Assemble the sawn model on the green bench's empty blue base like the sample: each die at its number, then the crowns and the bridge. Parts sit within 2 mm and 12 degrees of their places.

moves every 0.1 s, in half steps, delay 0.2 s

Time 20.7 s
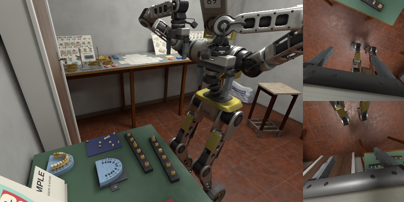C527 R531547457500600500552500415110e495506518 L556563390500600500447500585110e625502372

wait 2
R498500495497500501500
R495502485493498502500
R492504476487496502500
R488504468482494504500e498502506
R483502460476492506500e499500508
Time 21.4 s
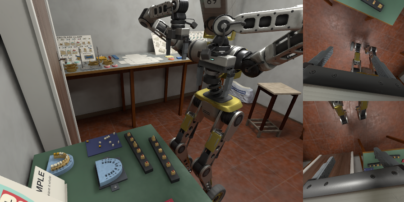C527 R530548454499600495554496416110e494507518 L556563390500600500447500585110e625502372

R480500450471488509500e497504508
R477498441467486509500e495506507
R473492435464484512500e495508509
R470484430460480517500e494508511
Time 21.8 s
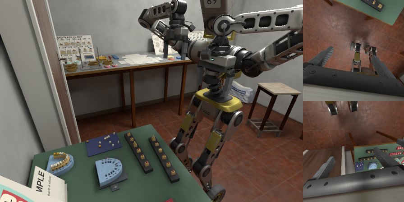C527 R526548444495597475561483422110e494507520 L556563390500600500447500585110e625502372

R468476424456476522500e494508511
R469466423452472527500e493510512
R470456423449468530500e493512514
R476446425448464537500e492512516
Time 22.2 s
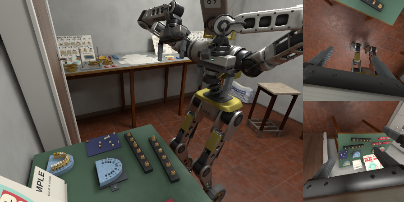C527 R519543428488583445576472441110e493509522 L556563390500600500447500585110e625502372

R480438431448462545500e492512516
R490430439445458550500e494512517
R503424450445454557500e493514519
R517422464448452562500e493514519
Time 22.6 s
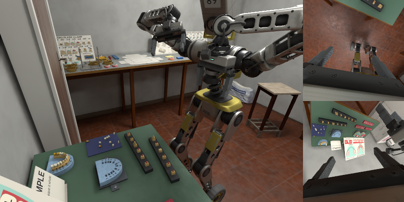C527 R515530413487552415595483475110e491511525 L556563390500600500447500585110e625502372

R534426478447450568500e491518518
R550432493448450573500e493516519
R562444510450448578500e493516519
R573456527452448580500e492518521
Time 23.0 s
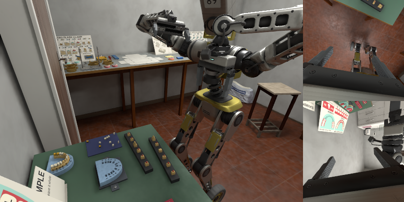C527 R522515408506514401595529510110e490514528 L556563390500600500447500585110e625502372

R579474541453448583500
R583498554456446586500
R580522565460446587500
R573546574461446588500e496518522
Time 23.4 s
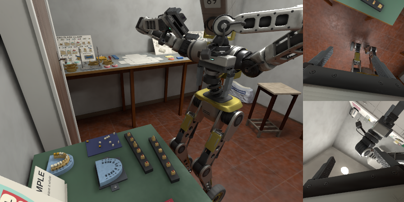C527 R538509416542495409552583520110e489517533 L555563390500600500447500585110e625502372

R562572580465444590500e494520521
R545594582472444590500e496518518
R524610585479446588500e499514521
R505622587484446586500e499514521
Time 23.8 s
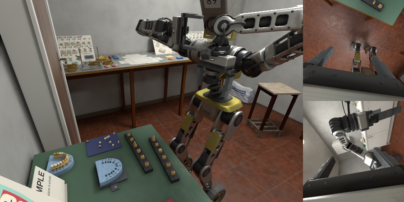C527 R551523433573514433484599503110e488521538 L555563390500600500447500585110e625502372

R482626585489448583500e499516521
R462624582494450581500e500514517
R443618581500452577500e502510518
R426610580506454572500e503508516
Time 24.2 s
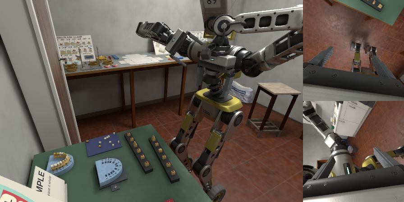C527 R549549451573555458433571478110e488525543 L556563390500600500447500585110e625502372

R415598575511456570500e502508513
R408582573515460565500e502508513
R404566569519466560500e502508513
R403550567520470556500e502508513
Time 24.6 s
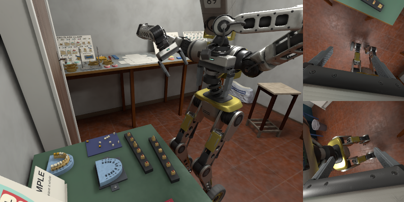C527 R531570467546587482417534456110e488527547 L556563390500600500447500585110e625502372

R407538562522474551500e502504511
R413526558522478544500e501508509
R421516552522482540500
R432506547519486535500
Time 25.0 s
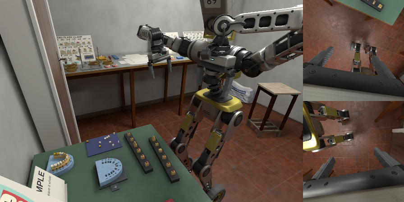C527 R510580482509600505420510441110e489529550 L556563390500600500447500585110e625502372

R440500542519490530500
R451498535517492523500e501506504
R460496528514494520500e499508502
R471496521512496515500
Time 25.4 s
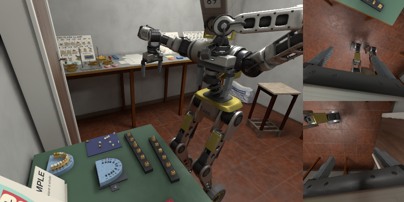C527 R498580491488598517423502436110e489530552 L556563390500600500447500585110e625502372

R479496516509496512500
R488498509506498506500
hold
hold
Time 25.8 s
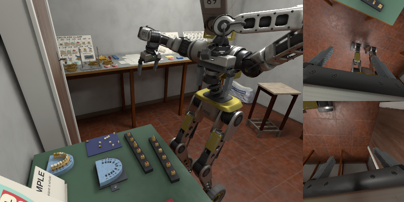C527 R494579494481596522425500434110e490530552 L556563390500600500447500585110e625502372

R500500500
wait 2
B501500504
B503500513
B505500524
B508500534
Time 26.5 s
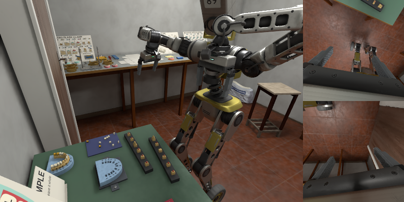C527 R493579493480595522425500434110e488530550 L556563390500600500447500585110e626502372

R501500498 B510500544
R499500497 L501500498 B512501553
B514501560
L503500499 B515501566
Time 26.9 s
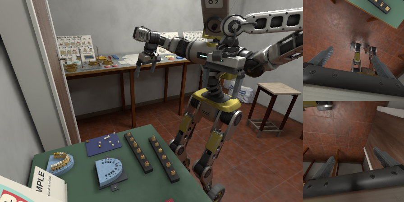C527 R490579480478595520433500426110e477530534 L563563384500600500438500578110e637502374

B516501572
B517501577
B518501580
R501500498 B519501582
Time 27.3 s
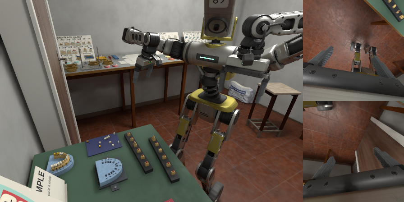C527 R488579454475596515449500414110e464530504 L579563376500600500423500564110e653502381

B519502582
B518502581
B518502579
B517501575
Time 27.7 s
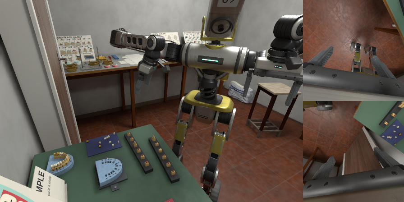C527 R491579424472596509471500404110e457530466 L599563370500600500410500544110e670502393

B516501570
B514501564
B513500557
R499500502 B511500548
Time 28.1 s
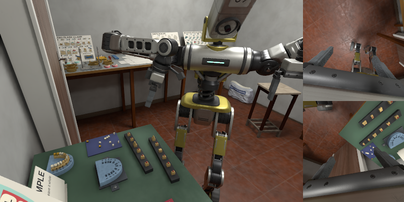C527 R501579398470595503493500400110e458530433 L618563369500600500403500523110e682502406

B509500539
B506501530
L500500500 B504500520
B502500509
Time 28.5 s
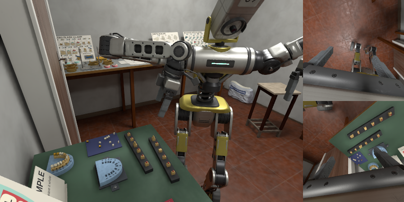C527 R510579384470595499506500400110e462530415 L630563370500600500400500510110e687502415

R497500501 L496500499
hold
hold
hold
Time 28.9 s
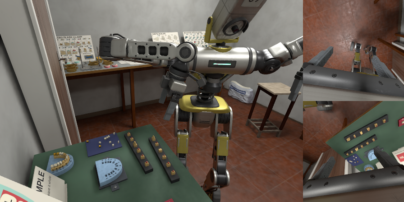C527 R512579382470595498509500400110e462530413 L632563371500600500400500507110e688502416

R498510493501496504500e504494495
R494524487498492510500e510488491
R489540477498486518500e516492478
R484554467496480524500e521504467
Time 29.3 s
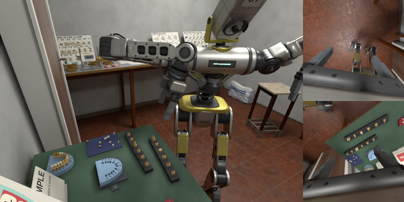C527 R511581381468595497511501401110e463529412 L632563371500600500400500507110e688502416

R482568457493474530500e530502458
R481574453490472533500e536502454
R483570458489474530500
R488560468491478524500
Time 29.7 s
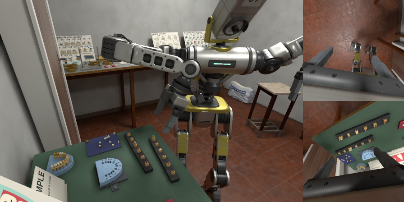C527 R508593373452587488526500403110e469529403 L632563371500600500400500507110e688502416

R494542481494484517500
R497526490495490509500
R499514497496494505500
hold
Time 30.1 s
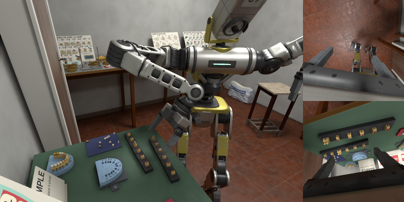C527 R506604367442577475539500408110e474533397 L632563371500600500400500507110e688502416

R500500500
hold
hold
hold
R486500503500498500500
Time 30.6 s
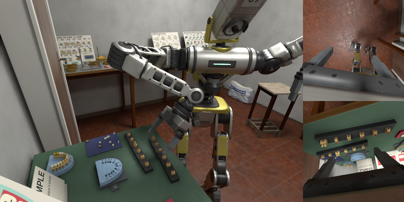C527 R506605367441576473541500409110e474534397 L632563371500600500400500507110e688502416

R468500507500496500500
R443500511500490500500
R425500513500486500500
R419500517500486500500
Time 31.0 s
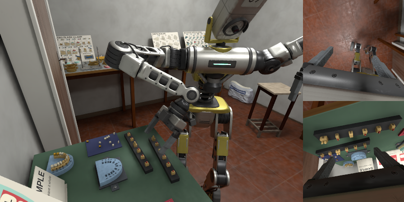C527 R499605368442576471544500410110e468534403 L632563371500600500400500507110e688502416

R425500518501488498500e438534605
R444500514500490500500e453540589
R463500508500494500500e471532562
R482500502e486518531
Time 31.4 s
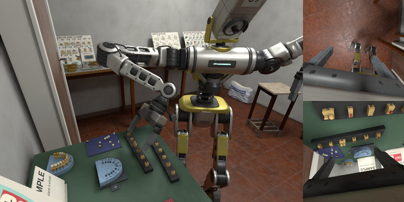C527 R483606372446577466553500415110e455540424 L632563371500600500400500507110e688502416

hold
R500500500499500502500
hold
hold
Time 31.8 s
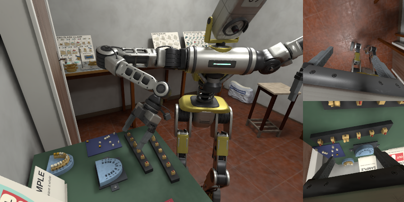C527 R481605372446577465554500416110e453542428 L632563371500600500400500507110e688502416

R505502498503510497460
R513502494505522491460
R521502489507536488460
R529504485506546483460
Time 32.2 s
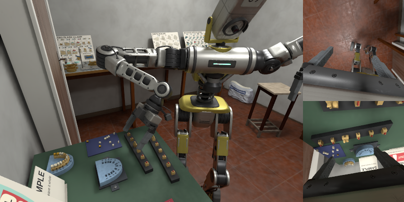C527 R483606372445579471547500412081e454541424 L632563371500600500400500507110e688502416

R537504481506554479460
R544504480504562476463
R546504478501566473500
R549504475500568472500
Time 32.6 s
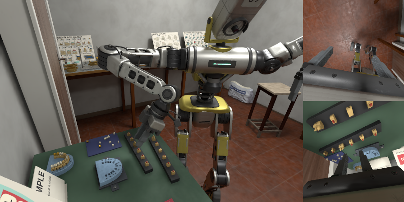C527 R490606368451587495510500400025e461539411 L632563371500600500400500507110e688502416

R550504474495568473500e522500470
R551504472492568474500
R550502469487568476500
R548504468485568477500
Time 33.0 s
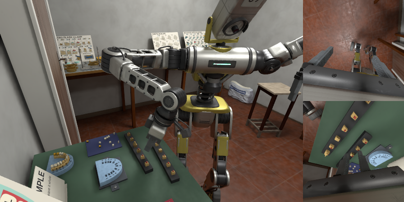C527 R501607362471595512460500408025e466540404 L632563371500600500400500507110e688502416

R546504466482566479500
R546504466482564481500
R541508470482558485500
R530510475483550489500
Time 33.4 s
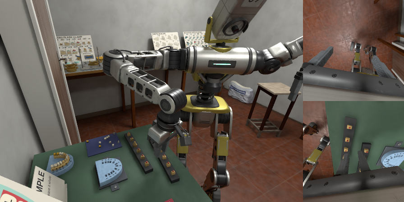C527 R512608354494599509418500443025e467542402 L632563371500600500400500507110e688502416

R521512484486538493500e500500500
R512514490491526495500
R504508495494514498500
R501504498
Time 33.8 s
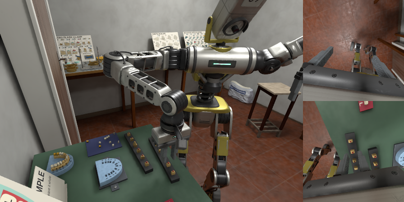C527 R516610351500600501407500464025e467543402 L632563371500600500400500507110e688502416

hold
hold
R502510501
R502522501500498500500
R502530501
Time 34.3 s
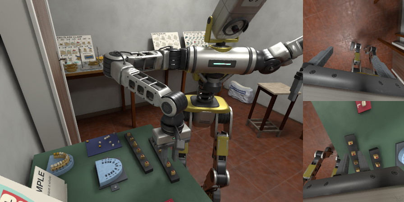C527 R516611351500600500406500466025e467543402 L632563371500600500400500507110e688502416

R500530500
R500522500
R500512500
hold
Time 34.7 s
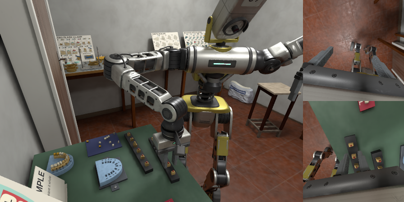C527 R516617351500600500406500465025e467546401 L632563371500600500400500507110e688502416

hold
R500500500500500500483
hold
hold
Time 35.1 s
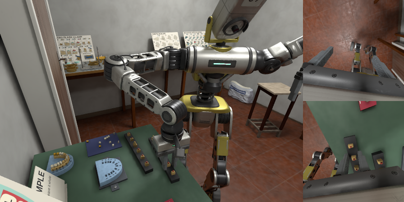C527 R516618351500600500406500465024e467546401 L632563371500600500400500507110e688502416

hold
hold
R500500500500500500496
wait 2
R500488500
R500474500500498500500
R496462501500486500500
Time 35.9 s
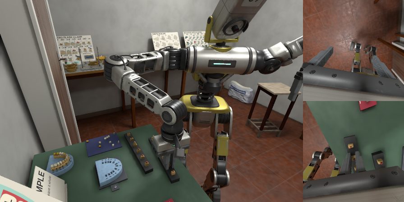C527 R516617351500600500406500465012e467546401 L632563371500600500400500507110e688502416

R489458500500472500500
R468456501500458500500
R444460503502444501500
R415474505502432501500
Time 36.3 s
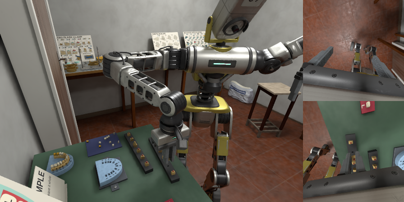C527 R513609351500600500415500448012e465543404 L632563371500600500400500507110e688502416

R396490505500424500500
R388500504500420500500
R387502506500418500500
R388500504500418500500e479498546
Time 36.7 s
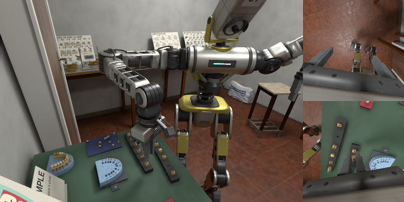C527 R493605352500600500453500412012e458544415 L632563371500600500400500507110e688502416

R390500505499420502500
R401500504499426502500
R413504505499436502500
R435512504500450500500
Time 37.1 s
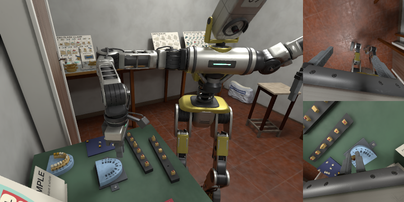C527 R470605353500600500508500400012e454544423 L632563371500600500400500507110e688502416

R457520501500462500500
R478528501
R494530500499492502500
R500520500
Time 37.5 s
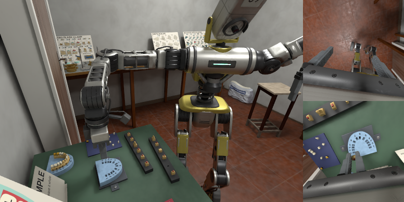C527 R460609354501600500535500406012e454546425 L632563371500600500400500507110e688502416

hold
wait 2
R502502501500502500500
R502506501
R502510501500502500500
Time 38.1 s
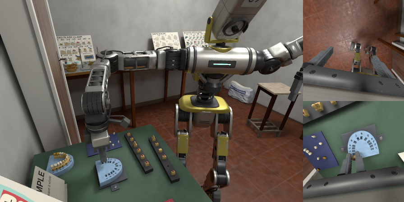C527 R460612354500600500536500407012e454546425 L632563371500600500400500507110e688502416

R502510501
R500508500
hold
hold
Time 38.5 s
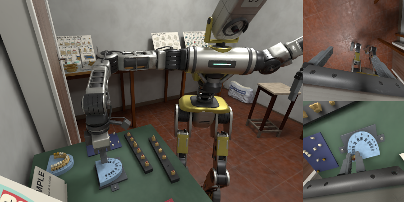C527 R460614354500600500535500406012e454547425 L632563371500600500400500507110e688502416

hold
R500504500
R500508500
R500508500
R500504500
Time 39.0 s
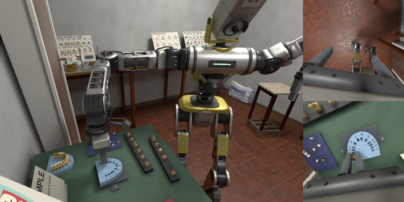C527 R460614354500600500535500406012e454547425 L632563371500600500400500507110e688502416

R500502500
hold
hold
R500500500500500500510
R500500500500500500506
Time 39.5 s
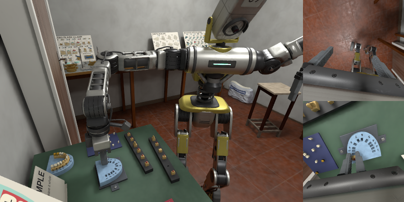C527 R460615354500600500535500406012e454547425 L632563371500600500400500507110e688502416

hold
hold
hold
hold
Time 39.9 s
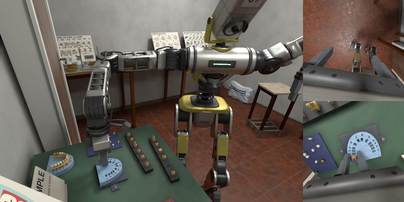C527 R460615354500600500535500406018e454547425 L632563371500600500400500507110e688502416

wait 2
R500482500
R502464501500502500500
R509464499500512500500
R520478499500526500507
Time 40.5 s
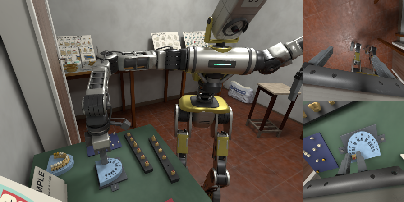C527 R460612354500600500534500406018e454547425 L632563371500600500400500507110e688502416

R535488498500540500500
R548494496500552500500
R559496496501564498500
R567500497501572498500e508492477
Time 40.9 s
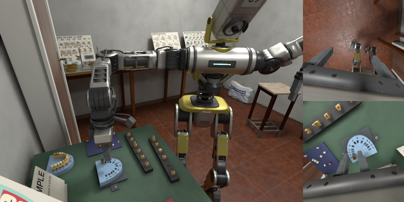C527 R467608353500600500508500400025e454546424 L632563371500600500400500507110e688502416

R572500496502576501500e511488476
R573500497500578500500
R572500496500578500500
R568500495500574500500
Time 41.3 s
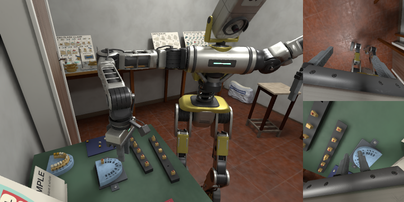C527 R482608353500600500455500411025e456544419 L632563371500600500400500507110e688502416

R561506497501566498500
R552510498501558498500
R535512498500544500500
R520514499500530500500
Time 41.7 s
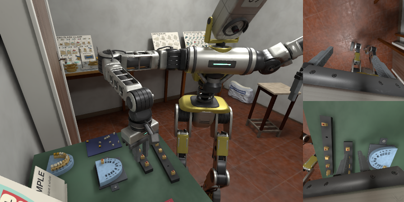C527 R495609352500600501418500443025e459544414 L632563371500600500400500507110e688502416

R508510501500516500500
hold
hold
hold
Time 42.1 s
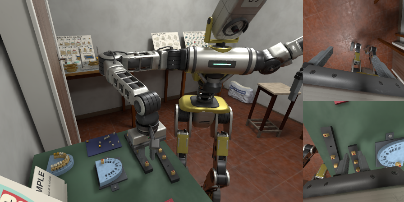C527 R498611352500600501411500455025e460545412 L632563371500600500400500507110e688502416

R500510500
R500522500
R500530500
R500530500e501504498
R500522500e500500500
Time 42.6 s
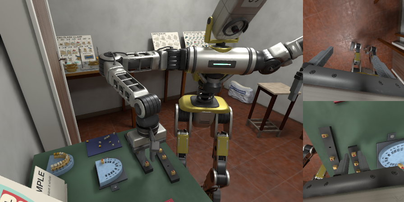C527 R498615352500600501411500455025e460546412 L632563371500600500400500507110e688502416

R500512500
hold
hold
R500500500498500499483
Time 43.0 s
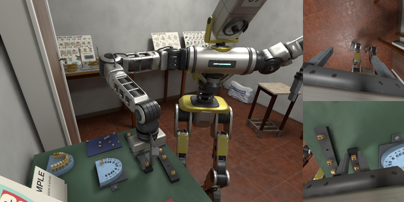C527 R498618352500600501411500455025e460546411 L632563371500600500400500507110e688502416

hold
hold
hold
hold
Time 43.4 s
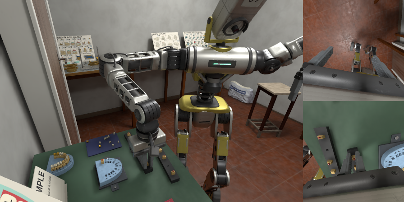C527 R498618352500600500411500455012e460546412 L632563371500600500400500507110e688502416

R500500500500500500496
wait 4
R500488500
R500476500500498500500
R500468500500488500500
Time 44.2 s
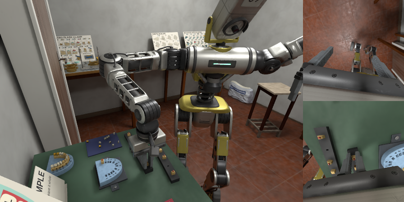C527 R498617352500600500411500455012e460546412 L632563371500600500400500507110e688502416

R496470501502478501500
R487464500502466501500
R474460501500454500500
R454468504500444500500
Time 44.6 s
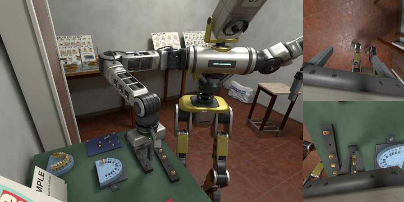C527 R496609352500600500422500438012e459544413 L632563371500600500400500507110e688502416

R435480504500436500500
R427490503500430500500
R423498506500430500500
R423502506500430500500
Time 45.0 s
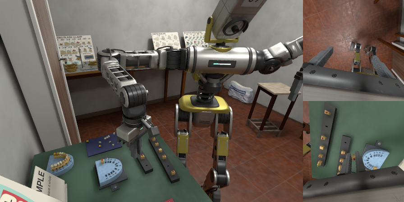C527 R482605353500600500459500409012e456544419 L632563371500600500400500507110e688502416

R426502505500432500500e491496524
R435504504499438502500
R445506504499446502500
R460512505500458500500
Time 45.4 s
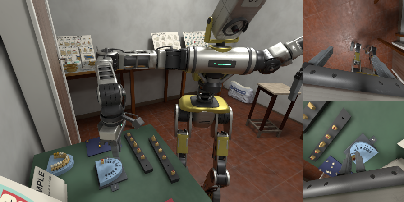C527 R469606354500600500500500400012e454544424 L632563371500600500400500507110e688502416

R474516501500470500500
R487526500499484502500
R496530501
R500520500
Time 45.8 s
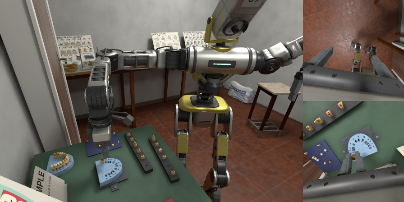C527 R463609354500600500523500403012e454545425 L632563371500600500400500507110e688502416

hold
hold
hold
R500504500
R500506500
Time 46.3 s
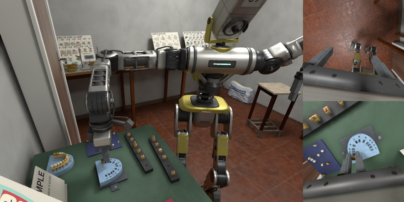C527 R463612354500600500523500403012e454546425 L632563371500600500400500507110e688502416

R500510500
R500510500
R500508500
hold
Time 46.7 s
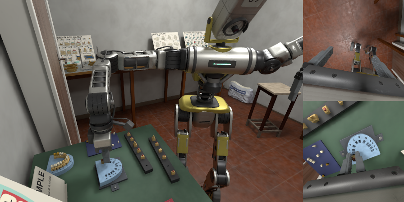C527 R463614354500600500523500403012e454547425 L632563371500600500400500507110e688502416

hold
R500500500501500498500
hold
hold
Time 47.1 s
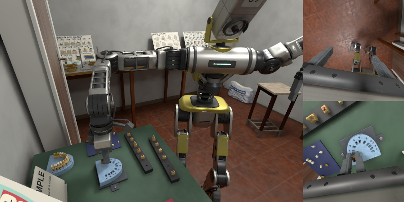C527 R463614354500600500523500403012e454547425 L632563371500600500400500507110e688502416

R500504500
R500508500
R500508500
hold
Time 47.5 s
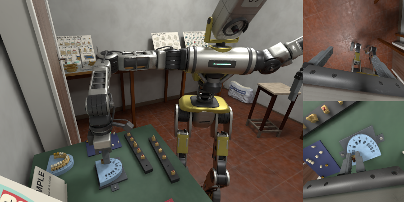C527 R463615354501600500523500403012e454547425 L632563371500600500400500507110e688502416

R500502500
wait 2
R500502500500500500510
R500502500500500500506
hold
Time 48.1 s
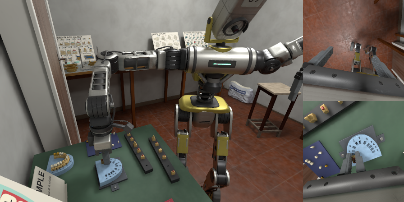C527 R463615354500600500523500403012e454547425 L632563371500600500400500507110e688502416

hold
hold
hold
R500480500
R502462501500502500500
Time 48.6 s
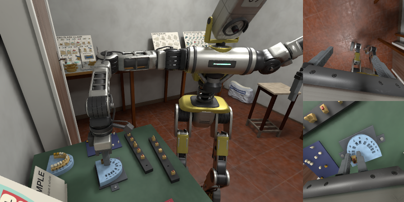C527 R463616354500600500523500403018e454547425 L632563371500600500400500507110e688502416

R511464504500512500500
R524476511502524501507
R541488521502540501500
R557494529500554500500
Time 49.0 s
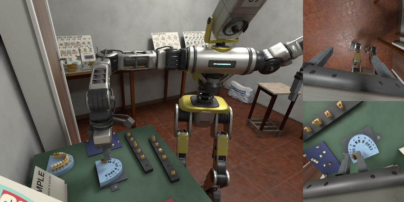C527 R466609356500600501510500401025e453546426 L632563371500600500400500507110e688502416

R572496537500566500500
R581498540500574500500
R587500542500578500500
R587502542501578498500e500496500
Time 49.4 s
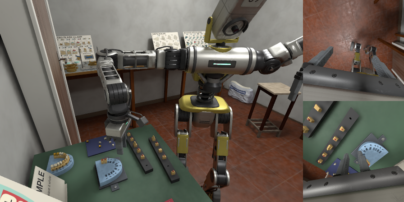C527 R479608363500600500469500405025e452546429 L632563371500600500400500507110e688502416

R585500542501578498500e503492492
R583500541501576498500e505492485
R574504537501566498500
R559508530501556498500
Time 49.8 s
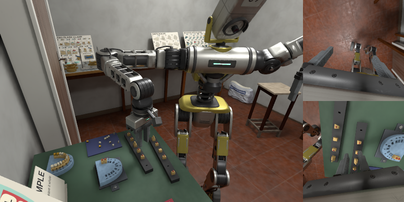C527 R498608371500600500423500436025e453545428 L632563371500600500400500507110e688502416

R540514519500542500500
R524516511500528500500
R511510506503514499500
R502504501
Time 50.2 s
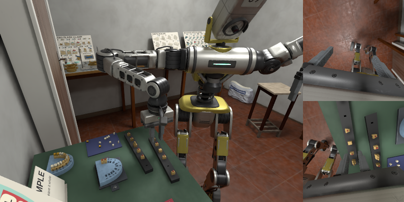C527 R507610376500600500407500464025e454545424 L632563371500600500400500507110e688502416

R498500499500500500500
R500500500
hold
R500502500
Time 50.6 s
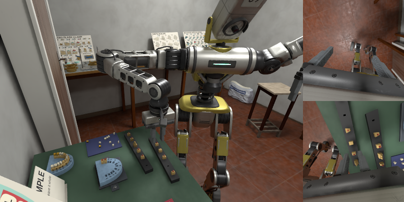C527 R507611376500600500406500465025e454545424 L632563371500600500400500507110e688502416

R500510500
R499520502
R499528502
R500530500
R500522500
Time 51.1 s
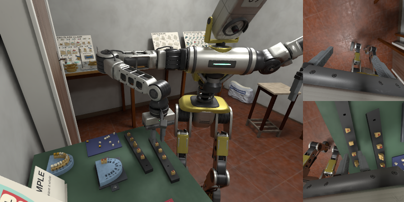C527 R507614377500600500406500465025e454547424 L632563371500600500400500507110e688502416

R500512500
R500506500
hold
hold
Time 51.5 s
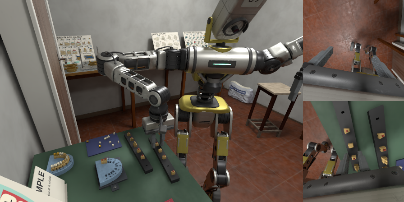C527 R507618377500600500406500465025e454548423 L632563371500600500400500507110e688502416

R500498500500500500483
hold
hold
hold
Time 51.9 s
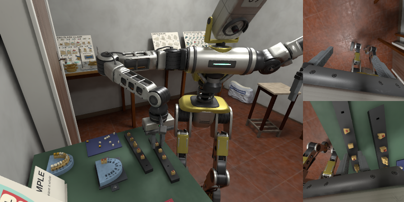C527 R507618377500600500406500465011e454548423 L632563371500600500400500507110e688502416

hold
R500500500500500500496
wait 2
R500488500
R500474500500498500500
R498466499500488500500
R492464497500478500500
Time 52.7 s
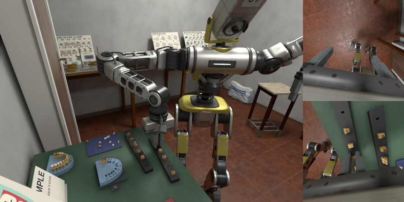C527 R507616376500600500406500465012e454547424 L632563371500600500400500507110e688502416

R479460488500466500500
R463460480500456500500
R441472470500444500500
R423486459500436500500
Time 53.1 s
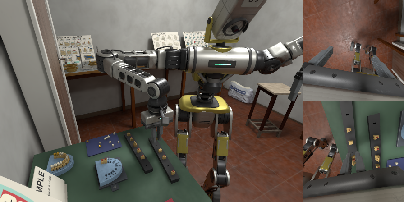C527 R504608375500600500415500448012e453545426 L632563371500600500400500507110e688502416

R413496453500432500500e498496510
R411500453499430502500e498494506
R413500453497430501500
R416502457499430502500
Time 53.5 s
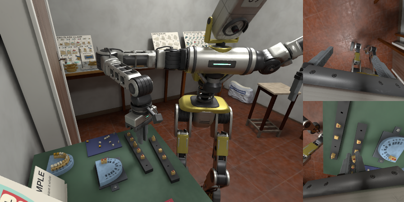C527 R488605366501600501447501415012e453545429 L632563371500600500400500507110e688502416

R424504462499438502500
R436504466499448502500
R454510475500458500500
R470518483500470500500
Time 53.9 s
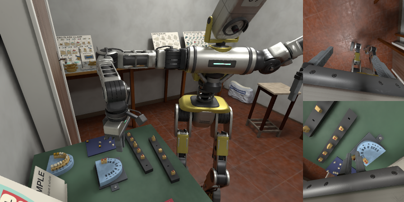C527 R471606358500600500491500400012e453545427 L632563371500600500400500507110e688502416

R484526490497484501500
R494530498
R500520500500498500500
hold
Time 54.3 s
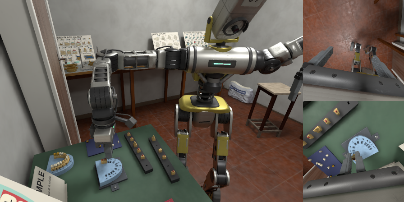C527 R465610354500600500510500400012e454546425 L632563371500600500400500507110e688502416

hold
hold
R500502500
R500506500
R499510502
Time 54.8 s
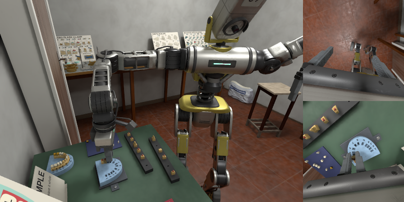C527 R465612354500600500510500401012e454546425 L632563371500600500400500507110e688502416

R500512500
hold
hold
hold
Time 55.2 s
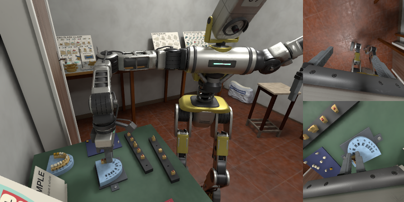C527 R465613355500600500510500401012e454547425 L632563371500600500400500507110e688502416

R500498500
R500494500
R498492499
R498496499
R498506499
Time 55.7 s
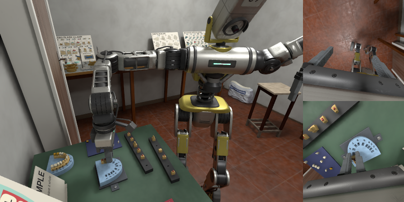C527 R465612354500600500510500401012e454547425 L632563371500600500400500507110e688502416

R500512500
hold
hold
hold
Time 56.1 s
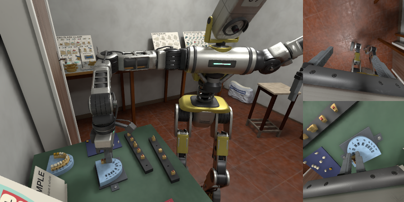C527 R465614354500600500510500401012e454547425 L632563371500600500400500507110e688502416

R500506500
R500510500
hold
R500504500
hold
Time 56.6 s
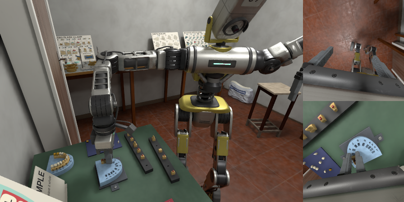C527 R465615354500600500510500401012e454547425 L632563371500600500400500507110e688502416

R500502500
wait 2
R500500500500500500510
R500500500500500500506
hold
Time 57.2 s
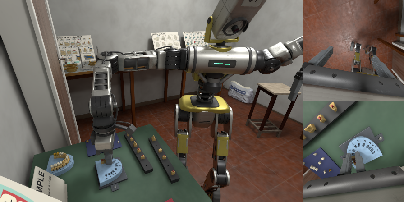C527 R465615354500600500510500401019e454548425 L632563371500600500400500507110e688502416

hold
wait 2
R500480500
R501462503500502500500
R504464512500514500500
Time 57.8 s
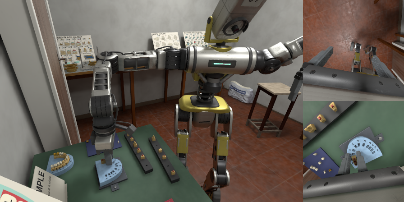C527 R465614354500600500510500401018e454547425 L632563371500600500400500507110e688502416

R508478524500526500507
R516490544500542500500
R520494561500556500500
R525498577500568500500
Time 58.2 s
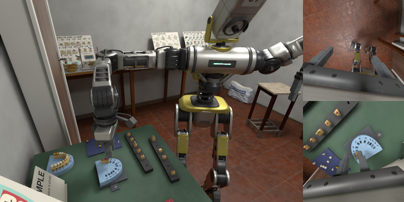C527 R467608360500600500492500400025e452546430 L632563371500600500400500507110e688502416

R529500585500574500500
R530500588501578498500
R529500585501576498500
R527504578503568499500
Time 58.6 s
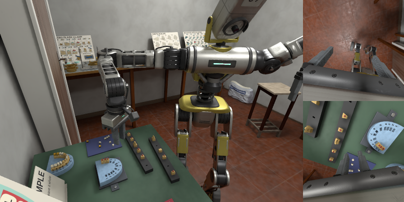C527 R473608377500600499443499418025e450548446 L632563371500600500400500507110e688502416

R523510566503558499500
R514514543503544499500
R508516524500530500500e503508520
R503512510500514500500e503508510
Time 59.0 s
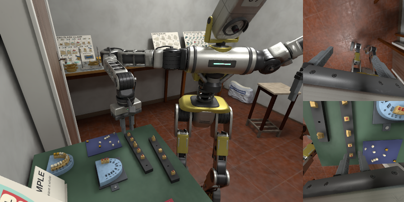C527 R477610391500600500414500449025e450549457 L632563371500600500400500507110e688502416

R501504503e503504503
Re503500499
hold
hold
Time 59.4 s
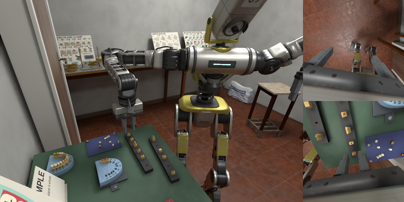C527 R478611392500600500411500455025e450550458 L632563371500600500400500507110e688502416

R500512500
R500522500
R498528499
R500528500
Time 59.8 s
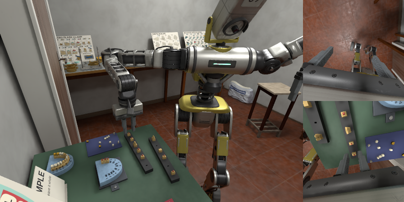C527 R478613392500600500411500454025e450550458 L632563371500600500400500507110e688502416

R500522500
R501512498
hold
R500502500
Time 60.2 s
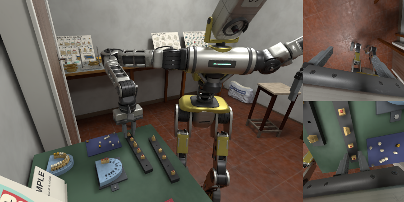C527 R477618392500600500411500454025e450550457 L632563371500600500400500507110e688502416

R500500500500500500483
hold
hold
R500500500
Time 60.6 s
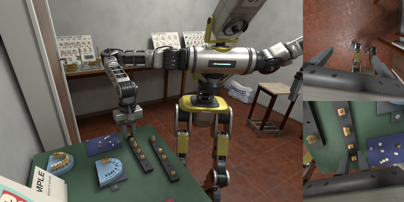C527 R478618392500600500411500454012e450550457 L632563371500600500400500507110e688502416

hold
R500500500500500500496
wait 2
R500488500
R500474500
R499466497500490500500
R498462493500478500500
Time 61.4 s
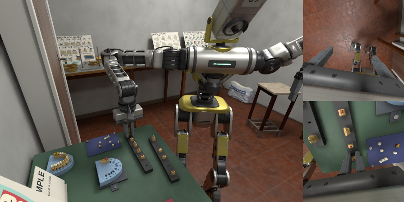C527 R477615392500600500411500454012e450550458 L632563371500600500400500507110e688502416

R494458476500464500500
R489458455500454500500
R480472431502444501500
R475488412500436500500
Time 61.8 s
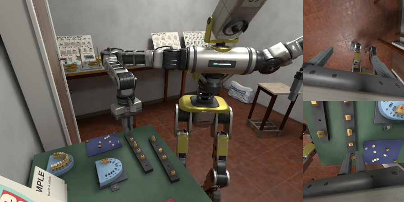C527 R476607387500600500425500434012e450549454 L632563371500600500400500507110e688502416

R474498403500432500500
R474500403499434502500e512482415
R476502413497440501500e517480425
R480506427497448501500e516486440
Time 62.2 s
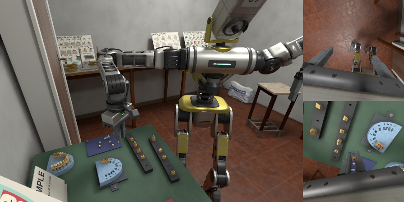C527 R471605367500600501463501407012e451546436 L632563371500600500400500507110e688502416

R483512447497460501500e513500454
R490518464500470500500
R494528483500484500500
R498532495
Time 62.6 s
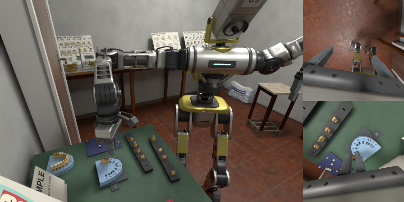C527 R467608355500600500494500400012e454545425 L632563371500600500400500507110e688502416

R500520500
hold
R500500500
hold
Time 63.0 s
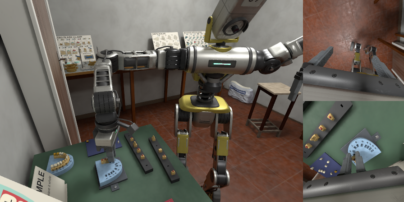C527 R467612354500600500496500400012e454546425 L632563371500600500400500507110e688502416

hold
R500502500
R500506500
R500510500500498500500
R500512500
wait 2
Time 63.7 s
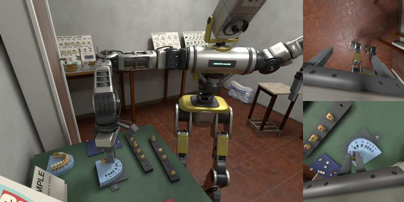C527 R467613354500600500496500400012e454547424 L632563371500600500400500507110e688502416

hold
R500504500
R500508500
R500508500
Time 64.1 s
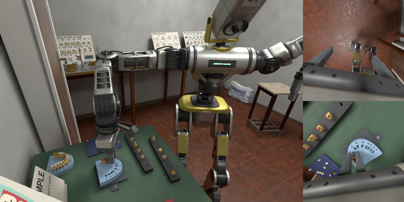C527 R467614354500600500496500400012e454547424 L632563371500600500400500507110e688502416

R500506500
hold
hold
R500500500500500500510
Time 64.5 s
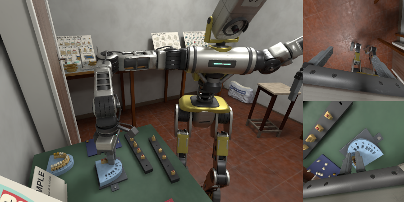C527 R467615354500600500496500400012e454547424 L632563371500600500400500507110e688502416

R500500500500500500506
hold
hold
hold
hold
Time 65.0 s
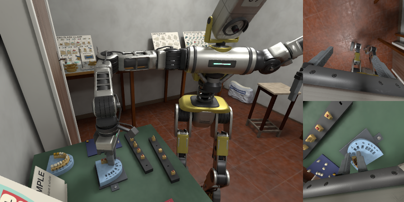C527 R467615354500600500497500400018e454547424 L632563371500600500400500507110e688502416

R500480500
R502464501500502500500
R506466506500512500500
R512478515500524500507
R519486524500536500500
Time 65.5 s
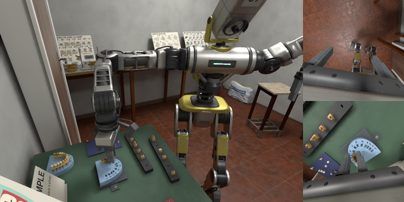C527 R468610355500600500491500400018e454546425 L632563371500600500400500507110e688502416

R528492534500546500500
R537498543500558500500
R544500550500566500500
R545500552501570498500
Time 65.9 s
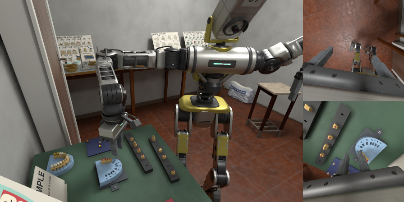C527 R473608362500600500461500408025e452546431 L632563371500600500400500507110e688502416

R543502552501570498500
R537506545501562498500
R531510537500552500500
R521512525502538501500
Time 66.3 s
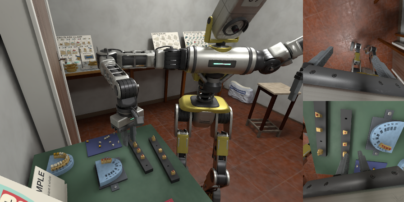C527 R482609372500600499422500437025e451547437 L632563371500600500400500507110e688502416

R512514515503526499500
R506510506501514498500
hold
hold
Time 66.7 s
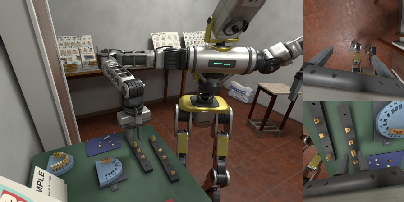C527 R485611376500600500411500455025e450548439 L632563371500600500400500507110e688502416

hold
R498510499
R500522500
R500530500
R500530500
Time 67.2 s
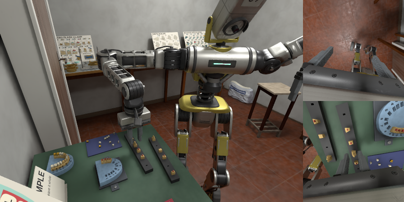C527 R485614376500600500411500455025e450548439 L632563371500600500400500507110e688502416

R500522500
R500512500
hold
hold
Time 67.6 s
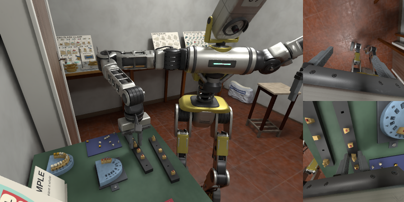C527 R485618376500600500411500455025e450549438 L632563371500600500400500507110e688502416

R500500500500500500483
hold
hold
hold
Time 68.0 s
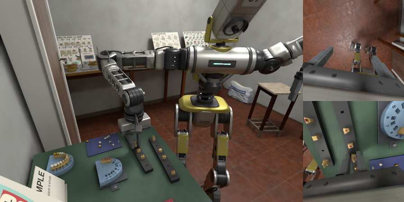C527 R485618376500600500411500455012e450549438 L632563371500600500400500507110e688502416

hold
R500500500500500500496
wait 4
R500488500
R500474500500498500500
R498464499500488500500
R496462494500478500500
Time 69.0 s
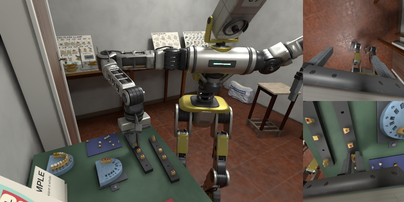C527 R485615376500600500411500454012e450549438 L632563371500600500400500507110e688502416

R487458478500468500500e502484490 Le498500499
R474460461500456500500
R460472441500446500500
R449488428501442503500
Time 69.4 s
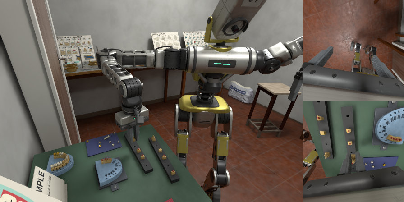C527 R482607372500600500424500435012e451546437 L632563371500600500400500507110e688502416

R449500430499444502500
R456504439499450502500
R468512454497462501500
R479520469500472500500
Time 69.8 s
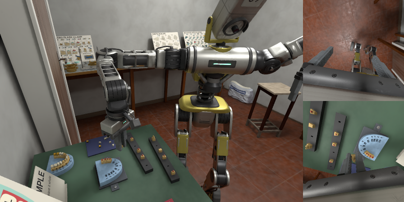C527 R472606358500600501455501411012e453545427 L632563371500600500400500507110e688502416

R488528485500484500500
R496530494
R500520500
hold
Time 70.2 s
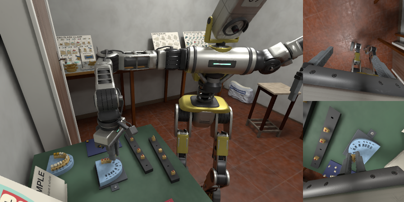C527 R469611353500600500467500405012e454546423 L632563371500600500400500507110e688502416

hold
R500500500
hold
R500504500
R500506500
R500510500
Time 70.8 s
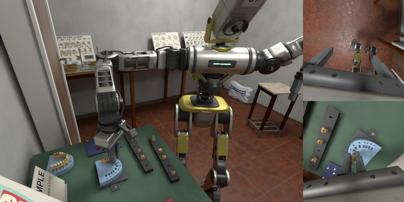C527 R470612353500600500467500406012e454547423 L632563371500600500400500507110e688502416

R500510500
R500506500
hold
hold
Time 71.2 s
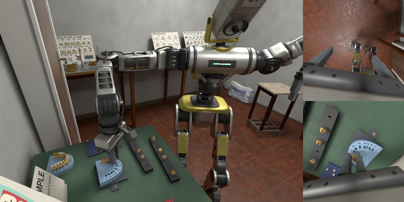C527 R469614353500600500467500406012e454547423 L632563371500600500400500507110e688502416

R500506500
R500510500
R500508500
R500504500
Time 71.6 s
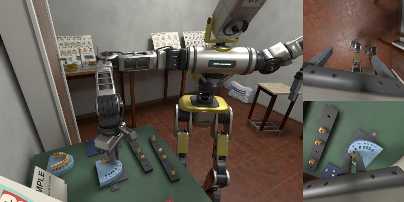C527 R469615353500600500467500406012e454547423 L632563371500600500400500507110e688502416

hold
hold
R500500500500500500510
R500500500500500500506
hold
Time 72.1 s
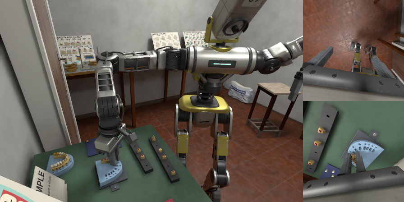C527 R469615353500600500467500406013e455547423 L632563371500600500400500507110e688502416

hold
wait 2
R500482500
R504464501
R516462502500510500500
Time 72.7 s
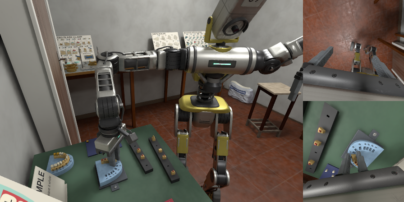C527 R469614353500600500467500406018e454547423 L632563371500600500400500507110e688502416

R535474504500522500507
R559488509500534500500e503490492
R579494510500544500500e505488485 Le500500500
R598498512500554500500e511490474
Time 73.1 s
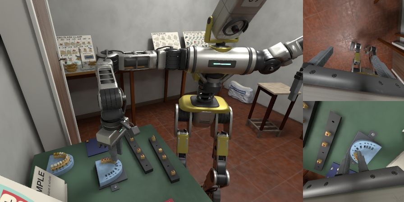C527 R475608354500600500457500410025e455545423 L632563371500600500400500507110e688502416

R607500516500560500500
R607500516500560500500
R599502515501556498500
R583506511501548498500
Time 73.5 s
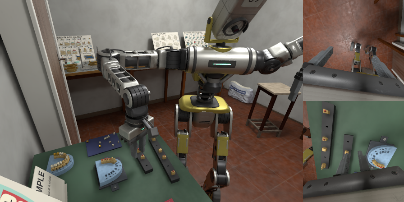C527 R498608357499600500422499437025e458544416 L632563371500600500400500507110e688502416

R565508509501540498500
R542512507500528500500
R522514504500516500500
R508512501500508500500
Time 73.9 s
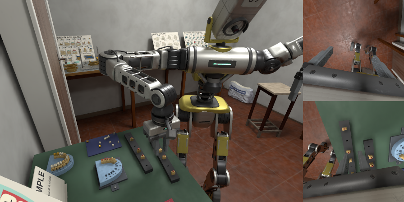C527 R512609359500600500408500461025e462544409 L632563371500600500400500507110e688502416

hold
R500500500
hold
hold
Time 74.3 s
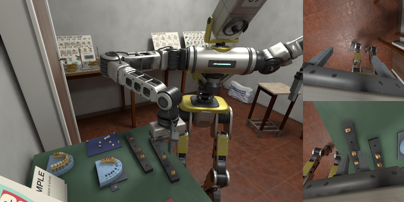C527 R514611360500600500406500465025e462545409 L632563371500600500400500507110e688502416

hold
R500510500
R500522500
R500530500e501502498
R498528499
R498520499
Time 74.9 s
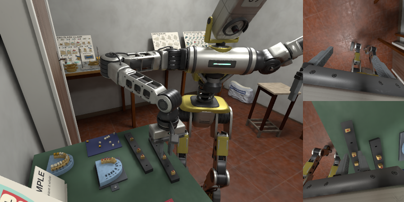C527 R514615360500600500406500465025e462545408 L632563371500600500400500507110e688502416

R500512500
R500506500
hold
hold
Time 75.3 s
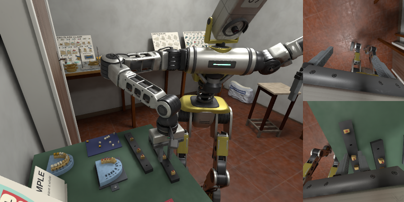C527 R513618359500600500406500465025e462546408 L632563371500600500400500507110e688502416

R500500500501500498483
hold
hold
hold
hold
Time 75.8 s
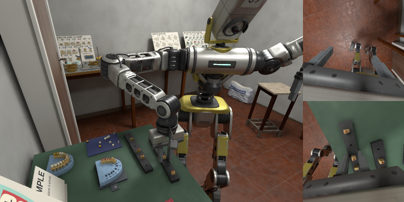C527 R513618359500600500406501465025e462546408 L632563371500600500400500507110e688502416

hold
hold
hold
R502488501500500500496
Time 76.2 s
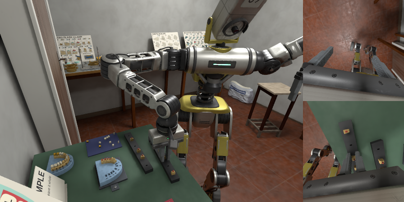C527 R513618359500600500406500465012e462546408 L632563371500600500400500507110e688502416

R500472500
R492454499499494502500
R478446496500488500500
R449454488500484500500
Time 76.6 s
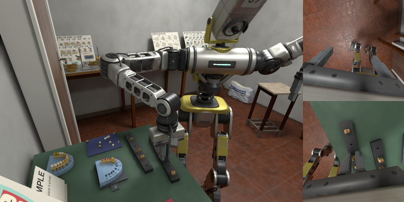C527 R513614359500600500406500465012e462544409 L632563371500600500400500507110e688502416

R420470481500480500500
R401486479500478500500
R393494478500478500500
R393500478499478502500e485502529
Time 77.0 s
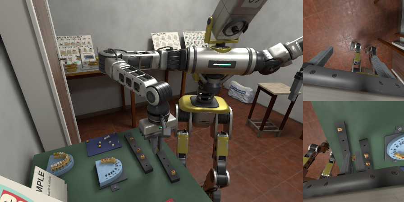C527 R501606357500600500412500453012e458543416 L632563371500600500400500507110e688503416

R397504478499478502500e491500518
R413512481499480502500e496500511
R435520487499484502500
R465526491
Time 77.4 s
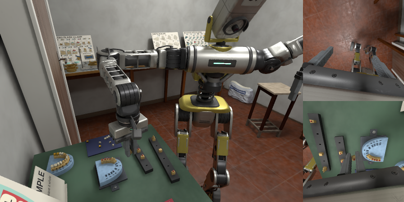C527 R477606352500600500421500438012e456544420 L632563371500600500400500507110e688502416

R489530496
R500522500
hold
hold
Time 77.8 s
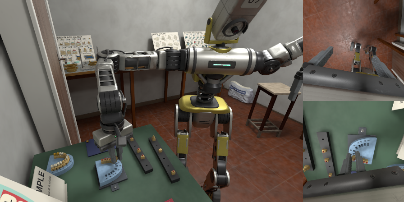C527 R472611351500600500423500436012e456546420 L632563371500600500400500507110e688503416

hold
R500502500
R498506499
R497510501
R500510500
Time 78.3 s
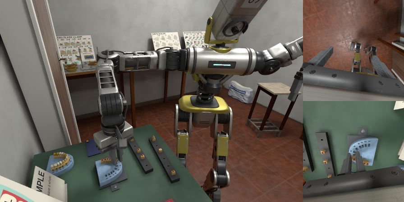C527 R472612351500600500423500436012e456546420 L632563371500600500400500507110e688503416

R500506500
hold
R500502500
hold
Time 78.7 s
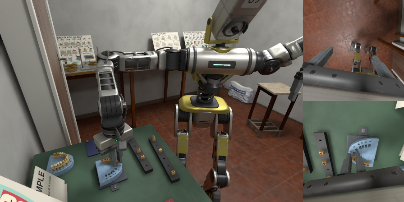C527 R472614351500600500423499436012e456546420 L632563371500600500400500507110e688503416

hold
R500504500
R500508500
R500508500
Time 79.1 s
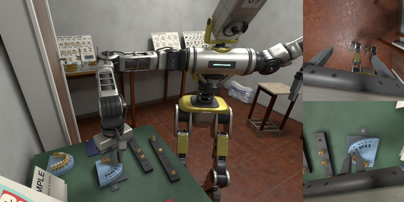C527 R472614351500600500423500436012e456546420 L632563371500600500400500507110e688503416

hold
R500502500
hold
hold
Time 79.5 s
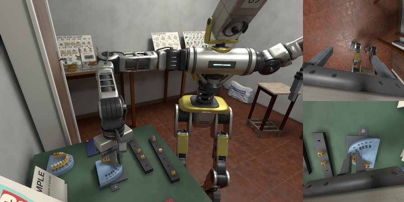C527 R472615351500600500423500436012e456547420 L632563371500600500400500507110e688503416

R500500500501498498510
R500500500501498498506
R500500500500500500500
hold
hold
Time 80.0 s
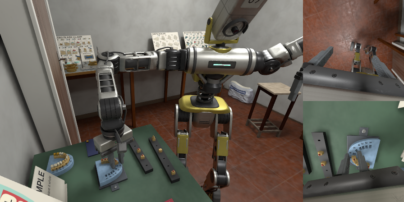C527 R472615351500600500424500435018e456547420 L632563371500600500400500507110e688503416

hold
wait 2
R500480500
R506462502500502500500
R528462510500508500500
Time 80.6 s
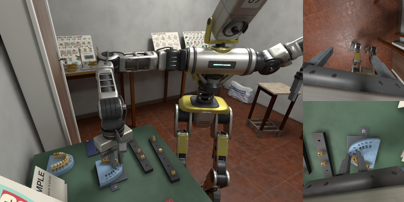C527 R472614351500600500424500435018e456546420 L632563371500600500400500507110e688503416

R552476521500516500507
R569488527500520500500
R576498530500522500500
R569506527500520500500
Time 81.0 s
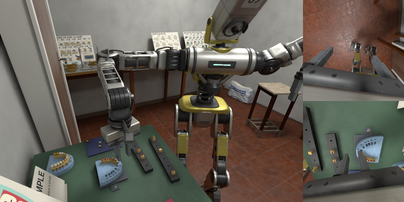C527 R481608355500600500418500443025e455545422 L632563371500600500400500507110e688503416

R554510522501516498500
R535514515503510499500
R518514509503506499500
R508510503
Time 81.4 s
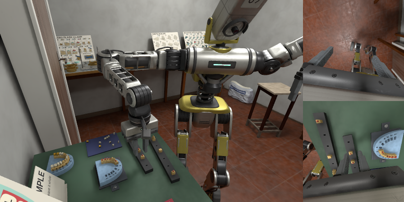C527 R493610359500600500412500453025e456545420 L632563371500600500400500507110e688503416

hold
hold
hold
R500510500
R498522499
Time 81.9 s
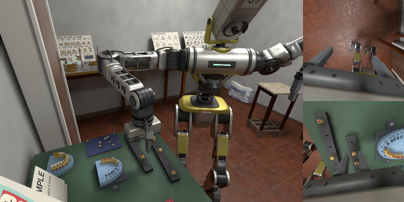C527 R494611360500600500411500454025e456546420 L632563371500600500400500507110e688503416

R498530499500502500500
R500528500e501500496
R502520501
R500512500
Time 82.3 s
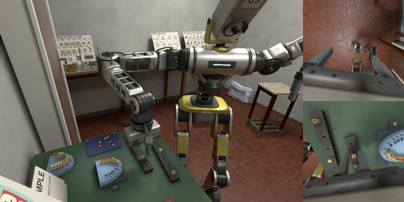C527 R494617360500600500411500455025e456547419 L632563371500600500400500507110e688502416

hold
hold
R500500500499500502483
hold
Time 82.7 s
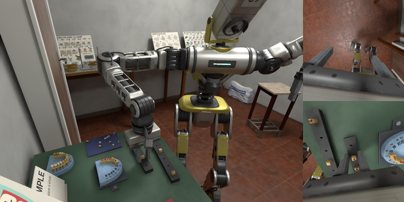C527 R494618359500600500411500455025e456547419 L632563371500600500400500507110e688502416

hold
hold
R500500500501500498496
hold
hold
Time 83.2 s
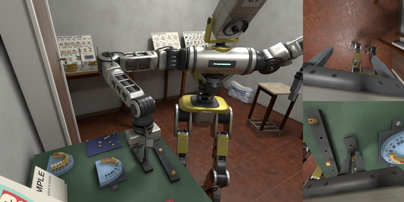C527 R494618360500600500411500455012e456547419 L632563371500600500400500507110e688502416

R500488500
R498472499
R489450494498508499500
R473440486500520500500
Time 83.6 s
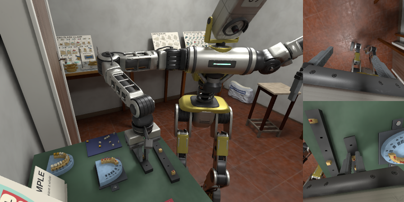C527 R494616359500600500411500455012e456546419 L632563371500600500400500507110e688502416

R440452467500528500500
R413476453500532500500
R408500454500530500500
R426518463499524502500
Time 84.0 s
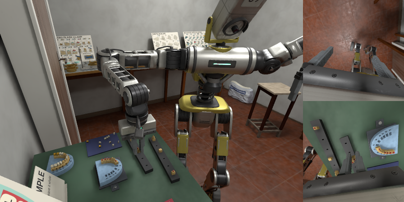C527 R485606355501600500405501469012e456544420 L632563371500600500400500507110e688502416

R459530479499514502500
R486532493
R498522499
hold
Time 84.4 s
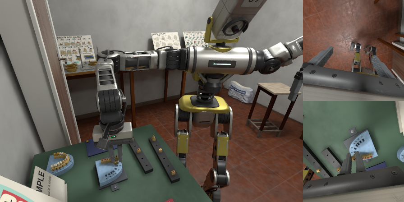C527 R472611348500600500401500484012e457546418 L632563371500600500400500507110e688502416

hold
hold
R500502500
R500506500
R500510500
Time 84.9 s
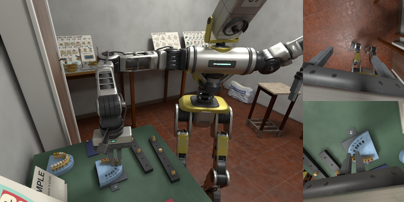C527 R472612348500600500401500483012e457546418 L632563371500600500400500507110e688502416

R500510500
R500506500
hold
hold
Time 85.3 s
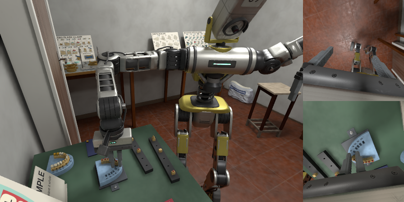C527 R472614348500600500401500483012e457547418 L632563371500600500400500507110e688502416

R500506500
R500510500
R500508500
R500504500
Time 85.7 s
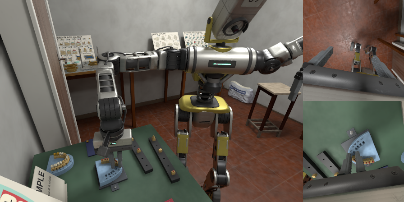C527 R472615348500600500401500483012e457547418 L632563371500600500400500507110e688502416

hold
hold
hold
R500500500500500500510
R500500500500500500506
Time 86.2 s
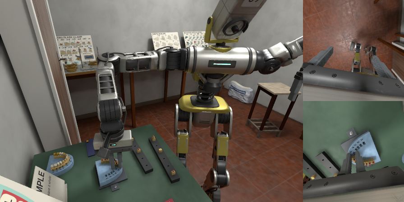C527 R472615348500600500401500483012e457547418 L632563371500600500400500507110e688502416

hold
hold
hold
hold
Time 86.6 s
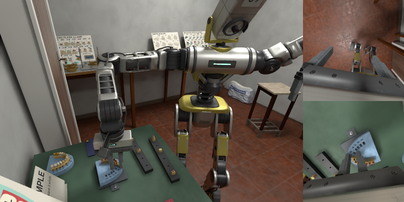C527 R472615348500600500401500483018e457547418 L632563371500600500400500507110e688502416

R500480500
R505464504e499484504
R526462529500496500500e491484520
R549474558500492500507e484492539
R568488582500488500500e482498551
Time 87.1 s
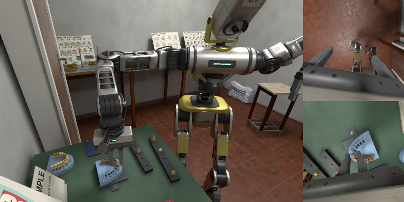C527 R474610350500600500402500482018e456545420 L632563371500600500400500507110e688502416

R580498595502486501500
R587500600502486501500
R584500597500488500500
R573504586501488498500
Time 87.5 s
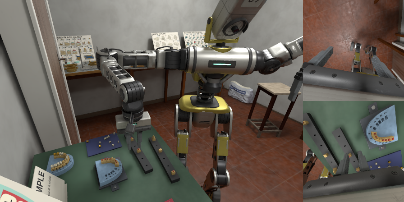C527 R490608369499600500404499473025e452545430 L632563371500600500400500507110e688502416

R558508570503490499500
R540514547503494499500
R523518525501496498500
R511512510
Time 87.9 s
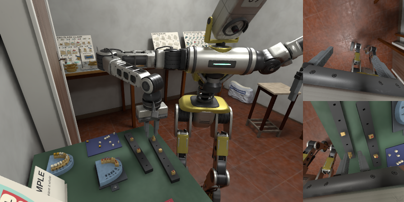C527 R503609384499600499406499467025e451547434 L632563371500600500400500507110e688502416

R503504503
hold
hold
R500510500
R500522500
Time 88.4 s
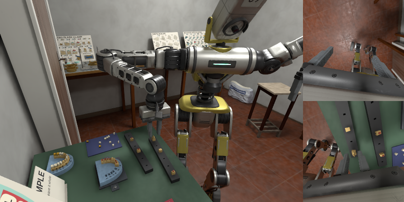C527 R504611385500600499406500466025e451547434 L632563371500600500400500507110e688502416

R500530500
R501528498
R500522500
R500512500
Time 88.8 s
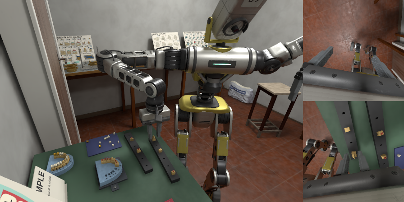C527 R504616385500600500406500466025e451548433 L632563371500600500400500507110e688502416

hold
R500502500
R500500500502500501483
hold
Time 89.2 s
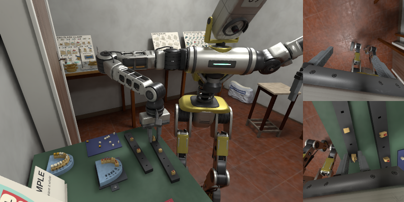C527 R504618385500600500406500466025e451549433 L632563371500600500400500507110e688502416

R500500500500500500500
hold
R500500500500500500496
hold
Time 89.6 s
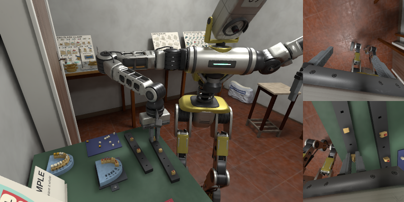C527 R504618385500600500406500466012e451549433 L632563371500600500400500507110e688502416

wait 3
R500488500
R499472497500502500500
R491452490500512500500
R480440478500524500500e500482506
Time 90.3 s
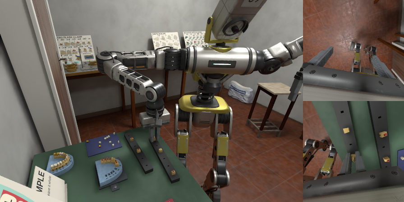C527 R504616385500600500406500466012e451548433 L632563371500600500400500507110e688502416

R457452448500534500500e501480496
R433472420500542500500
R420490405500546500500
R415498399499546502500
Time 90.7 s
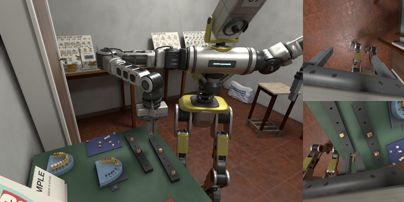C527 R495606375500600500401500489012e452545432 L632563371500600500400500507110e688502416

R415500399499546502500
R420502403499544502500
R432512418497538501500
R448522438497530501500
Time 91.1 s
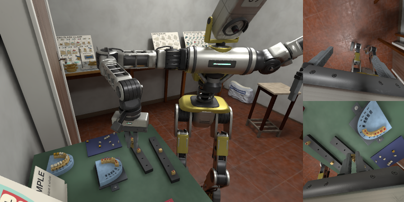C527 R480605357500600501402500519012e455544422 L632563371500600500400500507110e688502416

R470530466497518501500
R490534488
R499524497
hold
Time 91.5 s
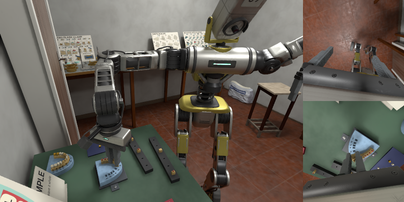C527 R471610346500600500407500537012e458546416 L632563371500600500400500507110e688502416

hold
hold
R500502500
R499506502
R499510502
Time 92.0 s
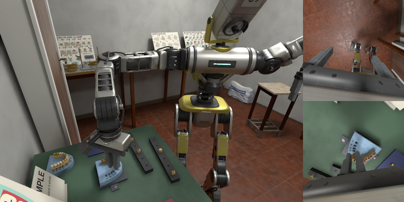C527 R471612345500600500407500536012e458546416 L632563371500600500400500507110e688502416

R500510500
R500508500
hold
hold
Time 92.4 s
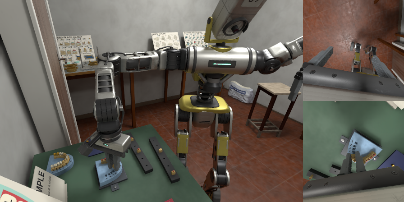C527 R471614346500600500407500536012e458547416 L632563371500600500400500507110e688502416

hold
R501504498
R501508498
R500508500
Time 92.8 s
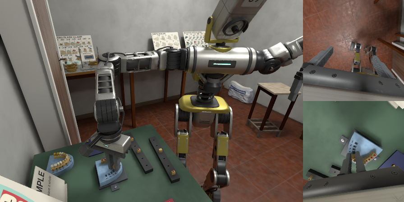C527 R471614346500600500407500536012e458547416 L632563371500600500400500507110e688502416

hold
R500502500
hold
hold
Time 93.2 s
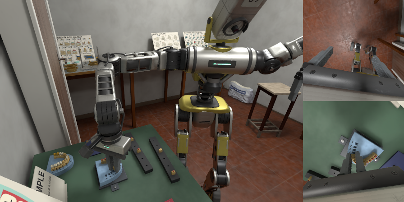C527 R471615346500600500407500536012e458547416 L632563371500600500400500507110e688502416

hold
R500500500500500500510
R500500500500500500506
hold
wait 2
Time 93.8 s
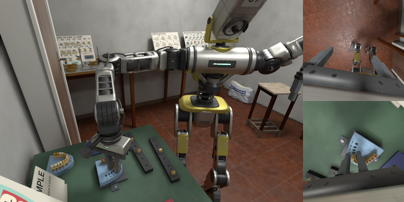C527 R471615346500600500407500536018e458547416 L632563371500600500400500507110e688502416

hold
R500480500e501488496
R504462499500498500500e501482498
R524462498500488500500
R548476498502478501506
R579486495500466500500
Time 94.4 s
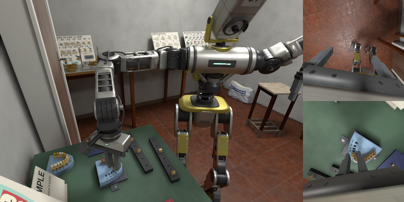C527 R472610346500600499406500535018e458545416 L632563371500600500400500507110e688502416

R600496494500458500500
R611500494500454500500
R613500492500454500500
R611500494500456500500e537490450
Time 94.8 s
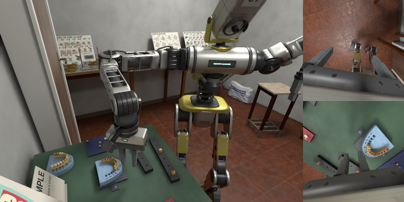C527 R489608345500600500400500509024e462544409 L632563371500600500400500507110e688502416

R604502495500458500500
R587504495501464498500
R567508497501472498500
R542514496500482500500
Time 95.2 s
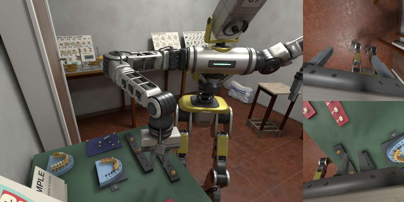C527 R512608343499600500403499477024e469543399 L632563371500600500400500507110e688502416

R522516497500488500500
R508510501
hold
R500500500
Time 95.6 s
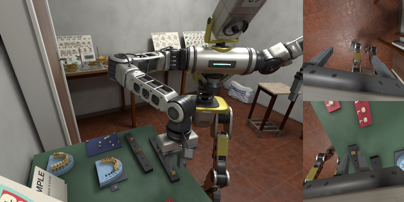C527 R520611343500600500406500465024e473544396 L632563371500600500400500507110e688502416

hold
R500502500
R500510500
R500522500
R498528499500502500500
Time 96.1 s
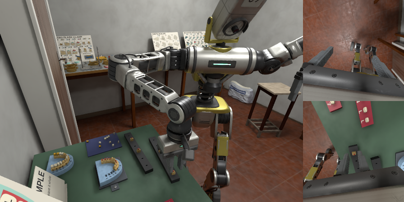C527 R520611343500600500406500465024e473545396 L632563371500600500400500507110e688502416

R498528499
R500522500
R500514500
hold
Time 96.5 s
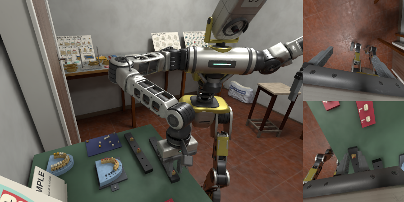C527 R520617343500600500406500466024e473547395 L632563371500600500400500507110e688502416

hold
R500500500500500500484
hold
hold
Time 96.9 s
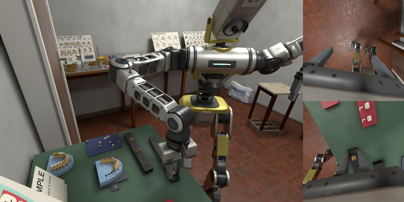C527 R520618343500600500406500466024e473547395 L632563371500600500400500507110e688502416

hold
hold
R500500500500500500496
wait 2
R500486500
R500472500500502500500
R496460501500510500500
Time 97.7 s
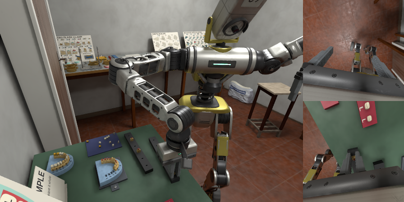C527 R520617343500600500406500466012e473547395 L632563371500600500400500507110e688502416

R485454501500522500500
R456454499500536500500
R425462500500546500500
R402478500500554500500e463490544
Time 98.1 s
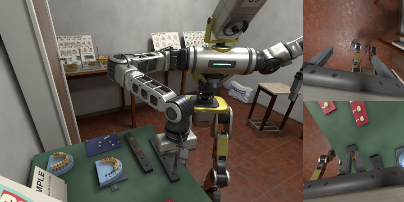C527 R515608343500600500402500481012e470543398 L632563371500600500400500507110e688502416

R387492499500558500500e465492545
R383500500500558500500
R383502500500558500500
R389504500500556500500
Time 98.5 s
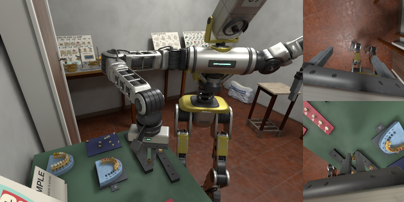C527 R493605343500600500402500522012e463542408 L632563371500600500400500507110e688502416

R400504500500550500500
R423510500499540502500
R447520500499530502500
R472528500502516501500
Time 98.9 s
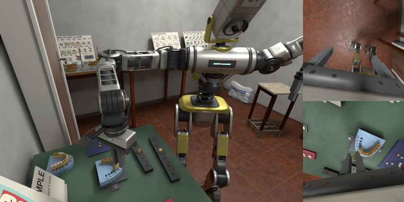C527 R472606343501600500417501556012e459544414 L632563371500600500400500507110e688502416

R489532500500506500500
R501520498
hold
hold
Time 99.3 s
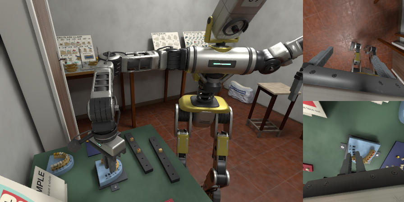C527 R468612343500600500422500562012e459546414 L632563371500600500400500507110e688502416

R500500500
hold
R501502503
R501506503
R501510503
R500512500
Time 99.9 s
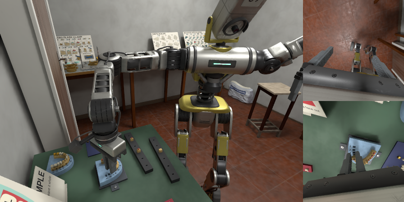C527 R469612343500600500421500562012e459546414 L632563371500600500400500507110e688502416

hold
hold
hold
R500504500
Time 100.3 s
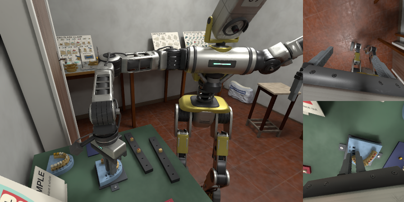C527 R469614343500600500421500562012e459547414 L632563371500600500400500507110e688502416

R500508500
R500510500
hold
R500502500
hold
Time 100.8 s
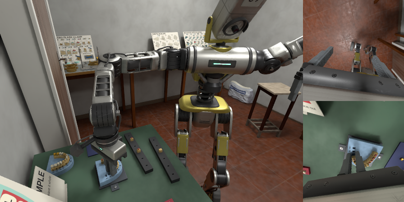C527 R469615343500600500421500562012e459547414 L632563371500600500400500507110e688502416

hold
R500500500500500500510
R500500500500500500506
hold
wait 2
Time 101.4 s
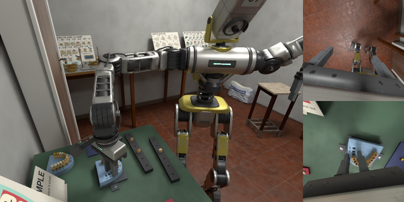C527 R469615343500600500421500562018e459547414 L632563371500600500400500507110e688502416

hold
R500482500
R501464503500498500500
R504464512500486500500
R509476527502474501507
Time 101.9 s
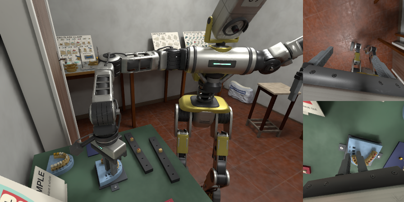C527 R469612343500600500421500561018e458546414 L632563371500600500400500507110e688502416

R514486548500460500500
R520492567500448500500
R525498584500436500500
R530500594500428500500
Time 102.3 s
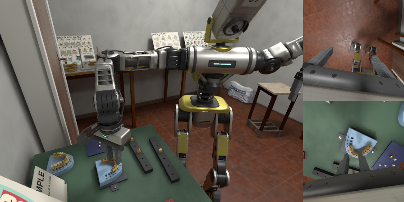C527 R472608353500600500407500537025e455545423 L632563371500600500400500507110e688502416

R533500597502426501500
R532502595502428501500
R527506584503436499500
R520508569501446498500
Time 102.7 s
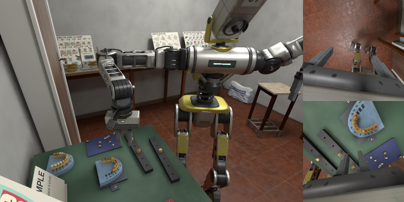C527 R478608373499600499401499485025e450547439 L632563371500600500400500507110e688502416

R513514545501462498500
R508516524502476501500
R503512510502488501500
hold
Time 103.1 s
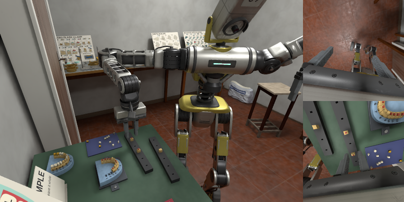C527 R481610383500600500410499456025e450549448 L632563371500600500400500507110e688502416

hold
hold
R502510501
R501522503
R499528502
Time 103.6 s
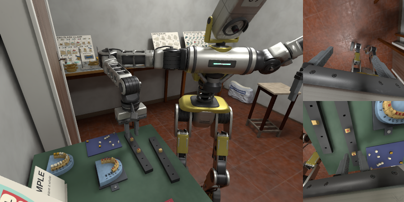C527 R481611383500600500411500455025e450549448 L632563371500600500400500507110e688502416

R498528499
R500522500
R500514500
hold
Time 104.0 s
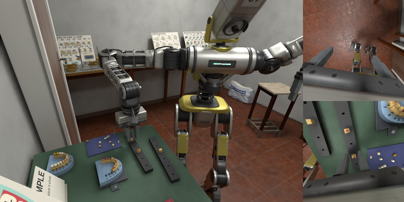C527 R482617384500600500411500455025e450549447 L632563371500600500400500507110e688502416

hold
hold
R500500500500500500483
hold
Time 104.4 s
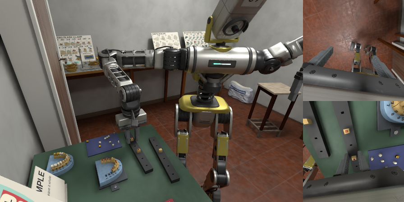C527 R482618384500600500411500455025e450549447 L632563371500600500400500507110e688502416

hold
hold
R500500500500500500496
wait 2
R500486500
R500474500
R499464497500512500500
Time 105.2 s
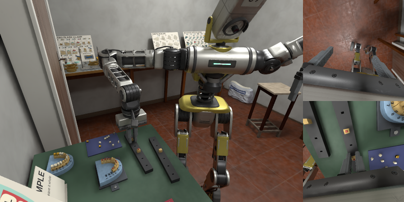C527 R482618384500600500411500455012e450549447 L632563371500600500400500507110e688502416

R497460490501526498500
R490456469500544500500
R482460444500556500500
R474474420500568500500e507482434 Le498500499
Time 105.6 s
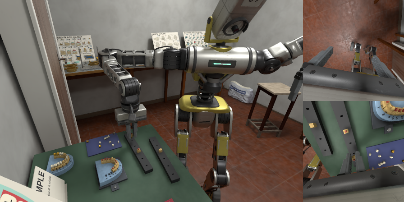C527 R481610382500600500406500467012e450548446 L632563371500600500400500507110e688502416

R467490403500576500500e514476420
R464496393500580500500e519484413
R464500395500578500500e524492415
R467504405499572502500e528490423
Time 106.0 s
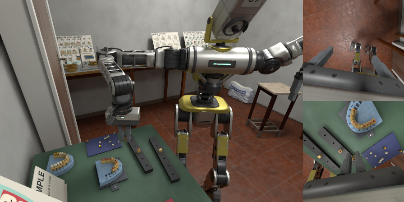C527 R475605364500600500402500518012e452545430 L632563371500600500400500507110e688502416

R473506418499562502500
R480512439497548501500
R487522461497536501500
R492530480499520502500
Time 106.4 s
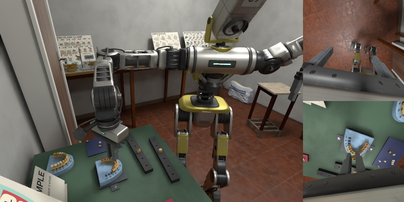C527 R469606345500600501422500563012e458543415 L632563371500600500400500507110e688502416

R498532493500506500500
R500522500
hold
hold
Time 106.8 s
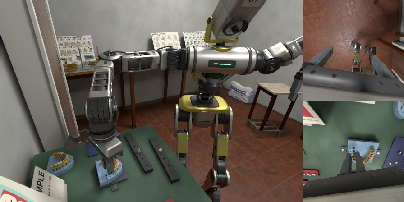C527 R467612342500600500431500572012e459545413 L632563371500600500400500507110e688502416

hold
R500502500
R499506502
R499510502
R500512500
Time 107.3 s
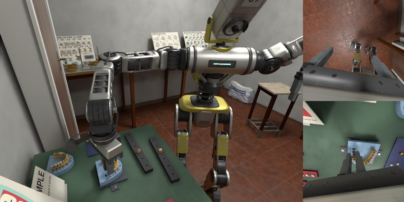C527 R467612342500600500431500572012e459546413 L632563371500600500400500507110e688502416

hold
R500502500
hold
hold
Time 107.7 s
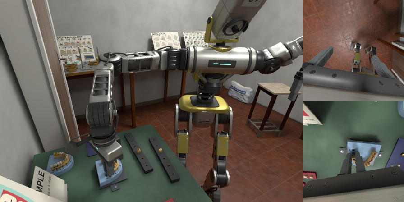C527 R467614342500600500430500572012e459546413 L632563371500600500400500507110e688502416

R500504500
R500508500
R500508500
R500506500
hold
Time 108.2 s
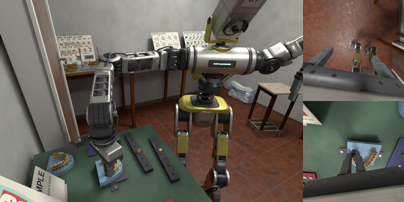C527 R467615342500600500431500572012e459547412 L632563371500600500400500507110e688502416

hold
R500500500500500500510
R500500500500500500506
hold
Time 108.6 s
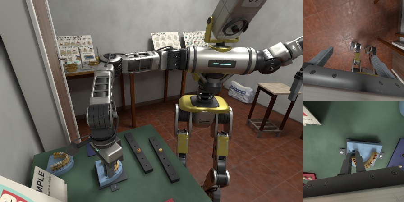C527 R467615342500600500431500572013e460547412 L632563371500600500400500507110e688502416

hold
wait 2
R500482500
R504464501500498500500
R516462510500486500500
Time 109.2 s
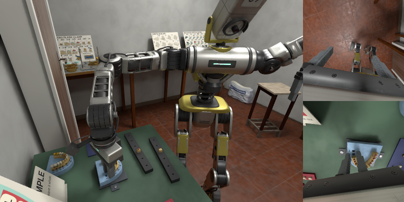C527 R467615342500600500430500572018e459546413 L632563371500600500400500507110e688502416

R529474519500474500507
R552486532500458500500
R573494544500446500500
R590500556500434500500
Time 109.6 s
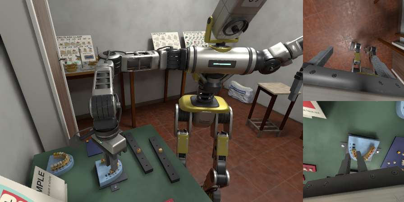C527 R472608345500600500422500562025e458545416 L632563371500600500400500507110e688502416

R601500562500426500500
R603500563502424501500e499494504
R601500562503426499500e505492493
R589504554501434498500
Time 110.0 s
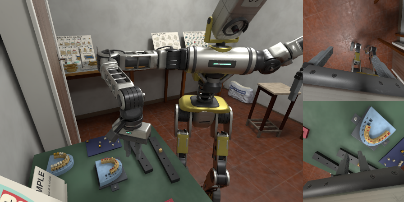C527 R491608357500600499401500517025e456544419 L632563371500600500400500507110e688502416

R572508543501446498500
R547512528500462500500
R526516516500478500500
R511512506501490498500
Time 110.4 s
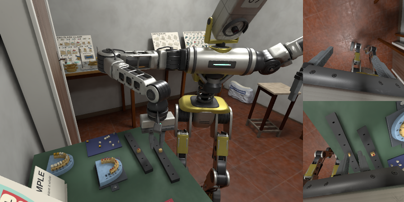C527 R508609367500600500404500472025e457544417 L632563371500600500400500507110e688502416

hold
hold
R500500500
R500502500
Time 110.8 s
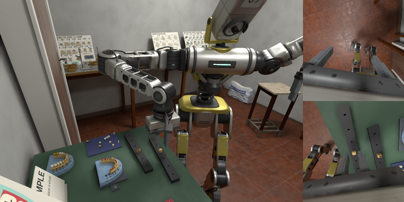C527 R510611368500600500406500466025e457545416 L632563371500600500400500507110e688502416

R500512500
R498522499
R498528499
R500528500
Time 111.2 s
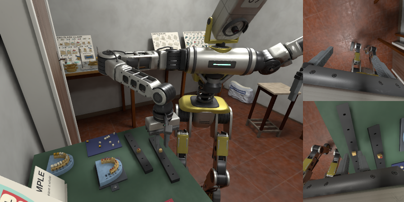C527 R510613368500600500406500466025e458545416 L632563371500600500400500507110e688502416

R500522500
R500512500500502500500
R500506500
hold
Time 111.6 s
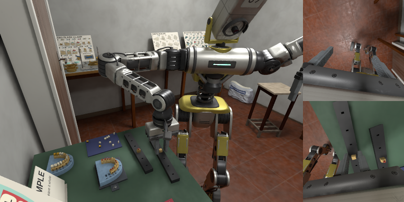C527 R510618368500600500406500466025e458547416 L632563371500600500400500507110e688502416

hold
R500498500500500500483
hold
hold
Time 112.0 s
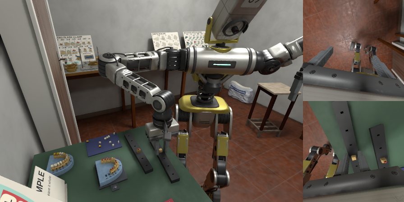C527 R510618368500600500406500467012e458547415 L632563371500600500400500507110e688502416

hold
R500500500500500500496
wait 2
R500488500
R500474500500502500500
R496462499500512500500
R488456493502526501500
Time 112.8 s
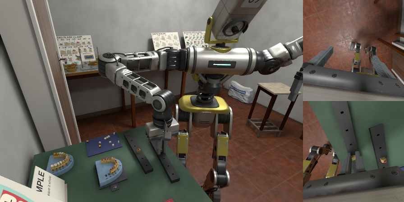C527 R510616368500600500406500467012e458546416 L632563371500600500400500507110e688502416

R466454477500542500500
R440462461500556500500e495482513
R413478447500568500500
R397492437500576500500
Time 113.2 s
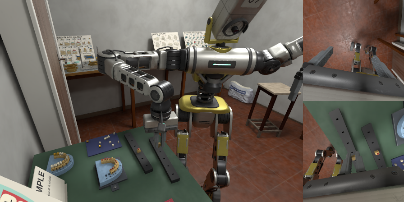C527 R505607365500600500401500489012e457543418 L632563371500600500400500507110e688502416

R390500434500580500500
R392502433499578502500
R401502438501572503500
R414504445499562502500
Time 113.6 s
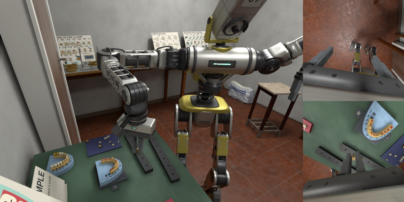C527 R484605352501600500410501544012e457544418 L632563371500600500400500507110e688502416

R434510459499548502500
R456518473499536502500
R480528486499520502500
R493532495
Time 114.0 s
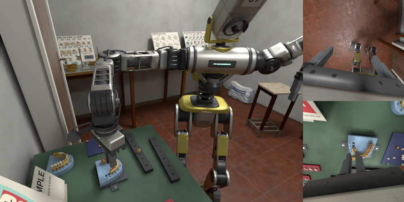C527 R466607341501600501438500579012e459545413 L632563371500600500400500507110e688502416

R501522498
hold
hold
hold
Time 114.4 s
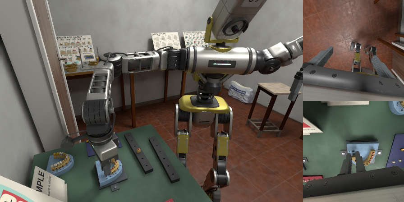C527 R466612341500600500441500580012e460546412 L632563371500600500400500507110e688502416

R500502500
R500504500
R500510500
R500512500
hold
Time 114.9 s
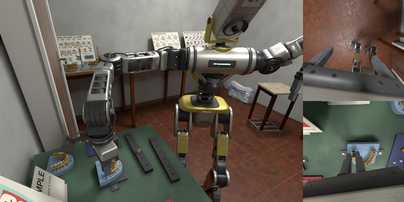C527 R466612341500600500440500580012e460547412 L632563371500600500400500507110e688502416

hold
hold
R500504500
R500508500
R500510500
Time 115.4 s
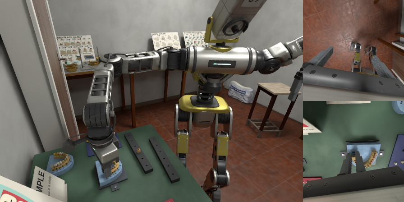C527 R466614341500600500440500580012e460547412 L632563371500600500400500507110e688502416

hold
hold
R500500500
hold
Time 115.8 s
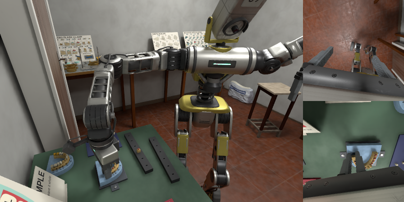C527 R466615341500600500440500580012e460547411 L632563371500600500400500507110e688502416

hold
R500500500500500500510
R500500500500500500506
hold
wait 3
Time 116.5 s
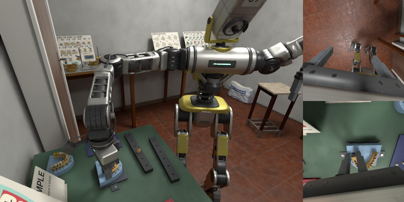C527 R466615341500600500440500580018e460547411 L632563371500600500400500507110e688502416

R500480500
R500464500500498500500
R506464506500488500500
R513480516500476500507e493484512
R521490525500462500500
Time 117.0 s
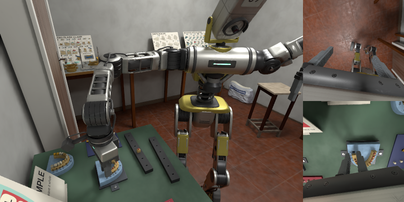C527 R466610341500600500439500579018e460546412 L632563371500600500400500507110e688502416

R530494534500450500500
R537496543500438500500
R544498550500430500500
R547500553500426500500
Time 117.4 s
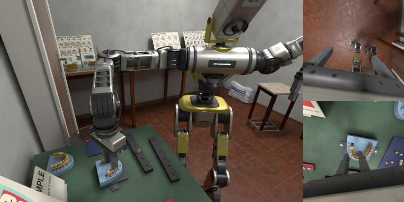C527 R471608347500600500418500557025e457544418 L632563371500600500400500507110e688502416

R547500553503426499500
R545500552503426499500
R545502551500428500500
R541506545500438500500
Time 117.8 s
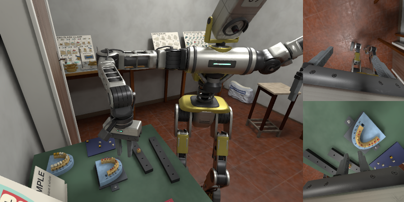C527 R481608358500600500400500506025e454545425 L632563371500600500400500507110e688502416

R533508538500448500500
R521512525501460498500
R512514513501472498500
R506512506502486501500
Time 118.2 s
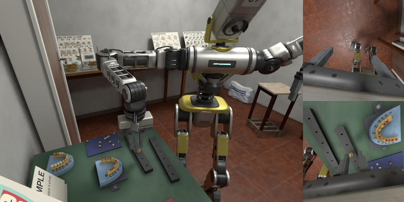C527 R489610367500600499408500460025e452546429 L632563371500600500400500507110e688502416

hold
R500500500500500500500
hold
R498502499
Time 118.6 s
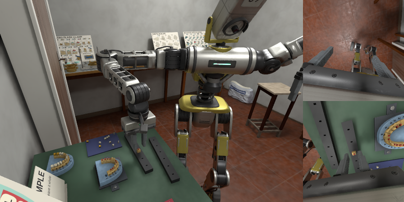C527 R490611368499600500411500454025e452547429 L632563371500600500400500507110e688502416

R500510500
R500520500500502500500
R501528498e501500496
R500530500e501500496
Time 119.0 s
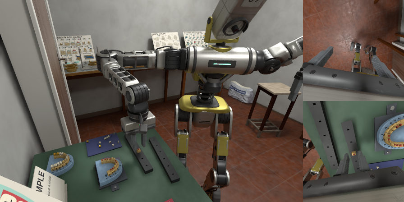C527 R490612368500600500411500455025e452547429 L632563371500600500400500507110e688502416

R500522500
R500512500
hold
R500502500
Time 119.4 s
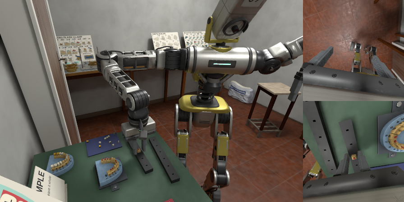C527 R490618368500600500411500455025e453547428 L632563371500600500400500507110e688502416

R500500500500500500483
R500500500
hold
hold
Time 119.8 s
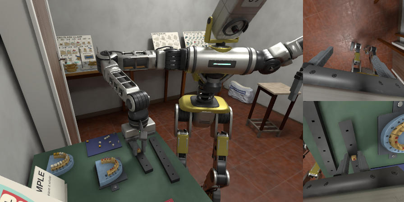C527 R490618368500600500411500455012e453547428 L632563371500600500400500507110e688502416

R500500500500500500496
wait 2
R500488500
R500474500500502500500
R498468499500512500500
R495468496500526500500
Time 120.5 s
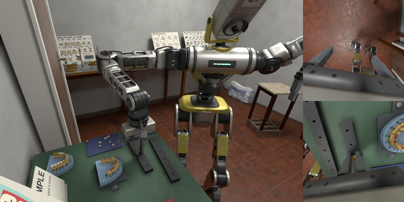C527 R490615368500600500410500456012e453547428 L632563371500600500400500507110e688502416

R488464487501542498500
R478460477501554498500
R465468462502564501500
R453482447501572503500
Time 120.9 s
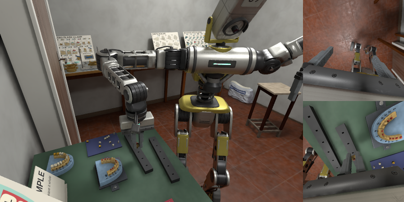C527 R487608365501600500402501483012e453545429 L632563371500600500400500507110e688502416

R447494440500578500500e512492468
R445498442500578500500e514488467
R443500441499578502500
R445500442499576502500
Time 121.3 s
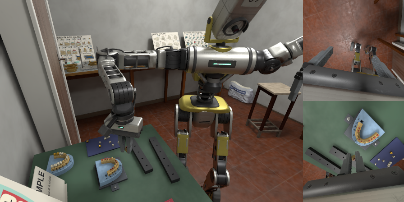C527 R476605354501600501407500537012e455544422 L632563371500600500400500507110e688502416

R452502446499570502500
R457506455499560502500
R469512468499546502500
R480518478498534499500
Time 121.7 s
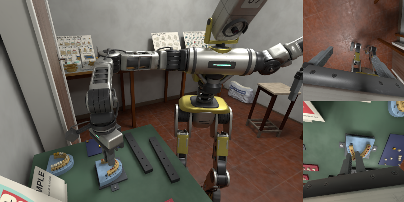C527 R466606342500600501438499578012e459544413 L632563371500600500400500507110e688503417

R491526490498518499500
R497530497
R500520500
hold
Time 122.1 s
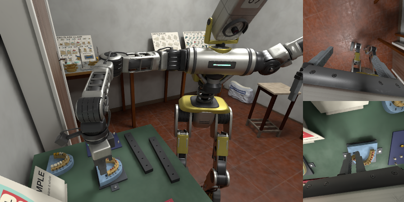C527 R463611339500600500451500587012e461546411 L632563371500600500400500507110e688503417

hold
hold
R502504501
R502506501
R499510502
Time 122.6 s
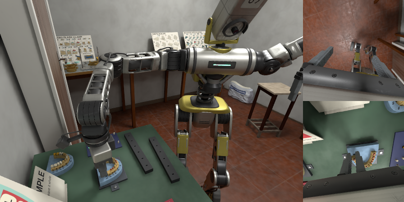C527 R463612339500600500451500587012e461546411 L632563371500600500400500507110e688503416

R499510502
R500508500
hold
hold
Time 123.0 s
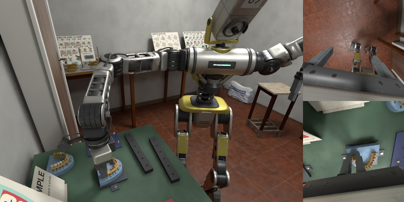C527 R463614339500600500451500587012e461547411 L632563371500600500400500507110e688503416

R500500500
hold
R500504500
R500508500
R500508500
R500504500
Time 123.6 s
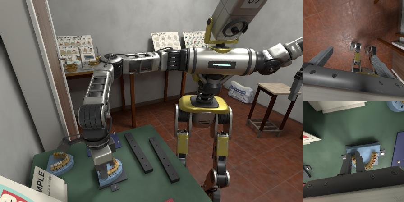C527 R463615339500600500451500587012e461547411 L632563371500600500400500507110e688503416

R500502500
hold
hold
R500500500500500500510
R500500500500500500506
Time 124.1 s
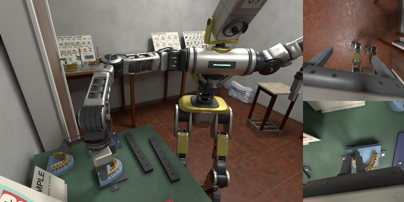C527 R463615339500600500451500587012e461547411 L632563371500600500400500507110e688503416

hold
hold
hold
hold
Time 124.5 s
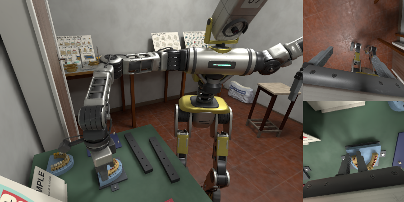C527 R463615339500600500451500587018e461547411 L632563371500600500400500507110e688503416

R500480500
R498462506500502500500
R485456531500510500500
R470466559500518500500
R464480574500520500500
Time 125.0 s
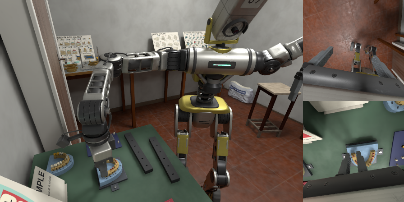C527 R462609342500600500453500588018e459545414 L632563371500600500400500507110e688503416

R465492572500518500500
R473500556502514501500
R483500536502508501500
R492500516
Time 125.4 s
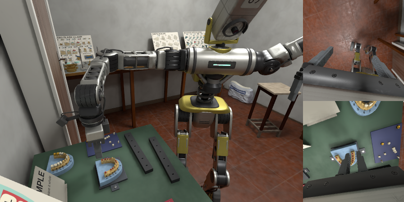C527 R455607357500600500466500594018e453546428 L632563371500600500400500507110e688503416

R498500506500502500500
hold
hold
R499502504501488496500
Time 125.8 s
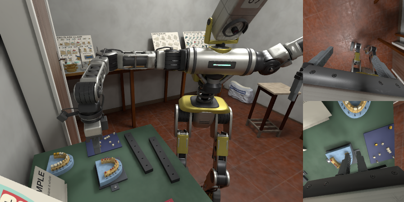C527 R454606359500600500467500594018e452546431 L632563371500600500400500507110e688503416

R496502511502472494500
R493500519505458491500
R493498525508446490500
R491500531509434488500
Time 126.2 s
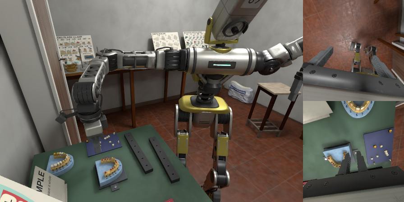C527 R453607361503600502451500587018e452546432 L632563371500600500400500507110e688503416

R488500534510426489500
R484500537514424490500
R486500538516422491500e503494492
R484500537517422494500
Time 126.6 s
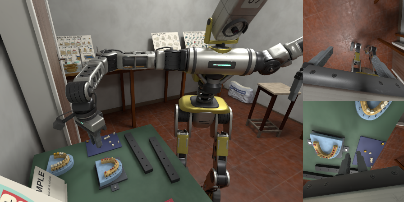C527 R451607369507599515411500545018e452547432 L632563371500600500400500507110e688503417

R483498536517422495500
R482500538517422500500
R481498536516424502500
R482498532516430504500
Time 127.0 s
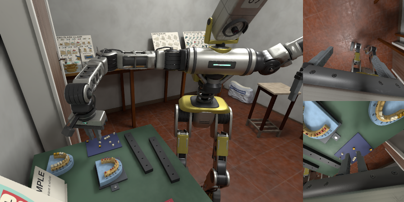C527 R447606376499596528400500496018e452546432 L632563371500600500400500507110e688503416

R482500525514438503500
R486500520511452504500
R491500514508466503500
R495498507504482501500
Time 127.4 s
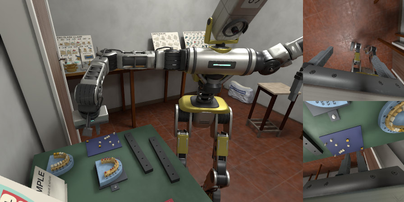C527 R444606381482593533412500453018e451547435 L632563371500600500400500507110e688503416

hold
R500500500
hold
R502500501
R512500502
R525500507
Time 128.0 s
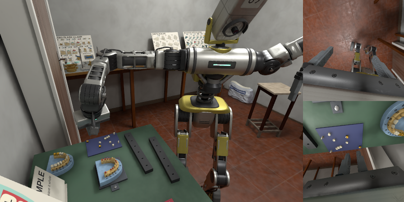C527 R443606382479592533416500446018e451547436 L632563371500600500400500507110e688503416

R541500511
R548500513
R541500511
R527500508
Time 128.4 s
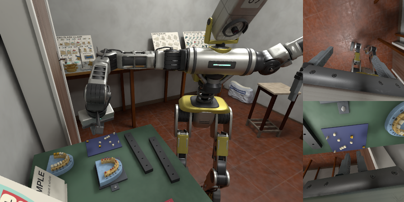C527 R450606384479592533416500446018e451547437 L632563371500600500400500507110e688503416

R514500503
hold
R502500501
hold
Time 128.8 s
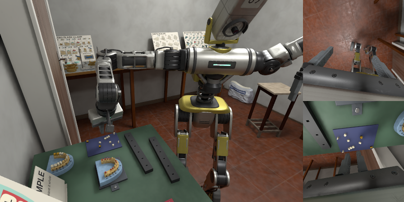C527 R455606385479592533416500446018e451548437 L632563371500600500400500507110e688503416

R500502500498500499491
R502510501489500494500
R505520504480500486500
R506532506467500479500
R508536507462500476500
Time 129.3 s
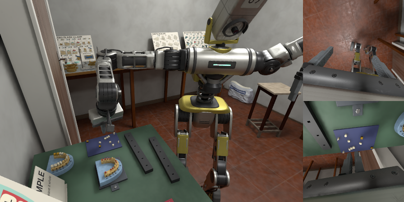C527 R455607386482594528416500446008e450548442 L632563371500600500400500507110e688503416

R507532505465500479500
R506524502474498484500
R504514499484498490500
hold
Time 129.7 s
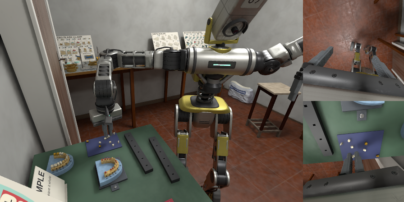C527 R456614387497600504416500446008e450551457 L632563371500600500400500507110e688503416

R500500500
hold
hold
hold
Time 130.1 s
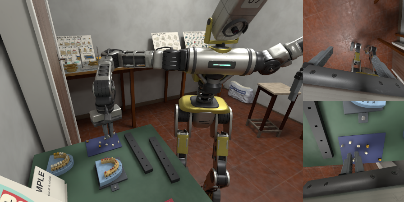C527 R457615387500600500416500445008e450551458 L632563371500600500400500507110e688503416

R496494501500514500492
R490490498500528500500
R479492499500544500500
R473496499500554500509
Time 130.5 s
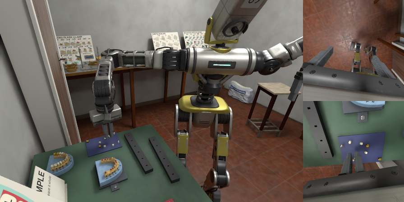C527 R456614387500600500413500451000e450551458 L632563371500600500400500507110e688503416

R468500499500560500500e502506501
R468502499500558500500e503506499
R477506500500548500500e503504499
R487510500500534500500
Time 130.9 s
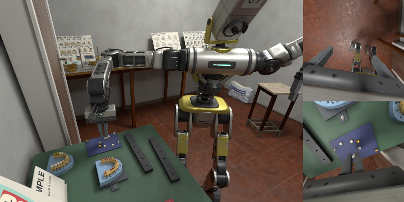C527 R450614386500600500401500489008e450552458 L632563371500600500400500507110e687503417

R494508500500518500500
hold
hold
R500500500
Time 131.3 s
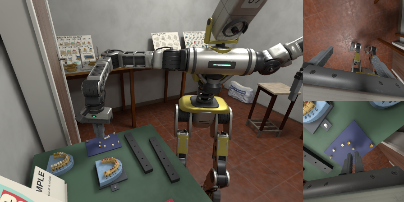C527 R448615386500600500401500510008e450552458 L632563371500600500400500507110e688503417

R500502500
R499508497
R499512496500502500500
R498514495
R499512496500502500500
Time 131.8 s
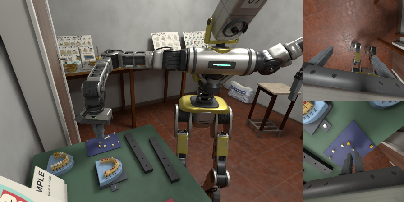C527 R448617386500600500401500510008e450552458 L632563371500600500400500507110e688503417

R499512496
R501514498
R500514500
R500512500
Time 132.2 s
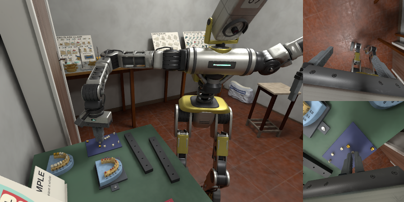C527 R448619385500600500401500511008e450551456 L632563371500600500400500507110e688503417

R500508500
hold
R500504500
hold
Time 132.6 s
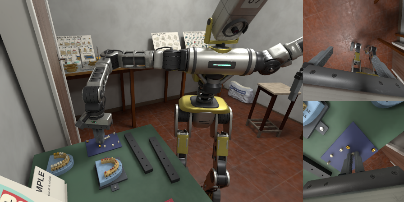C527 R447621385500600500401500511009e450551456 L632563371500600500400500507110e688503417

hold
R500490500
R500478500
R500472500500490500500
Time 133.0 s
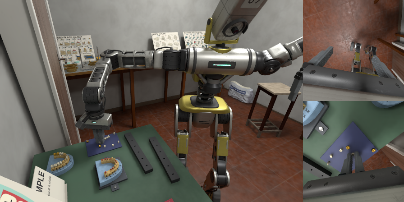C527 R448621385500600500401500511009e450551456 L632563371500600500400500507110e688503417

R501474498500476500500
R502466494500462500500
R506458489502452501500
R513456475502442501500
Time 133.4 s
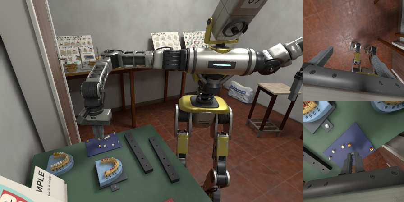C527 R448614385500600500400500495009e450551457 L632563371500600500400500507110e688503417

R520462463500434500500
R527474450500428500500
R529488444500428500500
R532498441500428500500
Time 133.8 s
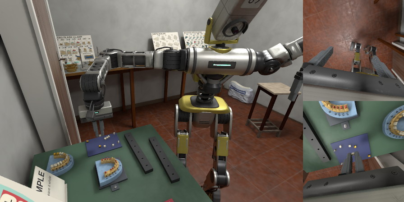C527 R452606377500600500413500450009e449549450 L632563371500600500400500507110e688503417

R530500441500428500500e507484439
R530500441500428500500e511484436
R529500443500430500500e512484443
R527504448500436500500
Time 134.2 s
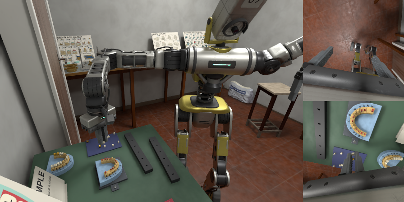C527 R458606365500600500450500413009e451546436 L632563371500600500400500507110e688502416

R523504455498446499500
R518508468498458499500
R511512481500470500497
R505516491500484500500
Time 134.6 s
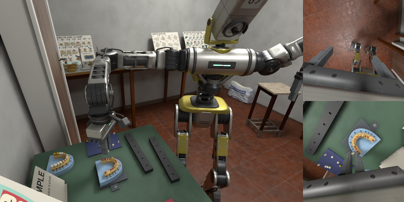C527 R463607355500600500489500401009e453545427 L632563371500600500400500507110e687503417

R501518496
R500512500
R500506500500500500500
R500500500
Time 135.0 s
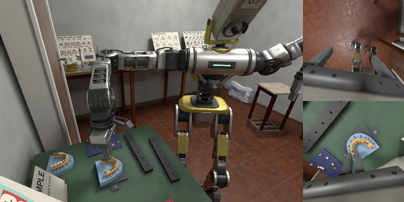C527 R464610354500600500496500400008e454546425 L632563371500600500400500507110e687503417

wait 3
R500502500
hold
R499506502
R500510500
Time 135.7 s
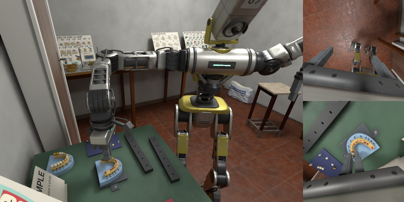C527 R464610354500600500496500400008e454546425 L632563371500600500400500507110e687503417

R500510500
R500508500
hold
hold
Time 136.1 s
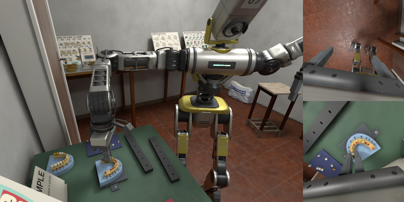C527 R464612354500600500496500400008e454546425 L632563371500600500400500507110e687503417

hold
R500500500500500500504
hold
hold
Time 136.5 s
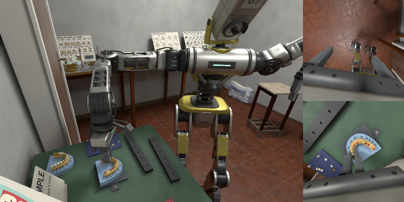C527 R464612354500600500496500400008e454546425 L632563371500600500400500507110e687503417

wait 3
R502490501
R501478503500498500500
R496474516498490493500
R492476533500478483488
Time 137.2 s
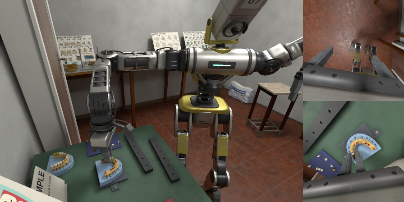C527 R464611355500600500496500400012e454546425 L632563371500600500400500507110e687503417

R486484563503466474500
R483492587506456466500
R477496611511448459500
R473498622516442455500
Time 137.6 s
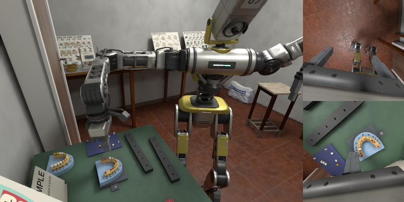C527 R462607364514599502515500401000e451548437 L632563371500600500400500507110e687503417

R473508616520444458500
R476520600519450464510
R486532567518462473508
R493538536515472482500
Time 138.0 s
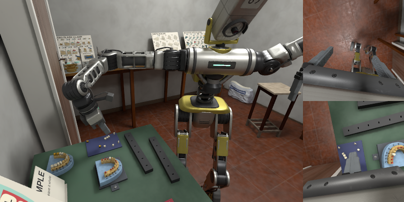C527 R456608388538589523552500415000e450550446 L632563371500600500400500507110e688503417

R498532512510484491500
R499520504
hold
hold
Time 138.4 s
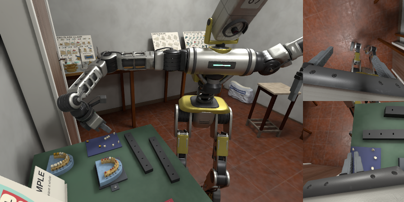C527 R455614395543582538566500425006e450551442 L632563371500600500400500507110e688503417

R499500497
hold
hold
R511504510
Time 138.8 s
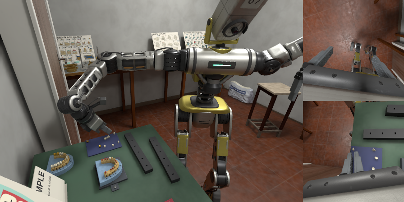C527 R455615395543582538566500425006e450551441 L632563371500600500400500507110e687503417

R521508518
R525510524
R524510522
R514512514
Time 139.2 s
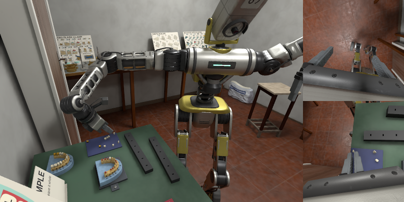C527 R458616398543582538566500425006e450551445 L632563371500600500400500507110e687503417

R504512506500498500500
R500512500
R500512500
R501510498
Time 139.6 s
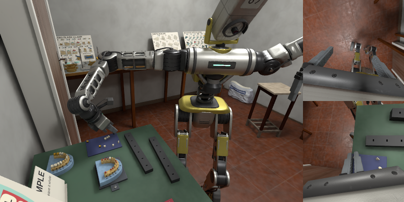C527 R460618400543582538567500426006e450551447 L632563371500600500400500507110e687503417

hold
hold
hold
R500502500500500500497
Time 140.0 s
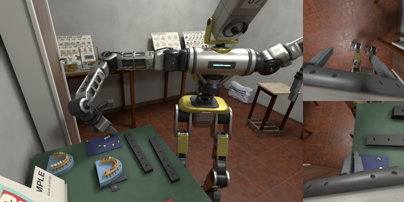C527 R460620400543582539567500426006e450551446 L632563371500600500400500507110e687503417

hold
hold
R500502500500500500507
hold
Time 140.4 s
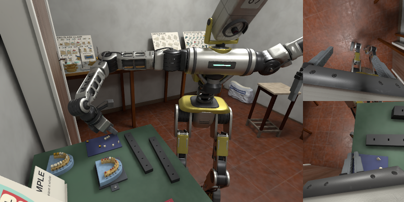C527 R460620400543582539567500426006e450551446 L632563371500600500400500507110e687503417

hold
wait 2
R500490500
R500480500500504500500
R503478499500514500500
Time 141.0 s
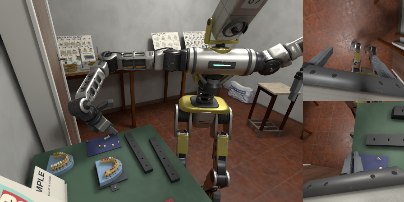C527 R460620400543582539567500426006e450551446 L632563371500600500400500507110e687503417

R503484497500526500500
R505482493498540499500
R503476491498554499500
R505472487500566500500
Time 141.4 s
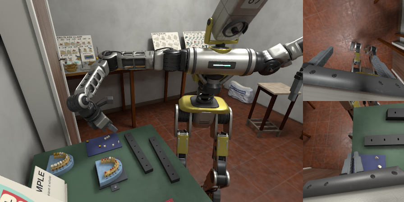C527 R461616400547582532556500417006e450551451 L632563371500600500400500507110e687503417

R507470481501574498500e506508560 Le501500498
R507470475501578498500
R507472470498580499500
R505478468500580500500
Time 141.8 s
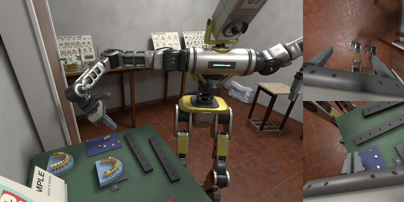C527 R462609395557582502503500400006e451552463 L632563371500600500400500507110e688503416

R505482463500578500500
R504488459500578500500e515508546
R502494458500580500500e515508542
R502498460498580499500
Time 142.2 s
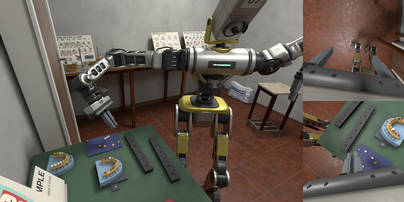C527 R463605389550582474454500411006e454553474 L632563371500600500400500507110e688503416

R501500462498578499500
R501498462501578498500
R500500464501576498500e501490503
R500500466500574500500e495496490
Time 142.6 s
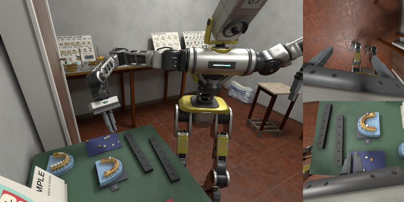C527 R463605380528582450413499451006e456552479 L632563371500600500400500507110e688503416

R498500470498572499500
R500500472500572500500
R500500472500572500500
R498498471500574500500
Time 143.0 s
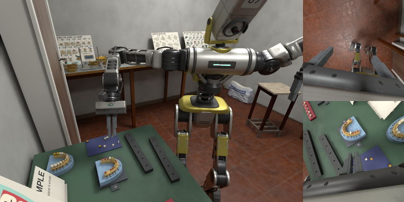C527 R464605374499582443400500502006e454551475 L632563371500600500400500507110e688503416

R497500473500578500500
R499500474500580500500
R501500475498580499500
R502500477498580499500
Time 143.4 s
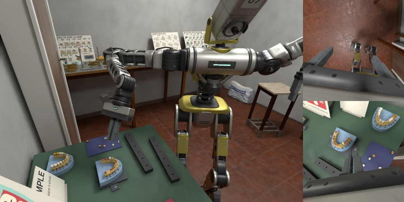C527 R463605368469582452416500554006e450550456 L632563371500600500400500507110e688503416

R504500478500580500500
R506500479500580500500e522492382 Le500500500
R508500479500580500500
R508498479500580500500
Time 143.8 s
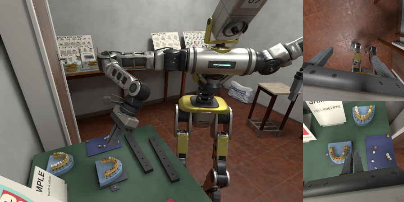C527 R464605362446582480466500594006e452550431 L632563371500600500400500507110e688503416

R511502481501580498500
R511502481500580500500
R514502480500578500500e544494427
R516504480500574500500e545476434 Le500494500
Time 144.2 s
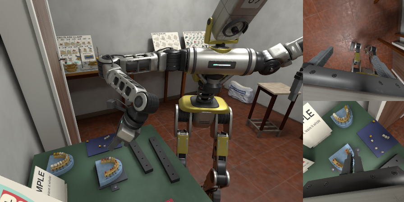C527 R466605358444582510517500598006e460550412 L632563371500600500400500507110e688503416

R513504481500566500500e544468444 Le499496502
R512506485498554499500e536476460
R508506490498542499500e527484472
R504510495500528500500e519490482
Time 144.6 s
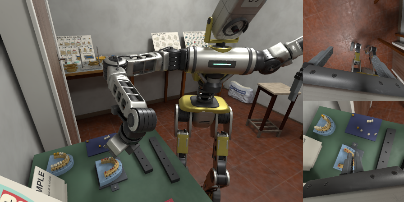C527 R469606354456582537564499577006e469545399 L632563371500600500400500507110e687502417

R501516496500514500500e512494490
R500516500
R500510500
hold
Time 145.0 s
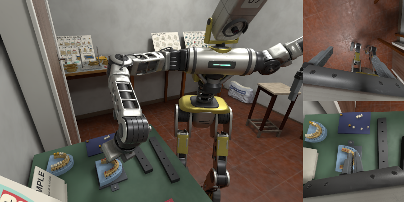C527 R470608353463582544577500564006e472544396 L632563371500600500400500507110e687503417

R500500500
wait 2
R497502501
R497506501
R497510501
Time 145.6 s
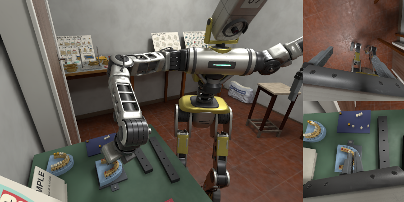C527 R470609353463582544576500565006e472544396 L632563371500600500400500507110e687503417

R500510500
hold
hold
hold
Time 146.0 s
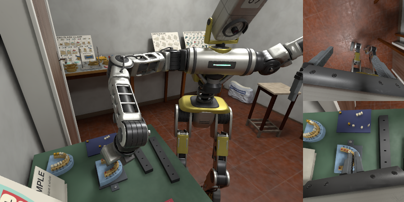C527 R469611354463582544576500565006e472545396 L632563371500600500400500507110e687503417

R500500500
R500502500
hold
R500502500500500500510
R500502500500500500506
hold
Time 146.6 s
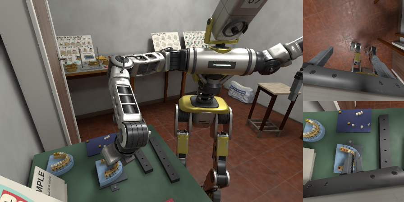C527 R470611354463582544576500565007e472545396 L632563371500600500400500507110e687503417

hold
hold
hold
R500488500
R499478502498498499500
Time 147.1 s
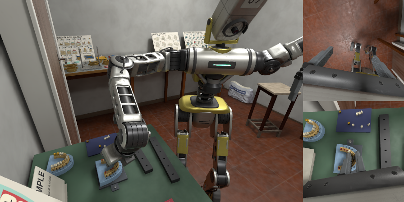C527 R470611354463582544576500565012e472545396 L632563371500600500400500507110e687503417

R497476509493490495500
R492480523489482490488
R488488540482470481500
R485498558478462473500
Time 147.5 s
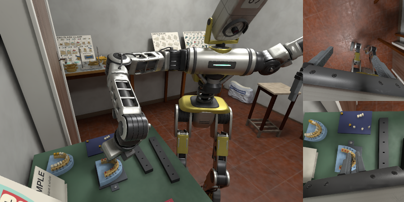C527 R469607356463585538572500570000e467543402 L632563371500600500400500507110e687503417

R481502574476454466500
R483506581476448459500
R489514577481450459500
R491526565486456463510
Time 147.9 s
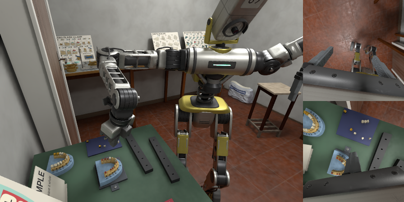C527 R465607370477597512545500589000e452545431 L632563371500600500400500507110e687503417

R496534541491466471509
R499536521495474479500
R500528506498486489500
R499516502
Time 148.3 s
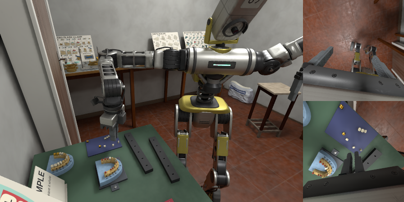C527 R464613380498600500519500598008e450550450 L632563371500600500400500507110e687503417

R502508501501500498500
hold
R500500500
hold
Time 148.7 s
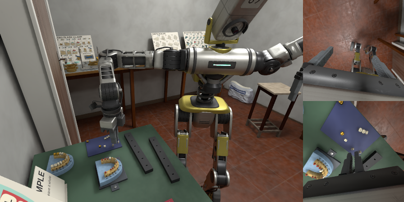C527 R464615380500600500518500598008e449550450 L632563371500600500400500507110e687503417

R498500499
R491506501
R484514503500498500500
R480514503
R482512502
R489512502
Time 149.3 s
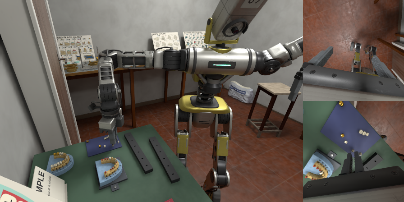C527 R462617380500600500517500599008e450550451 L632563371500600500400500507110e687503417

R496514501
R500514500
R500512500
R500508500
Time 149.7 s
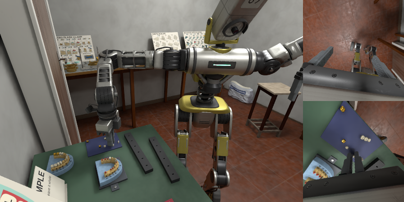C527 R460620381500600500517500599008e450551451 L632563371500600500400500507110e687503417

R500506500
hold
hold
R500490500
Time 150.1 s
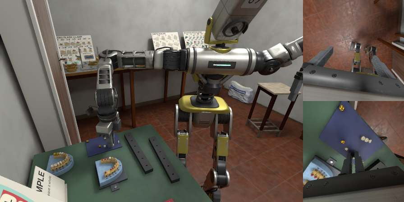C527 R460621381500600500517500599009e450551450 L632563371500600500400500507110e687503417

R501476498500498500500
R501458496500492500500
R500444487500488500500
R502442460500484500500
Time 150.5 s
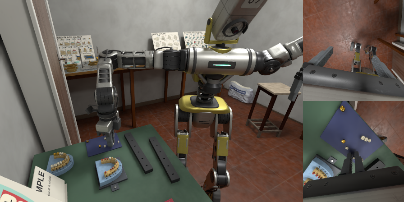C527 R460618380500600500516500599009e450550451 L632563371500600500400500507110e687503417

R504448431500480500500
R504468412500478500500e511472412
R505490406500478500500e516470408
R504506418499482502500
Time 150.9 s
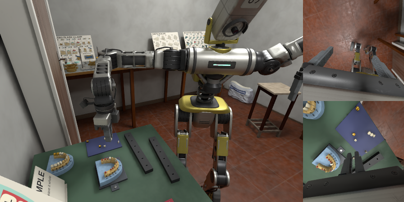C527 R461606370500600500503500600009e450547439 L632563371500600500400500507110e687502417

R503516439499486502497
R501520468
R500520489
hold
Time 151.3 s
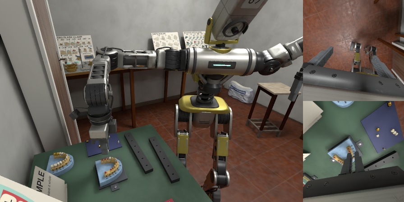C527 R462608355500600500490500600008e454544426 L632563371500600500400500507110e687503417

R500504500
hold
hold
hold
hold
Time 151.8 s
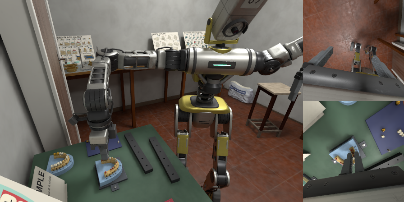C527 R462610354500600500490500600008e454544425 L632563371500600500400500507110e687503417

R500502500
R501504498
R499506497
R500510500
R499510502
R500508500
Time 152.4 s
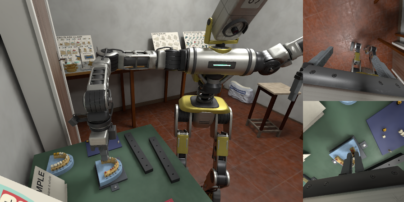C527 R462611354500600500490500600008e454545425 L632563371500600500400500507110e687503417

hold
hold
hold
R500500500500498500504
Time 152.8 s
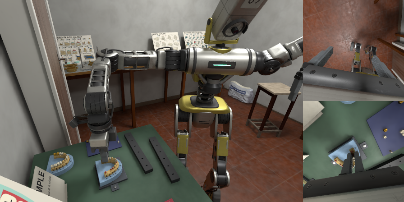C527 R462612354500600500490500600008e454545425 L632563371500600500400500507110e687503417

hold
hold
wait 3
R500488500
R499478504
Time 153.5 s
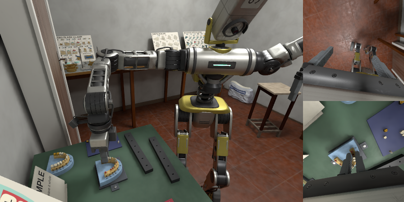C527 R461612354500600500489500599012e454545425 L632563371500600500400500507110e687503417

R492474521
R482478543500498500488
R472484566500496500500
R465496583500496500500
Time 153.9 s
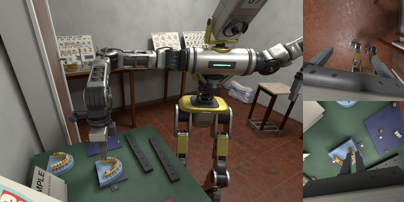C527 R460608358500600500489500599011e452545430 L632563371500600500400500507110e687503417

R467508586500496500500
R471520574501494498510
R480532550
R488538528502498501500
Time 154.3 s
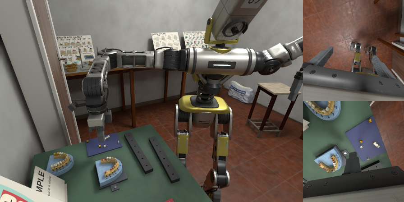C527 R453609375500600499485501599000e450549448 L632563371500600500400500507110e687503417

R496532511
R499520504
hold
hold
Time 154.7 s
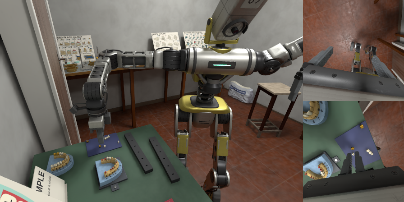C527 R451615379500600500484500599010e450550451 L632563371500600500400500507110e687503417

R501500498
hold
R498502499
R492506499500498500500
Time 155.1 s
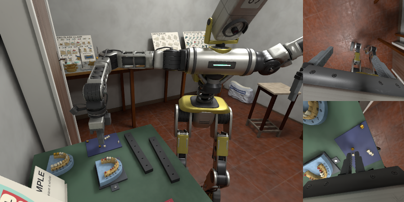C527 R451615379500600500485500599010e450550450 L632563371500600500400500507110e687503417

R485512499500496500500
R482514498500496500500
R482512496
R491512497500498500500
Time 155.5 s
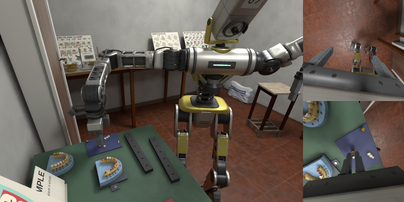C527 R449617379500600500482500598010e450550450 L632563371500600500400500507110e687503417

R496514499
R500514500
R500512500
R500508500
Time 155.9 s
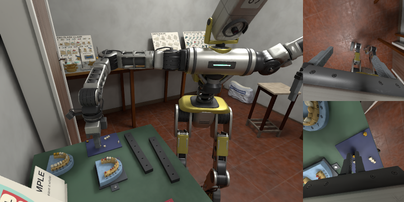C527 R448620378500600500482500598010e450550449 L632563371500600500400500507110e687503417

hold
hold
R500500500500500500496
hold
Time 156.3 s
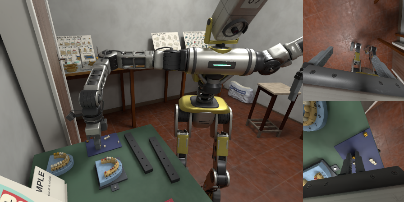C527 R448621378500600500482500598010e450550448 L632563371500600500400500507110e687503417

hold
R500500500500500500504
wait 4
R500490500
R500476500
R501456496
R507442488500498500500
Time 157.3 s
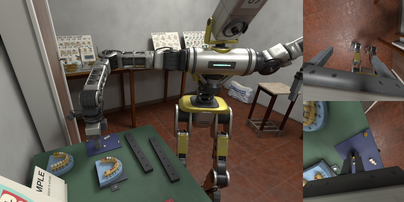C527 R447620378500600500482500598009e450550449 L632563371500600500400500507110e687503417

R520442463500496500500
R532450435500496500500
R541470417500496500500e512472415
R542492413500496500500e517468413
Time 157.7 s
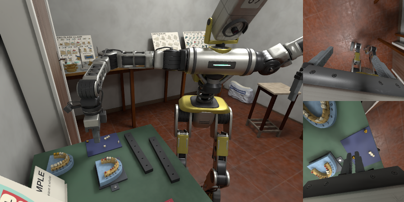C527 R450608373500600500480500598009e450548443 L632563371500600500400500507110e687503417

R538506424e519478424
R529516443500498500500e517496440
R515520469e510504465
R503520491e503502491
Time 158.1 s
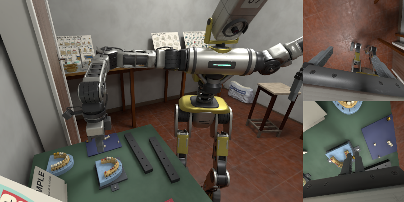C527 R459607356500600500478500597009e454544426 L632563371500600500400500507110e687503417

hold
R500504500
R500500500
hold
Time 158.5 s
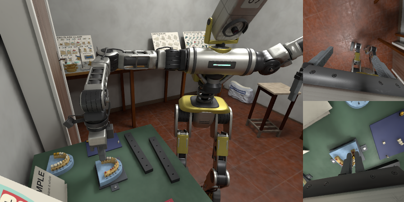C527 R460610354500600500477500597009e454544425 L632563371500600500400500507110e687503417

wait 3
R500502500
R500506500
R500510500
R500510500
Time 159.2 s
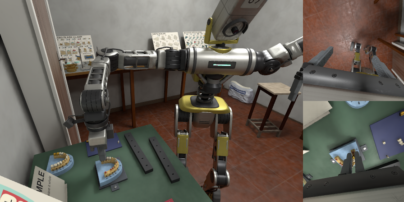C527 R460611354500600500477500597009e454544425 L632563371500600500400500507110e687503417

R500508500
hold
R500502500
hold
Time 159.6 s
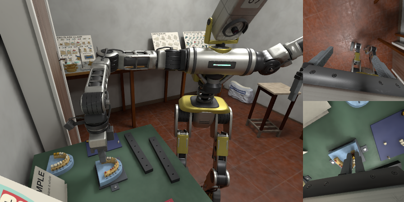C527 R460612354500600500477500597009e454545424 L632563371500600500400500507110e687503417

hold
R500500500500500500510
R500500500500500500504
hold
hold
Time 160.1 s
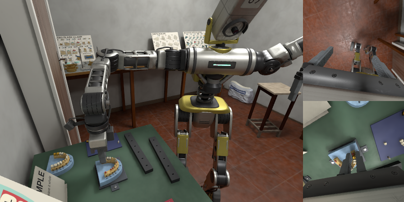C527 R460612354500600500477500597018e454545424 L632563371500600500400500507110e687503417

hold
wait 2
R500490500
R501478503500498500500
R502474511498490506500
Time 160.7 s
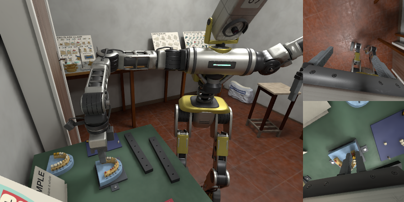C527 R460612354500600500477500597013e454545424 L632563371500600500400500507110e687503417

R504478525495478513487
R507486545493464519500
R508492565489454524500
R513496581483446528500
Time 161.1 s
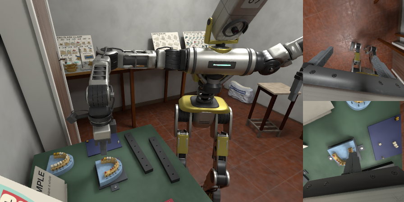C527 R461607359492600496462500593000e452544431 L632563371500600500400500507110e687503417

R517498589478438530500
R520498590475434529500
R524502587474436525510
R523512577474442520508e545548657
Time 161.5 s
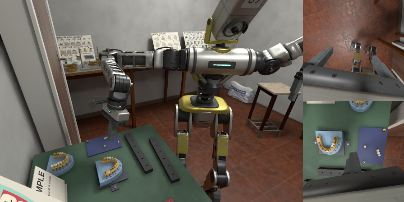C527 R464606377477594474426501568000e450552458 L632563371500600500400500507110e687503417

R520526561476450515500e557538640
R513534535479460510500e552526602
R508536514485470507500e535510562
R503526503490484503500
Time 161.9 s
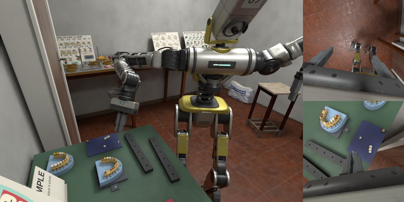C527 R468611390480584450407500536006e460560487 L632563371500600500400500507110e687503417

R501516503
R500508500
hold
hold
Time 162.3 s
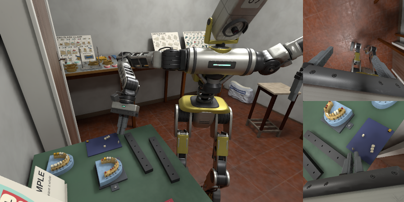C527 R468615390483582445404500529006e463561491 L632563371500600500400500507110e687503417

hold
R495504485
R491508471
R489510466
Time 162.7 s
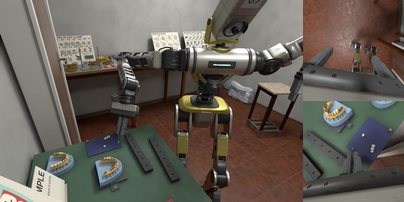C527 R468615389483582445404500530006e462560489 L632563371500600500400500507110e687503417

R490510469500498500500
R494510481
R498512493
R500512500
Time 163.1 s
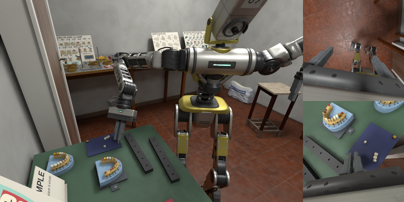C527 R466617383484582445404500529006e458560482 L632563371500600500400500507110e687503417

R500512500
R500508500
R500506500
hold
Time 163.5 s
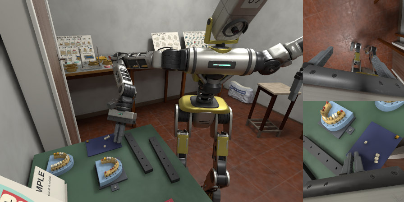C527 R466620383484582445404500529006e457560481 L632563371500600500400500507110e687503417

hold
hold
R500500500502500501497
hold
hold
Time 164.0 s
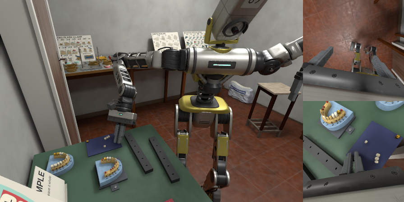C527 R466620383484582445404500529007e457559481 L632563371500600500400500507110e687503417

R500500500500500500507
hold
hold
hold
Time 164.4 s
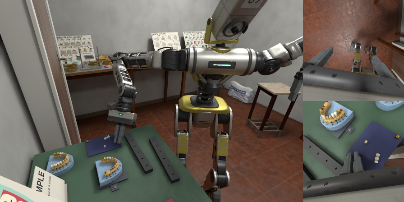C527 R466620383483582445404500529006e457559481 L632563371500600500400500507110e687503417

hold
R500490500
R500476500
R502452494500490500500
R505436481500480500500e499500497
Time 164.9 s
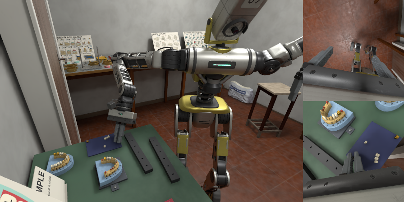C527 R466617383483582445404500529006e457559482 L632563371500600500400500507110e687503417

R510440442500470500500
R516456404500464500500
R518476381500462500500
R518492381498462499500
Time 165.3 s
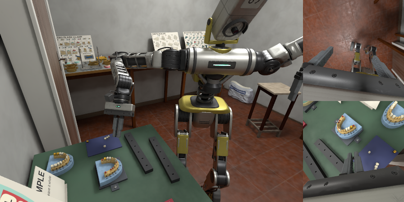C527 R468606371495582443400500509006e453557472 L632563371500600500400500507110e687503417

R517506400498468499500
R512514426498476499500
R506520460500486500500
R500520487
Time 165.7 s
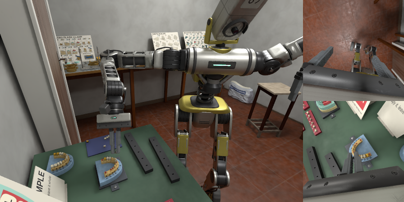C527 R472606350509582444401500485006e450550450 L632563371500600500400500507110e687503417

R497514501
R499506502
hold
hold
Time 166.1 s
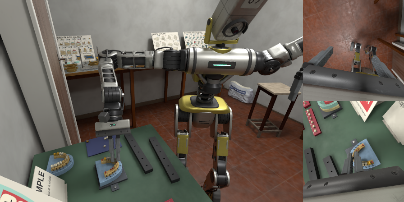C527 R472609348510582444401500483006e450550448 L632563371500600500400500507110e687503417

R502502501
R503504499
R503508499
R500510500
hold
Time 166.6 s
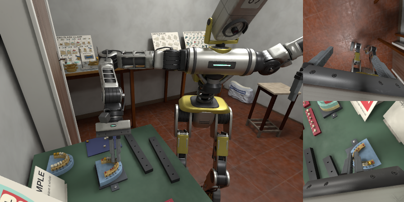C527 R472610348510582444401500483006e450550448 L632563371500600500400500507110e687503417

hold
R500500500
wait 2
R500502500
R500504500
hold
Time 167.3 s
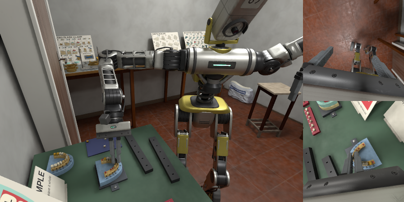C527 R472611348510582444401500483006e450550448 L632563371500600500400500507110e687503417

R500502500500500500510
R500500500500500500506
hold
hold
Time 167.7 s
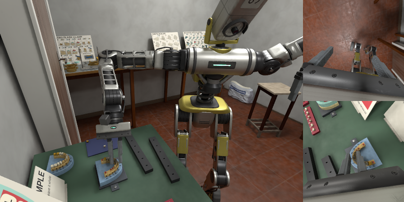C527 R472611348510582444401500483012e450550448 L632563371500600500400500507110e687503417

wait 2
R500490500
R497480503
R488476521509494503500
R475480544523486506488
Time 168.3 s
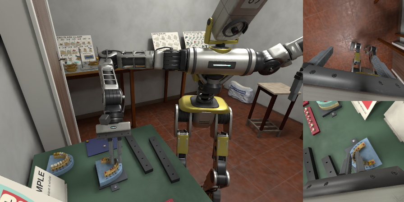C527 R472610348510582444401500483012e450550448 L632563371500600500400500507110e687503417

R456488575539476510500
R440500601548470513500
R434510612551468517500
R436518606550470520509
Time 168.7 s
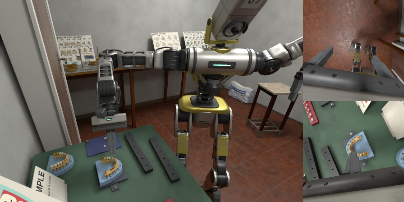C527 R465606360511592463404499471000e450551453 L632563371500600500400500507110e687503417

R452532578542474520500
R470544547531480515500
R486538520518490509500
R495522507
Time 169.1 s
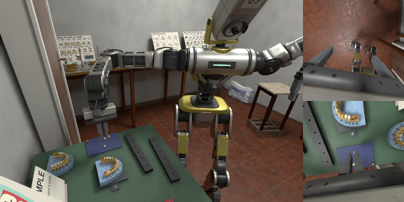C527 R454611379503600495412500452008e450551453 L632563371500600500400500507110e687503417

R500508500
hold
hold
R505506493
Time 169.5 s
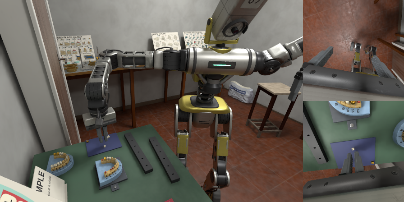C527 R453615381500600500414500450008e450551452 L632563371500600500400500507110e687503417

R507514486
R509516482
R508514484
R505512491
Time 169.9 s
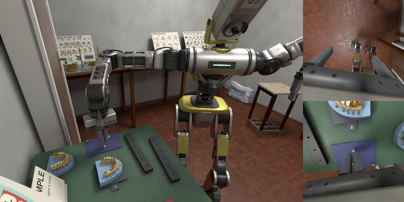C527 R454617379500600500413500450008e450550449 L632563371500600500400500507110e687503417

R501512496
R500512500
R500512500
R500510500
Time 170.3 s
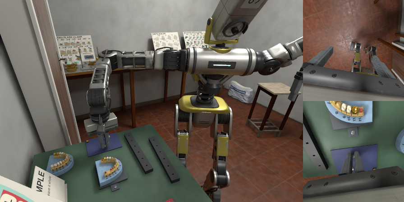C527 R454620377500600500413500450008e450550447 L632563371500600500400500507110e687503417

hold
hold
hold
R500490500
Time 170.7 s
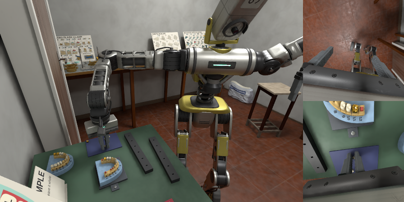C527 R455621377500600500413500450009e450550447 L632563371500600500400500507110e687503417

R500478500
R501468498500512500500
R501462496500526500500
R505452485500540500500
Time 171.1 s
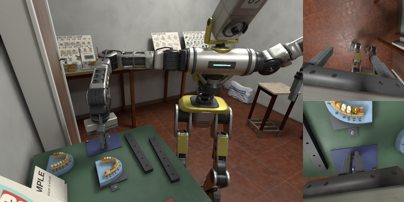C527 R455617377500600500412500453009e450550448 L632563371500600500400500507110e687503417

R514446469500550500500
R525458443500562500500
R535476421500572500500
R537490409500576500500
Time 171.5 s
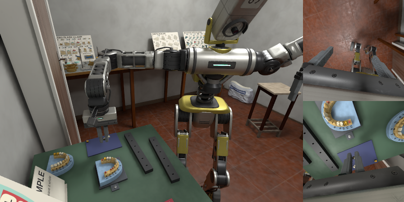C527 R457607370500600500401500487009e450548442 L632563371500600500400500507110e687503417

R538498407500574500500e525480407
R536502417500568500500
R530502428500560500500
R524508447500546500500
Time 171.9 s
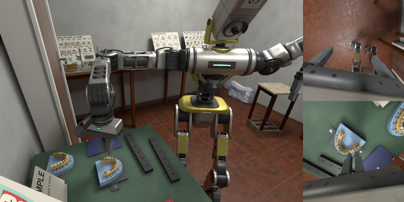C527 R465606351500600500408500539009e455545423 L632563371500600500400500507110e687503417

R516514463499532502497
R506518483497518501500
R502518494
R500512500
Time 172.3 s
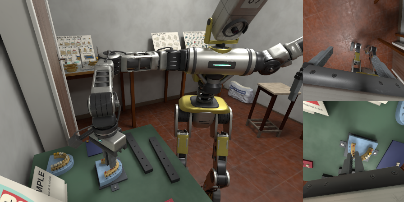C527 R469609343500600500421500561008e459545414 L632563371500600500400500507110e687503417

hold
hold
hold
R497502501
hold
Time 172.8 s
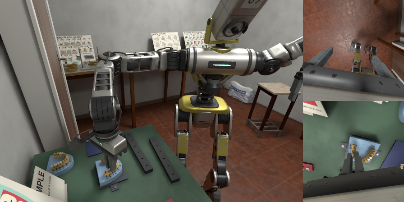C527 R469610343500600499421500562008e459546414 L632563371500600500400500507110e687503417

R499506502
R500510500
R500510500
R500506500
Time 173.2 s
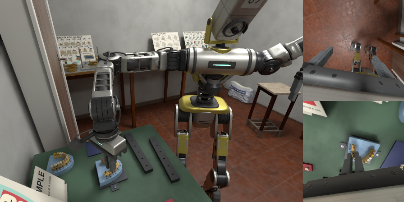C527 R469612343500600499421500562008e459546414 L632563371500600500400500507110e687503417

R500504500
hold
hold
hold
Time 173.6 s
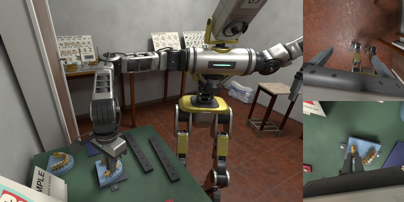C527 R469613343500600499421500562008e459547414 L632563371500600500400500507110e687503417

R500500500502500501504
hold
hold
hold
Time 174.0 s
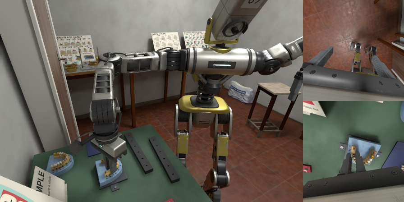C527 R469613343499600500421499561012e459547414 L632563371500600500400500507110e687503417

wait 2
R500488500
R499478504500498500500
R488474517498488499500
R472476535500476500488
R451484559500460500500
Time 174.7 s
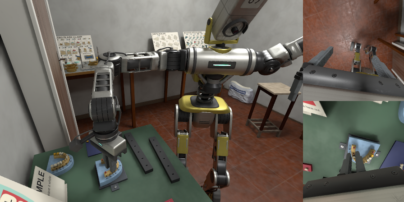C527 R469610344499600500420500560012e458546416 L632563371500600500400500507110e687503417

R438492577500450500500
R427498590501444498500
R423500595501440498500
R422502597500438500500
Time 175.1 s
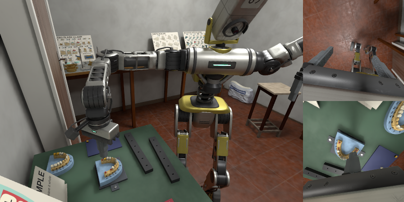C527 R458607357500600500406500533000e452547432 L632563371500600500400500507110e687503417

R424502598502438501510
R429506591502442501500
R437516579500448500500
R457532554500458500500
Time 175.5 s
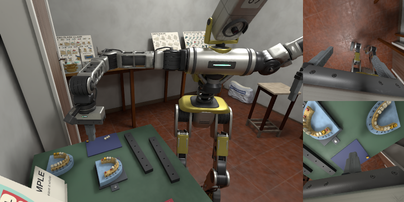C527 R439607380500600500401500485010e450550452 L632563371500600500400500507110e687503417

R476542530502468501500
R490534509502482501500
R497520501
hold
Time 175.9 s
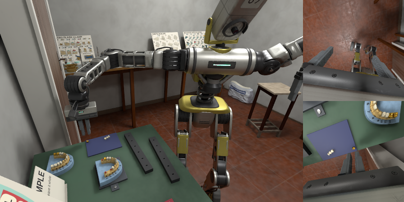C527 R433614388500600500407500462010e450551458 L632563371500600500400500507110e687503417

hold
hold
R503506492
R505514487
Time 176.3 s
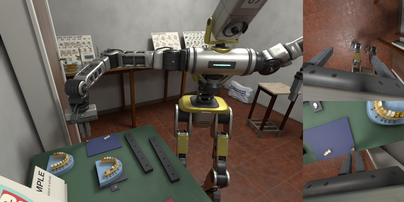C527 R433615388500600500408500461010e450551457 L632563371500600500400500507110e687503417

R506516483
R506512483
R504512489
R501514496
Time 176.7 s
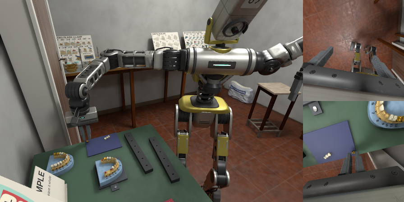C527 R434618385500600500408500461010e450551454 L632563371500600500400500507110e687503417

R500514500
R500510500
R500506500499498502500
R500504500
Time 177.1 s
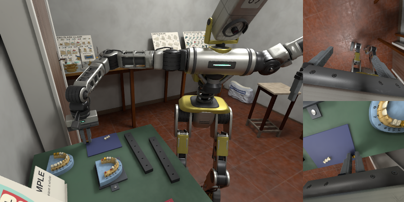C527 R434620384500600500408500461010e450551453 L632563371500600500400500507110e687503417

hold
hold
R500500500501500498496
hold
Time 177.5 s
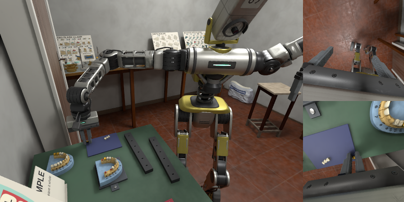C527 R434621384499600500408499461010e450551453 L632563371500600500400500507110e687503417

R500500500
R500500500500500500504
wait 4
R500490500
R500478500499502502500
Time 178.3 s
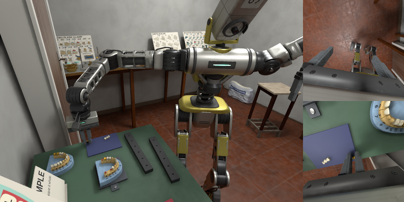C527 R434621384500600500408500461009e450551453 L632563371500600500400500507110e687503417

R500472500499512502500
R503472499500522500500
R504464495501536498500
R509456488501546498500
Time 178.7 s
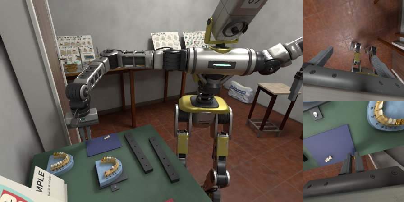C527 R435615384500600500404500471009e450551454 L632563371500600500400500507110e687503417

R518456473500558500500
R530462460500566500500
R538478448500570500500
R542492443500570500500
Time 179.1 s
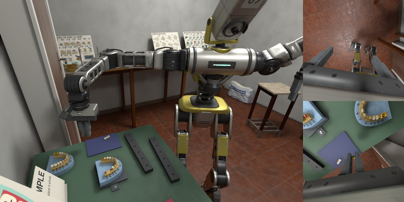C527 R438607379500600500400500509009e450550450 L632563371500600500400500507110e687503417

R543500439500572500500e503486444 Le498500499
R543500439500572500500
R543496441500572500500
R544502444500570500500
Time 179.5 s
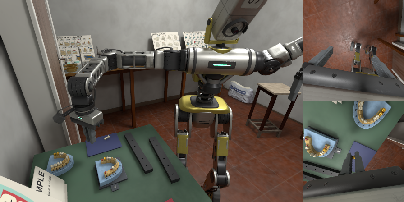C527 R447606366500600500418500557009e450547438 L632563371500600500400500507110e687503417

R538502448498562499500
R531504456498552499500
R522508470500542500500
R516512478500530500500
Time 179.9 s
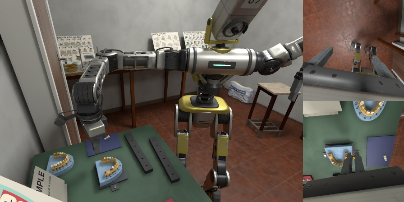C527 R455606355500600500452500588009e453546428 L632563371500600500400500507110e687503417

R508518490500516500500
R503520497
hold
hold
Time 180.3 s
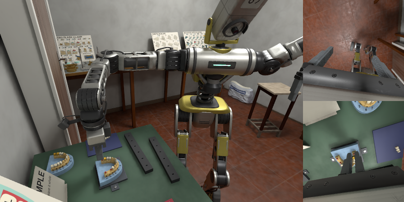C527 R458610353500600500465500594009e454547424 L632563371500600500400500507110e687503417

hold
R497502501
hold
R497506501
R500510500
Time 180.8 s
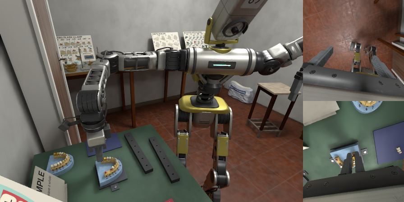C527 R457610353500600500464500593009e454547424 L632563371500600500400500507110e687503417

R500510500
R500508500
hold
hold
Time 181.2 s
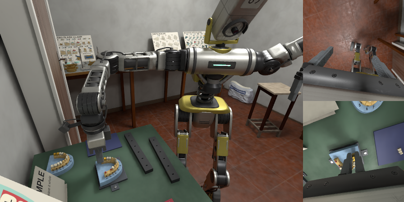C527 R457612353500600500464500593009e454547424 L632563371500600500400500507110e687503417

hold
R500500500500502500510
R500500500500502500504
hold
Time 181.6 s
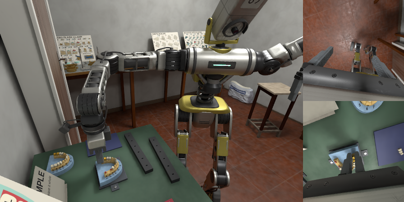C527 R457612353500600500465500594013e454547424 L632563371500600500400500507110e687503417

hold
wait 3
R500490500
R501478504500498500500
R500472523500492500500
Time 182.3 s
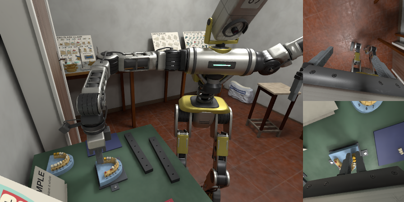C527 R457612353500600500465500594013e454547424 L632563371500600500400500507110e687503417

R497476548500486500487
R498484576500480500500
R497494597500476500500
R496500609500474500500
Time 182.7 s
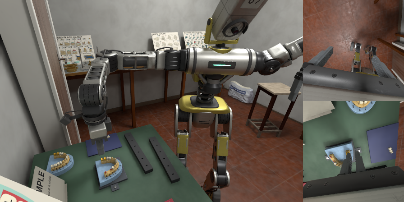C527 R457607365500600500454500589000e451547434 L632563371500600500400500507110e687503417

R497502614500472500500
R498506606501474498500
R498514593503476499510e512522590
R498526563502482501500e511520564
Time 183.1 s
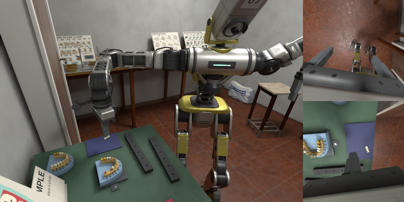C527 R456607385500600499440501580000e450551458 L632563371500600500400500507110e687503417

R500534536500486500500
R499530515
R500518506
R500508500
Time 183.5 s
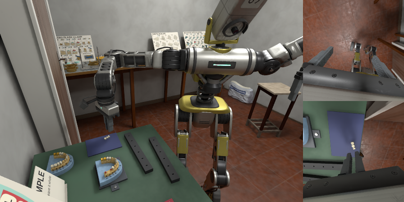C527 R456613395500600499432500573010e452554467 L632563371500600500400500507110e687503417

hold
hold
hold
R494508494
R485518488500502500500
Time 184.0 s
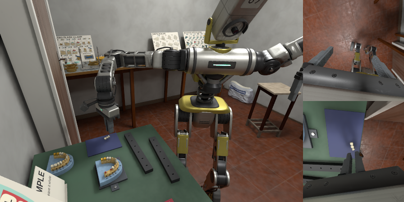C527 R456614395500600500432500573010e452554467 L632563371500600500400500507110e687503417

R482522485
R484518486500502500500
R490516492500502500500
R497514497
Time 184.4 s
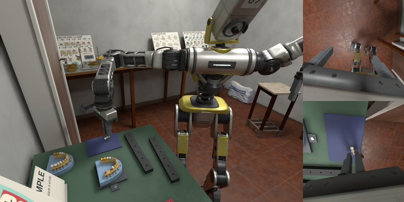C527 R453618392500600500433500574010e451553464 L632563371500600500400500507110e687503417

R500512500
R500510500
R500508500
hold
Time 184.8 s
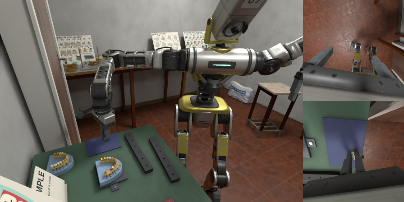C527 R453620392500600500433500574010e451553463 L632563371500600500400500507110e687503417

hold
R500502500500500500496
hold
hold
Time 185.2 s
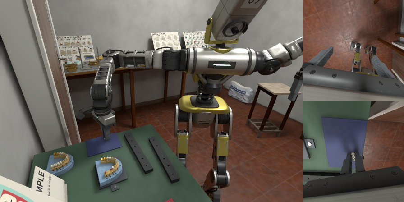C527 R453621392500600500433500574010e451553463 L632563371500600500400500507110e687503417

R500500500500500500504
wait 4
R500490500
R500476500
R501458496500502500500
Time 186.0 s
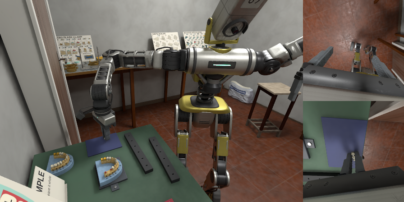C527 R453620392500600500433500574009e451553463 L632563371500600500400500507110e687503417

R505444487500504500500
R511440459500506500500
R519450430502506501500
R524470404502506501500
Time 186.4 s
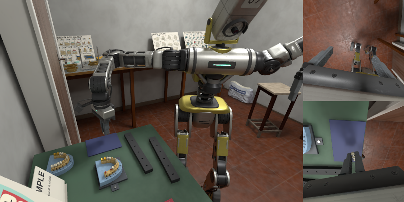C527 R454610388500600499435501576009e450552460 L632563371500600500400500507110e687503417

R528490393500508500500
R530500388498508499500
R530500388498508499500e522476387
R529500391500508500500
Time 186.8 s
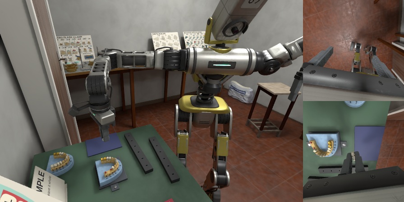C527 R459606366500600500439500580009e450548438 L632563371500600500400500507110e687503417

R526500401499506502500
R521508420497504501500
R515514442497504501500
R507520469
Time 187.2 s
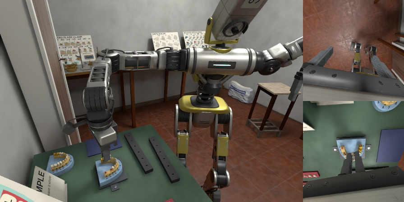C527 R465607345500600500443500582009e457545417 L632563371500600500400500507110e687503417

R502520488
R498512499
hold
hold
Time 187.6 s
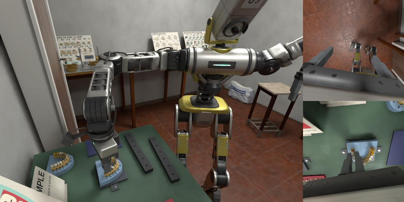C527 R466610341500600500444500583009e460546413 L632563371500600500400500507110e687503417

hold
R500502500
R502504501
R502508501
R500510500
R500508500
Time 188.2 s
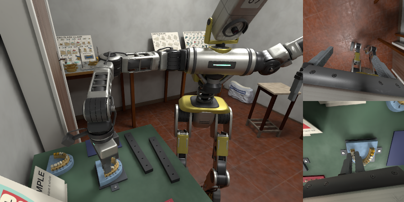C527 R466611341500600500444500583009e459546413 L632563371500600500400500507110e687503417

R500506500
R500504500
hold
hold
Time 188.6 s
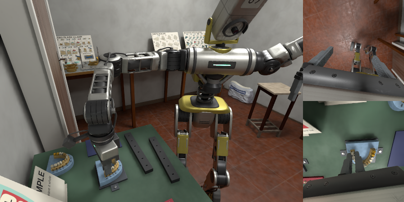C527 R466612341500600500444500583009e459546413 L632563371500600500400500507110e687503417

R500500500501500498510
R500500500501500498504
hold
hold
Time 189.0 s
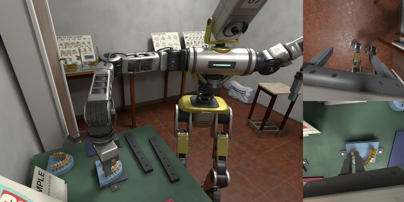C527 R466612341500600500444500583019e460547412 L632563371500600500400500507110e687503417

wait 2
R500490500
R500476500
R490458505
R479446510500500500540
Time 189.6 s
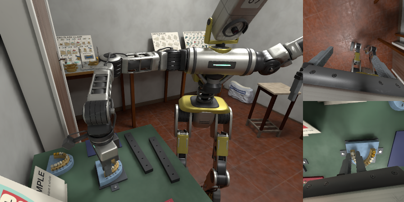C527 R466611341500600500444500583013e459546413 L632563371500600500400500507110e687503417

R474442512500500500540
R474446512500500500540
R479460510500500500540
R487474506500502500540
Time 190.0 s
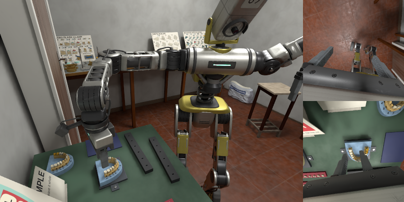C527 R462600343500600500444500583054e458543416 L632563371500600500400500507110e687503417

R495486502500500500514
hold
hold
R500502500
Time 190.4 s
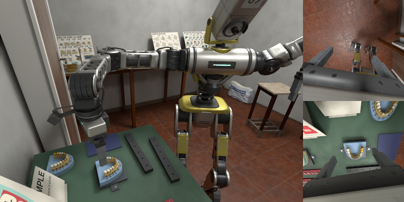C527 R460595344500600500444500583100e458542417 L632563371500600500400500507110e687503417

hold
hold
hold
hold
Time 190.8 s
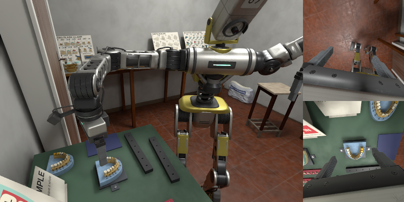C527 R460595344500600500444500583100e458542417 L632563371500600500400500507110e687503417

hold
hold
hold
hold
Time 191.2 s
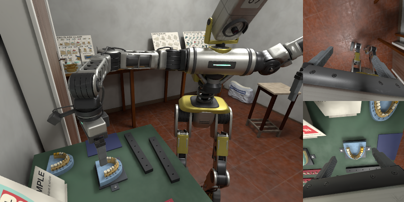C527 R460595344500600500444500583100e458542417 L632563371500600500400500507110e687503417

done
